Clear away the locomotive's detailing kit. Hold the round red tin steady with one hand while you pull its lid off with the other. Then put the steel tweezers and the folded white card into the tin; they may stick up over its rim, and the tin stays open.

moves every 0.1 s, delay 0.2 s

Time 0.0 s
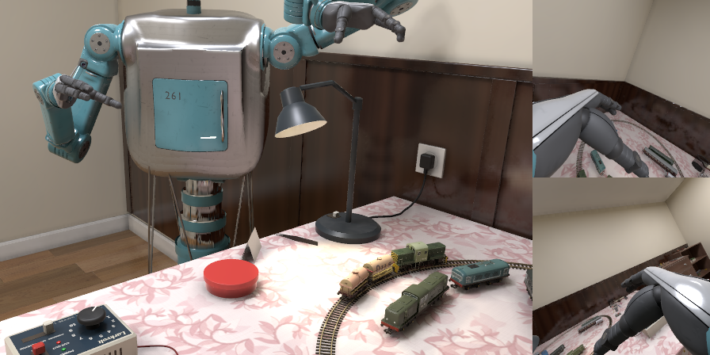C517 R416536509592522469478464409096t515488623i521606624m504606625e363582600 L548501497511543410401513494096t515512623i521394624m504394625e577477575

hold
L500501499500500501500
L500507497502500504500
L501516495506500510500
L500526492509500517500
L499535490512500525500e508521496
L496542489514499532500e510526496
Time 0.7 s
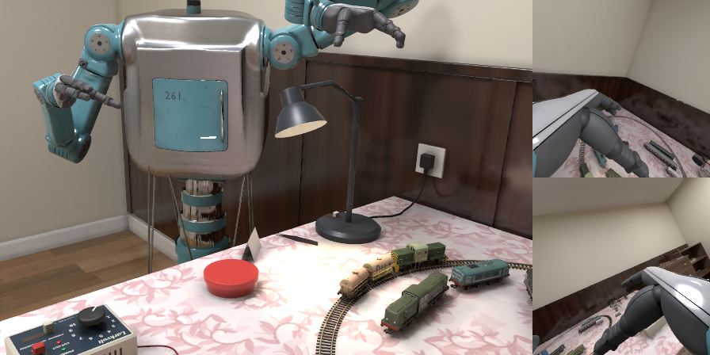C517 R416536509592522469478464409096t515488623i521606624m504606625e363582600 L548504496508547412400506495096t515512623i521394624m504394625e577479575

L491545490515498539500e511531497
L487543491514496546500e511534500
L485537492513493551500e511536504
L486526491510490555500e510537508
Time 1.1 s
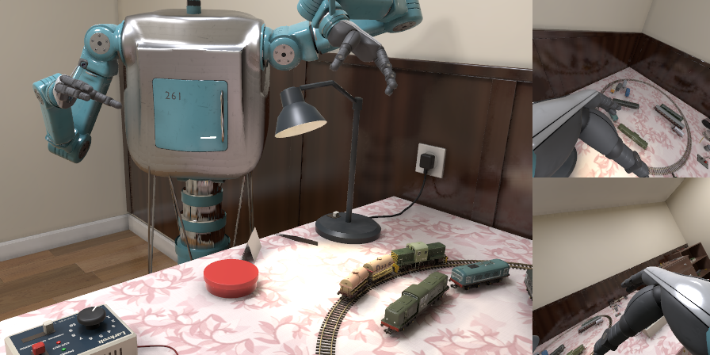C517 R416536509592522469478464409096t515488623i521606624m504606625e363582600 L545522492484561423408463490096t515512623i521394624m504394625e581489573

L491514489507486558500e509538513
L501501486505482559500
L516491483502479557500
L532485481499475553500e505532522
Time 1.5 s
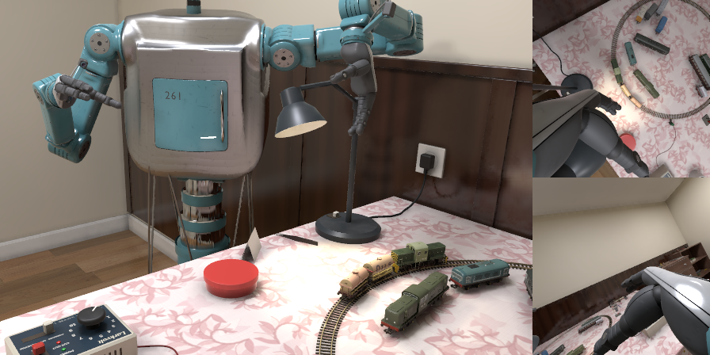C517 R416536509592522469478464409096t515488623i521606624m504606625e363582600 L538533487450544426465411471096t515512623i521394624m504394625e586504577

L546483483498473549500e503526523
L557484488497473543500e501521523
L561487493497475536500e500518523
L557490497496478529500e499514521
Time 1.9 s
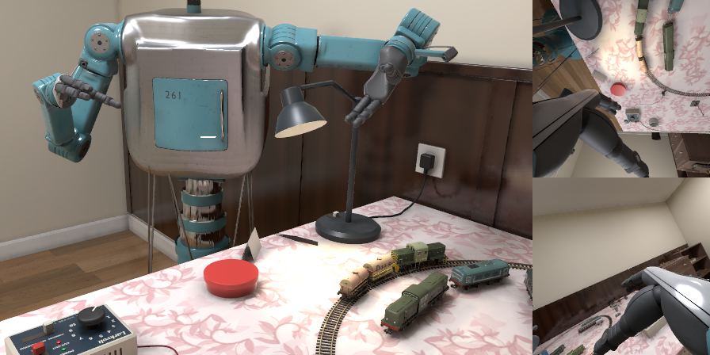C517 R416536509592522469478464409096t515488623i521606624m504606625e363582600 L550526479460505409549416474096t515512623i521394624m504394625e587517586

L548495501497482521500e499510517
L533496502498488514500e499506512
L517498501499494507500e500501505
Le500500501
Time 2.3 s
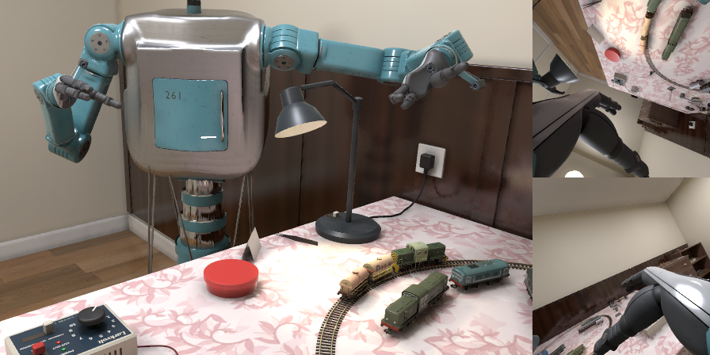C517 R416536509592522469478464409096t515488623i521606624m504606625e363582600 L576521478493489401584446500096t515512623i521394624m504394625e587523594

L500500500
hold
hold
L503501495498497501500
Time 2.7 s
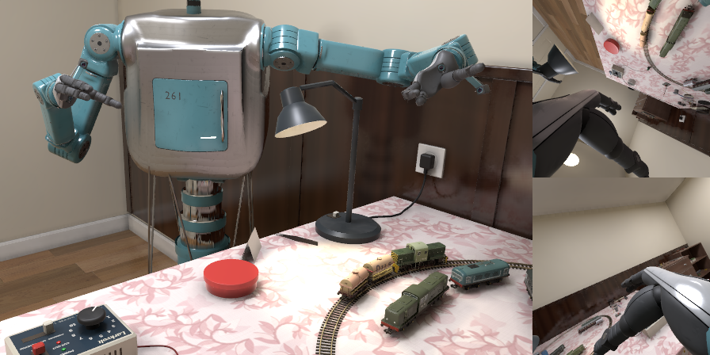C517 R416536509592522469478464409096t515488623i521606624m504606625e363582600 L581521478499488401587452505096t515512623i521394624m504394625e587524595

L507503491496494501500
L512505488495491502500
L515505487494488502500
L518507487493486502500
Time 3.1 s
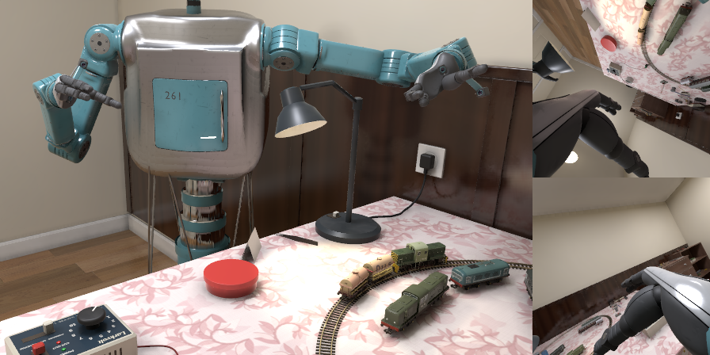C517 R416536509592522469478464409096t515488623i521606624m504606625e363582600 L582521476504486401588453510096t515512623i521394624m504394625e587524595

L520508488493485503500
L521509491494485503500
L521510494495485503500
L520511497495485503500
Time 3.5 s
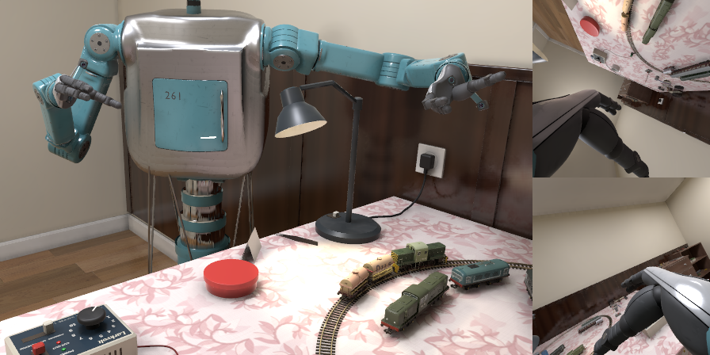C517 R416536509592522469478464409096t515488623i521606624m504606625e363582600 L590524471523477406585458531096t515512623i521394624m504394625e587526594

L519512498495485504500
L518513500496485505500
L518514503497485506500
L517514505497485506500
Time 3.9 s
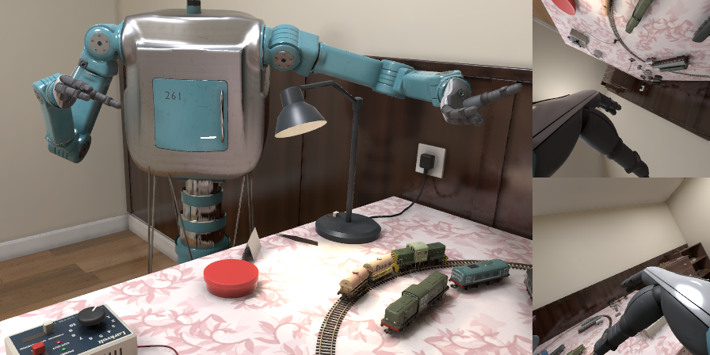C517 R416536509592522469478464409096t515488623i521606624m504606625e363582600 L600528469544471415578465553096t515512623i521394624m504394625e585532593

L515515507497486506500
L513517509498487507500
L512517510498487509500
L511518511498487510500
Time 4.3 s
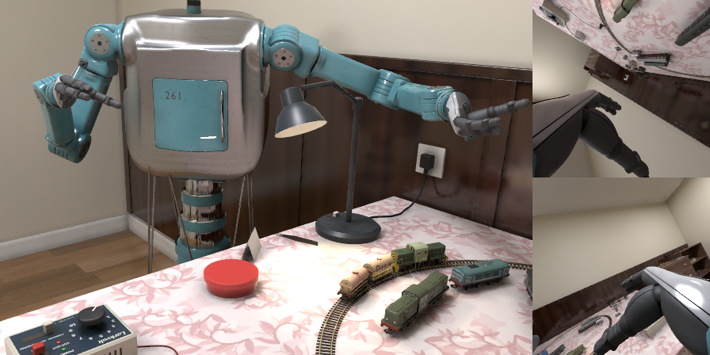C517 R416536509592522469478464409096t515488623i521606624m504606625e363582600 L608534472564472428567474570096t515512623i521394624m504394625e583539594

L509519512498488510500
L507520514498489510500
L506519515498489511500
L505520516498490512500
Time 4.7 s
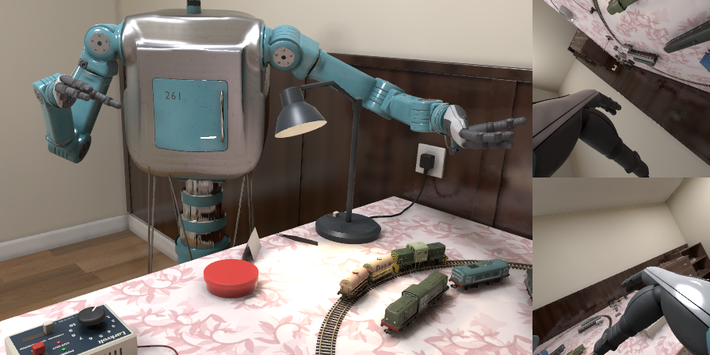C517 R416536509592522469478464409096t515488623i521606624m504606625e363582600 L613542477580481443555485582096t515512623i521394624m504394625e580545596

L504521517498490512500
L503521518498491512500
L502521518498491513500
L501521520498492514500
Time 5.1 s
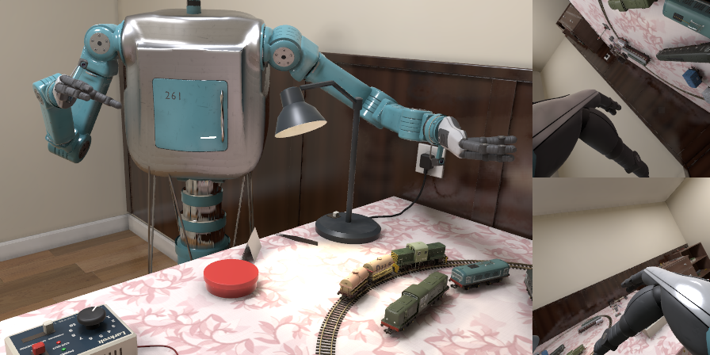C517 R416536509592522469478464409096t515488623i521606624m504606625e363582600 L616550483589492454545495589096t515512623i521394624m504394625e576552599

L500521521498492514500
L500521522498492513500
L500521522497492513500
L499521523497493513500
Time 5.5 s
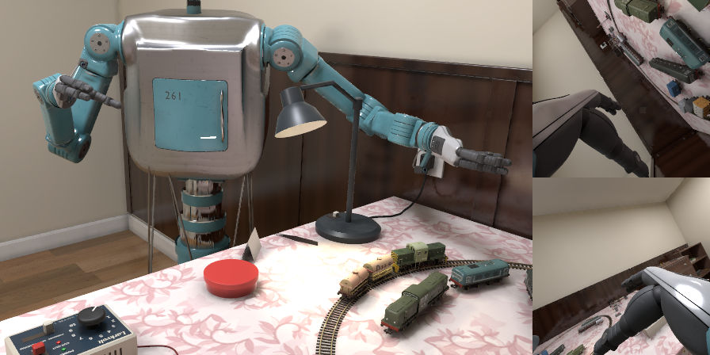C517 R416536509592522469478464409096t515488623i521606624m504606625e363582600 L616561493594511467532507594096t515512623i521394624m504394625e572558603

L498521524497493514500
L498520526497493514500
L497521527497493514500
L497520528497493513500
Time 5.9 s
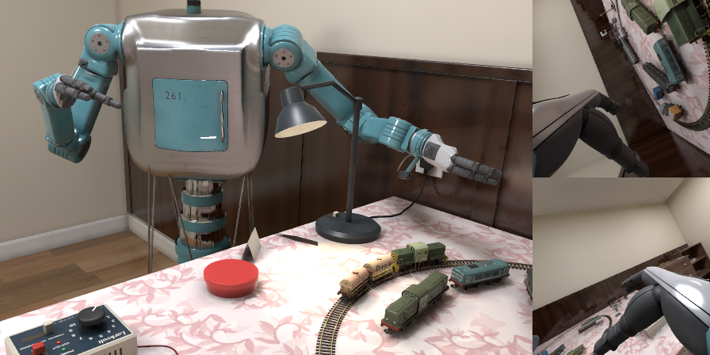C517 R416536509592522469478464409096t515488623i521606624m504606625e363582600 L616571504593528477519516597096t515512623i521394624m504394625e566563609

L497519529496493513500
L496519530496493513500
L495518531496493513500
L494517533496493513500
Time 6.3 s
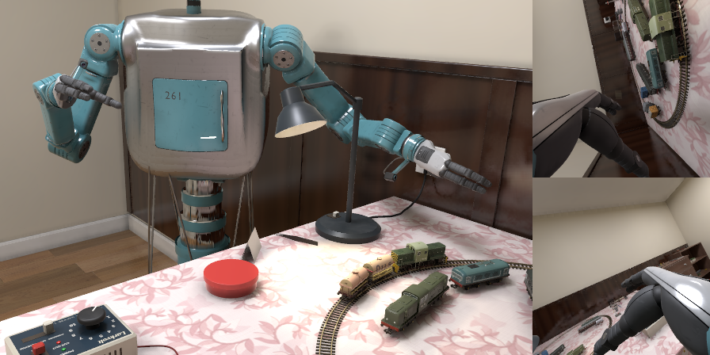C517 R416536509592522469478464409096t515488623i521606624m504606625e363582600 L614580516587546484506524597096t515512623i521394624m504394625e559566618

L493516534496493513500
L493515535496493512500
L492514536496493512500
L490513536496494511500
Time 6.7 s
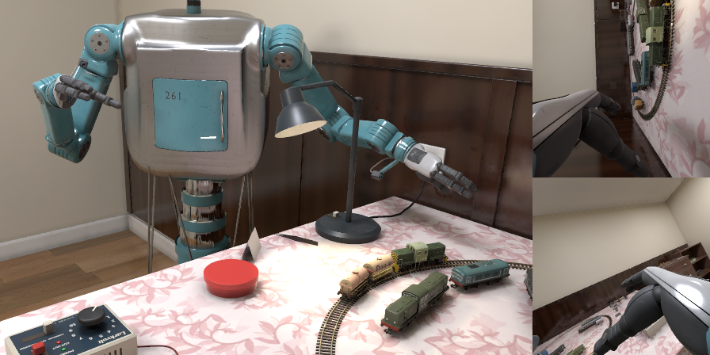C517 R416536509592522469478464409096t515488623i521606624m504606625e363582600 L612587528580559488493529595096t515512623i521394624m504394625e551568628

L488512536496494511500
L487510536496494511500
L485509536496495512500
L483507534496496511500
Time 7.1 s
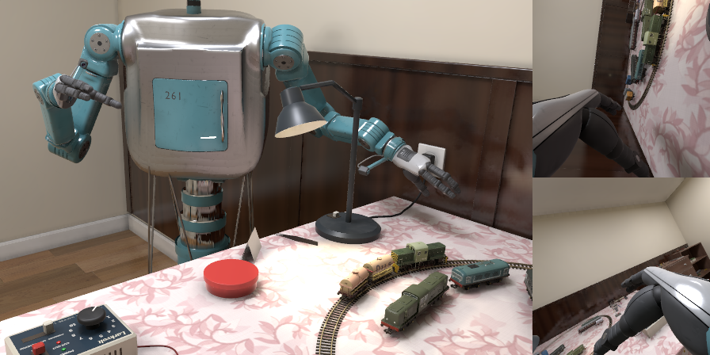C517 R416536509592522469478464409096t515488623i521606624m504606625e363582600 L607594546568573491477533592096t515512623i521394624m504394625e541566639

L481506532496496511500
L479505529496497511500
L476504527496499511500
L473504523496500512500
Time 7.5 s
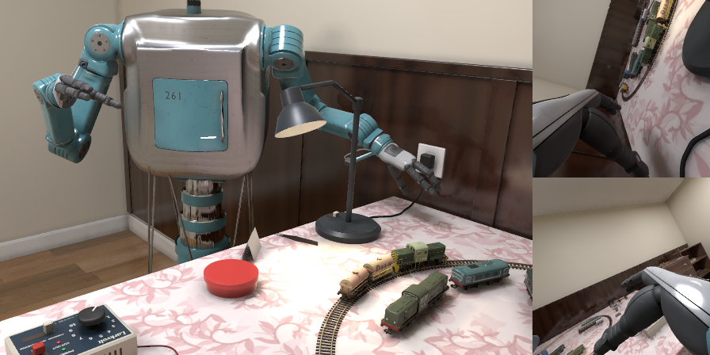C517 R416536509592522469478464409096t515488623i521606624m504606625e363582600 L599598560556583491465533588096t515512623i521394624m504394625e531559650

L471504518497501512500
L469504514497502512500
L467504510497504513500
L465504507497505513500
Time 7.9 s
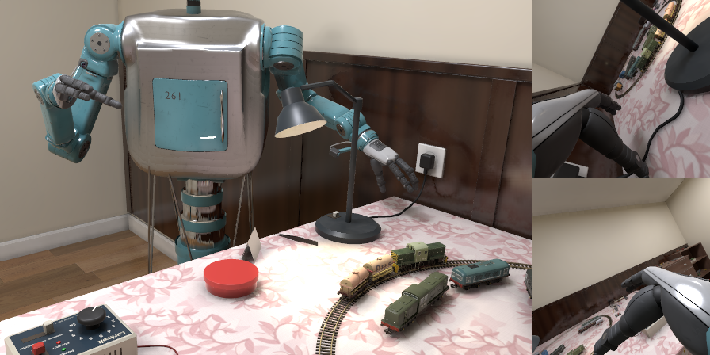C517 R416536509592522469478464409096t515488623i521606624m504606625e363582600 L587599570541590486459532586096t515512623i521394624m504394625e523548659

L463504504497505513500e496477510
L463504501497506513500e488491504
L463504499497506513500e482498503
L461503498497507513500e482499502
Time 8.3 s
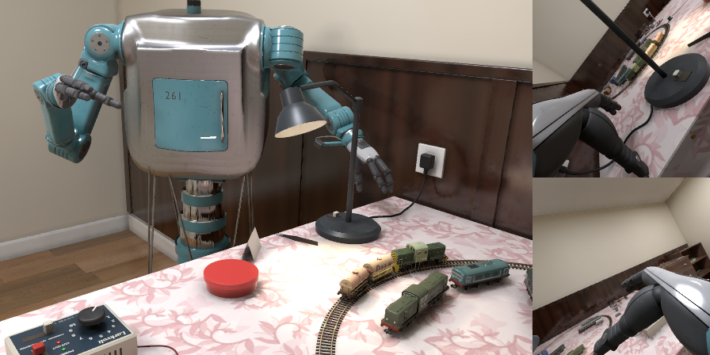C517 R416536509592522469478464409096t515488623i521606624m504606625e363582600 L574601573525595481459529586096t515512623i521394624m504394625e521537664

L460503497497508514500e486499501
L463501497497508513500e487501499
L468501498498507511500e488501500
L473500498498505509500e493498501
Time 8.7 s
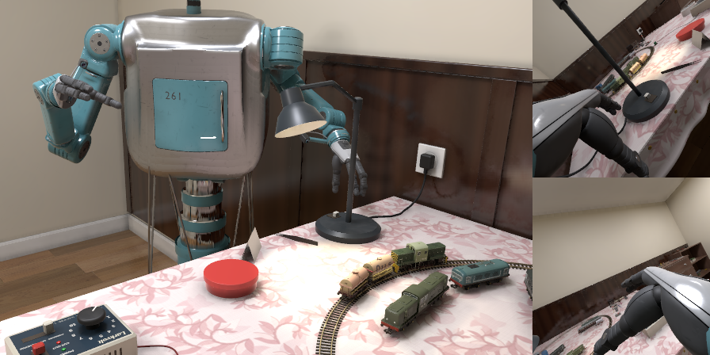C517 R416536509592522469478464409096t515488623i521606624m504606625e363582600 L554603572502597474463525589096t515512623i521394624m504394625e513537665

L479500498498504507500e495499500
L485500499499503505500e495500500
L490500499499502504500e499500500
L495500500
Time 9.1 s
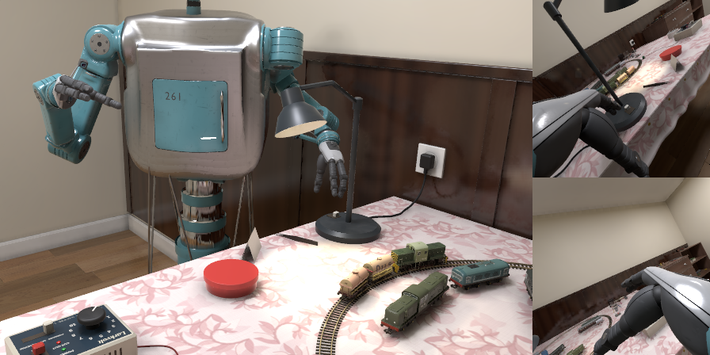C517 R416536509592522469478464409096t515488623i521606624m504606625e363582600 L542603571487595472467523591096t515512623i521394624m504394625e509537665

hold
L500500500
hold
Lt500494501i501491496m500490498
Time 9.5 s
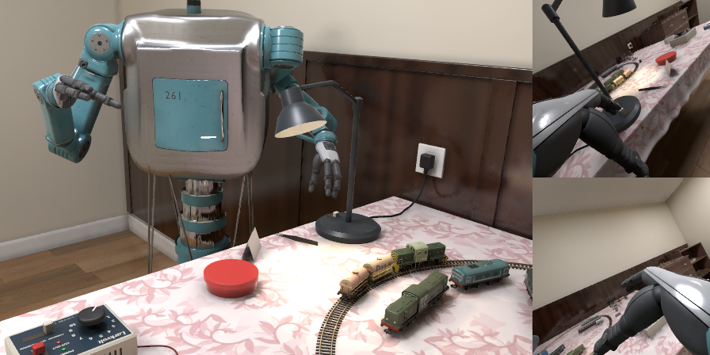C517 R416536509592522469478464409096t515488623i521606624m504606625e363582600 L539603571484594471468523592096t515512623i521394624m504394625e508537665

Lt500486501i502489495m500481494
Lt500486501i503491496m500483495
Li502491495m500487496
Lt500497500i502491495m500492498
Li501492495m500494498
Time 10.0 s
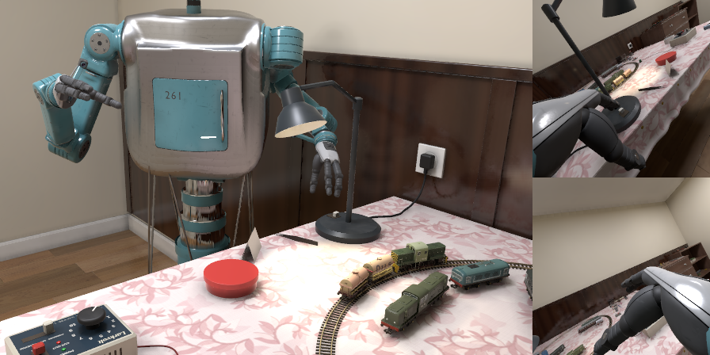C517 R416536509592522469478464409096t515488623i521606624m504606625e363582600 L539603571484594471468523592096t515500625i523387621m504377621e508537665

Li501492495
Li501492495
Li501492495
Li501492494
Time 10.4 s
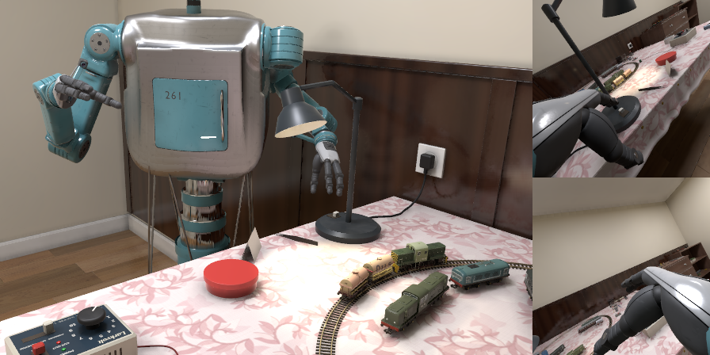C517 R416536509592522469478464409096t515488623i521606624m504606625e363582600 L539603571484594471468523592096t515497624i524381618m504369618e508537665

Li501492494
Li501492494
Li501492494
Rt500506501i501509496m500510498 Lt499502500i500493493
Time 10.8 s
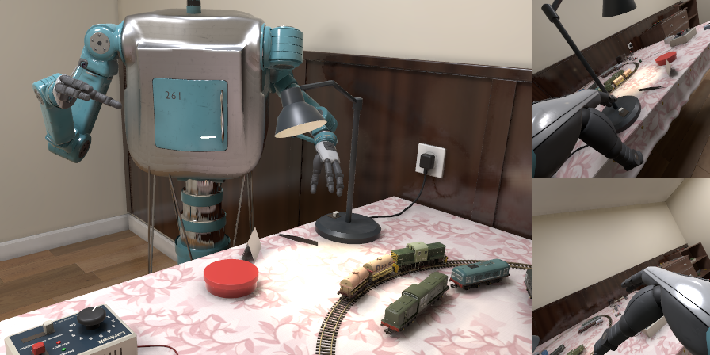C517 R416536509592522469478464409096t515488623i521606624m504606625e363582600 L539603571484594471468523592096t515497624i525374613m504369618e508537665

Rt500513501i502511495m500519494 Lt499504500i500493493
Rt500514501m500517495 L500500500500501500500t499504500i501492491
Ri502509495m500513496 Lt500504499i501494492
Ri501509495m500508498 Lt500503499i501496495
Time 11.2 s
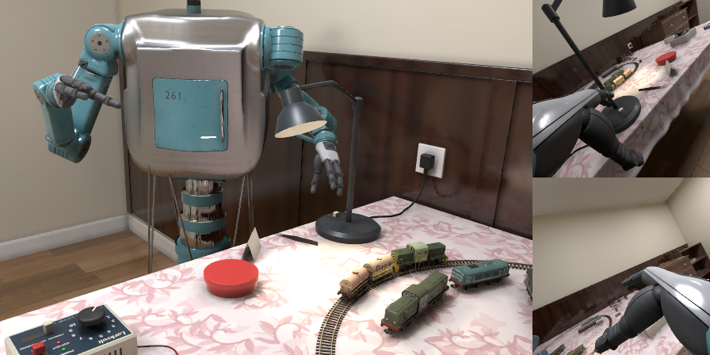C517 R416536509592522469478464409096t515494624i522611622m504616623e363582600 L539603571484594471468523592096t515499625i526363604m504369618e508537665

Ri501509495m500506498 Li500498498
Ri501509495 Lt501502500
Ri501508495 Lt502501500
Ri501509494 Lt503500500
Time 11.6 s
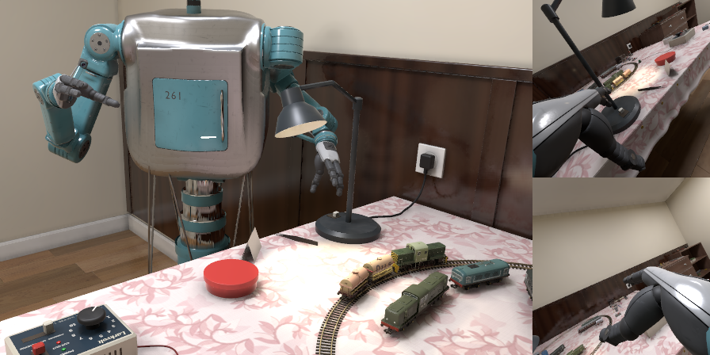C517 R416536509592522469478464409096t515503624i523618619m504630619e363582600 L539603571483594471468523592096t514504624i527356596m504369618e509536665

Ri501509493 Lt501499500
Lt501499500
Lt501500500
Ri500503497
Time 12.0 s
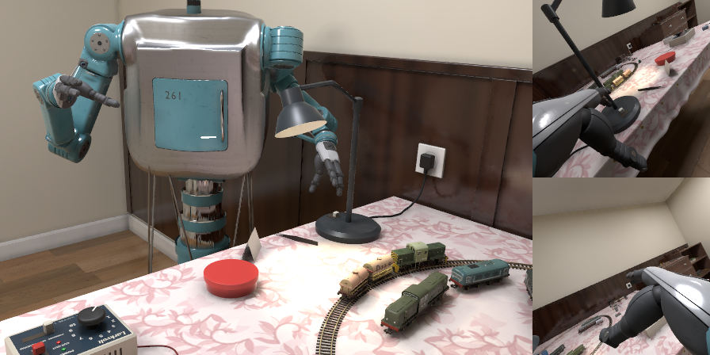C517 R416536509592522469478464409096t515503624i525629612m504631618e363582600 L539603571483594471468523592096t517505624i527356597m504369618e509536665

R501501499t500498500 L499500498t501501500
R505506496501500501500t500497500 L494503492498501502500e507504499
R510512492503499503500t499495500i500504497 L489505483495503505500e520507498
R515518488504498504500t499495500 L483506474493505507500e534511494
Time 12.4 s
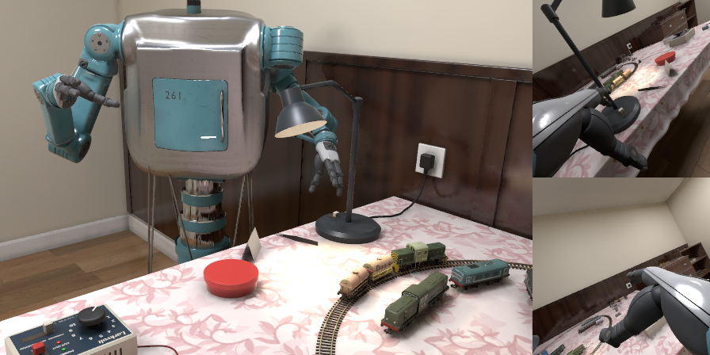C517 R416536509592522469478464409096t515503624i525630611m504631618e363582600 L539603571483594471468523592096t518505624i527356597m504369618e509537665

R519522485505498504500i500503497 L478505467492507509500e532520490
R522526484506498505500t500497499i500501499 L473502462492508510500t499499500
R523528483506498506500 L471498459493508510500
R524528482506498506500 L471495457494508509500t500499500e513538475
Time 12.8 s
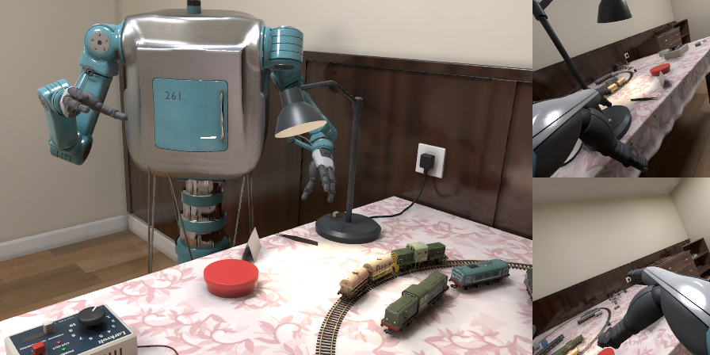C517 R422544505592528472481468407096t514497625i525633609m504632618e366583596 L531605560472589464472528592096t518505624i527357597m504369618e520542663

R524529482506498505500 L471493457494508509500t501500500e524533472
R525529482506498505500 L472492457495508509500e531529468
R525529482506498505500 L472490457497508508500e530529463
R524529483505497505500 L472489457498508508500e518532459
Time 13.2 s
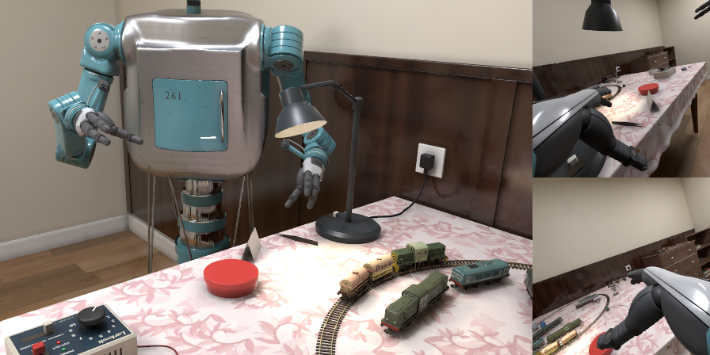C517 R432556498590537478487476404096t514495624i524631610m504632618e371584589 L518603542456580460479534592096t518504624i527357597m504369618e527558652

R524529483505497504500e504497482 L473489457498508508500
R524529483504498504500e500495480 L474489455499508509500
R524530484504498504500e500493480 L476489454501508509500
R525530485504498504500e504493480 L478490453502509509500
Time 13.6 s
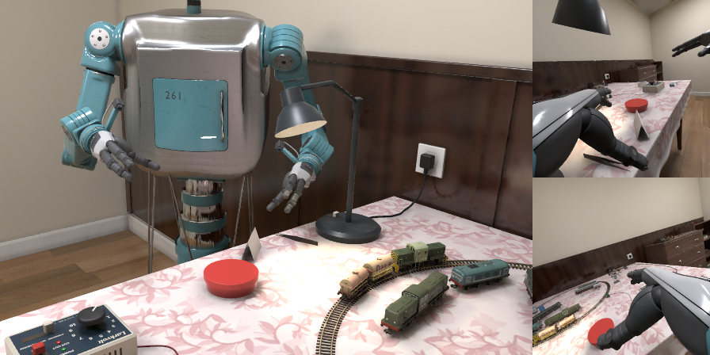C517 R443569490588545485493483402096t514495624i524631610m504632618e376583582 L506598523442573463486535592096t518505624i527357597m504369618e535571635

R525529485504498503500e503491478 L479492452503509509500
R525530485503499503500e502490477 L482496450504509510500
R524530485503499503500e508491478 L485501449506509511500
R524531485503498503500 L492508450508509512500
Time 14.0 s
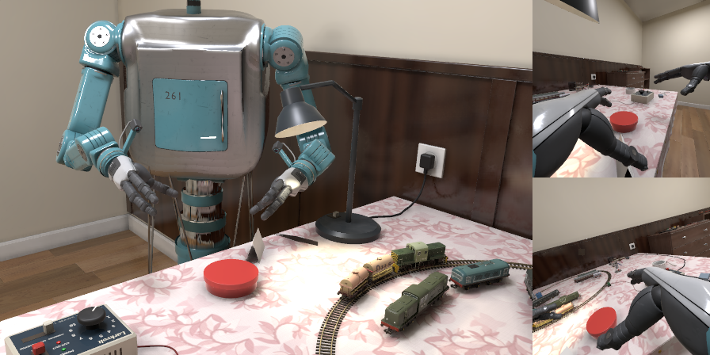C517 R454582484586550491497488401096t514495624i524631610m504632618e377580573 L496594504429565474494531595096t518505624i527357597m504369618e537582609

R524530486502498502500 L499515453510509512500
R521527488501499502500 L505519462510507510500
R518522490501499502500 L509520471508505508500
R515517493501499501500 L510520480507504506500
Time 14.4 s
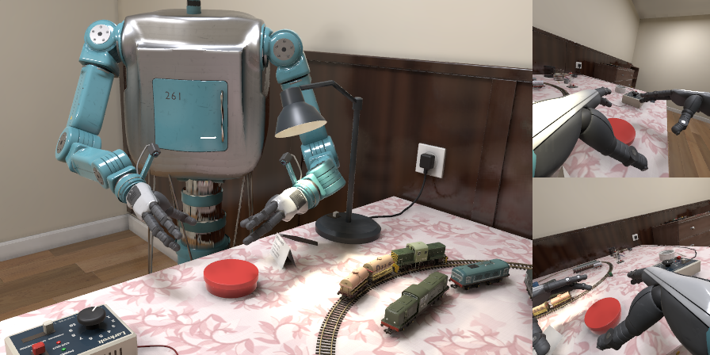C517 R464595478584554495500492400096t514495623i524631610m504632618e383576564 L491597483416553492503519598096t518505624i527357597m504369618e539582582

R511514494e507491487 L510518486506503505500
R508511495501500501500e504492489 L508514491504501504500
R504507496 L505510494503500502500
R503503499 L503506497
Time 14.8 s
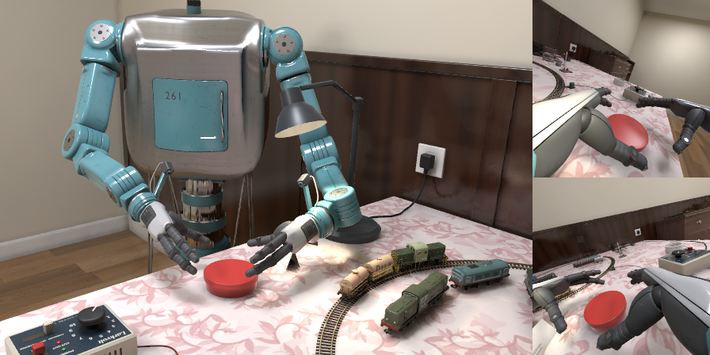C517 R471603474583555497501493400096t514495623i524632609m504632618e388573559 L495605474410544504508509599096t518505624i527357597m504369618e537579567

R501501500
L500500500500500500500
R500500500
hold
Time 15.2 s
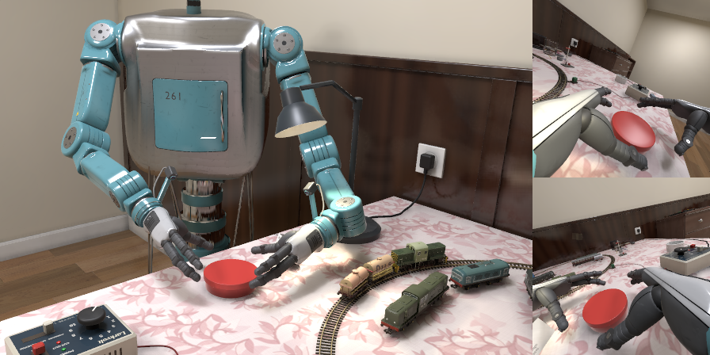C517 R472605474583556497501494400096t514495623i524632609m504632618e389572557 L496607472410542505509507599096t518505624i527357597m504369618e536578564

L499501500500501500500
L496503499501503500500
L492505498502506499500
L488508497503510499500
L485510496503512499500
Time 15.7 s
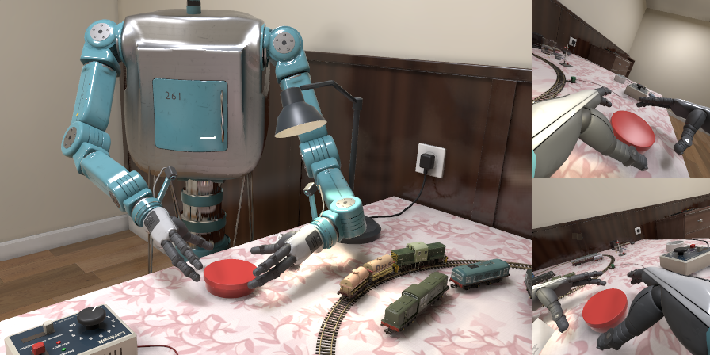C517 R472605474583556497501494400096t514495623i524632609m504632618e389572557 L496608472410542507511506599096t518505624i527357597m504369618e536577562

L486510496503510500500
L489508498503508499500
L492506500
L495505500
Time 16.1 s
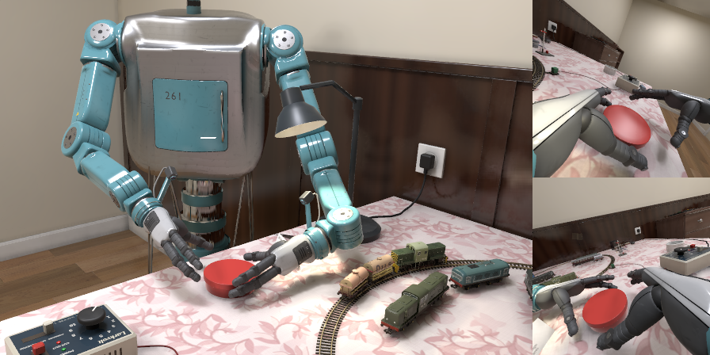C517 R472605473583556497501494400096t514495623i524632609m504632618e389572557 L491611471412542521524502597096t518505624i527357597m504369618e532572551

L497505501500500500500
L498503500
L499502500
hold
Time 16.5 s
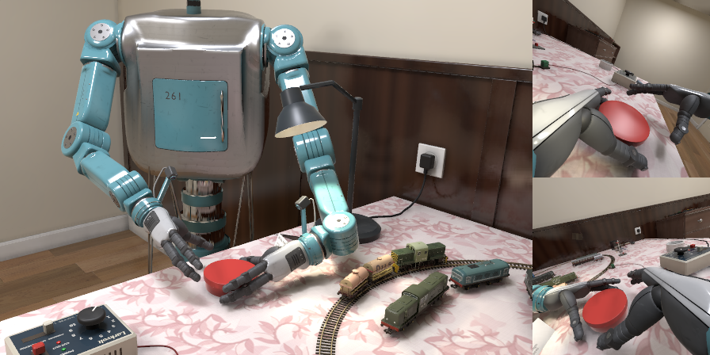C517 R472605474583556497501494400096t514495623i524632609m504632618e389572557 L488614472413542526529500596096t518505624i527357597m504369618e530570547

Lm500500501
hold
L500500500499500500500
L500498500497500501500m499500500
L499496500494501502500
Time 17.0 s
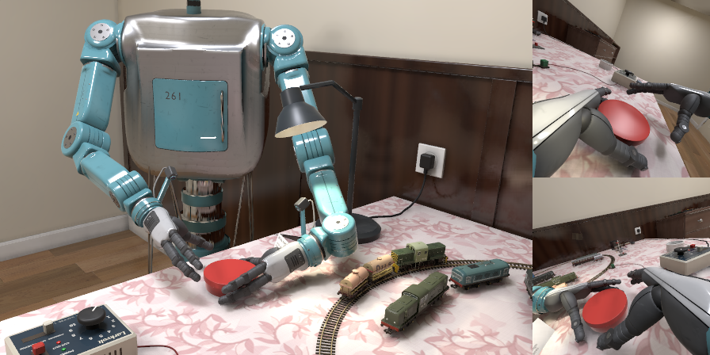C517 R472605474583556497501494400096t514495623i524632609m504632618e389572557 L487614472413542526529501596096t518505624i527357597m505368619e530570547

hold
L500498500498500500500
hold
hold
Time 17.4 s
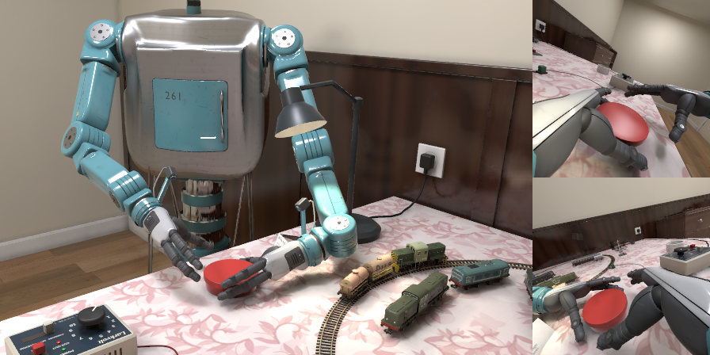C517 R472605473583556497501494400096t514495623i524632609m504632618e389572557 L487613472413542524530507595096t518505624i527357597m504368619e529570548

Lt501501500m500508503
Lt499495501m500518507
Lt498482504m500522508
Lt499470504m500522506
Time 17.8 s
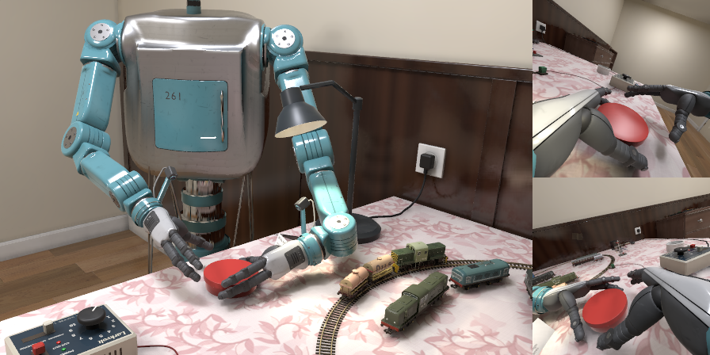C517 R472605473583556497501494400096t514495623i524632609m504632618e389572557 L487613472413543524529507595096t519505624i527357597m504373621e530571548

Lt502471503m499523504
Lt505467501m497523504
Lt504467500
Lt496466498
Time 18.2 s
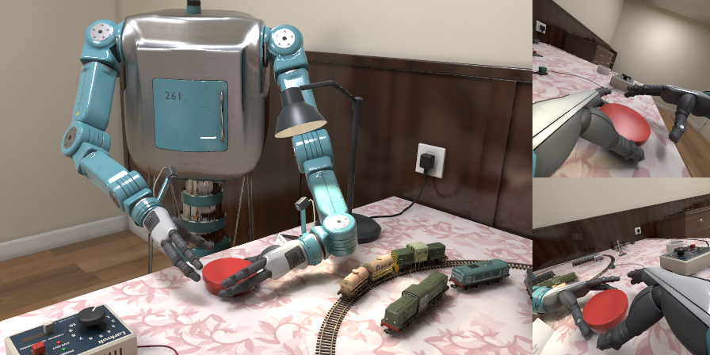C517 R472605474583556497501494400096t514495623i524632609m504632618e389572557 L487613472413543524529507595096t518494627i527357597m503383624e530571548

Lt484466497
Lt481468496
Lt489472497
hold
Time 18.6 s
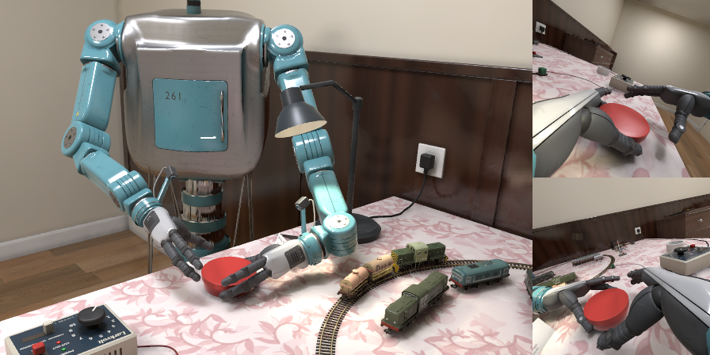C517 R472605474583556497501494400096t514495623i524632609m504632618e389572557 L487613472413543524529508595096t515487627i527357597m499381623e530571548

R501501500
R505503499500502500500 L500502499
R511505499500505500500 L500502500500500500500
R516507499500508500500 L500502500
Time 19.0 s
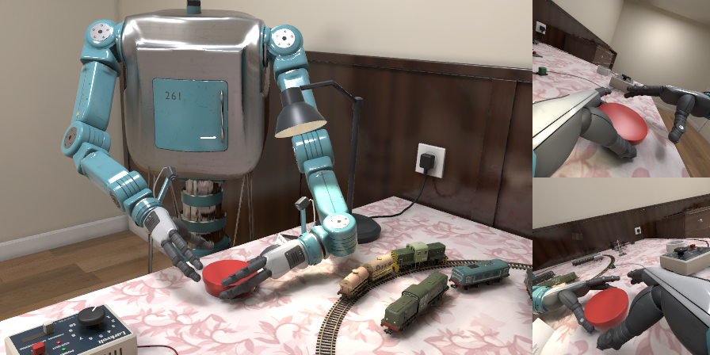C517 R473606473583556497501494400096t514495623i524632609m504632618e390572557 L487613472413542524529507595096t509485627i527357597m499380623e530571548

R518508498500510500500e530507513
R517508498500508500500e526502508 L500503500500500500500
R515507498499505500500e520498503
R512505498499503500500e513497499
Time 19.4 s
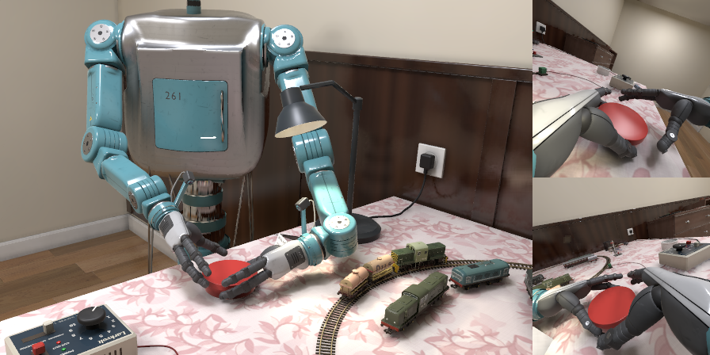C517 R479608473582556488489494401096t514495623i524632609m504632618e399574561 L487613472412542524529508595096t510485627i527357597m499380623e529570548

R509503498e508497497
hold
hold
hold
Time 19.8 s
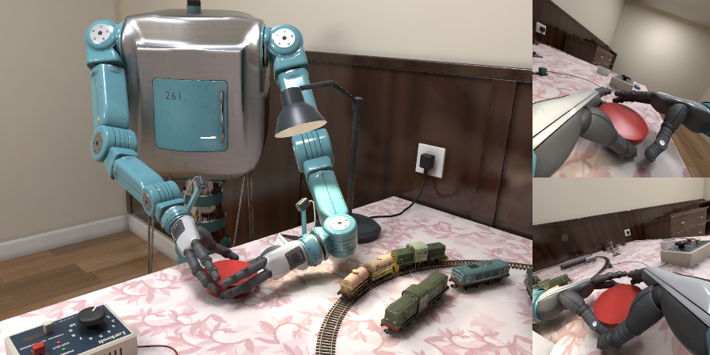C517 R484610472582556484486493401096t514495623i524632609m504632618e405573561 L487613471412542523529508595096t510485627i527357597m499380623e529570547

Rt499501501m500483507
Rt498511503m500478509
Rt498528504m500478508
Rt500530503m499478506
Rt501523501m497477505
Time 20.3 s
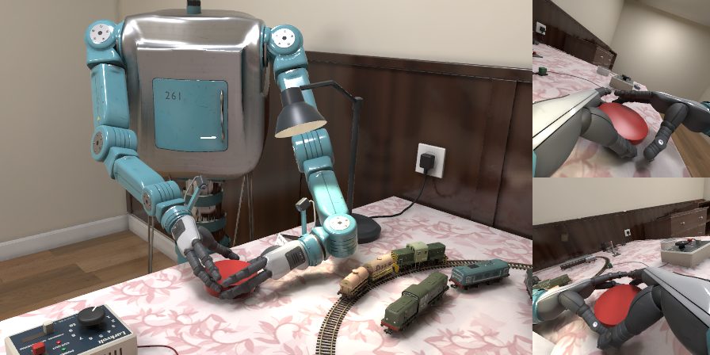C517 R484610472582556484486493401096t513497625i524632609m504622623e406573561 L487613471412542523529508595096t510485627i527357597m499380623e529570547

Rt498523500m496477505
Rt497524499
Rt496526499
Rt496528498
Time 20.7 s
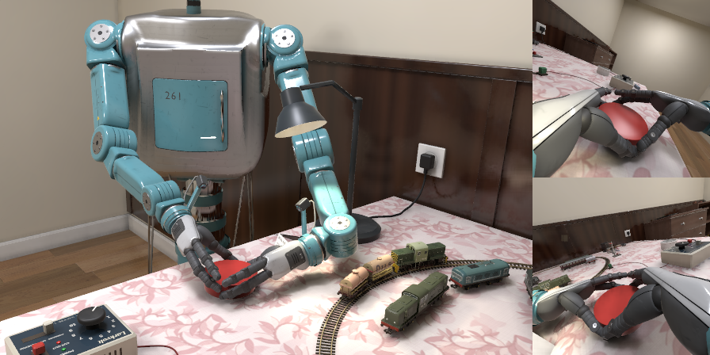C517 R484610472582555484486493401096t512509627i524632609m502621623e406573561 L487613472412542524529508595096t510485627i527357597m499380623e529570547

hold
Rt498528498m500476506
hold
L499503500
L499504500
R499501499 L499506500
R499500499e497499498 L499508500
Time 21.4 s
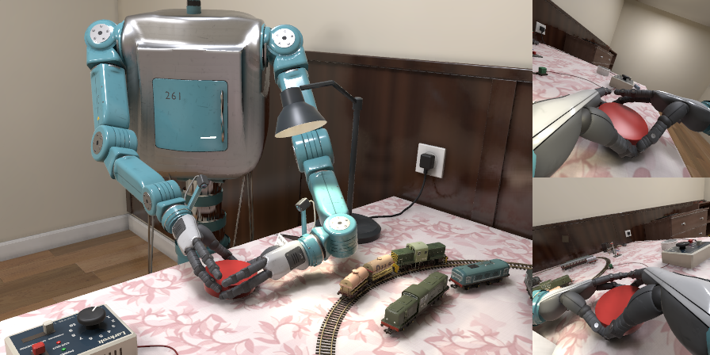C517 R484609472582555484486492401096t509511627i524632609m499622623e406573561 L487613472412542524529508595096t510485627i527357597m499380623e529570547

R499498499e496499498 L499509501
R499497499 L499510501
R499495499 L499511501
R499494499 L498511501
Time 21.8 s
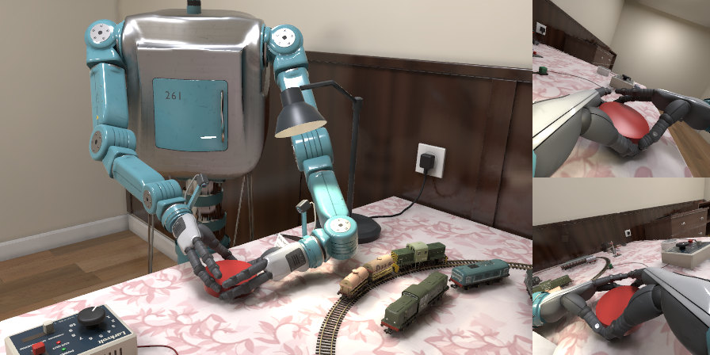C517 R484609472582556484486493401096t508511627i524632609m498623622e405573560 L487614471412542523529509595096t513485627i527357597m501380623e529569546

R499493499 L498511501
R499492499 L499512502
R500491499 L499512502
R500490499 L500512502
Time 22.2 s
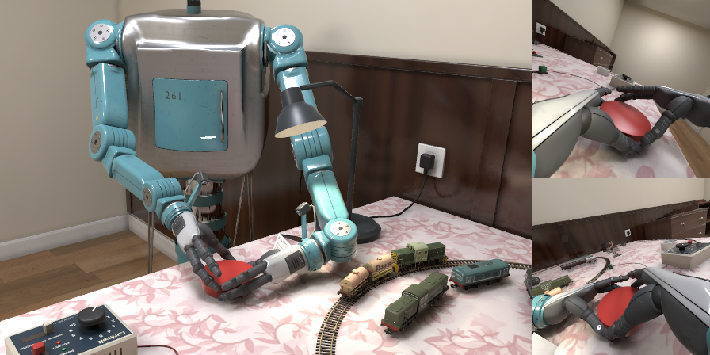C517 R484608472581556485486493401096t505512626i524632609m497624622e405573560 L487615471412541523529510595096t517484628i527357597m503380623e528568545

R500490499 L500512502
hold
R500496498t509524500m501480505
Rt508519499m500491501
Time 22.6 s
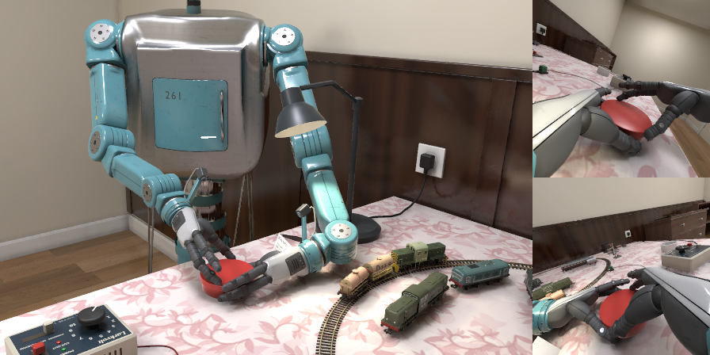C517 R484605472582556484486493401092t504516626i524632609m499615625e404573560 L487615471412541523529510595096t520483628i527357597m504380623e528566543

Rt508514499m499494500
R500501497t509513499m499490501
Rt503512498m499489500
Rt497505499m500490500
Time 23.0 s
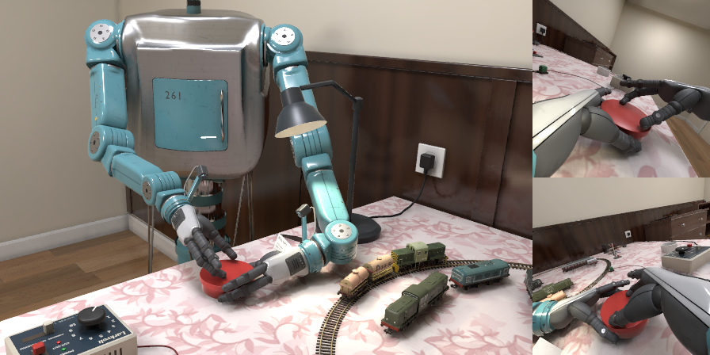C517 R484604472582556484486493401066t513533627i524632609m499597628e404573561 L487615471412541523529510595096t520483628i527357597m504379623e528566542

Rt496496501i500501499m499495500
Rt499471502i499502498m500510497
Rt501446494i497499498m501527490
Rt502439484i497499497m501535484
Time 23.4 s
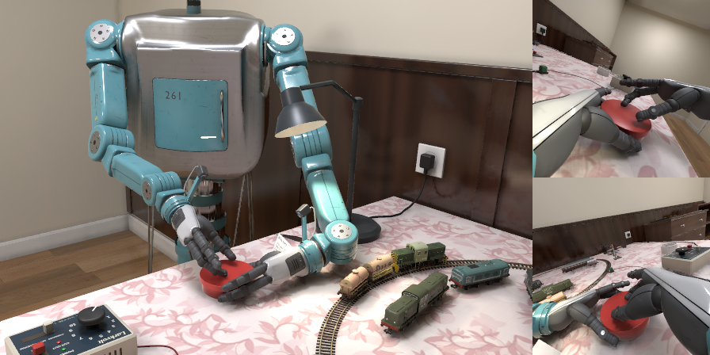C517 R484604472582555484486492401059t512536627i524631610m499589629e404573560 L487615471412541523529510595096t520483628i527357597m504379623e528566542

Rt502451479m505529484
Rm504516489
Rt501489491m503508494
hold
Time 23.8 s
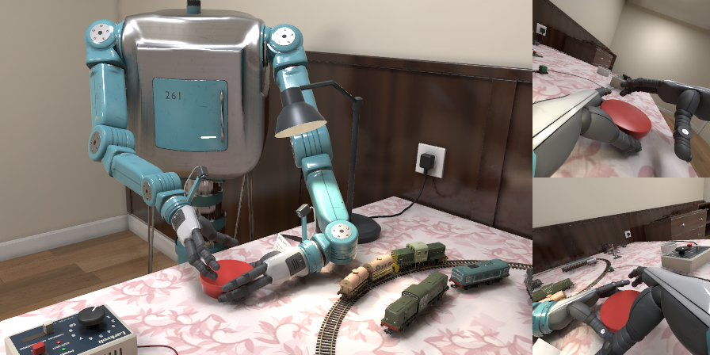C517 R484605472582556484486493401096t514470612i521630607m502625612e404573560 L487615471412541523529510595096t520483628i527357597m504379623e528566542

hold
R500503497501498500500
R499504496502497500500
hold
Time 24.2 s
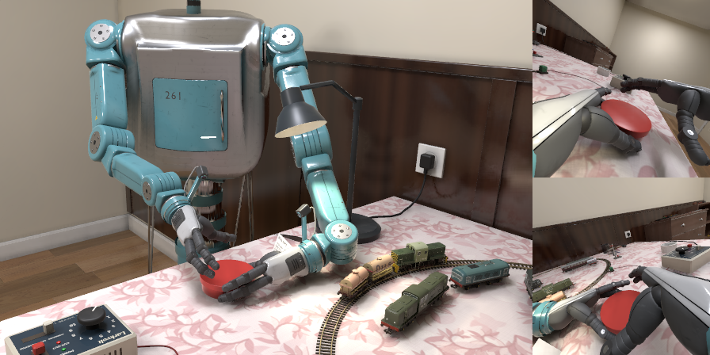C517 R484605472582555485486493401096t515464607i521630607m504630609e404573560 L487615471412541523529510595096t520483628i527357597m504379623e528566542

hold
hold
R500501499 L500501499500500500500
hold
hold
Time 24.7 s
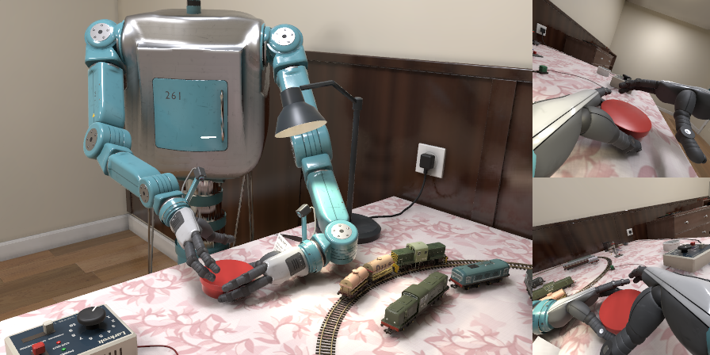C517 R484606471582556487488495401096t515464607i521630607m504630609e402572558 L487615471412541523529510595096t520483628i527357597m504379623e528566542

hold
hold
R501504498501497500500
R499508495502495500500
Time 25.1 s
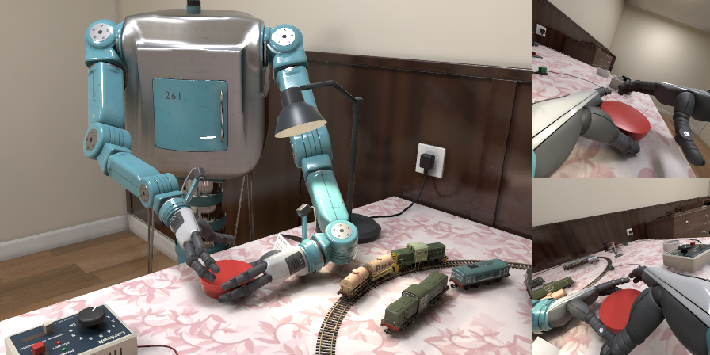C517 R484606471582556487488495401096t515464607i521630607m504630609e402572558 L487615470411540523529511595096t517483628i527357597m500380623e528566543

R497511494e492485482
R497511496501498500500
R498509498
R499507498
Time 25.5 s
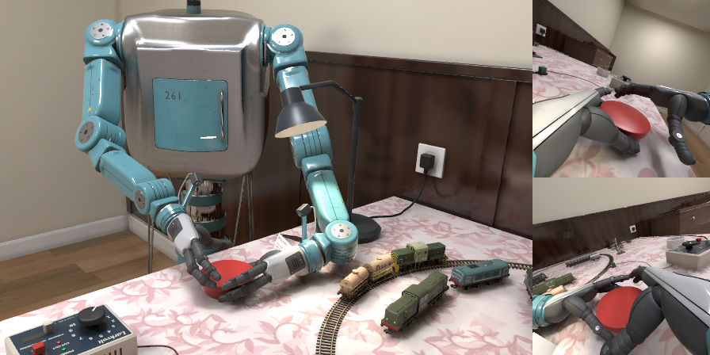C517 R483608470583556492493496400096t515464607i521630607m504630608e400567552 L487615470411540523529511595096t516483628i527357597m500380623e528566543

hold
hold
R500501500
hold
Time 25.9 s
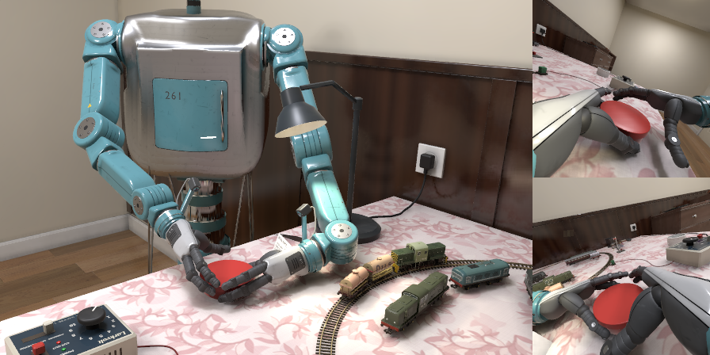C517 R483611470583556493494497400096t515464607i521630607m504630608e400565550 L487615470411540523529511595096t516483628i527357597m500380623e528566543

Rt500503503i500497503m500497503
Rt500505505i500495505m500495505
Ri500494505m500494505
Rt500503503i500493505m500494504
Rt500503502i500493505m500494504
Rt500503502m500495504
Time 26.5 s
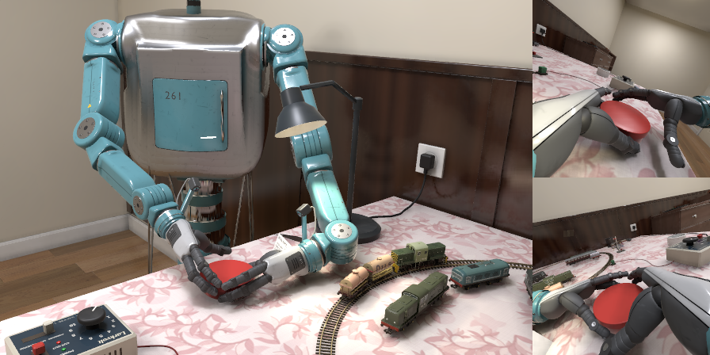C517 R483611470583556493494497400096t515468611i521626611m504626613e400565550 L487615470411540523529511595096t516483628i527357597m500380623e528566543

Ri500495504m500495504
Rt500503501i500495503m500500499
Rt500503502i500495504
Ri500495503
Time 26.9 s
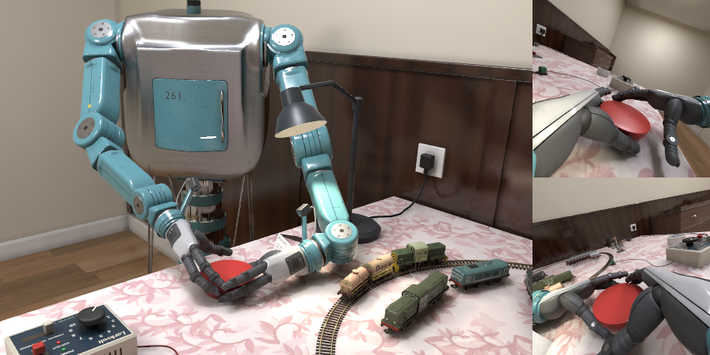C517 R483611470583556493494496400096t515472613i521619616m504621617e400565550 L487615470411540523529511595096t516483628i527357597m500380623e528566543

Rt500501501i500494504
Ri500492504
Rt500502501i499492504
Rt500504502i499491504
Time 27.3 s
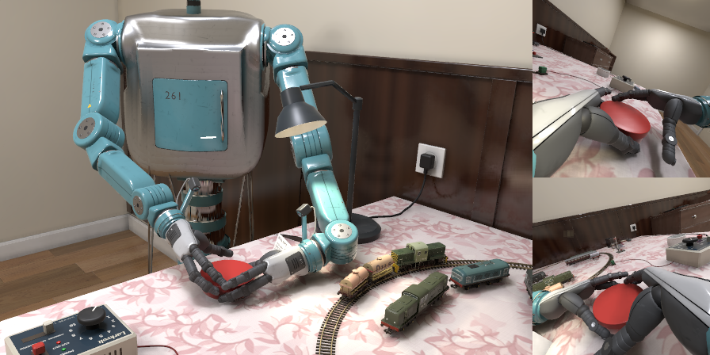C517 R483611470583556493494496400096t515475616i522614620m504622615e400565550 L487615470411540523529511595096t516483628i527357597m500380623e528566543

Rt500504502i499492503m500501500
Rt500504502i499492503
Rt501503502i499493502
Rt501503502
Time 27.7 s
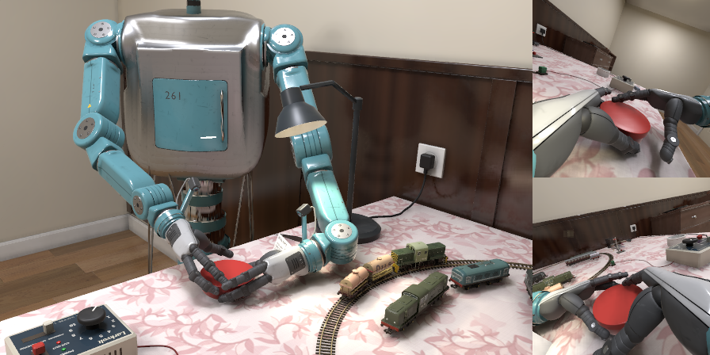C517 R483611470583556492494496400096t515477617i522610623m504622615e400565550 L487615470411540523529511595096t516483628i527357597m500380623e528566543

hold
Rt500502501i498496501
Rt500502501i498497501
hold
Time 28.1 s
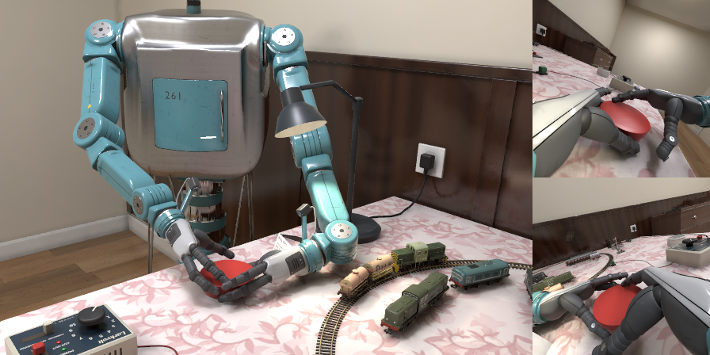C517 R483611470583556492494496400096t515482619i523607624m504623615e400565550 L487615470411540523529511595096t516483628i527357597m500380623e528566543

Rt500503502i499501500
Rt500503502
Rt500503502
Rt500504502
hold
Rt500505502
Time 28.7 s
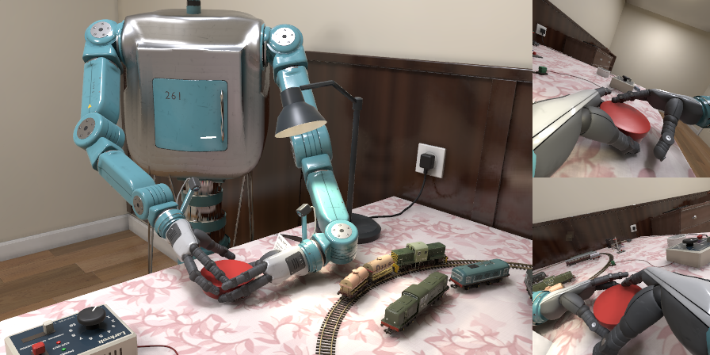C517 R483611470583556492494496400096t515485622i523608623m504623615e400565550 L487615470411540522529511595096t516483628i527357597m500380623e528566543

hold
Rt500504501
Rt500503501
Rt500503501
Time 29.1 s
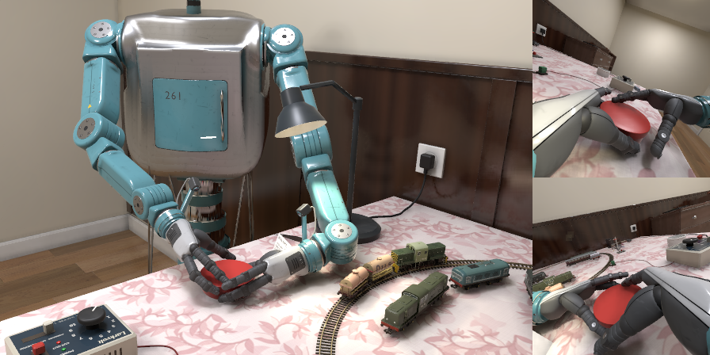C517 R483611470583556492494496400096t515490624i523608623m504623615e400565550 L487615470411540522529511595096t516483628i527357597m500380623e528566543

Rt500499500
Rt500503500
Rt500504500
hold
Rt500495499
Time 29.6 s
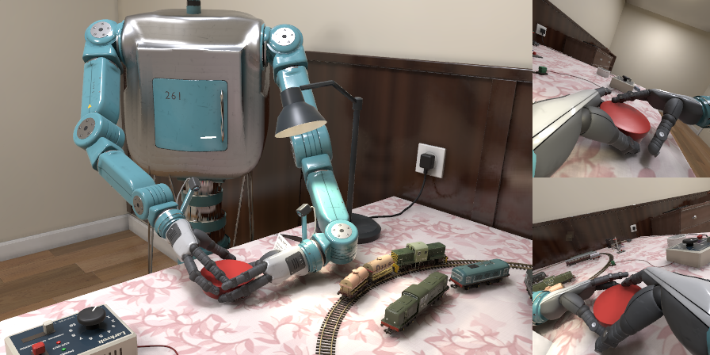C517 R483611470583556492494496400096t515493624i523608623m504623615e400565550 L487615470411540522529511595096t516483628i527357597m500380623e528566543

Rt500493499
hold
Rt500499500
Rt500502501
Rt500503501
Rt500506501
hold
Rt500504500
Rt500495499
Rt500493499
hold
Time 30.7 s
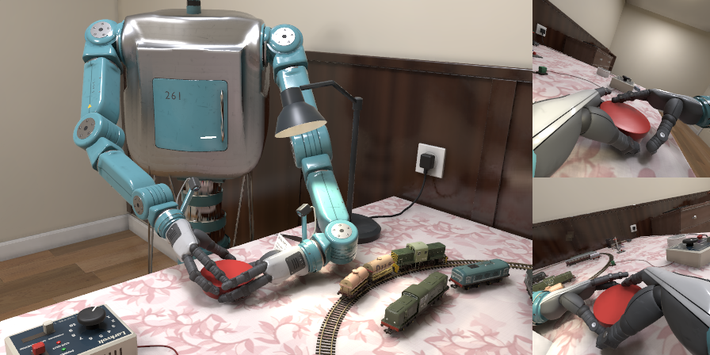C517 R483611470583556492494496400096t515496625i523608623m504623615e400565550 L487615470411540522529511595096t516483628i527357597m500380623e528566543

Rt500499500
Rt500502501
hold
Rt500506501
hold
Rt500499500
Rt500495499
hold
Rt499500500
Rt500503501
Rt500501500
Rt500504500
Rt500504500
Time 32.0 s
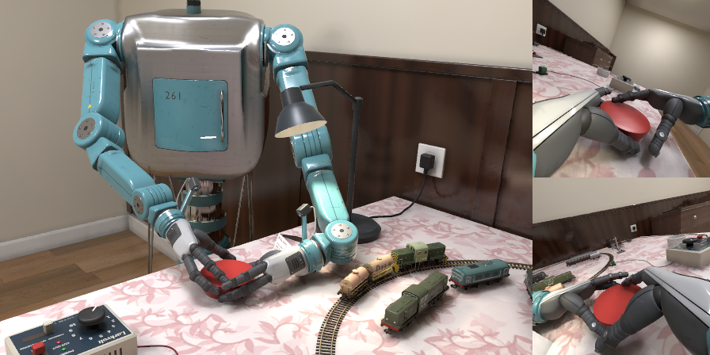C517 R483611470583556492494496400096t515492624i523608623m504623615e400565550 L487615470411540522529511595096t516483628i527357597m500380623e528566543

Rt500497499
Rt500493499
hold
Rt500499500
Rt500502501
hold
Rt500503501
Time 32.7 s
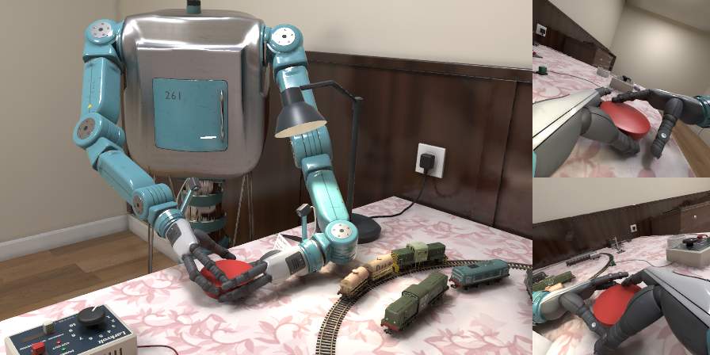C517 R483611470583556492494496400096t515490624i523608623m504623615e400565550 L487615470411540522529511595096t516483628i527357597m500380623e528566543

Rt500505500
Rt500505500
Rt500504500
Rt500494499i501504498
Ri502511494
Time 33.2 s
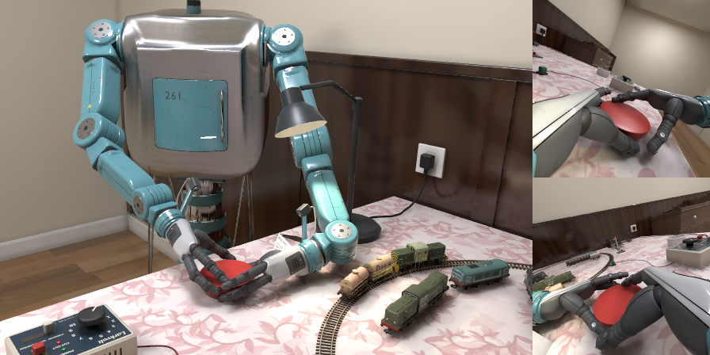C517 R483611470583556492494496400096t515495625i523608623m504623615e400565550 L487615470411540522529511595096t516483628i527357597m500380623e528566543

Ri502509496
Ri503509496
Ri503508495
Ri502508495
Ri500508495
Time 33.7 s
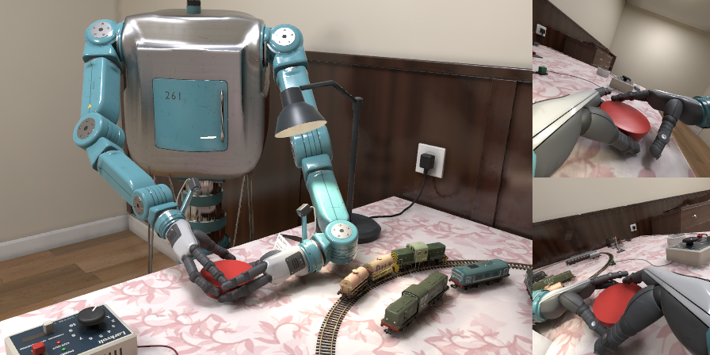C517 R483611470583556493494496400096t515490624i525616620m504623615e400565550 L487615470411540523529511595096t516483628i527357597m500380623e528566543

Ri500508494
Ri500508494
Ri500508494
Ri501508494
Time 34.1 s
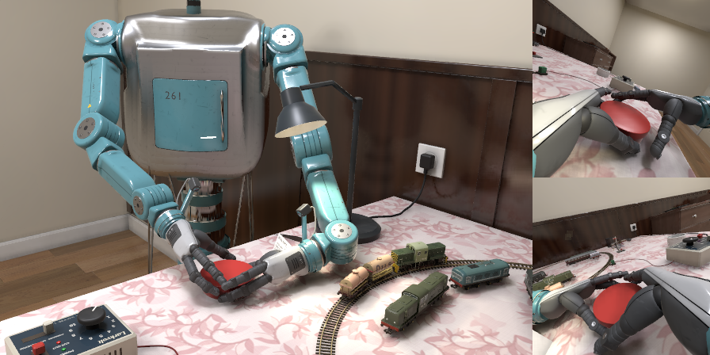C517 R483611470583556493494497400096t516490624i527622617m504623615e400565550 L487615470411540523529511595096t516483628i527357597m500380623e528566543

Ri501508494
Ri501508494
Ri500507493
Ri500507493
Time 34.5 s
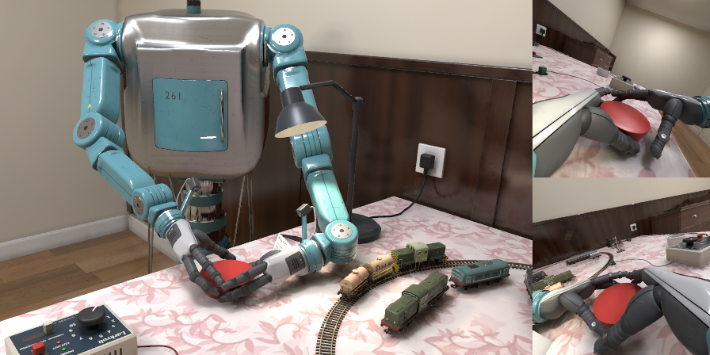C517 R483611470583556493494497400096t516490624i527629612m504623615e400565550 L487615470411540523529511595096t516483628i527357597m500380623e528566543

R500501499i500507493
Ri500507493
R501501499i500507493
Ri500507492
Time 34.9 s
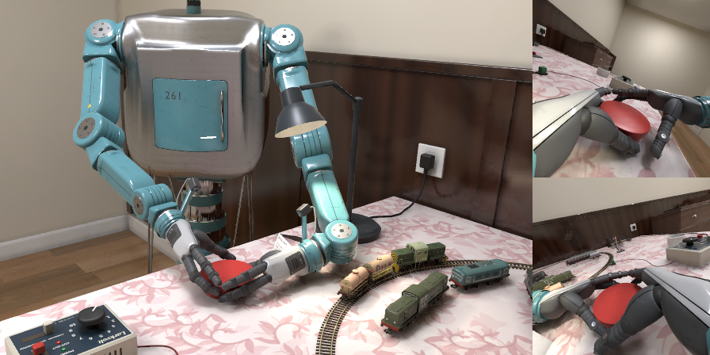C517 R483611470583556493494497400096t516489623i527634607m504623615e400565550 L487615470411540523529511595096t516483628i527357597m500380623e528566543

Ri500506492
Ri500504495
Ri500504495
R502501500501500500500
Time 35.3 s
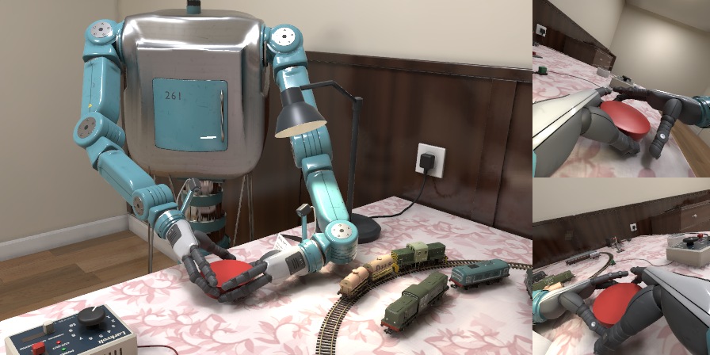C517 R483611470583556493494497400096t515489623i527642599m504623615e400565550 L487615470411540523529511595096t516483628i527357597m500380623e528566543

R503501500502500500500i500502497
R503500500
hold
hold
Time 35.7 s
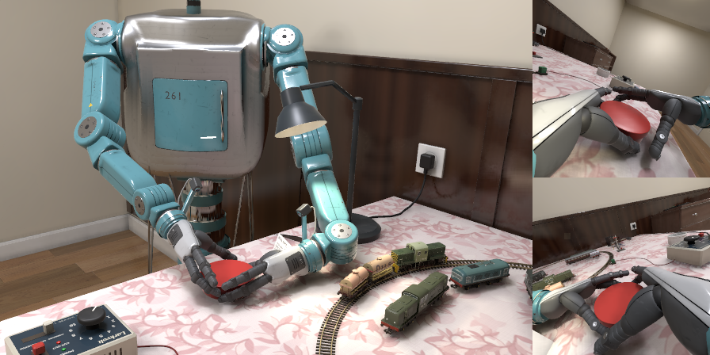C517 R484611470583556494494498400096t515489623i527644597m504623615e401565550 L487615470411540523529511595096t516483628i527357597m500380623e528566543

Rt500503501m500499500
Rt502512501
Rt503523503
Rt504538503
Rt506542499
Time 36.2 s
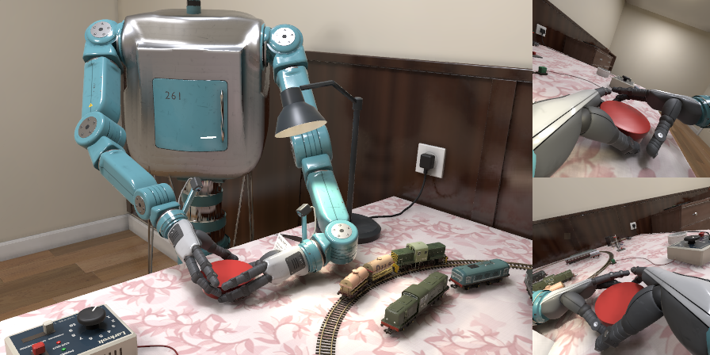C517 R484611470583556494494498400096t516497625i526642599m504623615e401565550 L487615470411540523529511595096t516483628i527357597m500380623e528566543

Rt507544494
Rt504544491
Rt506543489
Rt508543488
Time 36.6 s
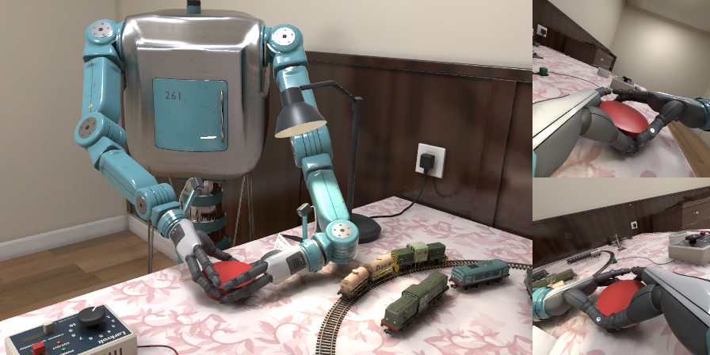C517 R484611471583556495495499400096t520521627i526642599m504631611e401565550 L487614470411540522529511595096t515481628i527357597m498378622e528566542

Rt508542487
Rt508542487
Lt492476496
Rm501494508 Lt490473495
Rm501491509 Lt489472494
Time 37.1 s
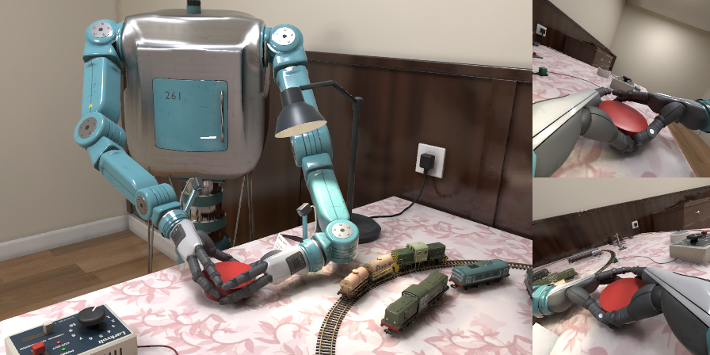C517 R485612472583556495495499400096t521526626i526642599m503635609e401565550 L487614469411540523529510595096t514479628i527357597m497376621e528565542

Rm500489509 Lt490474495m504533508
Rt507538488m500487509 Lt491476495
R497499493500502499500m500488509 Lm504533509
hold
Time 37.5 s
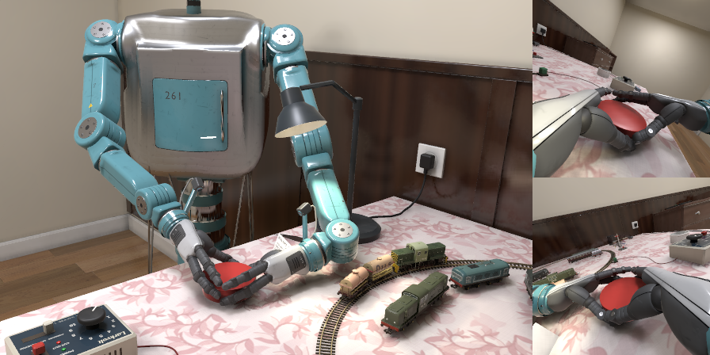C517 R485612471583556495495498400096t522529626i526642599m504639610e401565550 L487614469411540523529510595096t512477627i527357597m496374620e528565541

R497498494m500489508
Re499496496
hold
hold
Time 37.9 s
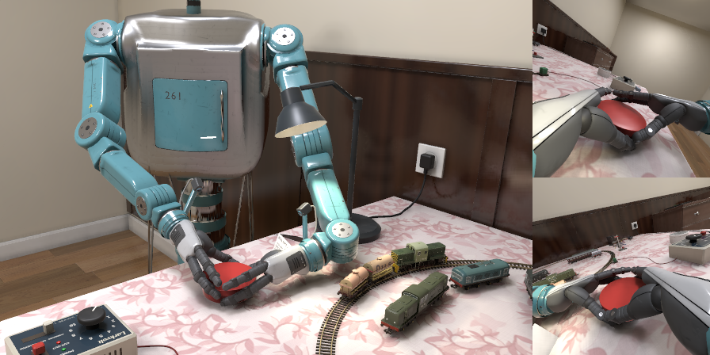C517 R485612471583556495495498400096t522529626i526642599m504640611e401565550 L487614469411540522529510595096t512476627i527357597m496373619e528565542

hold
Lt491470492
Lt490469491
hold
Lt491471492
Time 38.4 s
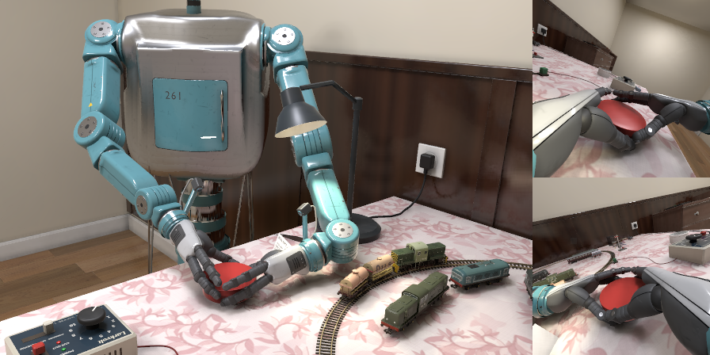C517 R485612471583556494495498400096t522529626i526642599m504641611e401565550 L487614469411540522529510595095t512475627i527357597m496372619e528565541

Lt491472492
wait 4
Rt495490500m500503498
Rt493476499m500504497
Rt490477499m500504497
Rt482492499m500502500
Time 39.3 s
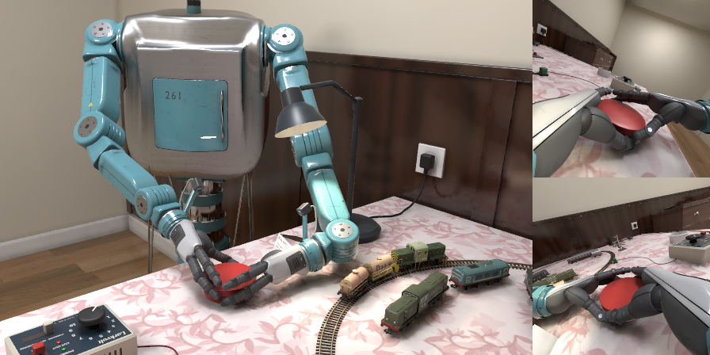C517 R485612471583556494495498400096t521528626i526642598m504641610e401564550 L487614469411540523529510595095t512474627i527357597m496371618e528565542

Rt483492497m500499503
Rt487492497m500498504
Rt493493497m500498503
Rt496496498
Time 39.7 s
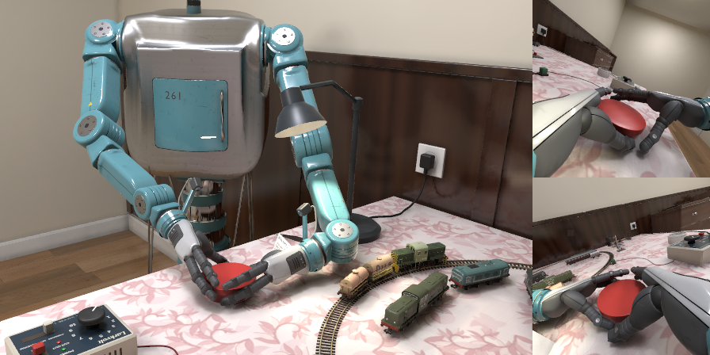C517 R484611470583555494494498400096t501507624i526643598m504644610e401564549 L487614470411540522529510595095t513474627i527357597m497372618e528566542

Rt497498499
Rt498497499
hold
Rt499500500
hold
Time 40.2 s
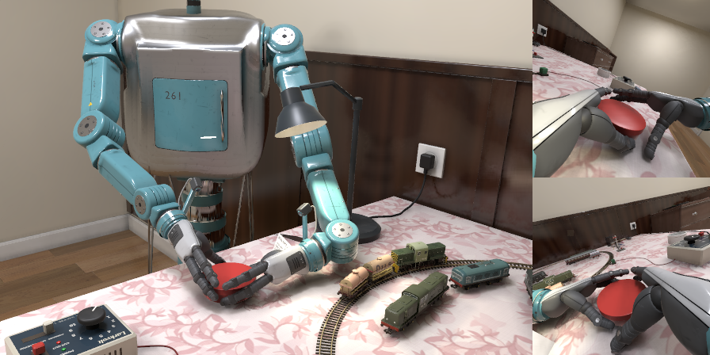C517 R484611470583555494493498400096t495500622i526643598m504643612e401564549 L487614470411540522529510595095t513474627i527357597m497372618e528566542

R496498500t500502501 L500505503
R492494501t501502501 L500504503
R487492500t501502500 L500503503
R485491498499500500500t501502500 L500502503
R483491494498501501500t500501500 L500502503
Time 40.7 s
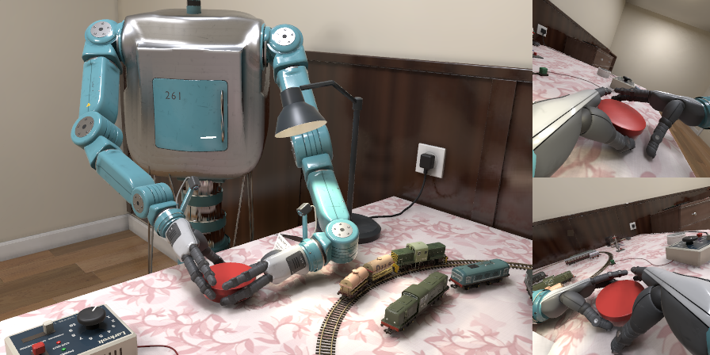C517 R482610470583555494493498400096t494501622i526643598m504643612e398565550 L487614470411540522529510595095t512475627i527357597m497372618e528566543

R482492491498502501500t499498500 L500501502
R484493490498502500500
R486495491498501500500t500499500
R489496493t501502500
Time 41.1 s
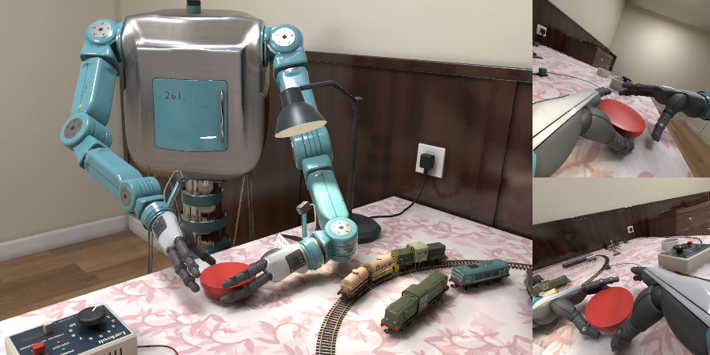C517 R475606468582556491492496400096t495502622i526643598m504643612e392566550 L487613470411541523529510595096t510475626i527357597m497372619e528568544

R491497495499501500500
R494498496t500501500
R496500497t499498500
R498500498
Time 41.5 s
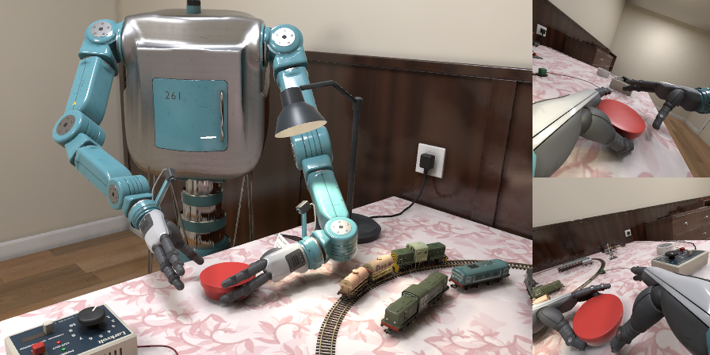C517 R470604465582556489490494401096t495502622i526643598m504643612e388564549 L487613470411541523529510595096t509475626i527357597m497372619e528568544

Rt500499500
Rt501503500
hold
R500500500t500501500 Lt489492498m501510505
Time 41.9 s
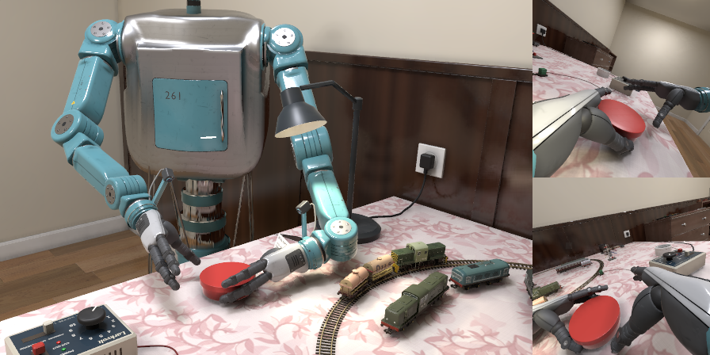C517 R469604464582556488490494401096t494501622i526643598m504643612e388564549 L487613470411541523529510595096t509475626i527357597m497372619e528568544

Rt499497500 Lt488523497m500493497
Lm500490495
Rt500499500 Lt488521497m500489494
Rt501504500 Lt488516496m500498498
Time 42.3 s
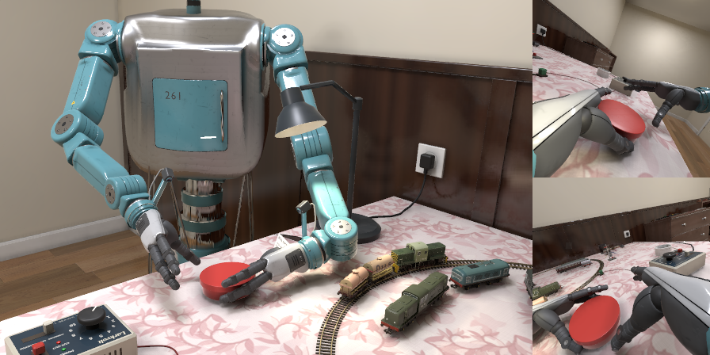C517 R469604464582556488490494401096t495503623i526643598m504643612e388564549 L487613470411540522529510595096t508478627i527357597m497371618e528568544

Lt487514495m500505502
Rt500501500 Lt486515495m500507504
Rt499496500 Lt486516494
Lt486516494
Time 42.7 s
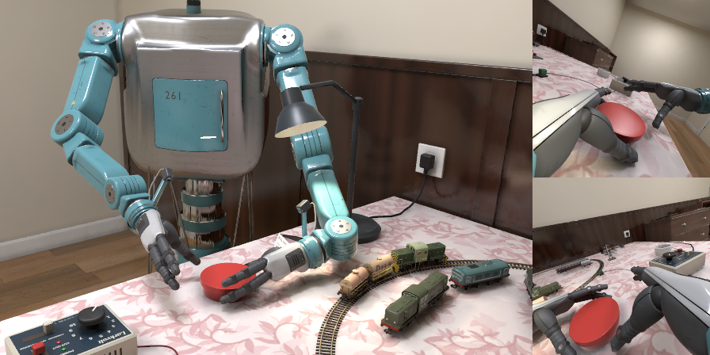C517 R469604464582556488490494401096t495504623i526643598m504643612e388564549 L487613470411540522529510595096t508492626i527357597m497365615e528568544

Rt500500499 Lt486515493
Rt501505500 Lt486515493
Rt501505500 Lt486514492
Rt500498500 Lt486512493
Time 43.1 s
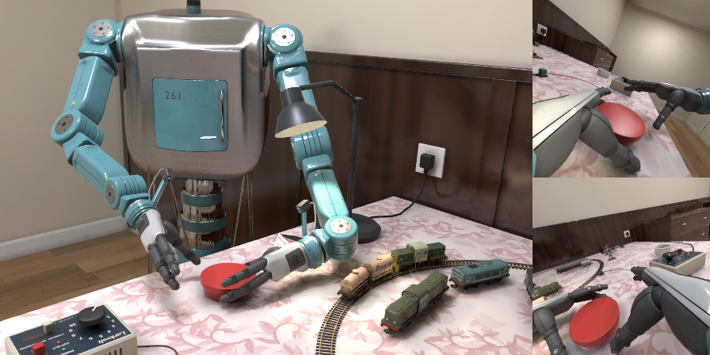C517 R469604464582556488490494401096t494501623i526643598m504643612e388564549 L487612470411540523529510595096t507502625i527357597m497369617e528568544

Rt499495500 L501505503
Rt499495499 L501502502t486507494
Rt500501500 L501498501t487507494
Rt501504500 L501493498t488506495
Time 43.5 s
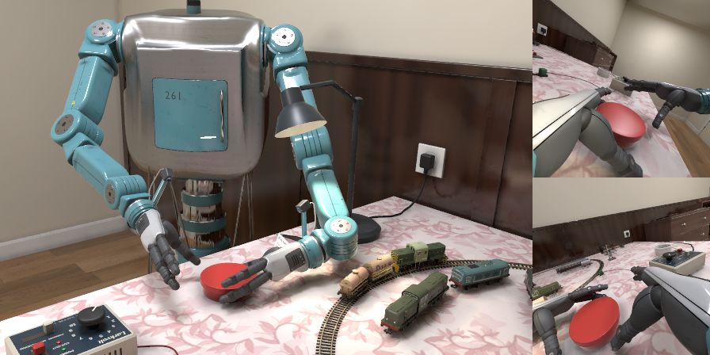C517 R469604464582556488490494401096t495502623i526643598m504643612e388564549 L487613470411540523529509595096t507511622i527357597m497369617e528568544

Rt501502500 L502489496499500500500t492505496
L502488494499499499500t496504497
Rt499498500 L503490493500497499500m503500500
Rt499498500 L503492493501497499500m505500500
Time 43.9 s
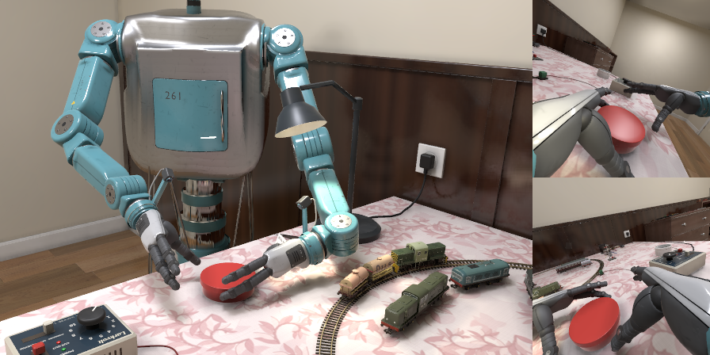C517 R469604464582556488490494401096t495503622i526643598m504643612e388564549 L487610469412541523529509595096t495518617i527357597m497369618e529568545

L504495494501498499500m505500501
Rt500501500 L503497495m504499501
Rt501502500 L502498497500499499500
Lm502500500
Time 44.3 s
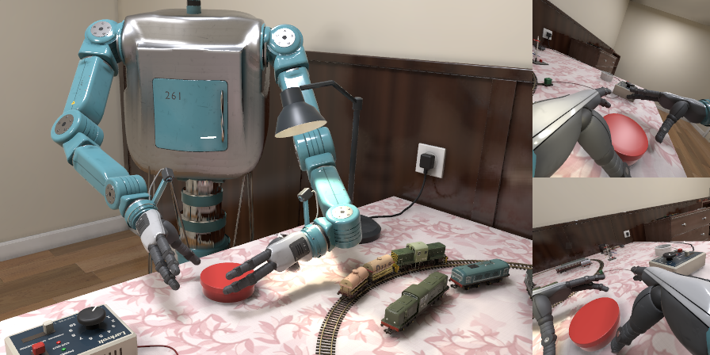C517 R469604464582556488490494401096t494501622i527643598m504643612e388564549 L489607466412542520526508596096t495521615i527357597m500369618e530569546

Rt501500500
Rt499498500
hold
Rt499500500 Lt518493507i498511511m500525507
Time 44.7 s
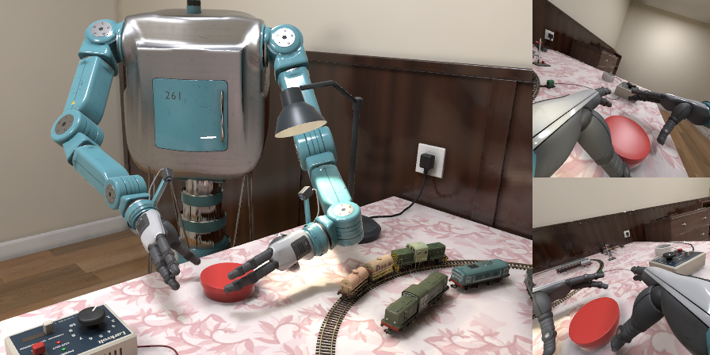C517 R469604464582556488490494401096t495503622i527643598m504643612e388564549 L489606465412543519525508597096t495521615i527357597m504368618e531568546

Rt501503500 Lt518492508i494538528
Lt513492506
Rt500501500 Lt507496502i497525514
Rt499497500
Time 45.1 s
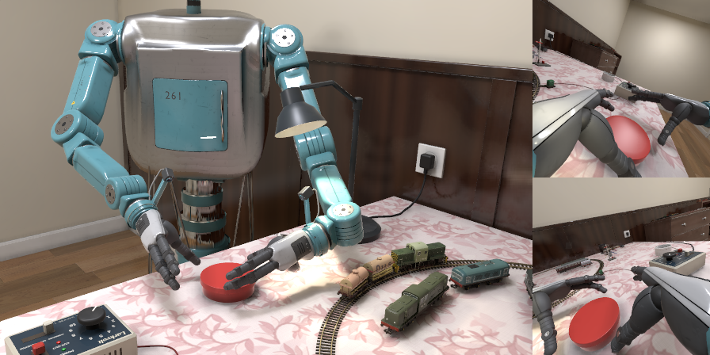C517 R469604464582556488490494401096t494502622i527643597m504643612e388564549 L489606465412543519525508597096t508516621i524369610m504388624e531568546

hold
Rt500499500
Rt501503500
Rt501504500
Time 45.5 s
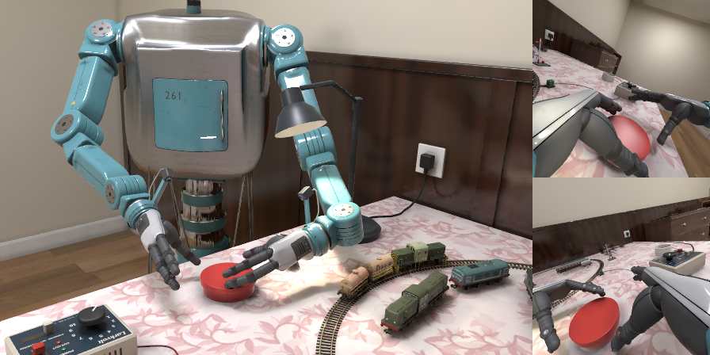C517 R469604464582556488490494401096t494502623i527643597m504643612e388564549 L489606465412543519525508597096t515512623i521398625m504393625e530568546

Rt500501500 Lt500499501i501491497m500490499
Rt499497500 Lt500501500i502490496m500482494
Rt499496499 Li502491496m500482494
Rt500499500 Li502491496m500486495
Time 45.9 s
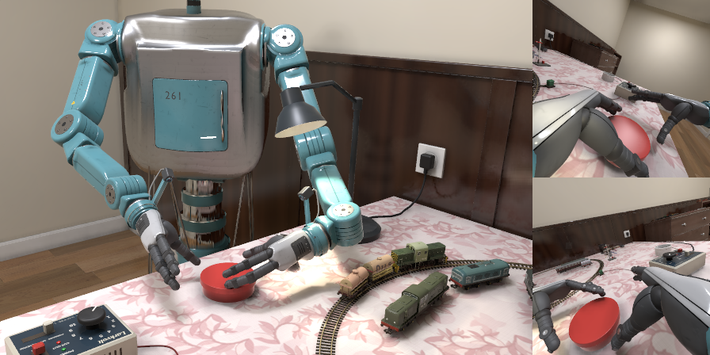C517 R469604464582556488490494401096t495504623i527644597m504643612e388564549 L489606465412543519525508597096t515512623i521397625m504391625e530568546

Rt501503500 Li502491496m500492498
Rt501502500 Li501491496m500495499
Li501492495
Rt499498500 Li501492495
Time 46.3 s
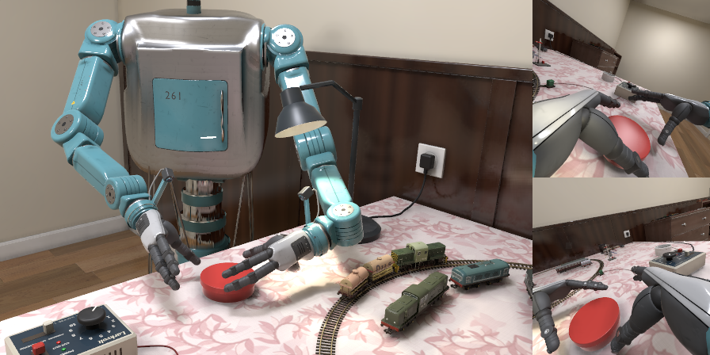C517 R469604464582556488490494401096t495502623i527644597m504643612e388564549 L489606465412543519525508597096t515513623i523386621m504370619e530568546

Rt499497500 Lt500499500i501492495
Rt499498500 Li501492495
Rt501502500 Li501492494
Rt501504500 Li501492494
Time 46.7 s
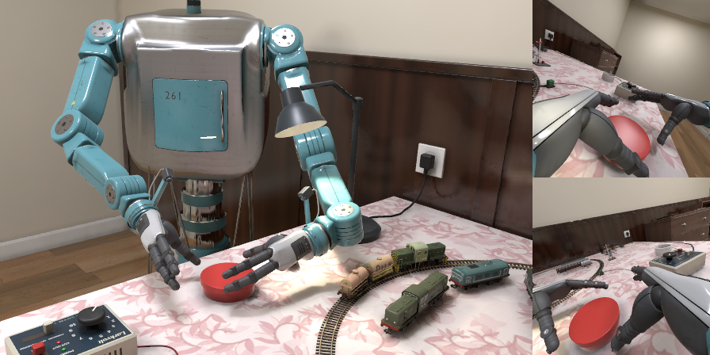C517 R469604464582556488490494401096t494502623i527644597m504643612e388564549 L489606465412543519525508597096t515513623i524380617m504368619e530568546

Rt501503500 Li501492494
Rt502502501 Li501492494
Rt502502501i499497503m500498501 Li501493494
Rt506493501i498486514m500490506 Li501493493
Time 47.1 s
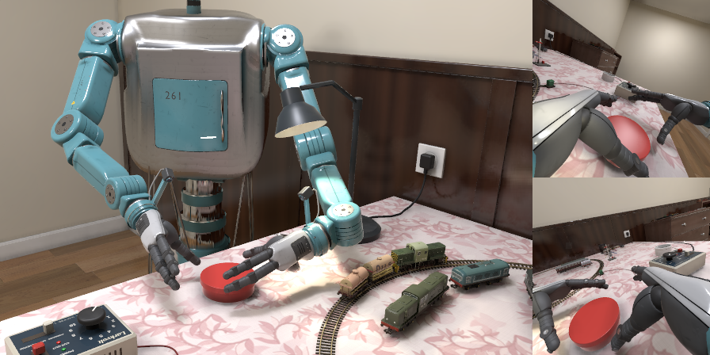C517 R469604464582556488490494401096t495504623i527644597m504643612e388564549 L489606465412543519525508597096t515512623i525372612m504368619e530568546

Rt511490501i496476520m500479510 Li500493493
Rt512487500i496470520m500473510 Li500493493
Rt512488499m500478507 Li500493493
Rt509492499i498487506m500485504 Li501493493
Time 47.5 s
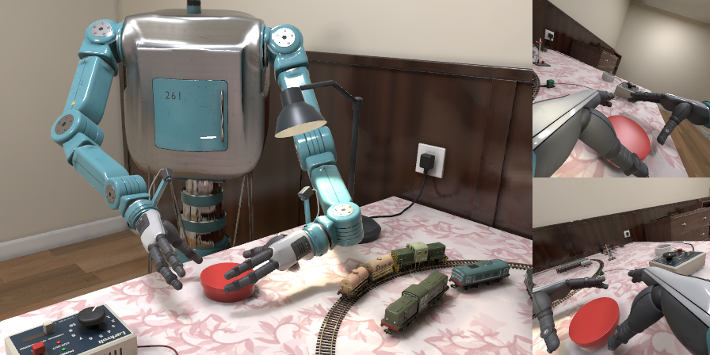C517 R469604464582556488490494401096t502500624i524630611m504632618e388564549 L489606465412543519525508597096t515512623i526365606m504368619e530568546

Rm500492502 Li501494493
hold
Ri501508497m500510498
Ri502510495m500519494
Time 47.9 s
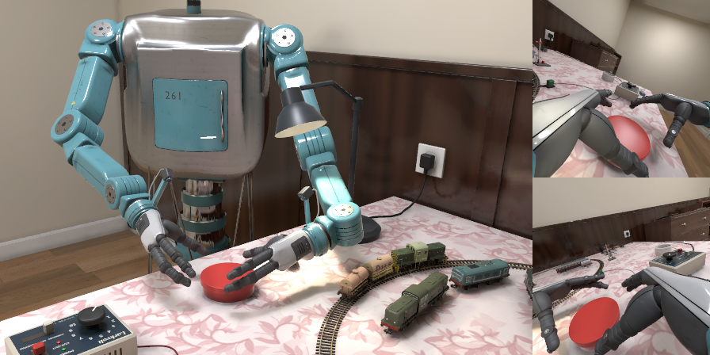C517 R469604464582556488490494401096t515489623i521607624m504608625e388564549 L489606465412543519525508597096t515512623i526358599m504368619e530568546

Ri502510495m500518494
Ri502509495m500513495
Ri501509495m500508497
Ri501509495m500504499
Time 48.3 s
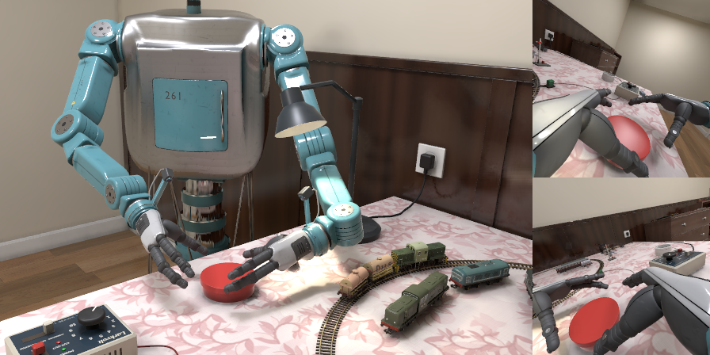C517 R469604464582556488490494401096t515488623i522612621m504624621e388564549 L489606465412543519525508597096t515512623i527356597m504368619e530568546

Ri501509495
Ri501508495
Ri501509494
Ri501508494
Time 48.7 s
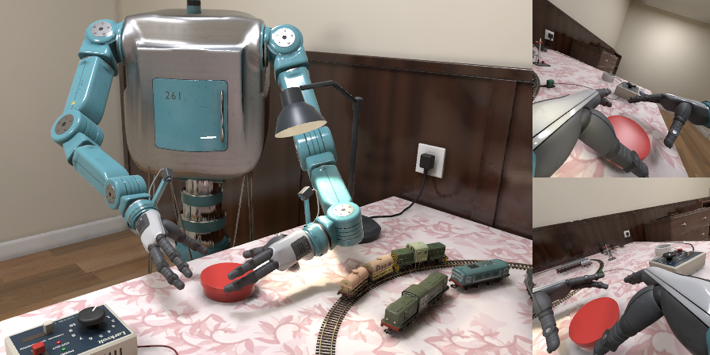C517 R469604464582556488490494401096t515488623i523620617m504632618e388564549 L489606465412543519525508597096t515512623i527356597m504368619e530568546

Ri501508494
hold
hold
hold
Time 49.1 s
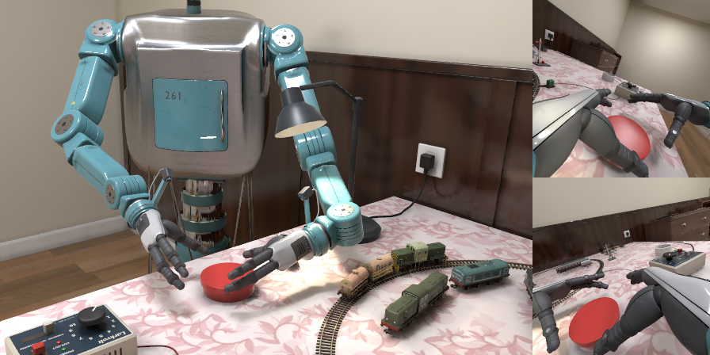C517 R469604464582556488490494401096t515488623i524629611m504631619e388564549 L489606465412543519525508597096t515512623i527356597m504368619e530568546

hold
hold
R500499500
hold
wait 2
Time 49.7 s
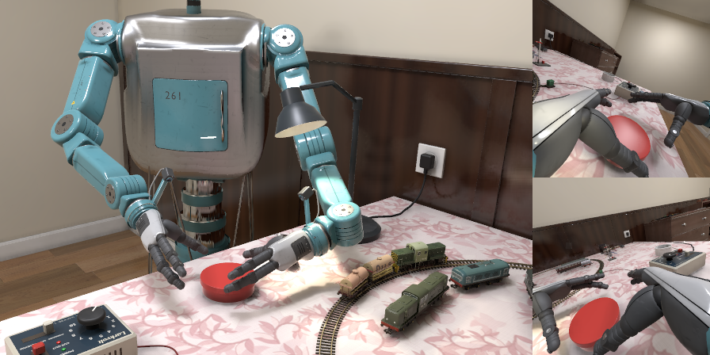C517 R469604464582556488490494401096t515488623i525632609m504631619e388564549 L489606465412543519525508597096t515512623i527356597m504368619e530568546

L499504499
L498508499500500501500
L496511499
L495513499499500501500
L494512499
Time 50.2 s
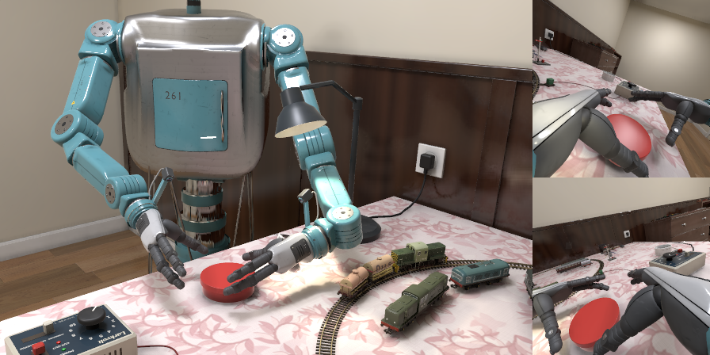C517 R469604464582556488490494401096t515488623i525632609m504631619e388564549 L489607465412543519525508597096t515512623i527356597m504368619e530567545

L494510500
L495507501
L496505501
hold
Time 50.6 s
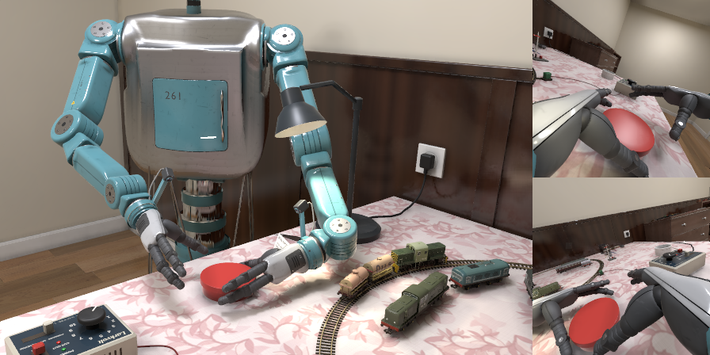C517 R469604464582556488490494401096t515488623i525632609m504631619e388564549 L487612465411542519525509597096t515512623i527356597m504368619e527564540

hold
hold
Lt500491502m500508503
Lt498486503m500518508
Lt500486503m500522508
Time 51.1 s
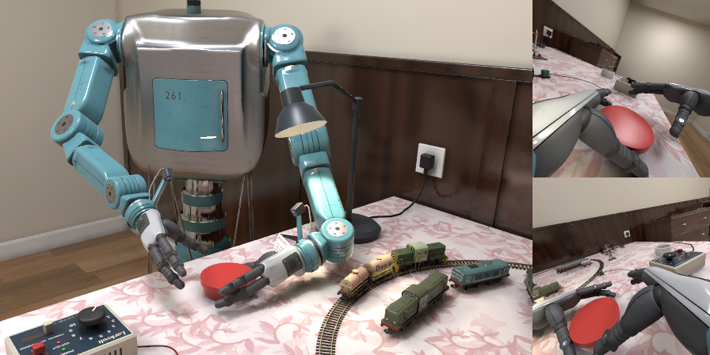C517 R469604464582556488490494401096t515488623i525632609m504631619e388564549 L485614465411542519525509597096t515512623i527356597m504368619e526564540

Lt506505499m499522506
Lt504517496m499523504
Lt506504500m497523503
Lt512492501m497523501
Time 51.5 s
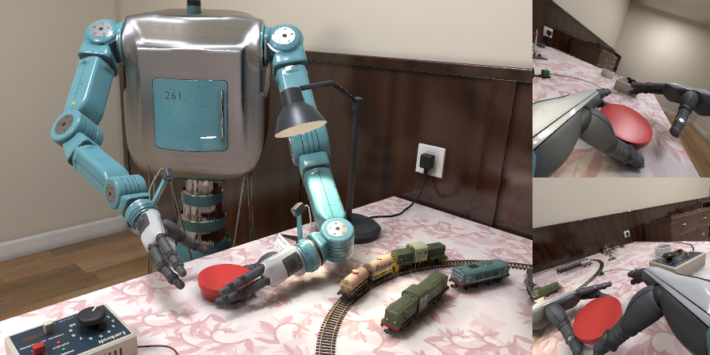C517 R469604464582556488490494401096t515488623i525632609m504631619e388564549 L486614465411542519525509597096t514501625i527356597m504386626e526564540

Lt507473504m497523499
Lt495459504m499523499
Lt491458502
Lt489457500
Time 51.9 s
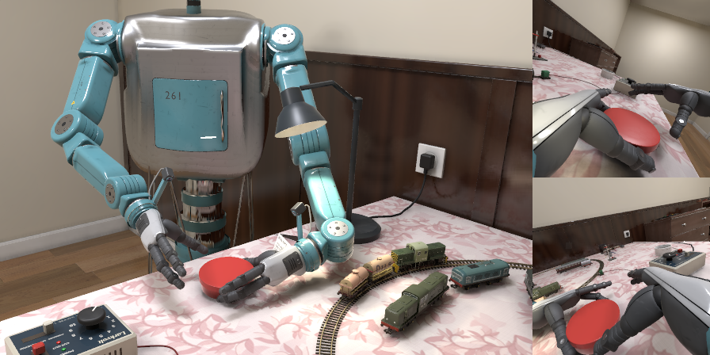C517 R469604464582556488490494401096t515488623i525632609m504631619e388564549 L486613465411542518525509596096t526510623i527356597m501403629e526564540

Lt491458498
Lt491460498
L500503500499500498500m503533500
L500504500497500496500t494464498m503536500
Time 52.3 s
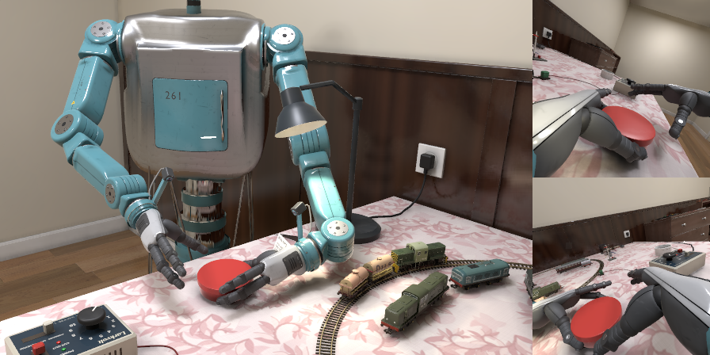C517 R469604464582556488490494401096t515488623i525632609m504631619e388564549 L485613465411542518525510596096t522494626i527356597m498393628e526564540

L500504500496500495500t494466498m503538500
L500504501496500496500
L500504500497500496500
L500504500498500497500
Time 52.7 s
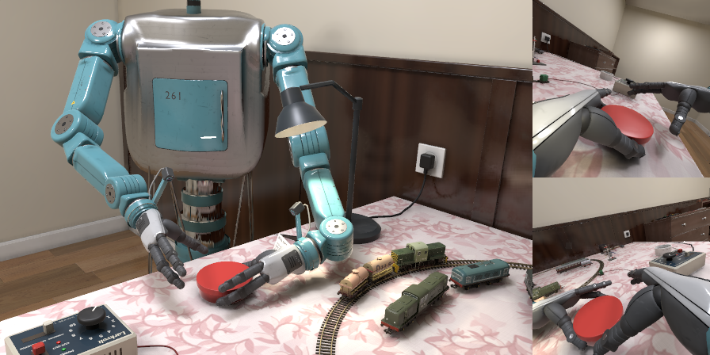C517 R469604464582556488490494401096t515488623i525632609m504631619e388564549 L485613465413546517526514596096t521491627i527356597m497390627e526566542

L500504500499499497500
L500504500500499498500
hold
hold
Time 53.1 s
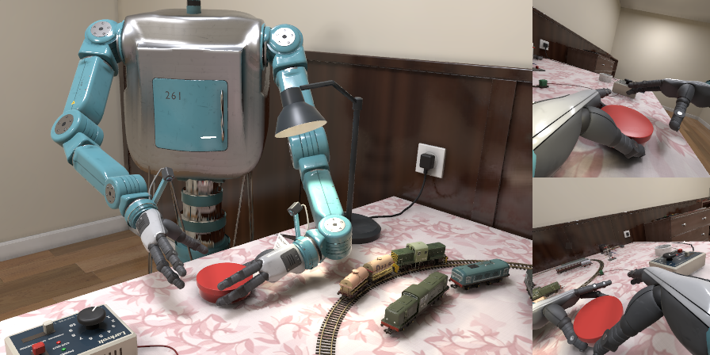C517 R469604464582556488490494401096t515488623i525632609m504631619e388564549 L485614465414549515526517595096t521491627i527356597m497390627e526568544

R503503500499500500500
R506505501499499501500 L500504499500501498500
R510508501499498501500 L500505499
R512509500499498500500 L500505499500501498500
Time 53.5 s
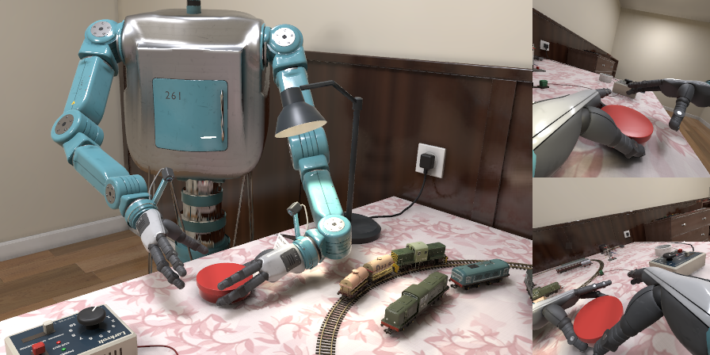C517 R469604464582556488490493401096t515488623i525632609m504631619e388564549 L485614465414549514526518595096t522491627i527356597m496389627e526568544

R513509501499498500500 L500505500500502498500
R511508501499498500500 L500505500500502498500
R509507501499498500500 L499505500500501497500
R507506500 L499506500500501497500
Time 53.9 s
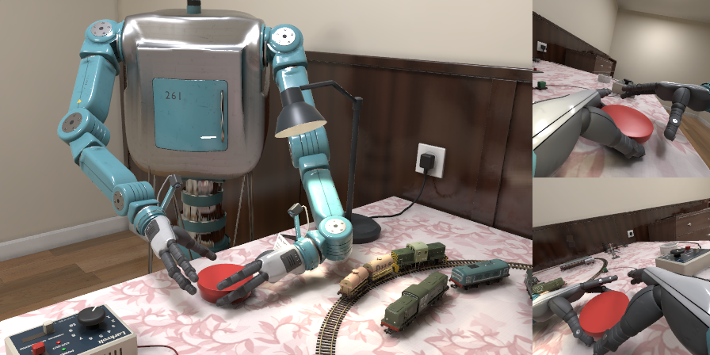C517 R473607465582556489493492401096t515488623i525632609m504631619e393563547 L486614465415550515528519594096t522491627i527356597m497389627e526566542

R505504500500499500500 L499506500500502498500
R503502499 L499506500500502498500
hold
L499506501
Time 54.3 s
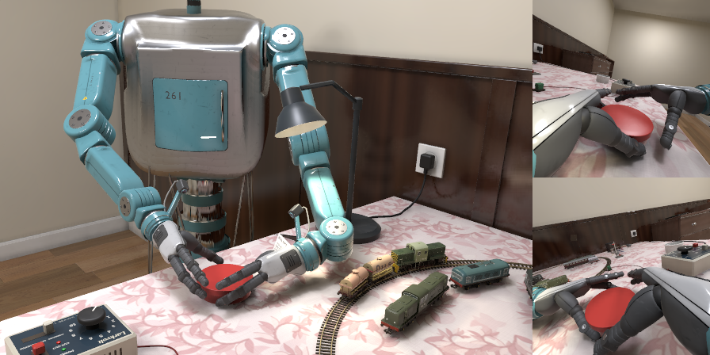C517 R477610465582556491495491401096t515488623i525632609m504631619e396560545 L486615465416551516530521593096t524490627i527356597m496389626e526564539

R500501500
hold
Ri501507493
R500500499
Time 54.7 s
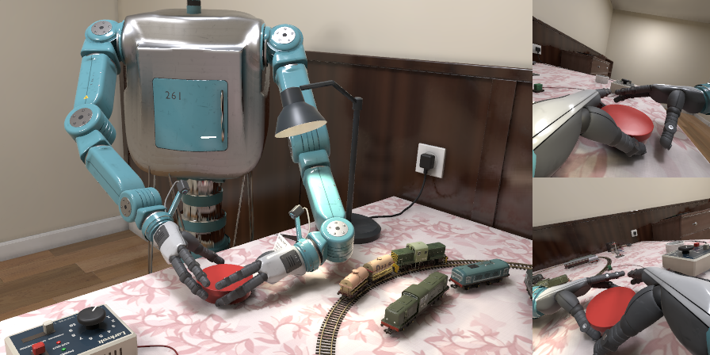C517 R478610465582556491495491401096t515488623i525632609m504631619e397560545 L486615465416551516531521593096t524490627i527356597m496389626e525562538

Ri501507493
Ri501507493
Ri501506493
Ri501505494
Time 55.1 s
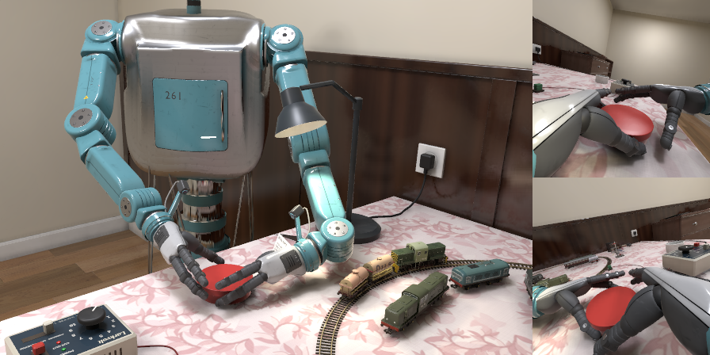C517 R478610465582556491495491401096t515488623i525637604m504631619e397560545 L486615465416551516531521593096t524490627i527356597m496389626e525562538

Ri501502497
hold
hold
hold
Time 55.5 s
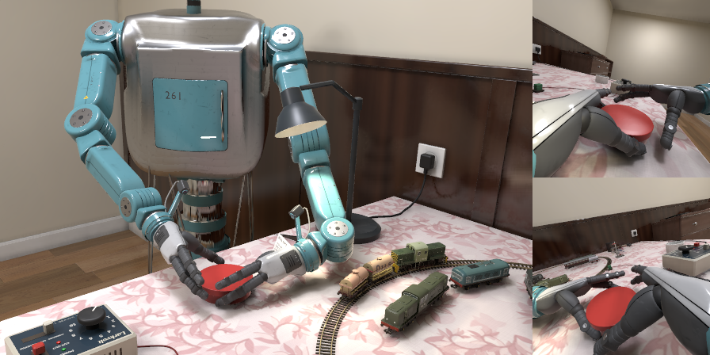C517 R478610465582556491495491401096t515488623i527644597m504631619e397560545 L486615465416551516531521593096t524490627i527356597m496389626e526562538

hold
hold
R500501499
hold
R500501499
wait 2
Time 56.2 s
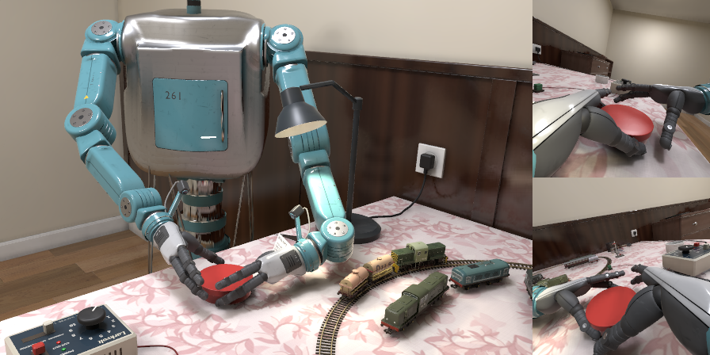C517 R478610465582556491495491401096t515488623i527644597m504631619e397560545 L486615465416551516531521593096t524490627i527356597m496389626e526562538

R504501499
R506502498
R507503498
R507502498
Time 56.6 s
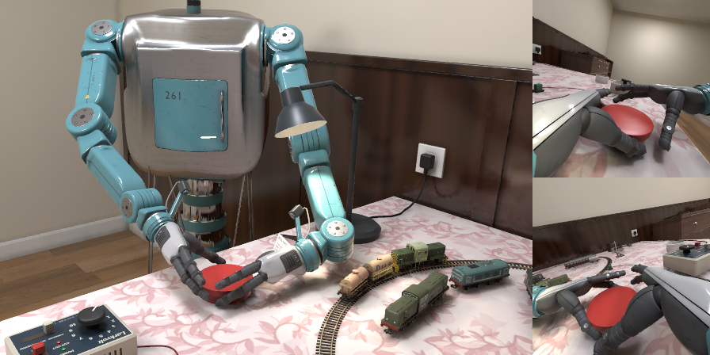C517 R479610465583556491496491401096t515488623i527644597m504631619e398559545 L486615465416551516531521593096t524490627i527356597m496389626e526562538

R506501498500499500500
R503501498
hold
hold
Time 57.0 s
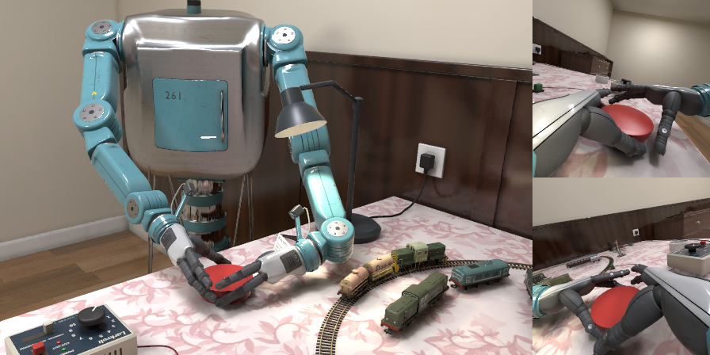C517 R481611464583556492496490401096t515488623i527644597m504631619e402557543 L486615465416551516531521593096t524490627i527356597m496389626e525562538

R500501499
hold
hold
Rt500509501m500490503
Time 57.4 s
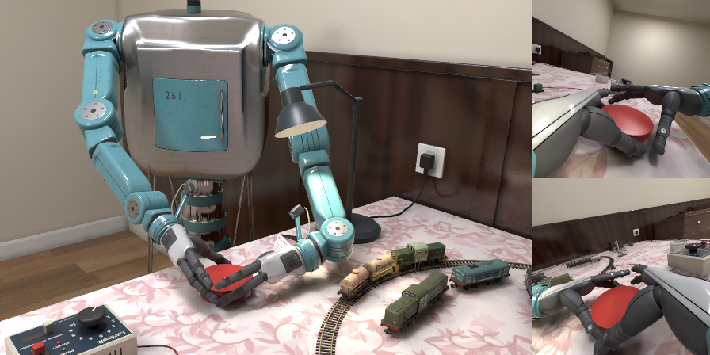C517 R481611464582556492496491401096t515488623i527644597m504631619e403556543 L486615465416551516531521593096t524490627i527356597m496389626e526562538

Rt498516502m500480508
Rt498528503m500478508
Rt500519504m499478505
Rt502484497m499477504
Rt503494500m498478504
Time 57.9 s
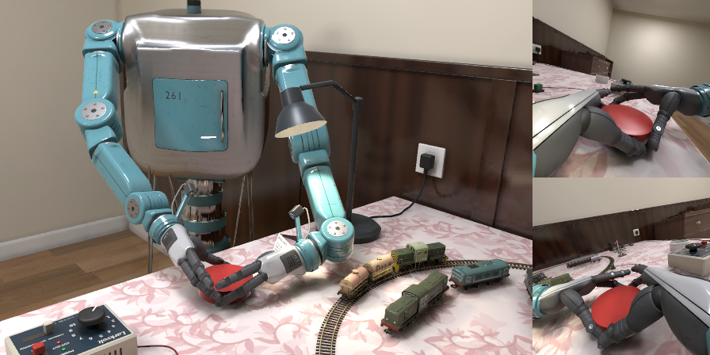C517 R482611465582556492496491401096t514498624i527644597m504616625e403556543 L486615465416552516531521593096t524489627i527356597m496389626e525562538

R501501500t512500499
R502502502500500500500t506521502
Rt498537503
Rt494541500
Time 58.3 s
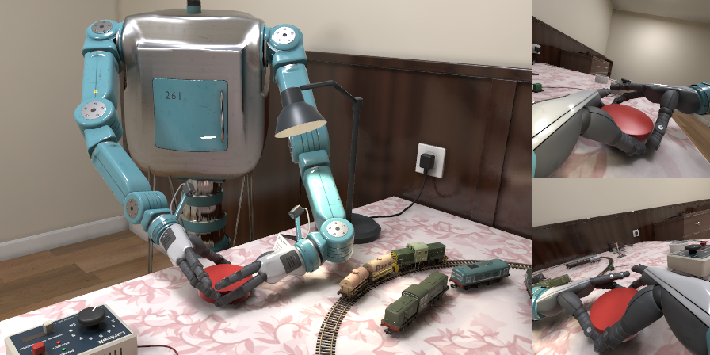C517 R481610464582556491496490401096t518493624i527644597m502610626e403556543 L486615465416551517531521593096t525489627i527356597m497388626e525562538

Rt496538500m500481502
Rt498535500m502478503
Rt499532500m502475504
Rt500530500m502473504
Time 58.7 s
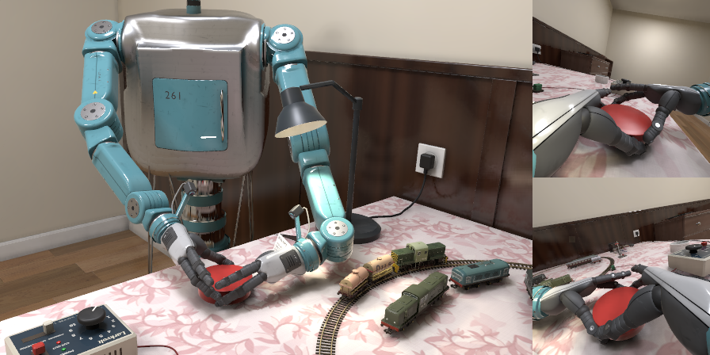C517 R482610465583555491496490401096t521504626i527644597m500615625e403556543 L486615465416552517531521593096t524488627i527356597m496388626e525562538

Rt501504501m499499501
Rt504475494m499512496
Rt505476494m498518492
Rt504479494m499520490
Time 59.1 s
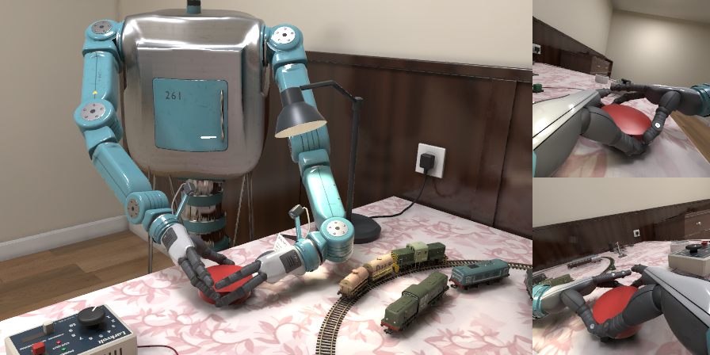C517 R482611464583556492497490401096t523504626i527644597m500617625e403556543 L486615465416552517531521593096t524488627i527356597m496388626e525562538

Rt489492497m502509495
Rt484498499m504500500
Rt485501499m504496502
Rt492501500m503497502
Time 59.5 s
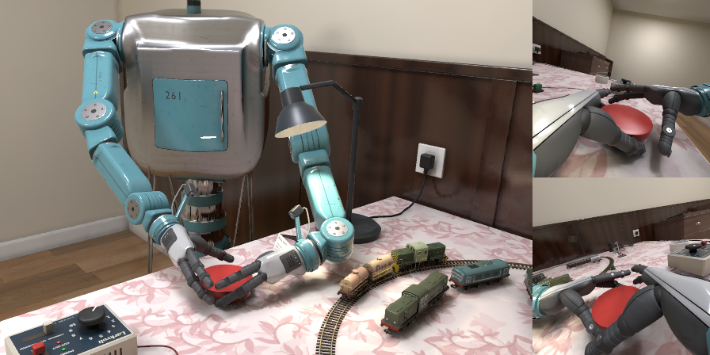C517 R482611464583556491496490401096t521481620i527644597m500636616e403556543 L486615465416552517531521593096t524488627i527356597m496388626e525562538

hold
hold
R496499499
R492498498
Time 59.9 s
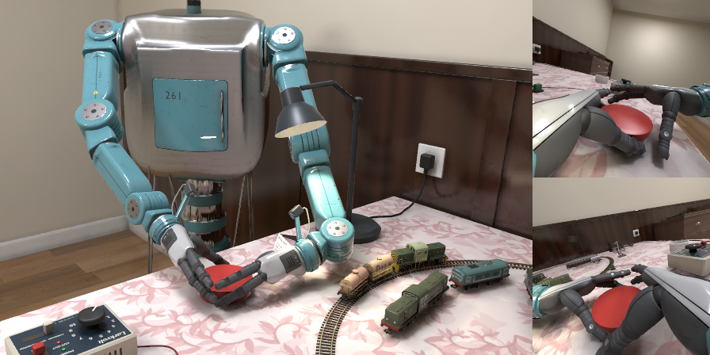C517 R482611464582556491496490401096t510482620i527644597m504632618e403556543 L486615465416552517531521593096t524488627i527356597m496388626e525562538

R489498497501500500500
R490498497
R492498497 L499506501501500498500
R495499498
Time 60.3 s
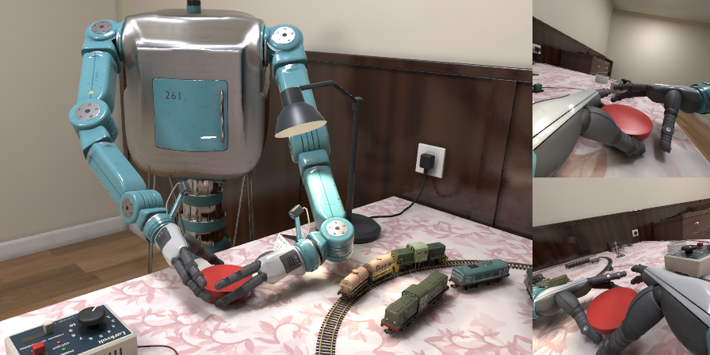C517 R478610463582556492496491401096t510482620i527644597m504632619e400556543 L486615465416552517531521593096t524488627i527356597m496388626e525562538

R497500498
hold
hold
hold
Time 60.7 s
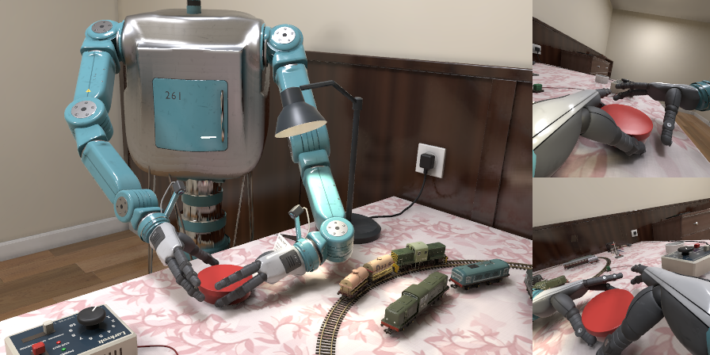C517 R476609463582556492496491400096t510482620i527644597m504632619e398555542 L486615464416552517531521593096t524488627i527356597m496388626e525562538

Rt506506503i496476521m500477507
Ri494466526
Ri495469521
Ri498484509m500492501
Ri499492504
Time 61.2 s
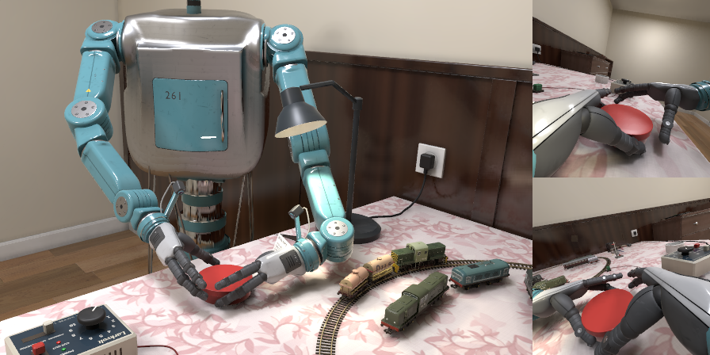C517 R476610463582556492496491400096t514486622i524625614m504614624e398555542 L486615464416552517531521593096t524488627i527356597m496388626e525562538

hold
Ri500497501
hold
hold
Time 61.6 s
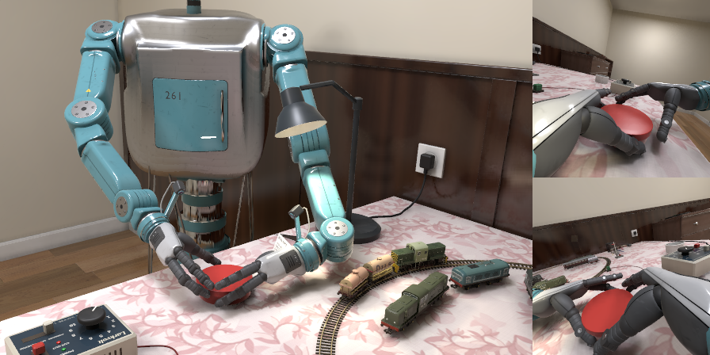C517 R476609463582556492496491400096t515488623i521607624m504607625e398555542 L486615464416552517531521593096t524488627i527356597m496388626e525562538

Rt500511501i502516492m500516496
Rt500514501i503514493m500519494
Rt499512501i503513494m500517495
Rt499506500i503513491m500511496
Rt499509500i502513491m500507498
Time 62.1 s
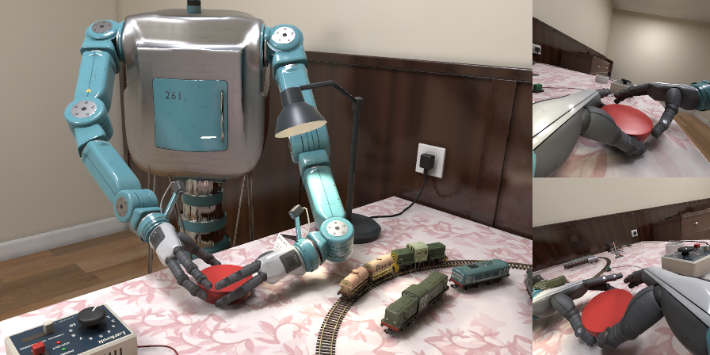C517 R476609463582556492496491400096t516497624i523617619m504619622e398555542 L486615464416552517531521593096t524488627i527356597m496388626e525562538

Rt500513499i501511491
Rt500516499i501512489
Rt500515500i501510489
Rt500512501i501509491 L500506502
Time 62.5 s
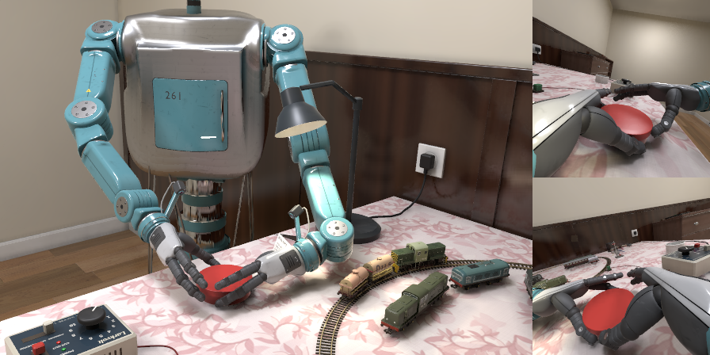C517 R476610463582556492496491400096t515501623i526633608m504631619e398555542 L485615464416552516531521593096t524488627i527356597m496388626e525562538

Rt501510501
Rt504508501
Rt501508501
R500500499t499509501
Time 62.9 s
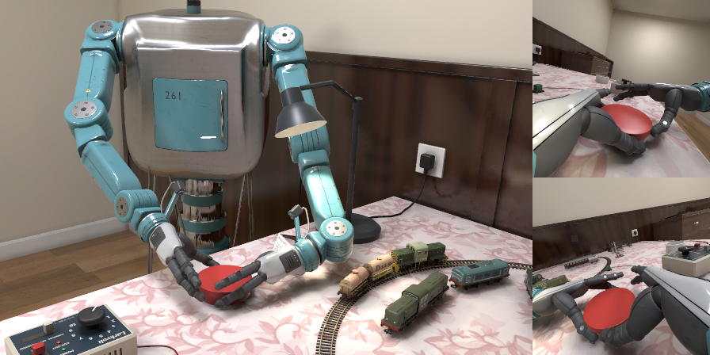C517 R476610463582556492497491400096t514503623i527644597m504631618e398555542 L485615464416552516531521593096t524487627i527356597m495387626e525562538

R502501502501501500500t499509501i500500499
R504502504
R507503504501500500500t501507501i500500499
R510503502t502506501
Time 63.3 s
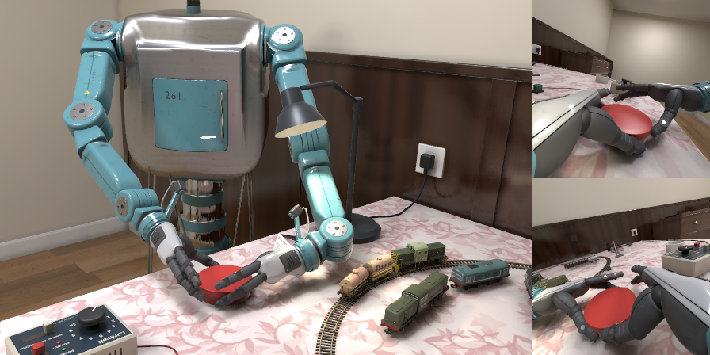C517 R477610464582556492496492400096t514504624i527644597m504631618e397556543 L485615464416552516531521593096t524487627i527356597m495387626e525562538

R510502500t502506501
R507501499t503506501
R505500498t504507501
hold
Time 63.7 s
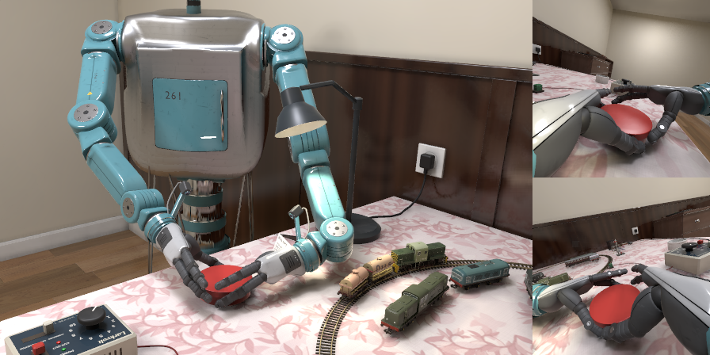C517 R479611465582556493496493400096t513507625i527643596m504631618e399557543 L485615464416552516531521593096t524487627i527356597m496387626e525562538

Rt504508501
hold
Rt502493501m500490504
Rt501487500m500480508
R502500499t502487499m500478508
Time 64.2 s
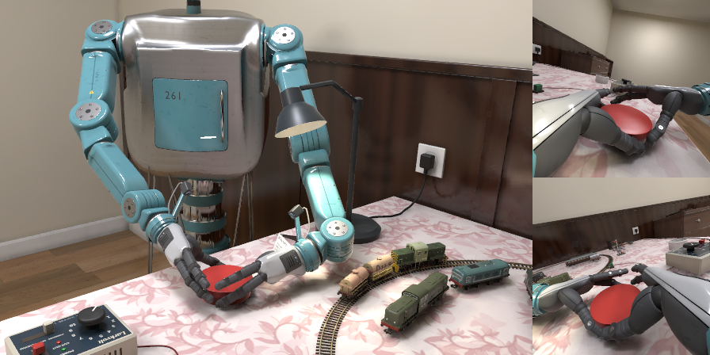C517 R480611465582556493497493400096t514506625i527643596m504631618e400556543 L486615464416552516531521593096t524487627i527356597m495387626e525562538

Rt509498498m500478505
Rt501510500m500503498
Rt497528502
Rt494535501m500495500
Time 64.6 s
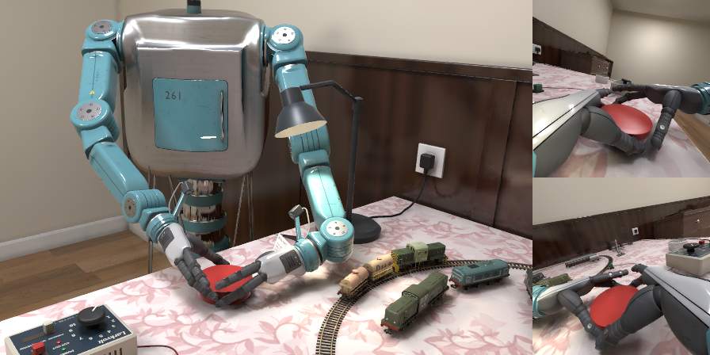C517 R480611464582556492496492400096t518495625i527643596m504615625e401556543 L486615464416552516531521593096t524488627i527356597m496387626e525562538

Rt501535500m500483503
Rt507534500m501482504
Rt507534499
Rt508534499
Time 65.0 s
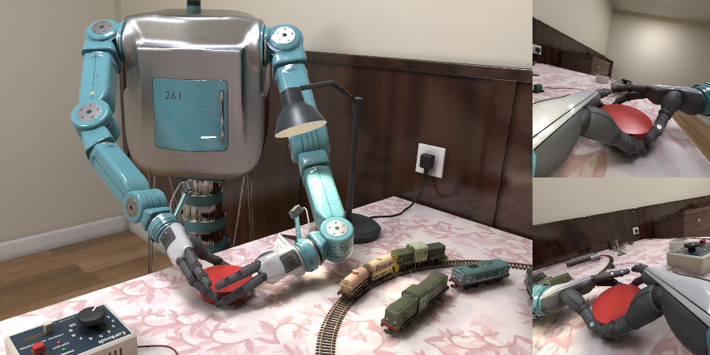C517 R481611465582556493497493400096t516508626i527643596m503620622e401557543 L486615464416552516531521593096t524487627i527356597m496387626e525562538

Rt507534498
Rt504532499m500480505
hold
R501497497502502499500 L499509503500499497500
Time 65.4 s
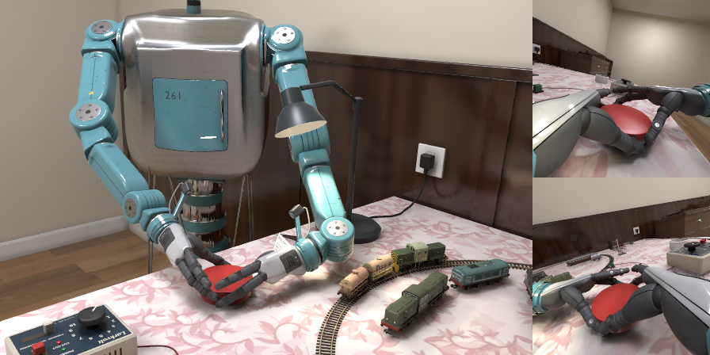C517 R480611466582556493497492400096t521510627i527643596m504621622e400557543 L486615464416552517532521593096t523487627i527356597m495387625e525562538

R501495498 L499512503499499496500
R501493499502501499500 L499514503499500496500
R501494499502501500500 L498515503499500496500
R501496499502501500500 L498516503499499496500
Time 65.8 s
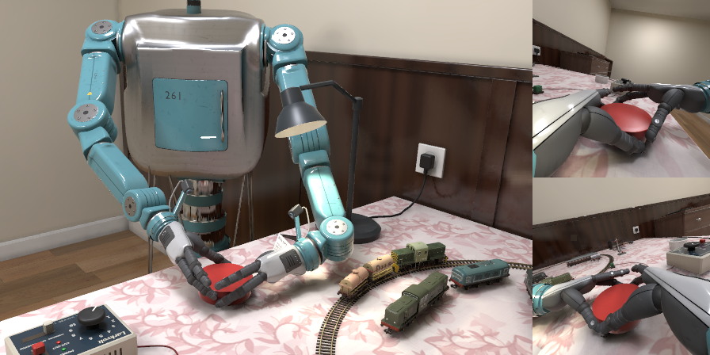C517 R480610466583556494497494400096t520510627i527643596m503622622e399557543 L486615464417553516532521592096t525487627i527356597m496387626e526563539

R500497499 L498516504
R499498499
hold
hold
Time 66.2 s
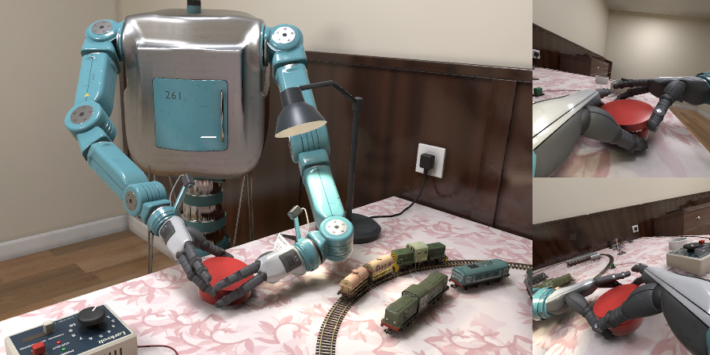C517 R481608466582556495496496400096t525513628i527643596m501623621e398558544 L486616464418556515532523592096t529486627i527356597m498387626e525562538

hold
R499496496499500500500
R497492495497499500500
R493491496
R489492498 L498514503
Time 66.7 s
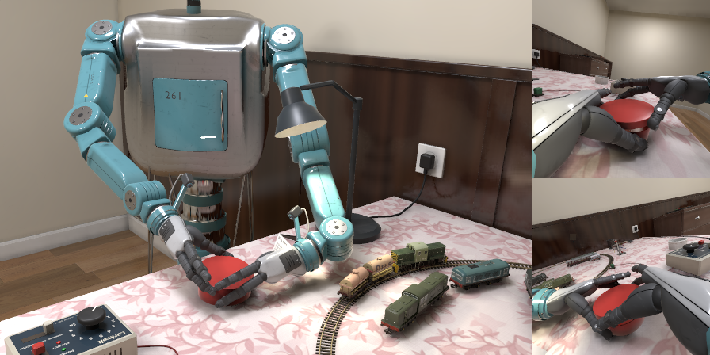C517 R480607466583556494496495400096t525513628i527643596m501623621e397559544 L486616464418556515532524592096t530486627i527356597m498387626e525562538

R486494500 L498513503i500497496
R486495500 Li500495492
R489497500 Li500495492
R492499499 Li500499498
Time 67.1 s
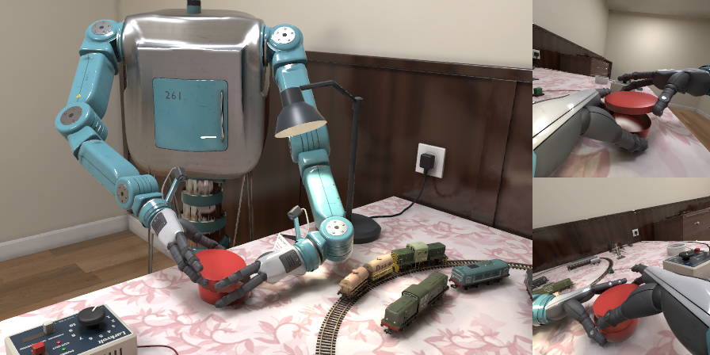C517 R477603466583556494497493400096t526514628i527643596m501624621e391559544 L486616464418556515532524592096t530486627i527356596m498387626e525562538

R495500499 Li500500501
Li500501501
R500501499 Li500501501
Li500502503
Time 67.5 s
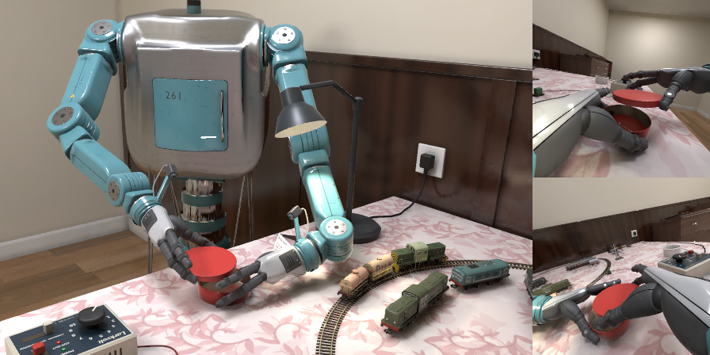C517 R472602466583556494497493400096t526514628i527643596m501624621e387559545 L486616464418556515532524592096t530486627i527354594m498387626e525563539

hold
hold
hold
R500502498 Li500500499
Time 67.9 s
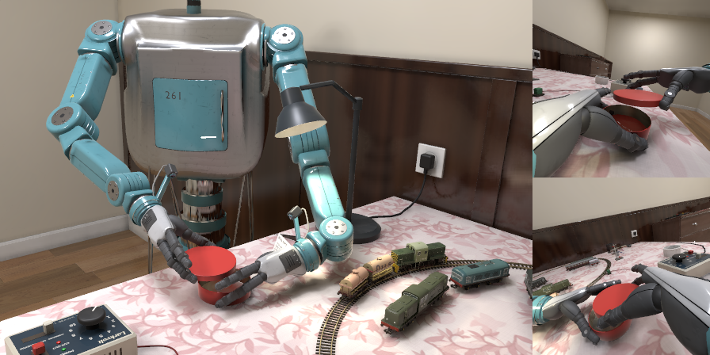C517 R472602466583556494497493400096t526514628i527643596m501624621e387559545 L486616464418556514532524592096t530486627i527356596m498387626e525563539

hold
Li500499498
Li501497496
hold
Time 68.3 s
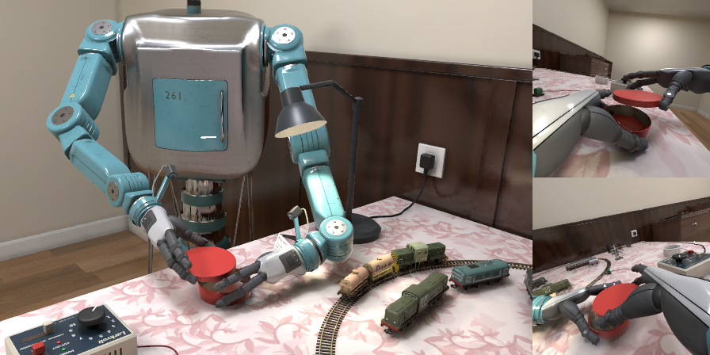C517 R472602466583556494497493400096t526514628i527643596m501624621e387559545 L486616464418556514532524592096t530486627i526358599m498387626e525563539

R498501498500500501500 L498511503
R493502498499500501500 L498510503503500497500
R486502497499500502500 L498508503504500497500i500498497
R479503496499500502500 L498506503
R475503495499500503500 L498505503504500498500
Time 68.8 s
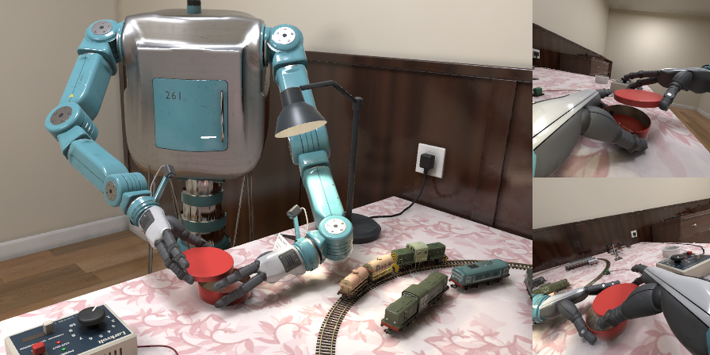C517 R470603465582557493497492400096t526514628i527643596m501624621e386559545 L486616464419556515533523592096t529486627i527357598m498387626e526564539

R471504495499500503500 L498503502505500498500t488471497
R470505496498500503500 L499502502t490471497i500497496
R470508496498500504500 L499501502504500498500t493470497
R476512497 L499501502
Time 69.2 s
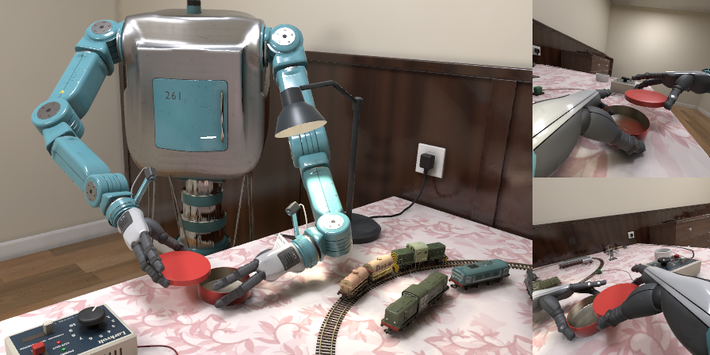C517 R459604463580560492497490401096t526514628i527643596m501624621e379557544 L486615464419557516532519593096t524487627i527357598m496387626e526566542

R484516497 L500502502503501499500
R491518498
R495516499
R498512500500500501500
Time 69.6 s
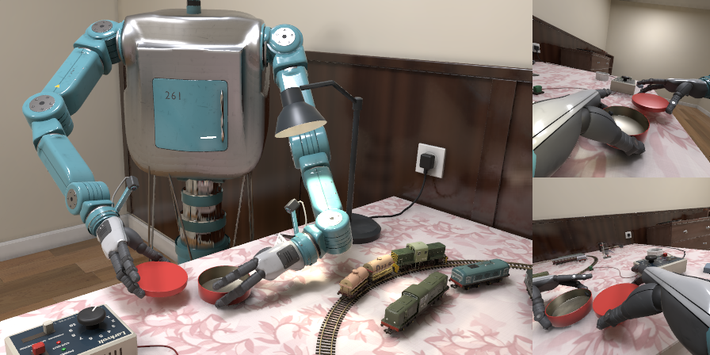C517 R450610462578562491498489401096t526514628i527643596m501624621e374553543 L485614464420557518533517593096t524487627i527357597m495387626e527567543

R499509500
R499507500
R500505500
R501503500
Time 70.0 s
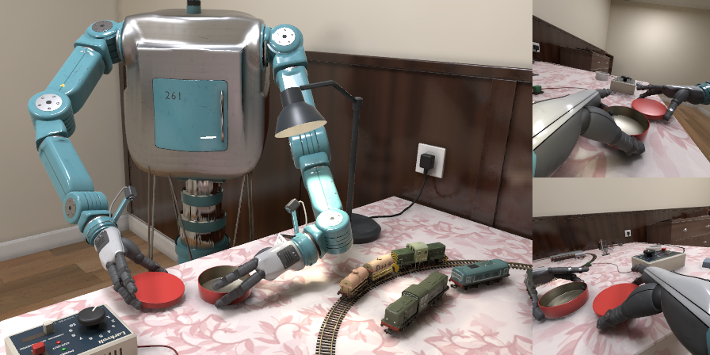C517 R449614462577563491498488401096t526514628i527643596m501624621e377552541 L485614464420557518533517593096t524487627i527356597m495387626e527566543

hold
hold
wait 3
R499500501
hold
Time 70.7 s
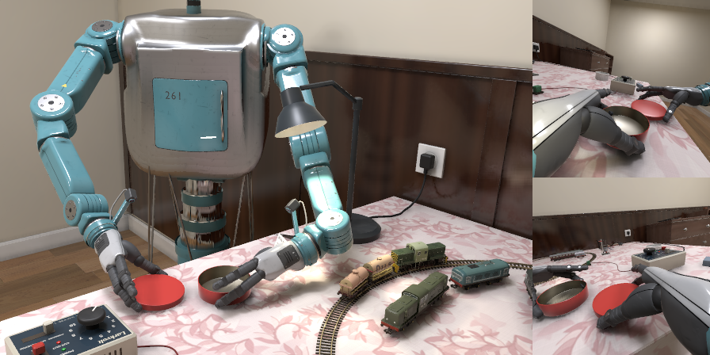C517 R449615462577563491498488401096t526514628i527643596m501624621e378552541 L485614464420557518533517593096t524487627i527356597m495387626e527566543

hold
R501500500
hold
Rt496505501m500505499
Rt493480498m500516492
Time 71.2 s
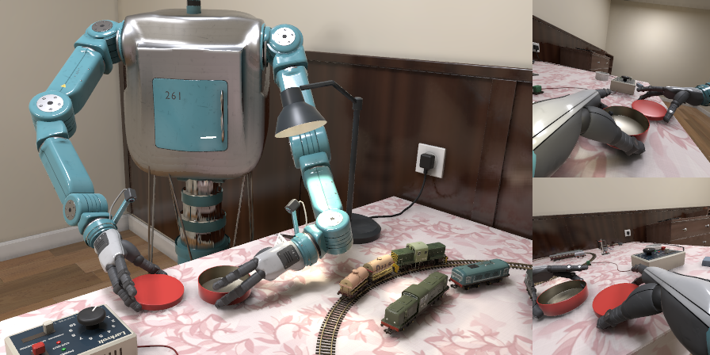C517 R449615462577563491498488401096t526514628i527643596m501624621e377552541 L485614464420557518533517593096t524487627i527356597m495387626e527566543

Rm500519488
Rm500518487
Rt496489498m500502499
Rt495491497m500493505
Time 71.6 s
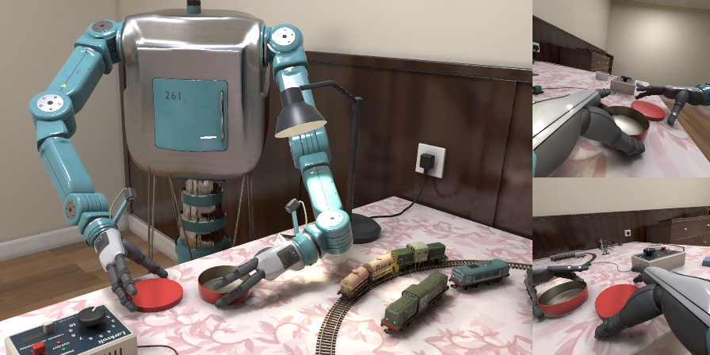C517 R449615462577563491498489401096t522500626i527643596m501641612e377552541 L485614464420557518533517593096t524487627i527356597m495387626e527566543

Rt495490497m500490507
Rt495489497m500494504
Rt495489496
hold
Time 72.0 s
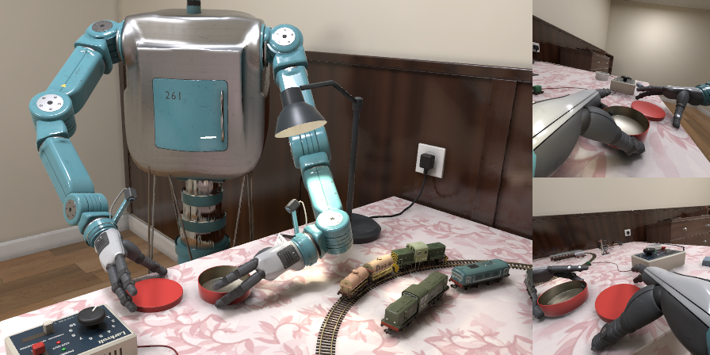C517 R449615462577563491498489401096t521491624i527643596m501638614e377552541 L485614464420557518533517593096t524487627i527356597m495387626e527566543

Rt496495498
Rt497500499
Rt497501500
Lt493492500m502515503
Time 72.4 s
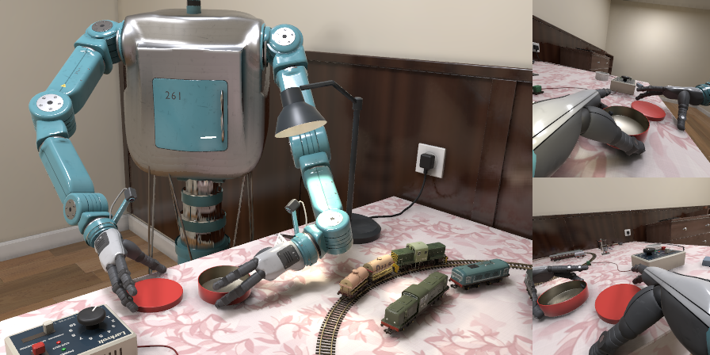C517 R449615462577563491498489401096t519482621i527643596m501636616e377552541 L485614464420557518533517593096t524487627i527356597m495387626e527566543

Rt498499500 Lt493524496m498481492
Rt499498500 Li500499499m498479491
Rt500498499 Lt496521496m498479490
Rt499499499 Lt495514496m499490495
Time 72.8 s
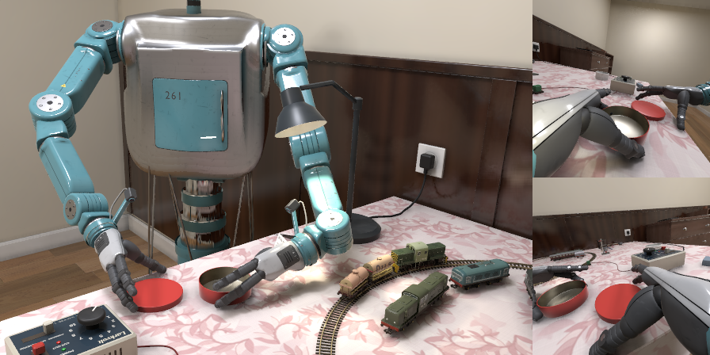C517 R449615462577563491498489401096t519482621i527643596m501636616e377552541 L485614465420557518533517593096t521491627i527356596m495385625e527566543

Rt497499500 Lt494512496i500501500m500501501
L500502501t493512495i500501500m500505503
Rt498499500 Lt493511496i500501501m500505504
Lm500503502
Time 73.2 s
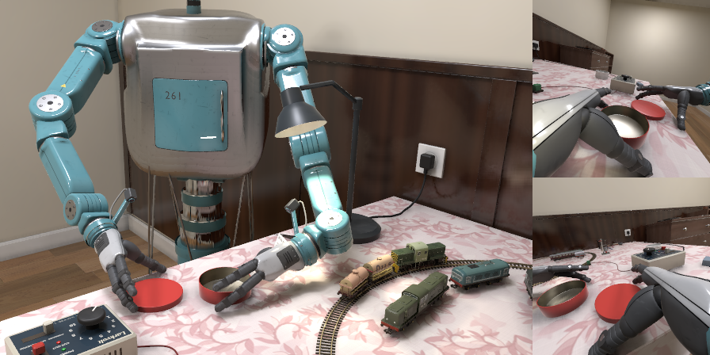C517 R449615462577563491498489401096t520480620i527643596m501636616e377552541 L485614465420557519533515593096t520513623i527356597m493366617e527566542

Rt498499499 Lt495504498
Rt497500500
hold
hold
R496495501499500501500 L500499502499498499500
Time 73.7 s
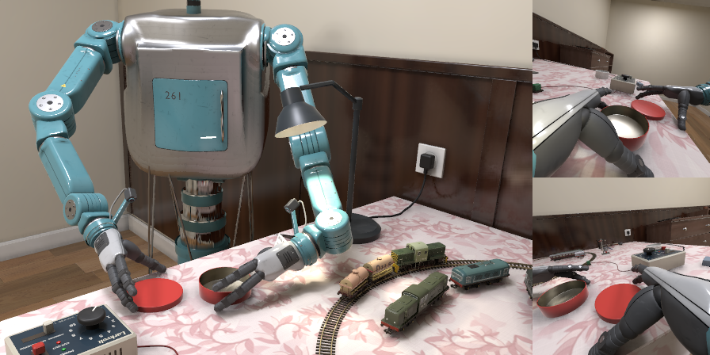C517 R449615462577563491498489401096t519479620i527643596m501636616e377552541 L485614465420557519533515593096t519521620i527357597m493371620e527566542

R491488503500500502500 L500495503498497497500t496501499
R483481508500500504500t499501500m501500500 L500489505496495495500t497501499
R477476513500499505500m502500500e461503518 L499485506495493494500m502499500
R469472519500500505500m503501500e456499521 L498482508495492494500m506498499e516516532
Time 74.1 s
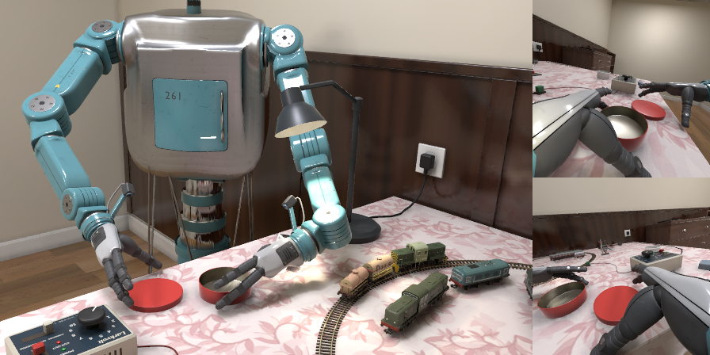C517 R447613463576564491498489401096t517480620i527643596m501636616e373553543 L485614465421559517531515594096t516522619i527357597m493371620e528570546

R466471524500500505500e455494524 L499480509494491493500m508498499
R465473527500500506500 L499479510493490493500m507499499
R466475528501499506500 L498479511492490494500m505499499
R470478525501499505500 L498480511492492496500
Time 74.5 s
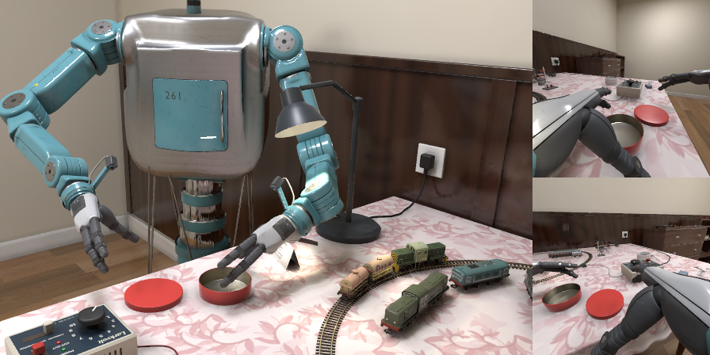C517 R433600472570571491499488401096t517480620i527643596m504637616e355553552 L485606468427569501520520596096t515522619i527357597m500369619e534576560

R475481522501499503500 L499481510493494498500
R481485517501500503500 L498483507495496501500
R484488512 L497484504496499503500
R489491508501499502500 L497488501497501503500
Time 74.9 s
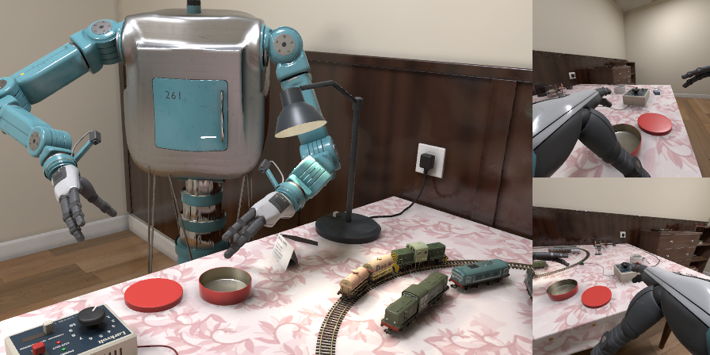C517 R421592481565575491500489401096t517480620i527643596m504637616e340547561 L485598471432572486511529595096t515522619i527357597m504368619e537580570

R492494506 L498492500498501503500
R496497503
R499499501500500500500
hold
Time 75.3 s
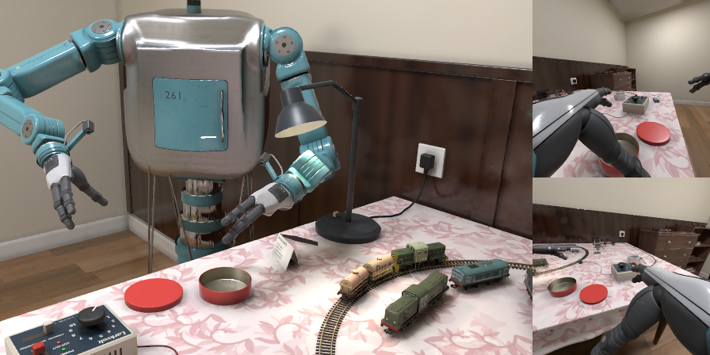C517 R416588485563577492500490401096t517480620i527643596m504637616e335543565 L484593472429568483509534594096t515522619i527357597m504368618e537580572

L500500500
Lt501500500
Lt501499500i498505505m500508503
Lt500496502i494512513m500543506
Lt500493503i491527521m501577485
Lt500492504i491528519m502574457
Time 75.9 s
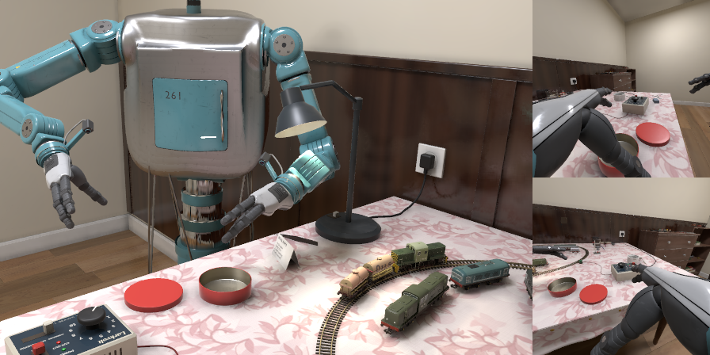C517 R415588485563577492500490401096t517480620i527643596m504637616e335542565 L484592472429568483509534594096t516522619i526358598m504370619e537580572

Lt501494503i494519512m502542455
Lt500496501i498510505
Lt499498501i499508504m501503492
Lt499500500m501501494
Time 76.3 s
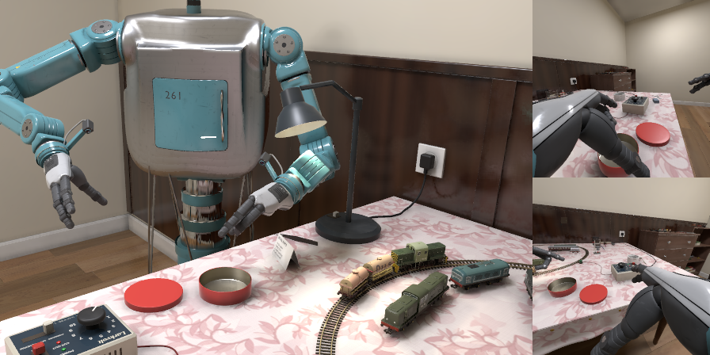C517 R415588485563577492500490401096t517480620i527643596m504637616e335542565 L484592472429568483509534594078t516514622i516386620m505455586e537580572

L501501501500500499500t500492502i500505502
L502506509498500497500t500486502i500508502
L505512519496501493500t500485500i500513502
L508514530495501489500t500489496i500514498
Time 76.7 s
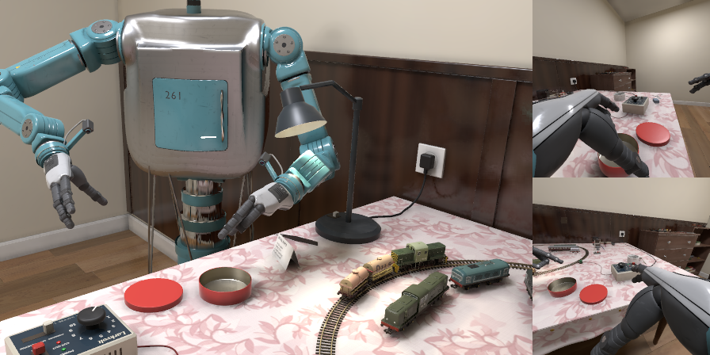C517 R415588485563577492500490401096t517480620i527643596m504637616e335542565 L484593472429568483510534594070t515511623i515395624m506457575e537580572

L511512538495501486500t500491491i500511494
L513508544496501484500t500488483i500510487
L515503547497501482500t500491486i501511485
L517499545498501481500t500489491i501510489e512495540
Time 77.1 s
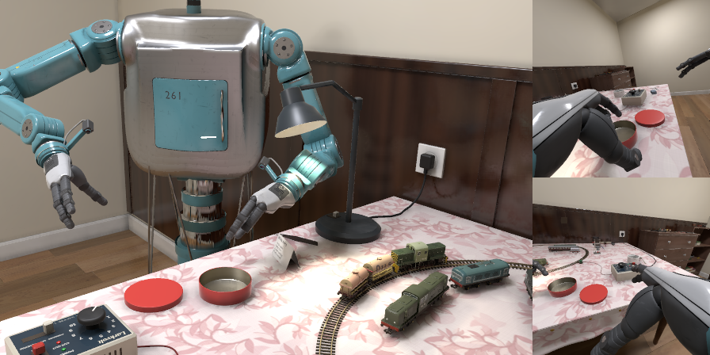C517 R415588485563577492500490401096t517480620i527643596m504637616e335542565 L487597482437575479515538592046t516495622i515410624m507457574e541581584

L518497542499501481500t501490497i501510495e511493535
L520498537501502481500t501490499i501509499e513490528
R500500500 L522499533502502481500t501495498i501504498m500500499
L524501528503502481500t500504499i500502499m499500500
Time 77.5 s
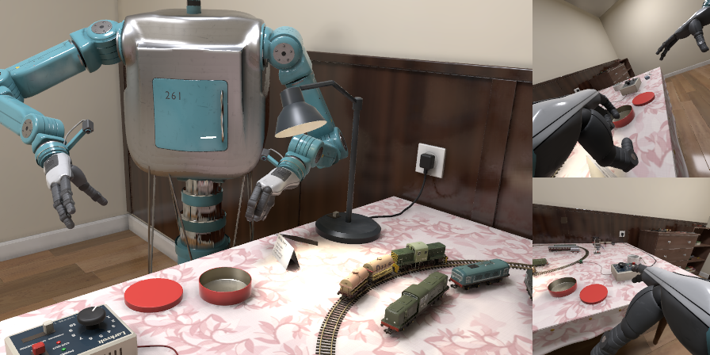C517 R415588485563577492500490401096t517480620i527643596m504637616e335543565 L495599503462589476527536590023t516480607i516426608m507457574e547579601

L526504523504502481500t500502500i500502500
L528508517504502481500m500500501
L529511512504503481500t500497500
L526513508505503484500t500495499i501505498m500499500
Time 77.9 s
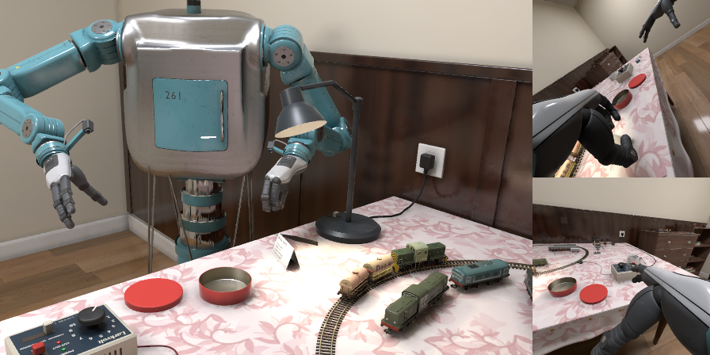C517 R415588485563577492500490401096t517480620i527643596m504637616e335543565 L506599516488597480538523590019t517478606i517431607m506457574e553574610

L523514504504502486500t501488496i502512495m500500497
L519513501503502489500t501500500i500501500m500499500
L515511499503502491500t500502501i499495502m500500501
L511508499502501494500i499493503
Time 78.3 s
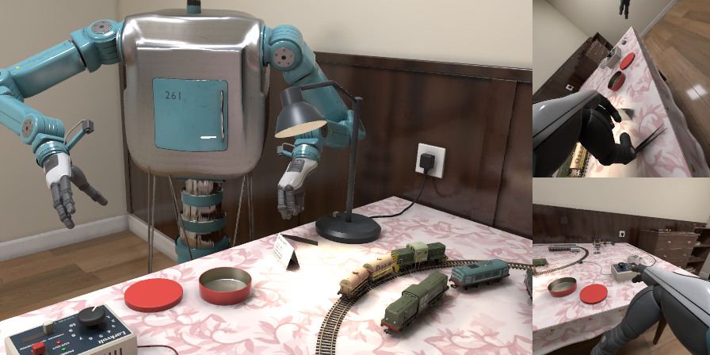C517 R415588485563577492500490401096t517480620i527643596m504637616e335543565 L518604520511598486545508589010t517472605i518437606m506456573e559569610

L508506499501500496500
L504503499501500498500
hold
L500500500
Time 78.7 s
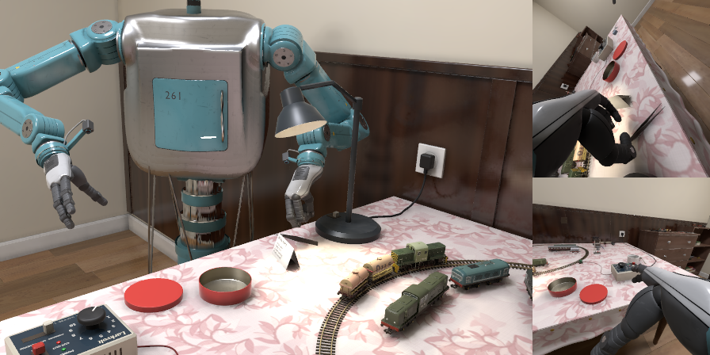C517 R415588485563577492500490401096t517480620i527643596m504637616e335543565 L524608520520597489547501588014t517473606i517433608m506456574e561568608

hold
L500501500
L500505500499500498500
L500510501498500497500
L500514501497500496500
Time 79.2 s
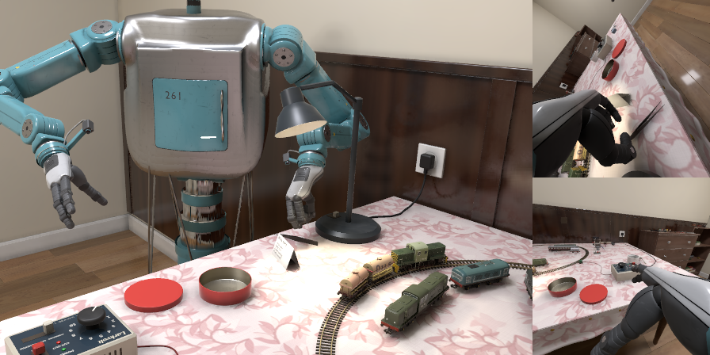C517 R415588485563577492500490401096t517480620i527643596m504637616e335543565 L524609519521597489547500588014t517474606i517433608m506456574e561568608

L500515501497500496500
L500515501
L500512500
L500510500500500499500
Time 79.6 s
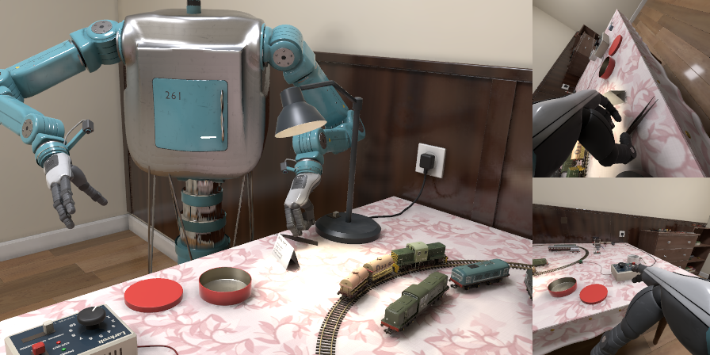C517 R415588485563577492500490401096t517480620i527643596m504637616e335543565 L525614520526595486547500588014t517474606i517433608m506456574e558570611

L500507500
L500505500
L500503499
hold
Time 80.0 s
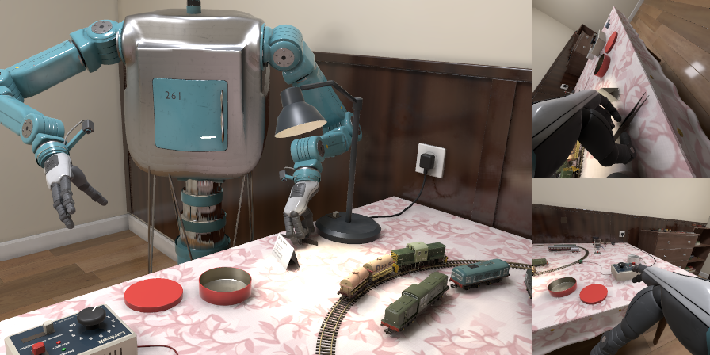C517 R415588485563577492500490401096t517480620i527643596m504637616e335543565 L525618520527595486547500588014t517474606i517433608m506456574e557571611

hold
Lt500497500i500502500
Lt500495500i500504500
hold
Li500504501
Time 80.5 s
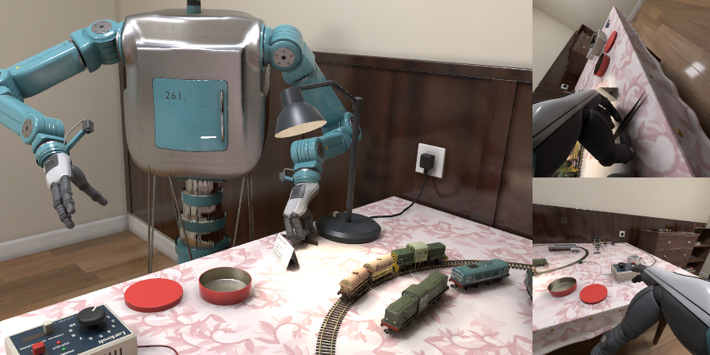C517 R415588485563577492500490401096t517480620i527643596m504637616e335543565 L525619519527595485547500588012t517472606i518434607m506456574e557571611

Lt500498500i500504501
Li500504501
Lt501498500i501505500
Lt501497500i501505500
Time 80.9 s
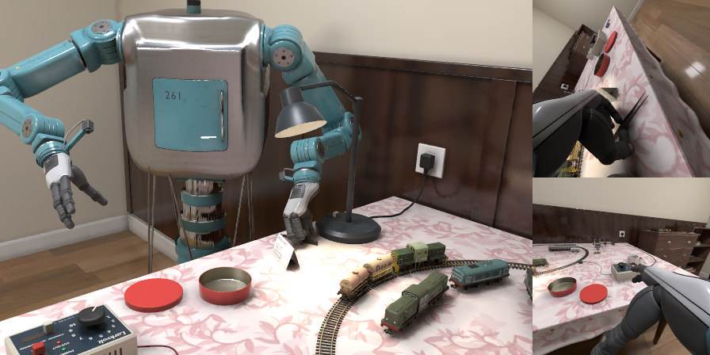C517 R415588485563577492500490401096t517480620i527643596m504637616e335543565 L525619519527595485547500588005t517468606i518439608m506456574e556571611

Lt500497500i500505500
Lt500497500i500504500
Lt500497500i501504500
Lt500497500i501504500
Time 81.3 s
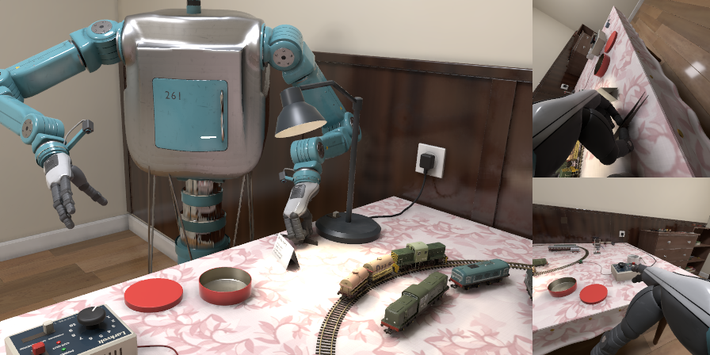C517 R415588485563577492500490401096t517480620i527643596m504637616e335543565 L525619519527595485547500588001t518466606i519443607m506456574e556571611

Lt500497500i500504500
Lt500500499i500501500
Lt501497497i501503498m500500498
Lt501493495i501506495m500500497
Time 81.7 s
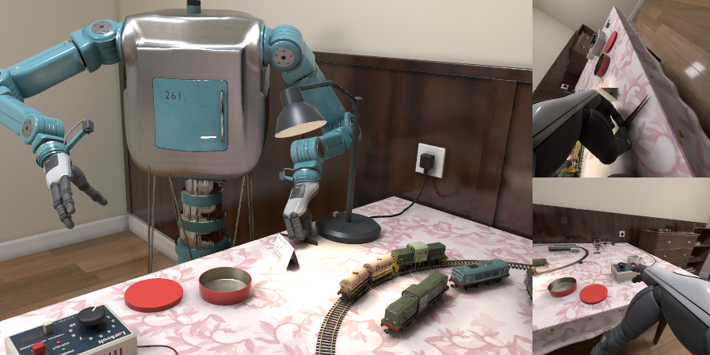C517 R415588485563577492500490401096t517480620i527643596m504637616e335543565 L525619519527595485547500588000t518463607i519447608m506456574e556571611

Lt501492495i501507495m500500497
Lt501493497i501506497m500500497
Lt500497499i500504499m500500497
Li500503500m500500497
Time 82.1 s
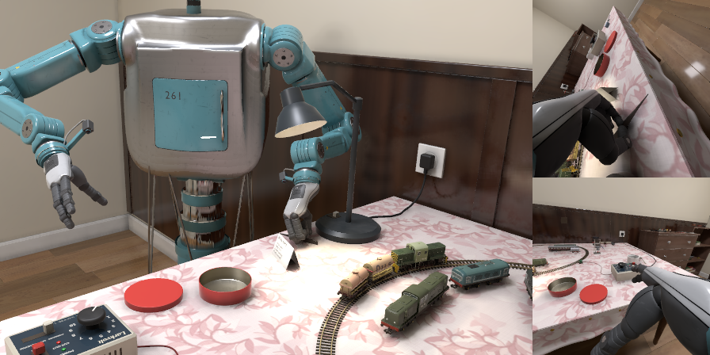C517 R415588485563577492500490401096t517480620i527643596m504637616e335543565 L525619520527595485547500588000t518462605i519448606m506456571e556571611

Li500504499m500500497
Lt501495497i501505497m500500497
L501498498499500500500t501494497m500500497
L502494496497500499500t501493496i501506496m500500497
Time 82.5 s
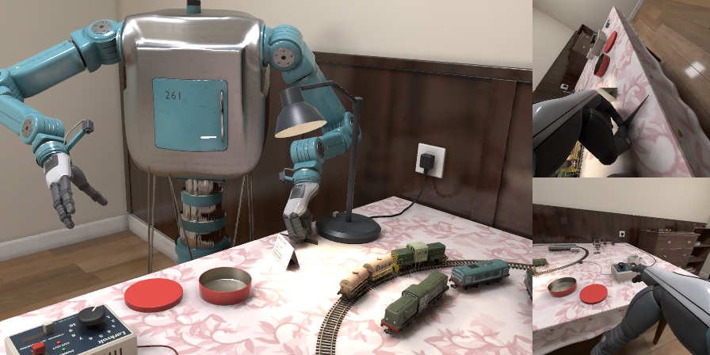C517 R415588485563577492500490401096t517480620i527643596m504637616e335543565 L525619520527595485547500588000t518462605i519449607m506456567e556571611

L502488491494500498500t501494497m500500497
L502483487491500497500t500497499i500503499m500499498
L500477480489500495500
L496473475487500494500m500499499
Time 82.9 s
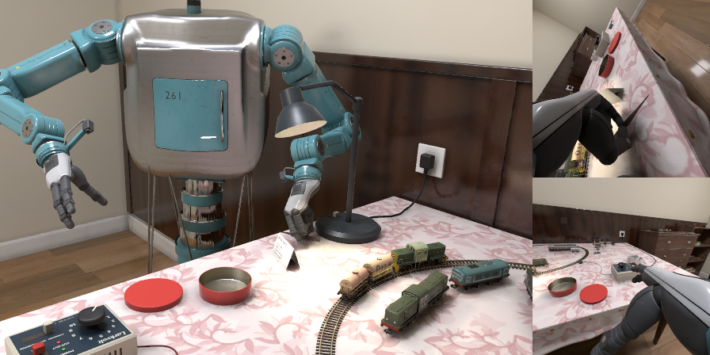C517 R415588485563577492500490401096t517480620i527643596m504637616e335543565 L525615517529593480547505588000t518462605i519449607m506456564e556571611

L490473469485500492500t501496499i501504498
L484475464484500491500
L477479461485500491500
L471484460488500491500
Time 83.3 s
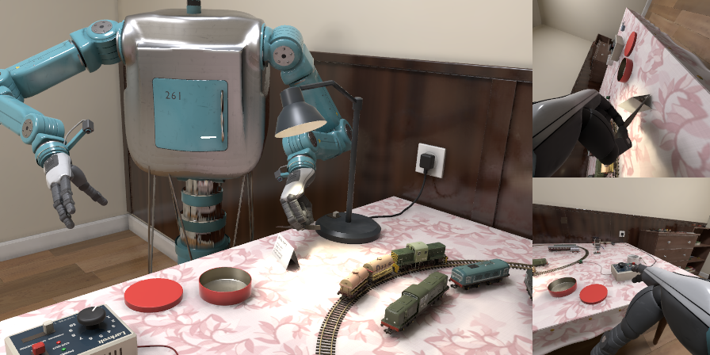C517 R415588485563577492500490401096t517480620i527643596m504637616e335543565 L523604504538584462548517586000t518462606i519449608m506455563e552575607

L466490459491501491500t500495498
L464495460494502492500t501494497i501506496
L464499460497502492500t501493497i501507496
L464501460499503493500t501492496i501508495
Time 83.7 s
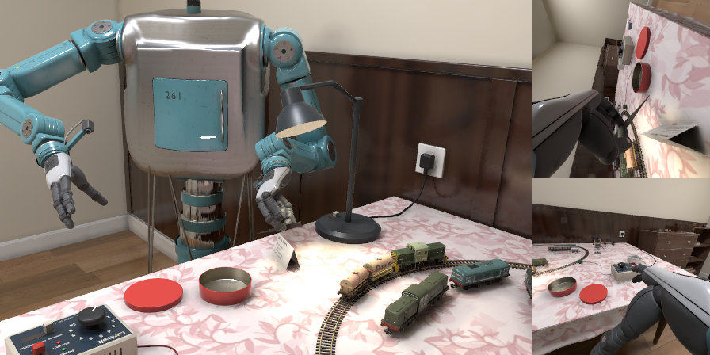C517 R415588485563577492500490401096t517480620i527643596m504637616e335543565 L511597486548571449551524582000t518462606i520449608m506455562e537584594

L464503458502504493500t501491495e476495452
L467504458505505494500t501490495i501509494e485488446
L474503461507505495500e493482446
L482503466508504496500i500510493e495480453
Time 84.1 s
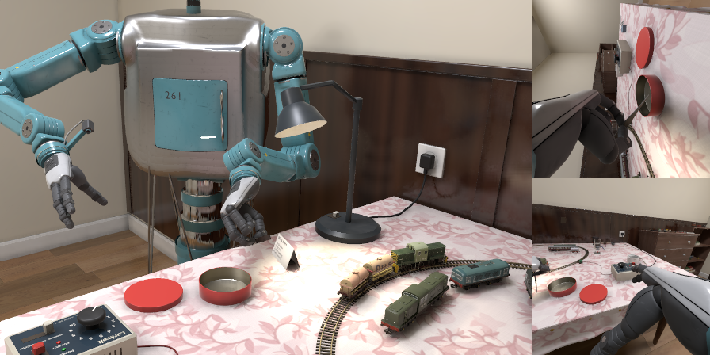C517 R415588485563577492500490401096t517480620i527643596m504637616e335543565 L498598471553566447556519580000t518461606i521449608m506455562e524585575

L488502471508504497500e498480461
L492501477507504498500e500481468
L497500484506503499500e500485478
L498500489504502499500e498490487
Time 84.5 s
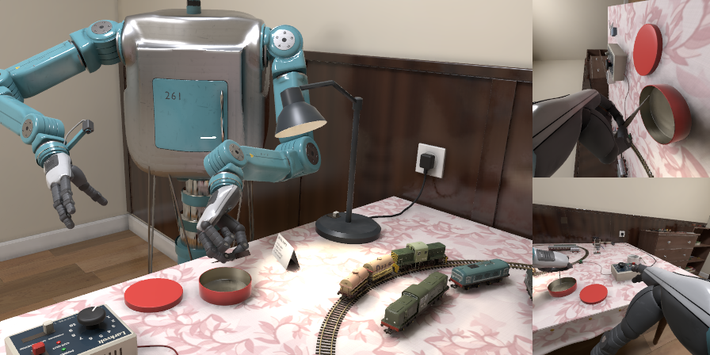C517 R415588485563577492500490401096t517480620i527643596m504637616e335543565 L489599456555567451562506578000t518461606i520449608m506455562e521577554

Lt502491496i501509494
Lt501495497i500506496
L500500500t501496498i500505497
Lt501495498
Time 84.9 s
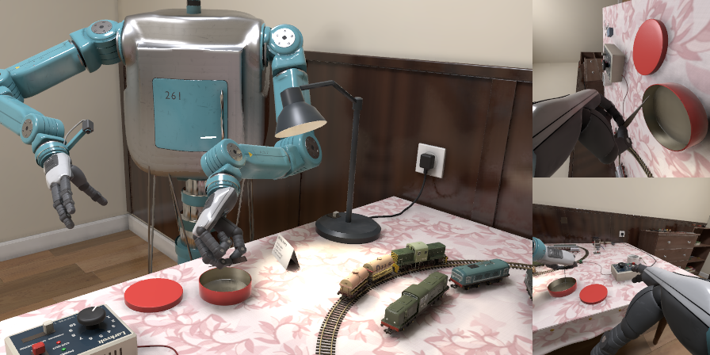C517 R415588485563577492500490401096t517480620i527643596m504637616e335543565 L488599451555569454564500577000t517461606i520449608m506455562e520572548

hold
L499504499501500500500
L498509499
L497513499
L498515500
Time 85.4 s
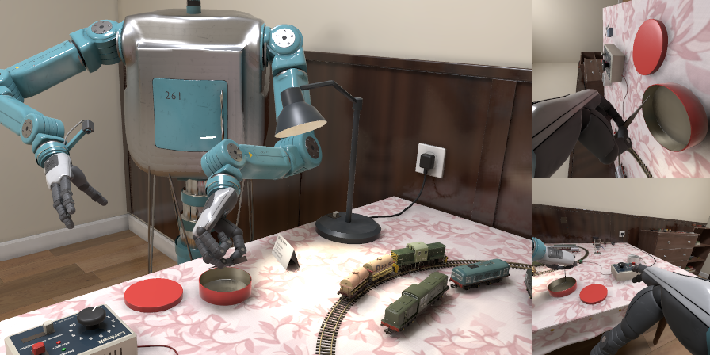C517 R415588485563577492500490401096t517480620i527643596m504637616e335543565 L488600451555569454564500577000t518462607i519449608m506455562e520572548

L499514500
L500512500
L500509500
L500507500
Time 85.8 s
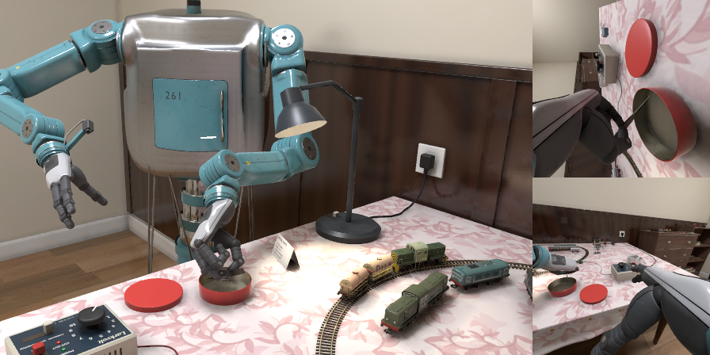C517 R415588485563577492500490401096t517480620i527643596m504637616e335543565 L487605451555570454564500577000t518462607i519449608m506455562e519573548

L500505501
L500504501
L500502500
hold
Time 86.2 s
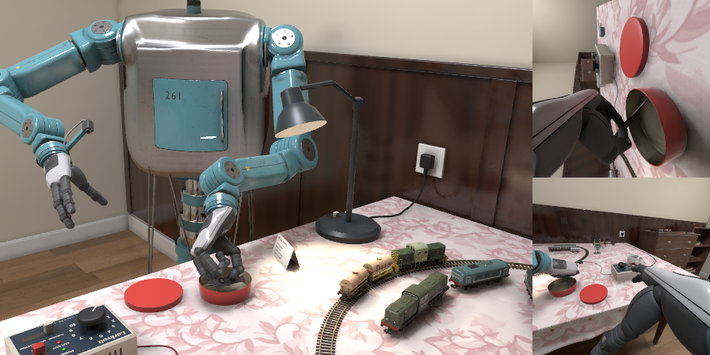C517 R415588485563577492500490401096t517480620i527643596m504637616e335543565 L487608450555570454564500577000t518462607i519449608m506455562e518573549

hold
L501499500500495500500
L503498501500490500500
L504499502500486500500
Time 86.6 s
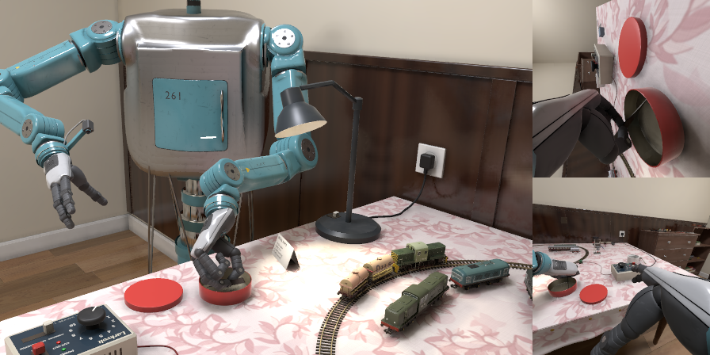C517 R415588485563577492500490401096t517480620i527643596m504637616e335543565 L487609451555570454564500577000t518462607i519449608m506455562e518573549

L505500502500483500500
L505500502500481500500
L505499502500481500500
L504500503500483500500
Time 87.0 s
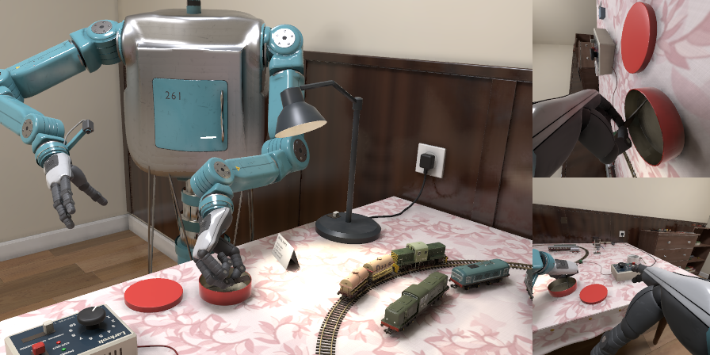C517 R415588485563577492500490401096t517480620i527643596m504637616e335543565 L489609452563570465549500587000t518462607i519449608m506455562e512573548

L503501503500487500500
L502500502500491500500
L501500501500494500500
hold
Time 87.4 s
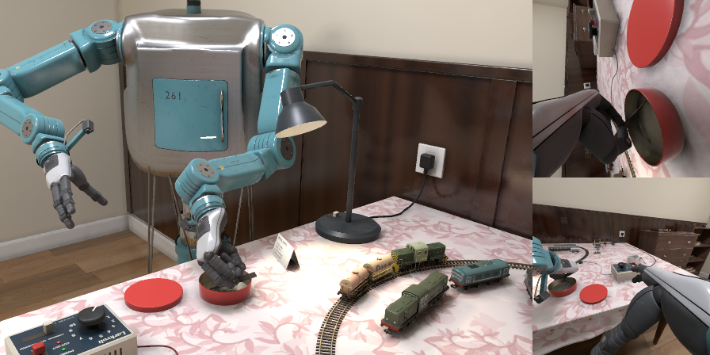C517 R415588485563577492500490401096t517480620i527643596m504637616e335543565 L491609453569570482526500597000t518462607i519449608m506455562e504571546

hold
hold
Lt501498499i501503498
Lt500501500i500501500
L501500500i500499500
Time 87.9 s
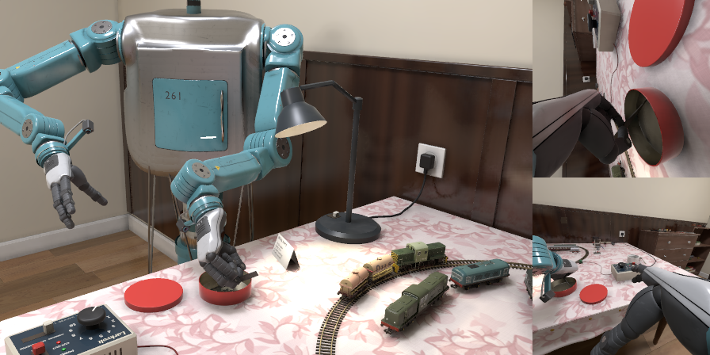C517 R415588485563577492500490401096t517480620i527643596m504637616e335543565 L491609454570570486521500598000t518462607i519449608m506455562e502570545

Lt500502500i500498500
Lt500502500i500497500
Lt500503500i499497500
Lt500508499i498489499m500501504
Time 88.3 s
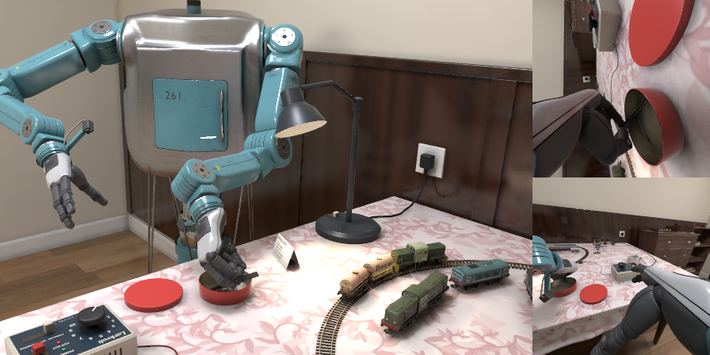C517 R415588485563577492500490401096t517480620i527643596m504637616e335543565 L491609454570570485521500598000t517464607i519447609m506455562e503570545

Lt499512499i498486499m500502507
Lt499510500i498487499m500501508
Li499493500m500500506
Lt500501500m500500505
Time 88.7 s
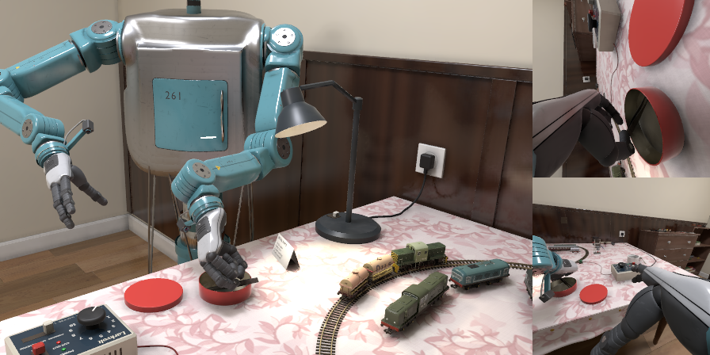C517 R415588485563577492500490401096t517480620i527643596m504637616e335543565 L491609454570570485521500598010t517471606i518437608m506456566e503570545

hold
hold
hold
hold
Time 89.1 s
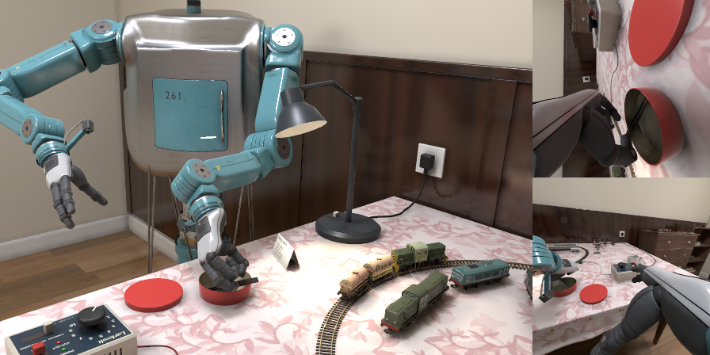C517 R415588485563577492500490401096t517480620i527643596m504637616e335543565 L491609454570570485521500598017t517476606i517430608m506457574e503570545

hold
L500499500
hold
L500498501
L501496504498501501500
L502492509496503503500e517511511
L503488515495505505500e526515516
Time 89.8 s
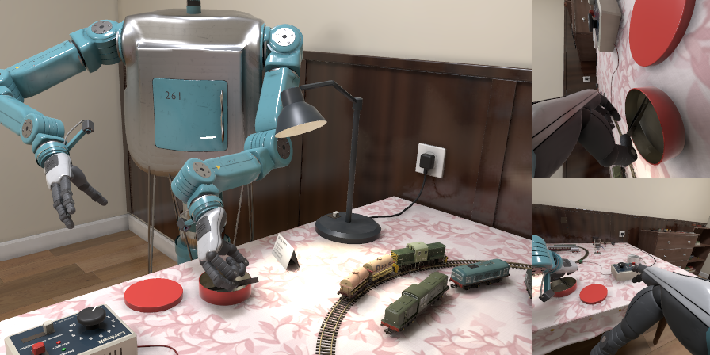C517 R415588485563577492500490401096t517480620i527643596m504637616e335543565 L491608454570570485521500598017t517476606i517430608m506457574e503570545

L504485523493507507500e532518525
L505485533492510509500
L508487540492512510500
L512491543493513510500
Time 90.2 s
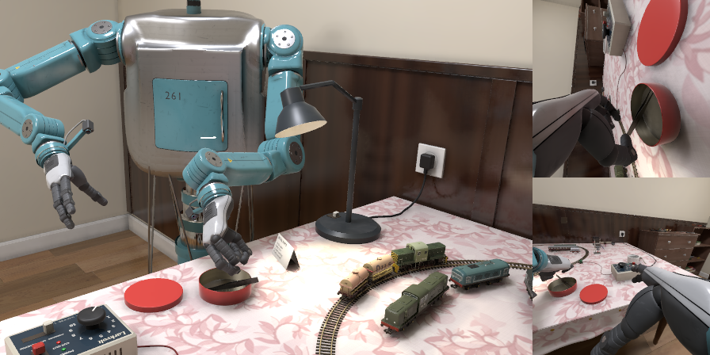C517 R415588485563577492500490401096t517480620i527643596m504637616e335543565 L492604460563573475527509596017t517476606i517430608m506457574e512576552

L518496544496514510500
L524500544498515510500
L528502539500514509500
L529503531502512508500e559476531
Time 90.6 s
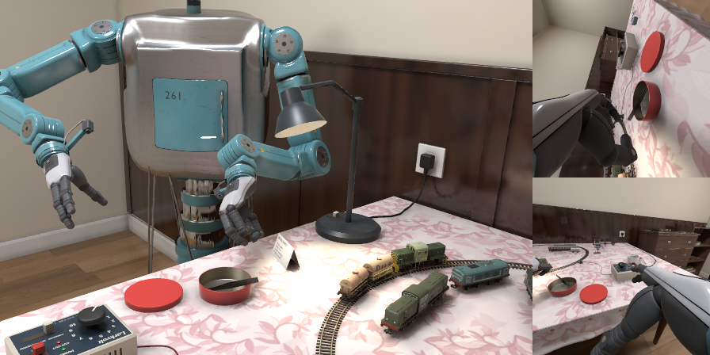C517 R415588485563577492500490401096t517480620i527643596m504637616e335543565 L496600477545578457543523587017t517476606i517430608m506457574e532582572

L527502522503510507500
L524501515503508505500
L519500510502505503500
L514500507502503502500
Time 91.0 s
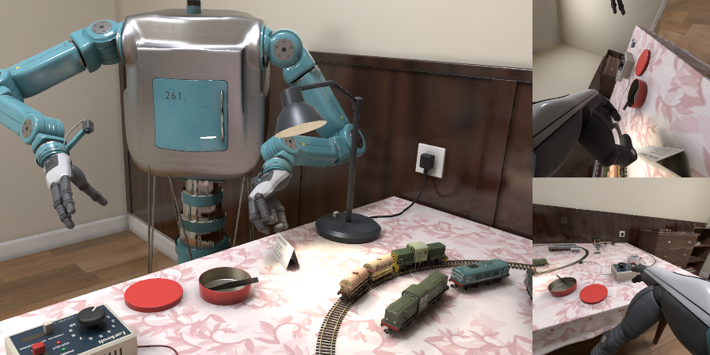C517 R415588485563577492500490401096t517480620i527643596m504637616e335543565 L507601491527583451555528578017t517476606i517430608m506457574e557573586

L509501504502502502500
hold
hold
hold
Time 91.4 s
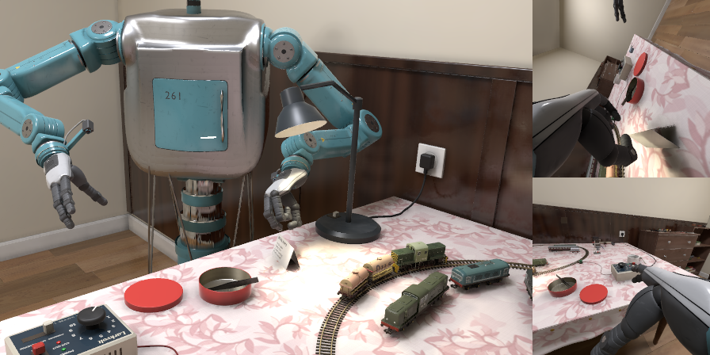C517 R415588485563577492500490401096t517480620i527643596m504637616e335543565 L513601494520586452559528576017t517476606i517430608m506457574e566566590

L502506499500501500500
L503513499
L502516500500501500500
L501515500
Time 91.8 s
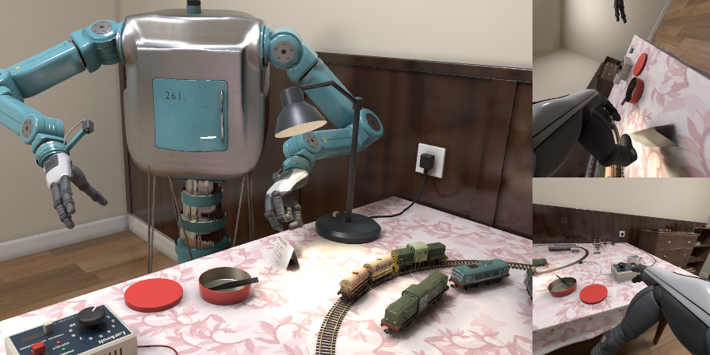C517 R415588485563577492500490401096t517480620i527643596m504637616e335543565 L513602494520586452559528575017t517476606i517430608m506457574e566565590

L501513500
L500510500
L500507499
L500504499
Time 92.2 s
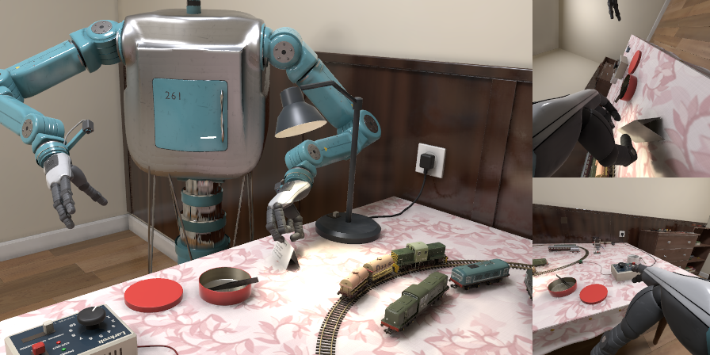C517 R415588485563577492500490401096t517480620i527643596m504637616e335543565 L514608494519586452560528575017t517476606i517430608m506457574e565567591

L500502500
hold
hold
hold
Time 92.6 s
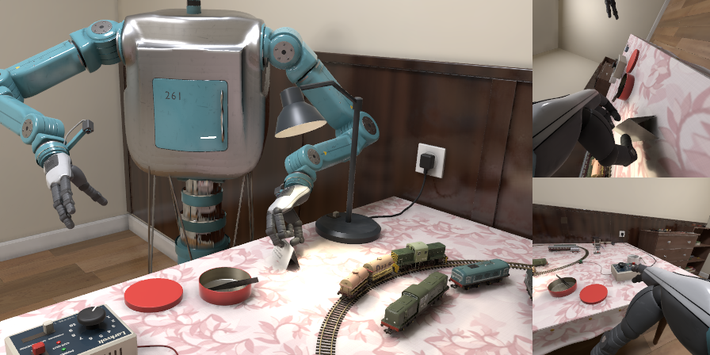C517 R415588485563577492500490401096t517480620i527643596m504637616e335543565 L514610494519586452560528575017t517476606i517430608m506457574e564568591

Lt501495500i501505500
hold
Li501505500
Lt500498500i500505500
Li500505500
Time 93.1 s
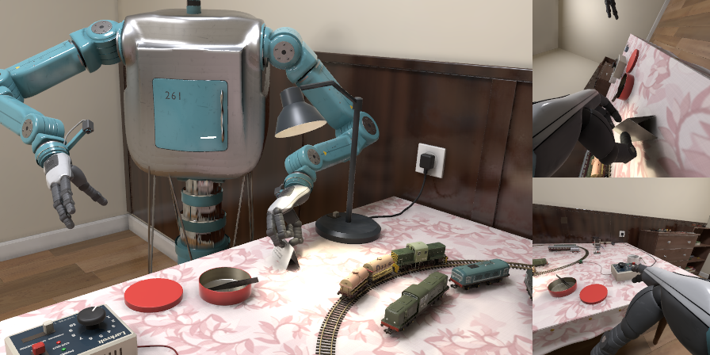C517 R415588485563577492500490401096t517480620i527643596m504637616e335543565 L514610494519586452560528575012t518473606i518434608m506457574e564568592

Lt500498500i501505500
Lt500497500i501505500
Lt500496500i501505500
Lt500496500i500505500
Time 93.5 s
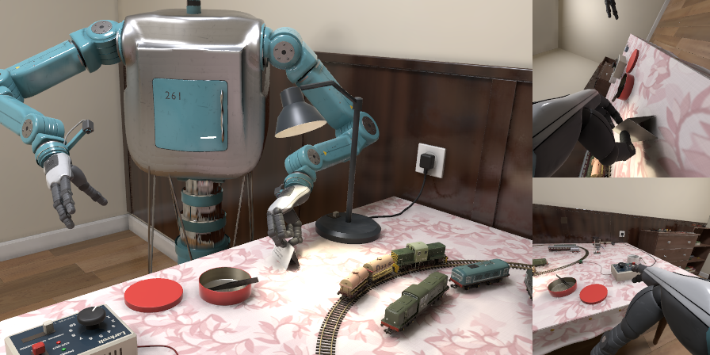C517 R415588485563577492500490401096t517480620i527643596m504637616e335543565 L514610494519586452560528575006t518470606i518440608m506457574e564568592

Lt500496500i500505500
Lt500498500i500503500
Lt500500499i500502498
Lt501498498i501503497m500500497
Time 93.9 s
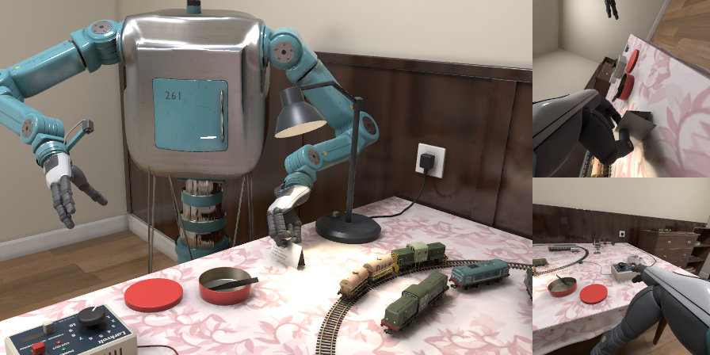C517 R415588485563577492500490401096t517480620i527643596m504637616e335543565 L514610494519586452560528575000t518466607i519445608m506457574e564568592

hold
Lt501496498i501504498m500500497
Lt500497499m500500497
Lt500497499i500503500m500500497
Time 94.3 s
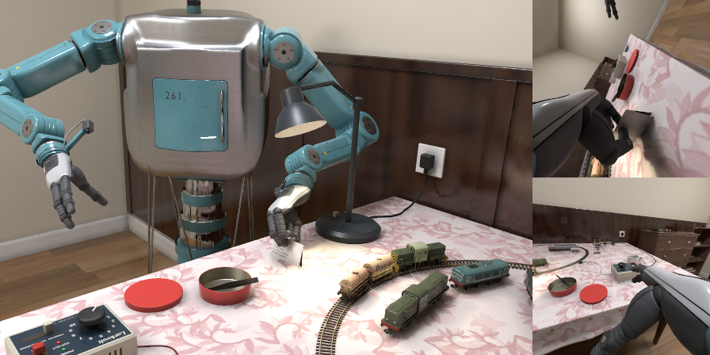C517 R415588485563577492500490401096t517480620i527643596m504637616e335543565 L514610494519586452560528575000t518464605i520448606m507457571e564568592

Lt500499500i500501501m500500497
Lm500500497
L499499499t500498500i500501500
L496497497499499500500m500499498
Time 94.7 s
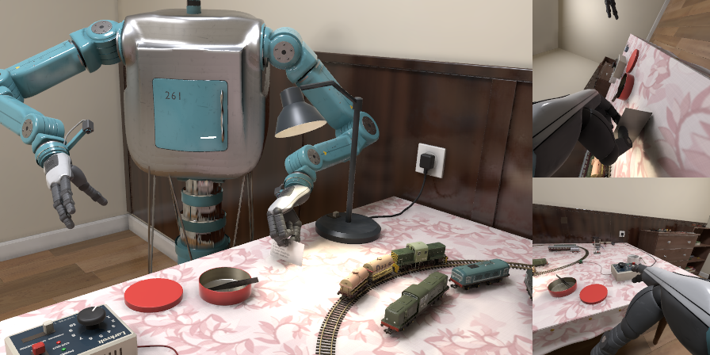C517 R415588485563577492500490401096t517480620i527643596m504637616e335543565 L514610494519586452560528575000t518463605i520450606m507457568e564568592

L492494494498497499500i500502500m500499499
L488490491497495498500m500499500
L483488487497493497500i501503499
L477486482497491497500t500497499
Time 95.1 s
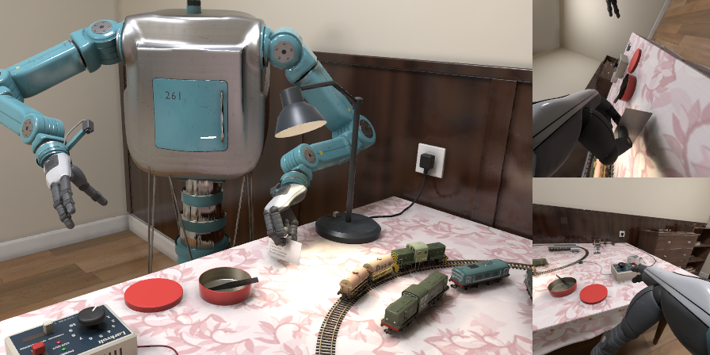C517 R415588485563577492500490401096t517480620i527643596m504637616e335543565 L512609493521585452558529576000t518462606i519450607m507456565e562570591

L472485477498490497500
L469484473499489498500
L469487470501489499500i500503498
L469490468504489500500
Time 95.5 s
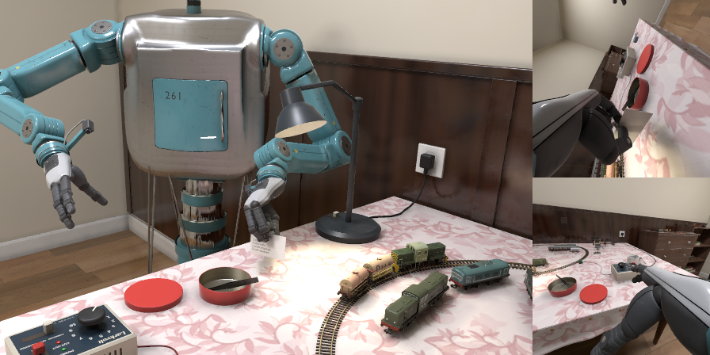C517 R415588485563577492500490401096t517480620i527643596m504637616e335543565 L504603485530582451550530581000t518462606i520451607m507456566e547579584

L472493468507492501500
L477496471509495502500t500496499e469491459
L483498476509497502500t500495498i500504497m500500499e485485462
L488498481508499502500i501505497m500500498e492485469
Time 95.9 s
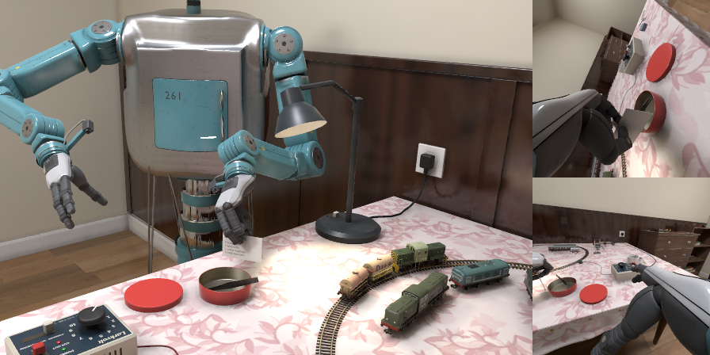C517 R415588485563577492500490401096t517480620i527643596m504637616e335543565 L490599471537585463536523590000t518462606i520451607m507456566e526582568

L492498486506500502500t501494497e494488478
L494499490504500501500t501495498i501505497m500500498e497492485
L497499494502500501500t501497499i500503498m500500499e500494490
Lm500500501
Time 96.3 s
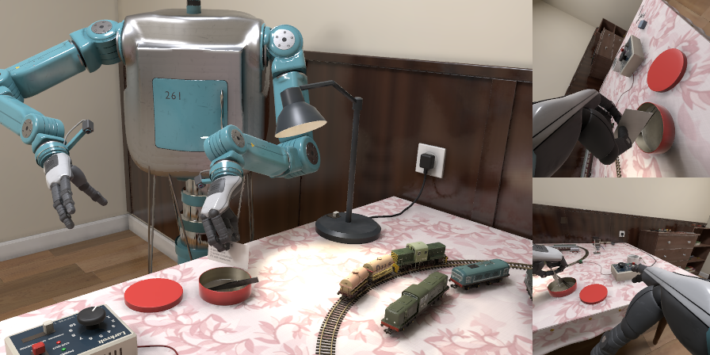C517 R415588485563577492500490401096t517480620i527643596m504637616e335543565 L485598463536589473534514593000t518462606i521451607m507455564e521576554

L500500500500500500500
Lm500500502
hold
L501502498500497500500
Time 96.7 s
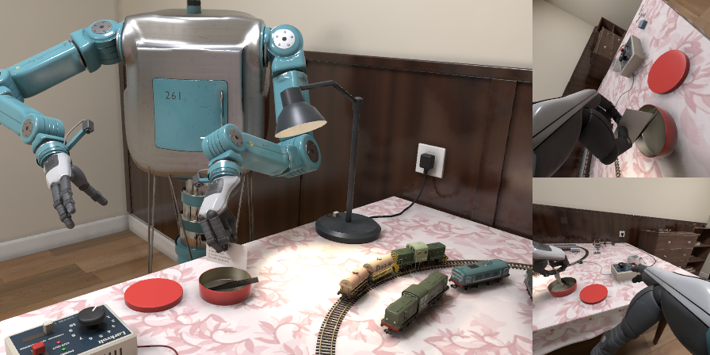C517 R415588485563577492500490401096t517480620i527643596m504637616e335543565 L484598463535590474534513593000t518462606i520450607m507456564e521575552

L501506496500492500500e498496493
L500510495500489500500e498493489
L501514495500489500500e497493490
L501515496500492500500e496495494
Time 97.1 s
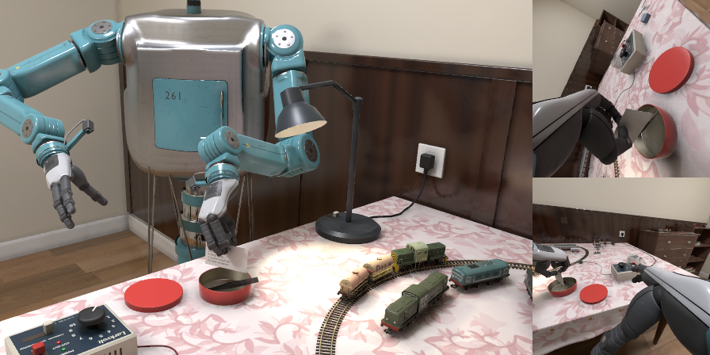C517 R415588485563577492500490401096t517480620i527643596m504637616e335543565 L485600462537590477527513595000t518462606i520450607m507455565e520574550

L500515498500496500500e497499498
L500513499
L500512500
L500509500
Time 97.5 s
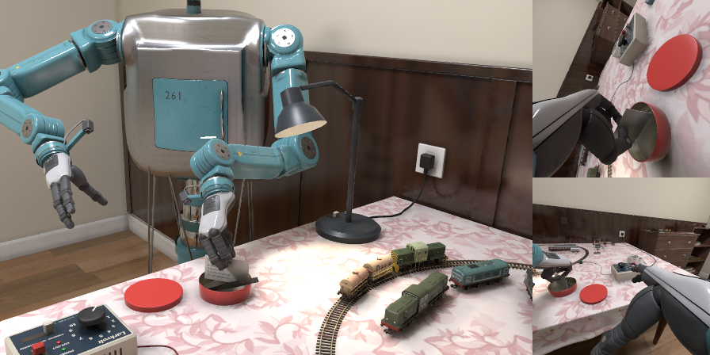C517 R415588485563577492500490401096t517480620i527643596m504637616e335543565 L485605460540590481517513598000t518462606i520450607m507455565e518572548

L499506500
L499503500
hold
hold
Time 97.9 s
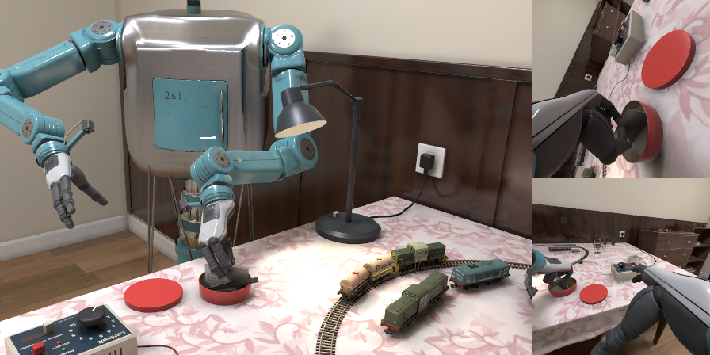C517 R415588485563577492500490401096t517480620i527643596m504637616e335543565 L485609460539590481517513598000t518462606i520450607m507455565e518573548

hold
Lt500498499i500502499
Lt500499500i500501500
Lt500501500i500499500
Lt500502500i500498500
Lt500503500i500498500
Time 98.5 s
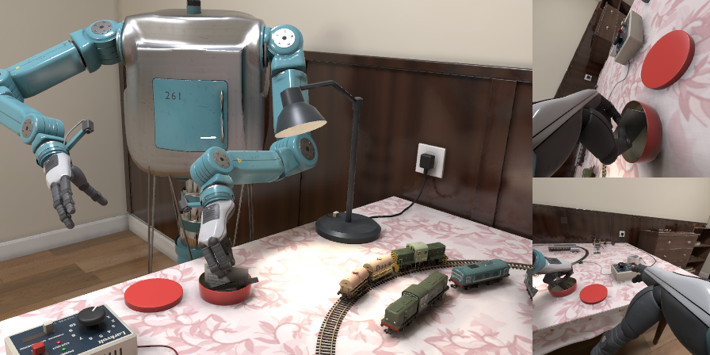C517 R415588485563577492500490401096t517480620i527643596m504637616e335543565 L485610460539590481517513598000t518463606i520450608m507455565e518573548

Lt500503500i500497500
Lt500507500i499489500m500501503
Lt499512500i498485500m500501505
Lt498515500i497482500m500500506
Lt498514502i498485500m500500505
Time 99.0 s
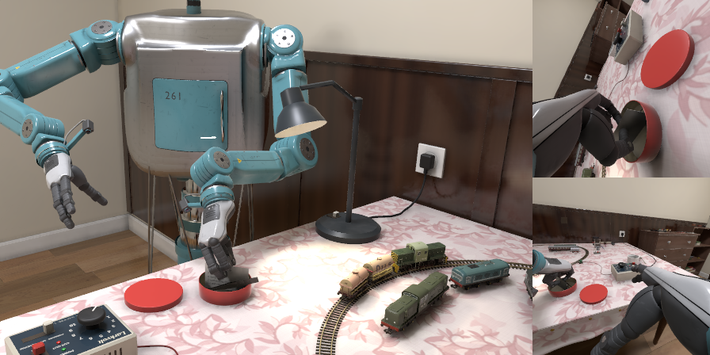C517 R415588485563577492500490401096t517480620i527643596m504637616e335543565 L485610460539590481517513598004t518468606i519442607m507456567e518573549

Lt498508501i498490500m500500504
Lt500502500
hold
hold
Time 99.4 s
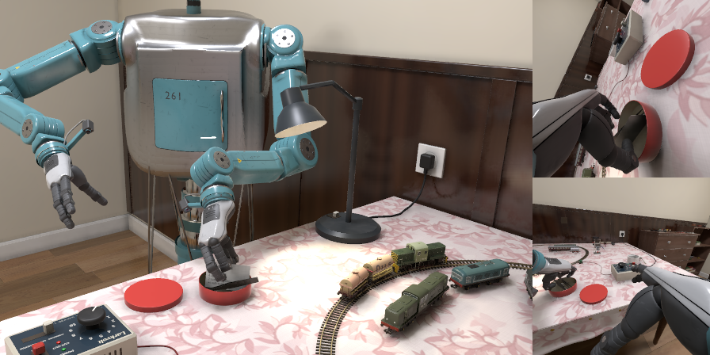C517 R415588485563577492500490401096t517480620i527643596m504637616e335543565 L485610460539590481517513598027t515483608i516425608m507456573e518573549

hold
L500499500
hold
hold
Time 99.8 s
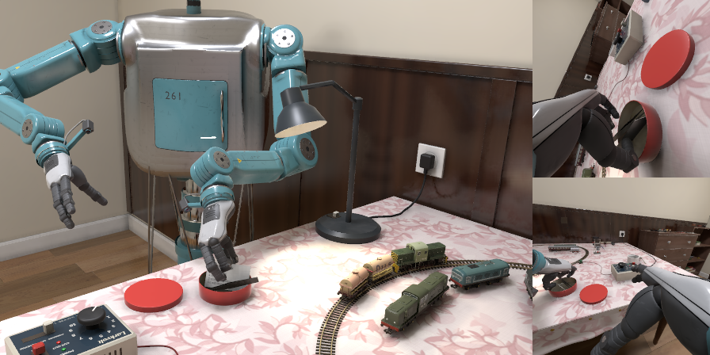C517 R415588485563577492500490401096t517480620i527643596m504637616e335543565 L485610460539590481517513598027t516482607i516424608m507456574e518573549

L501499500
L500498500
L500497500
L500497500
L500496500
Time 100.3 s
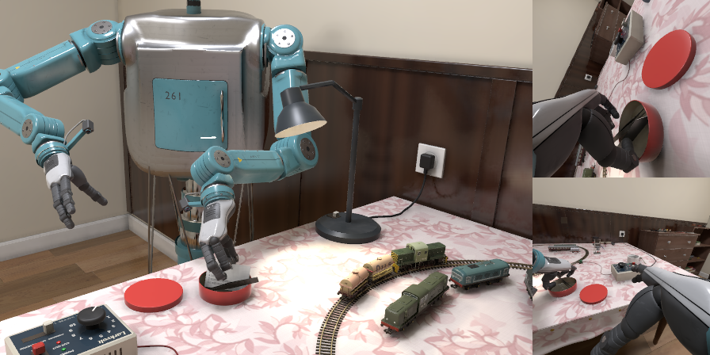C517 R415588485563577492500490401096t517480620i527643596m504637616e335543565 L485609460539590481517513598027t516482607i516424608m507456574e518573548

L499495501
L498492501
L498488502
L496483504
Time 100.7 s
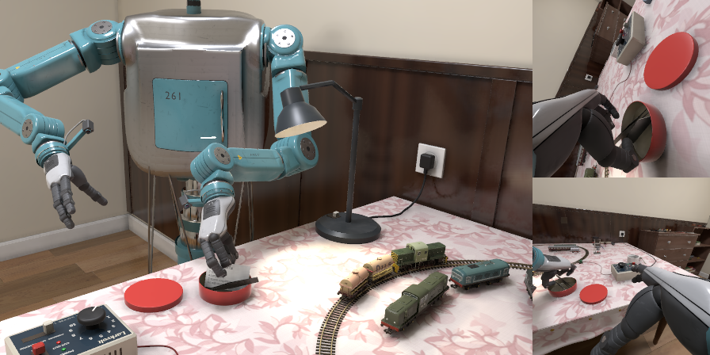C517 R415588485563577492500490401096t517480620i527643596m504637616e335543565 L485608460539590481517513598027t516482607i516424608m507456574e518573548

L494479507
L492477511e502496496
L489478517e506494494
L487480522e503497497
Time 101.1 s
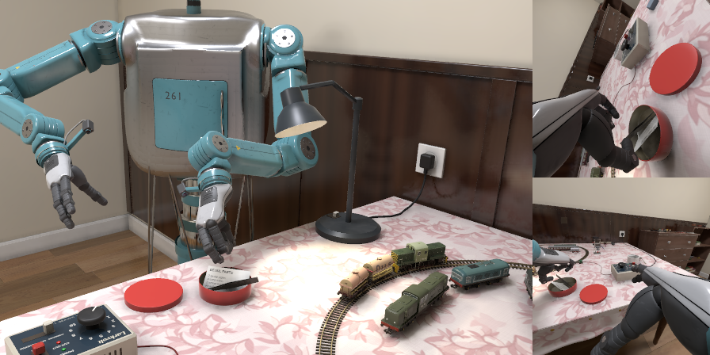C517 R415588485563577492500490401096t517480620i527643596m504637616e335543565 L483600462539590481517513598027t516482607i516424608m507456574e518572548

L486482524
L485484523
L487486520
L490489516
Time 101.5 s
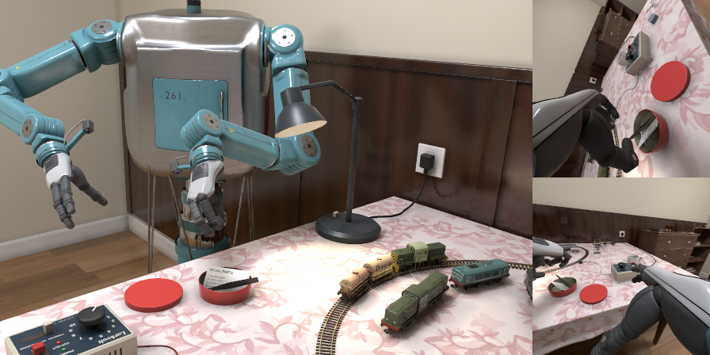C517 R415588485563577492500490401096t517480620i527643596m504637616e335543565 L479592469539590481518513598027t516482607i516424608m507456574e519571547

L493492513
L495495508
L498498503
hold
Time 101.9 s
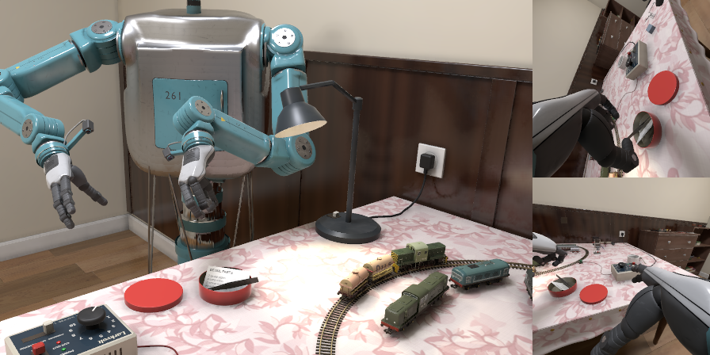C517 R415588485563577492500490401096t517480620i527643596m504637616e335543565 L473587478539590481518513598027t516482607i516424608m507456574e516572548

hold
hold
hold
hold
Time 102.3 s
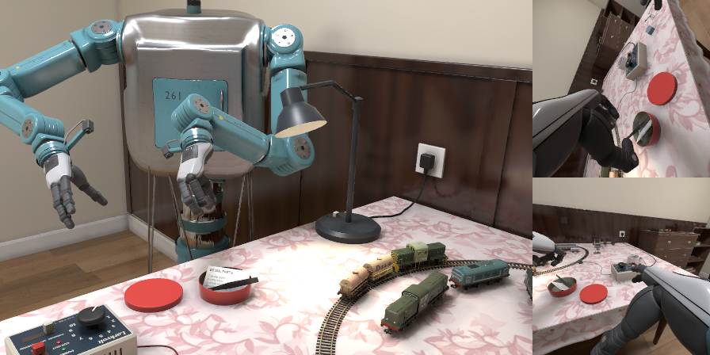C517 R415588485563577492500490401096t517480620i527643596m504637616e335543565 L473586479539590481517513598027t516482607i516424608m507456574e516572548

hold
hold
hold
hold
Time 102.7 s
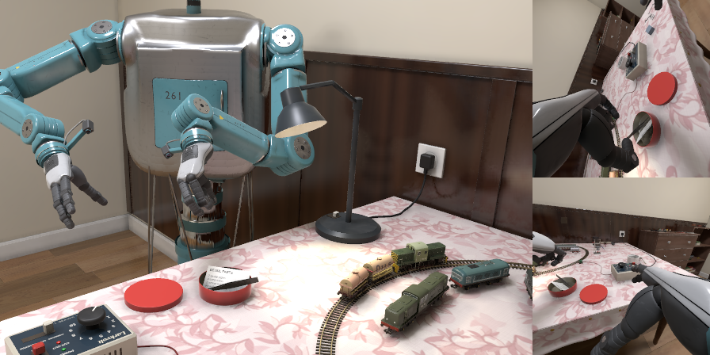C517 R415588485563577492500490401096t517480620i527643596m504637616e335543565 L473586479539590481517513598027t516482607i516424608m507456574e516572548

hold
hold
hold
hold
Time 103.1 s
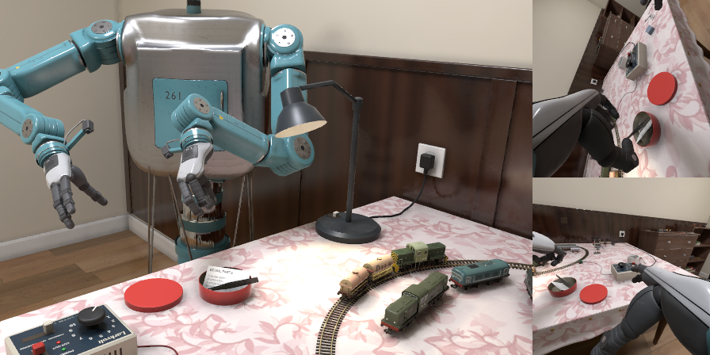C517 R415588485563577492500490401096t517480620i527643596m504637616e335543565 L473586479539590481517513598027t516482607i516424608m507456574e516572548

done
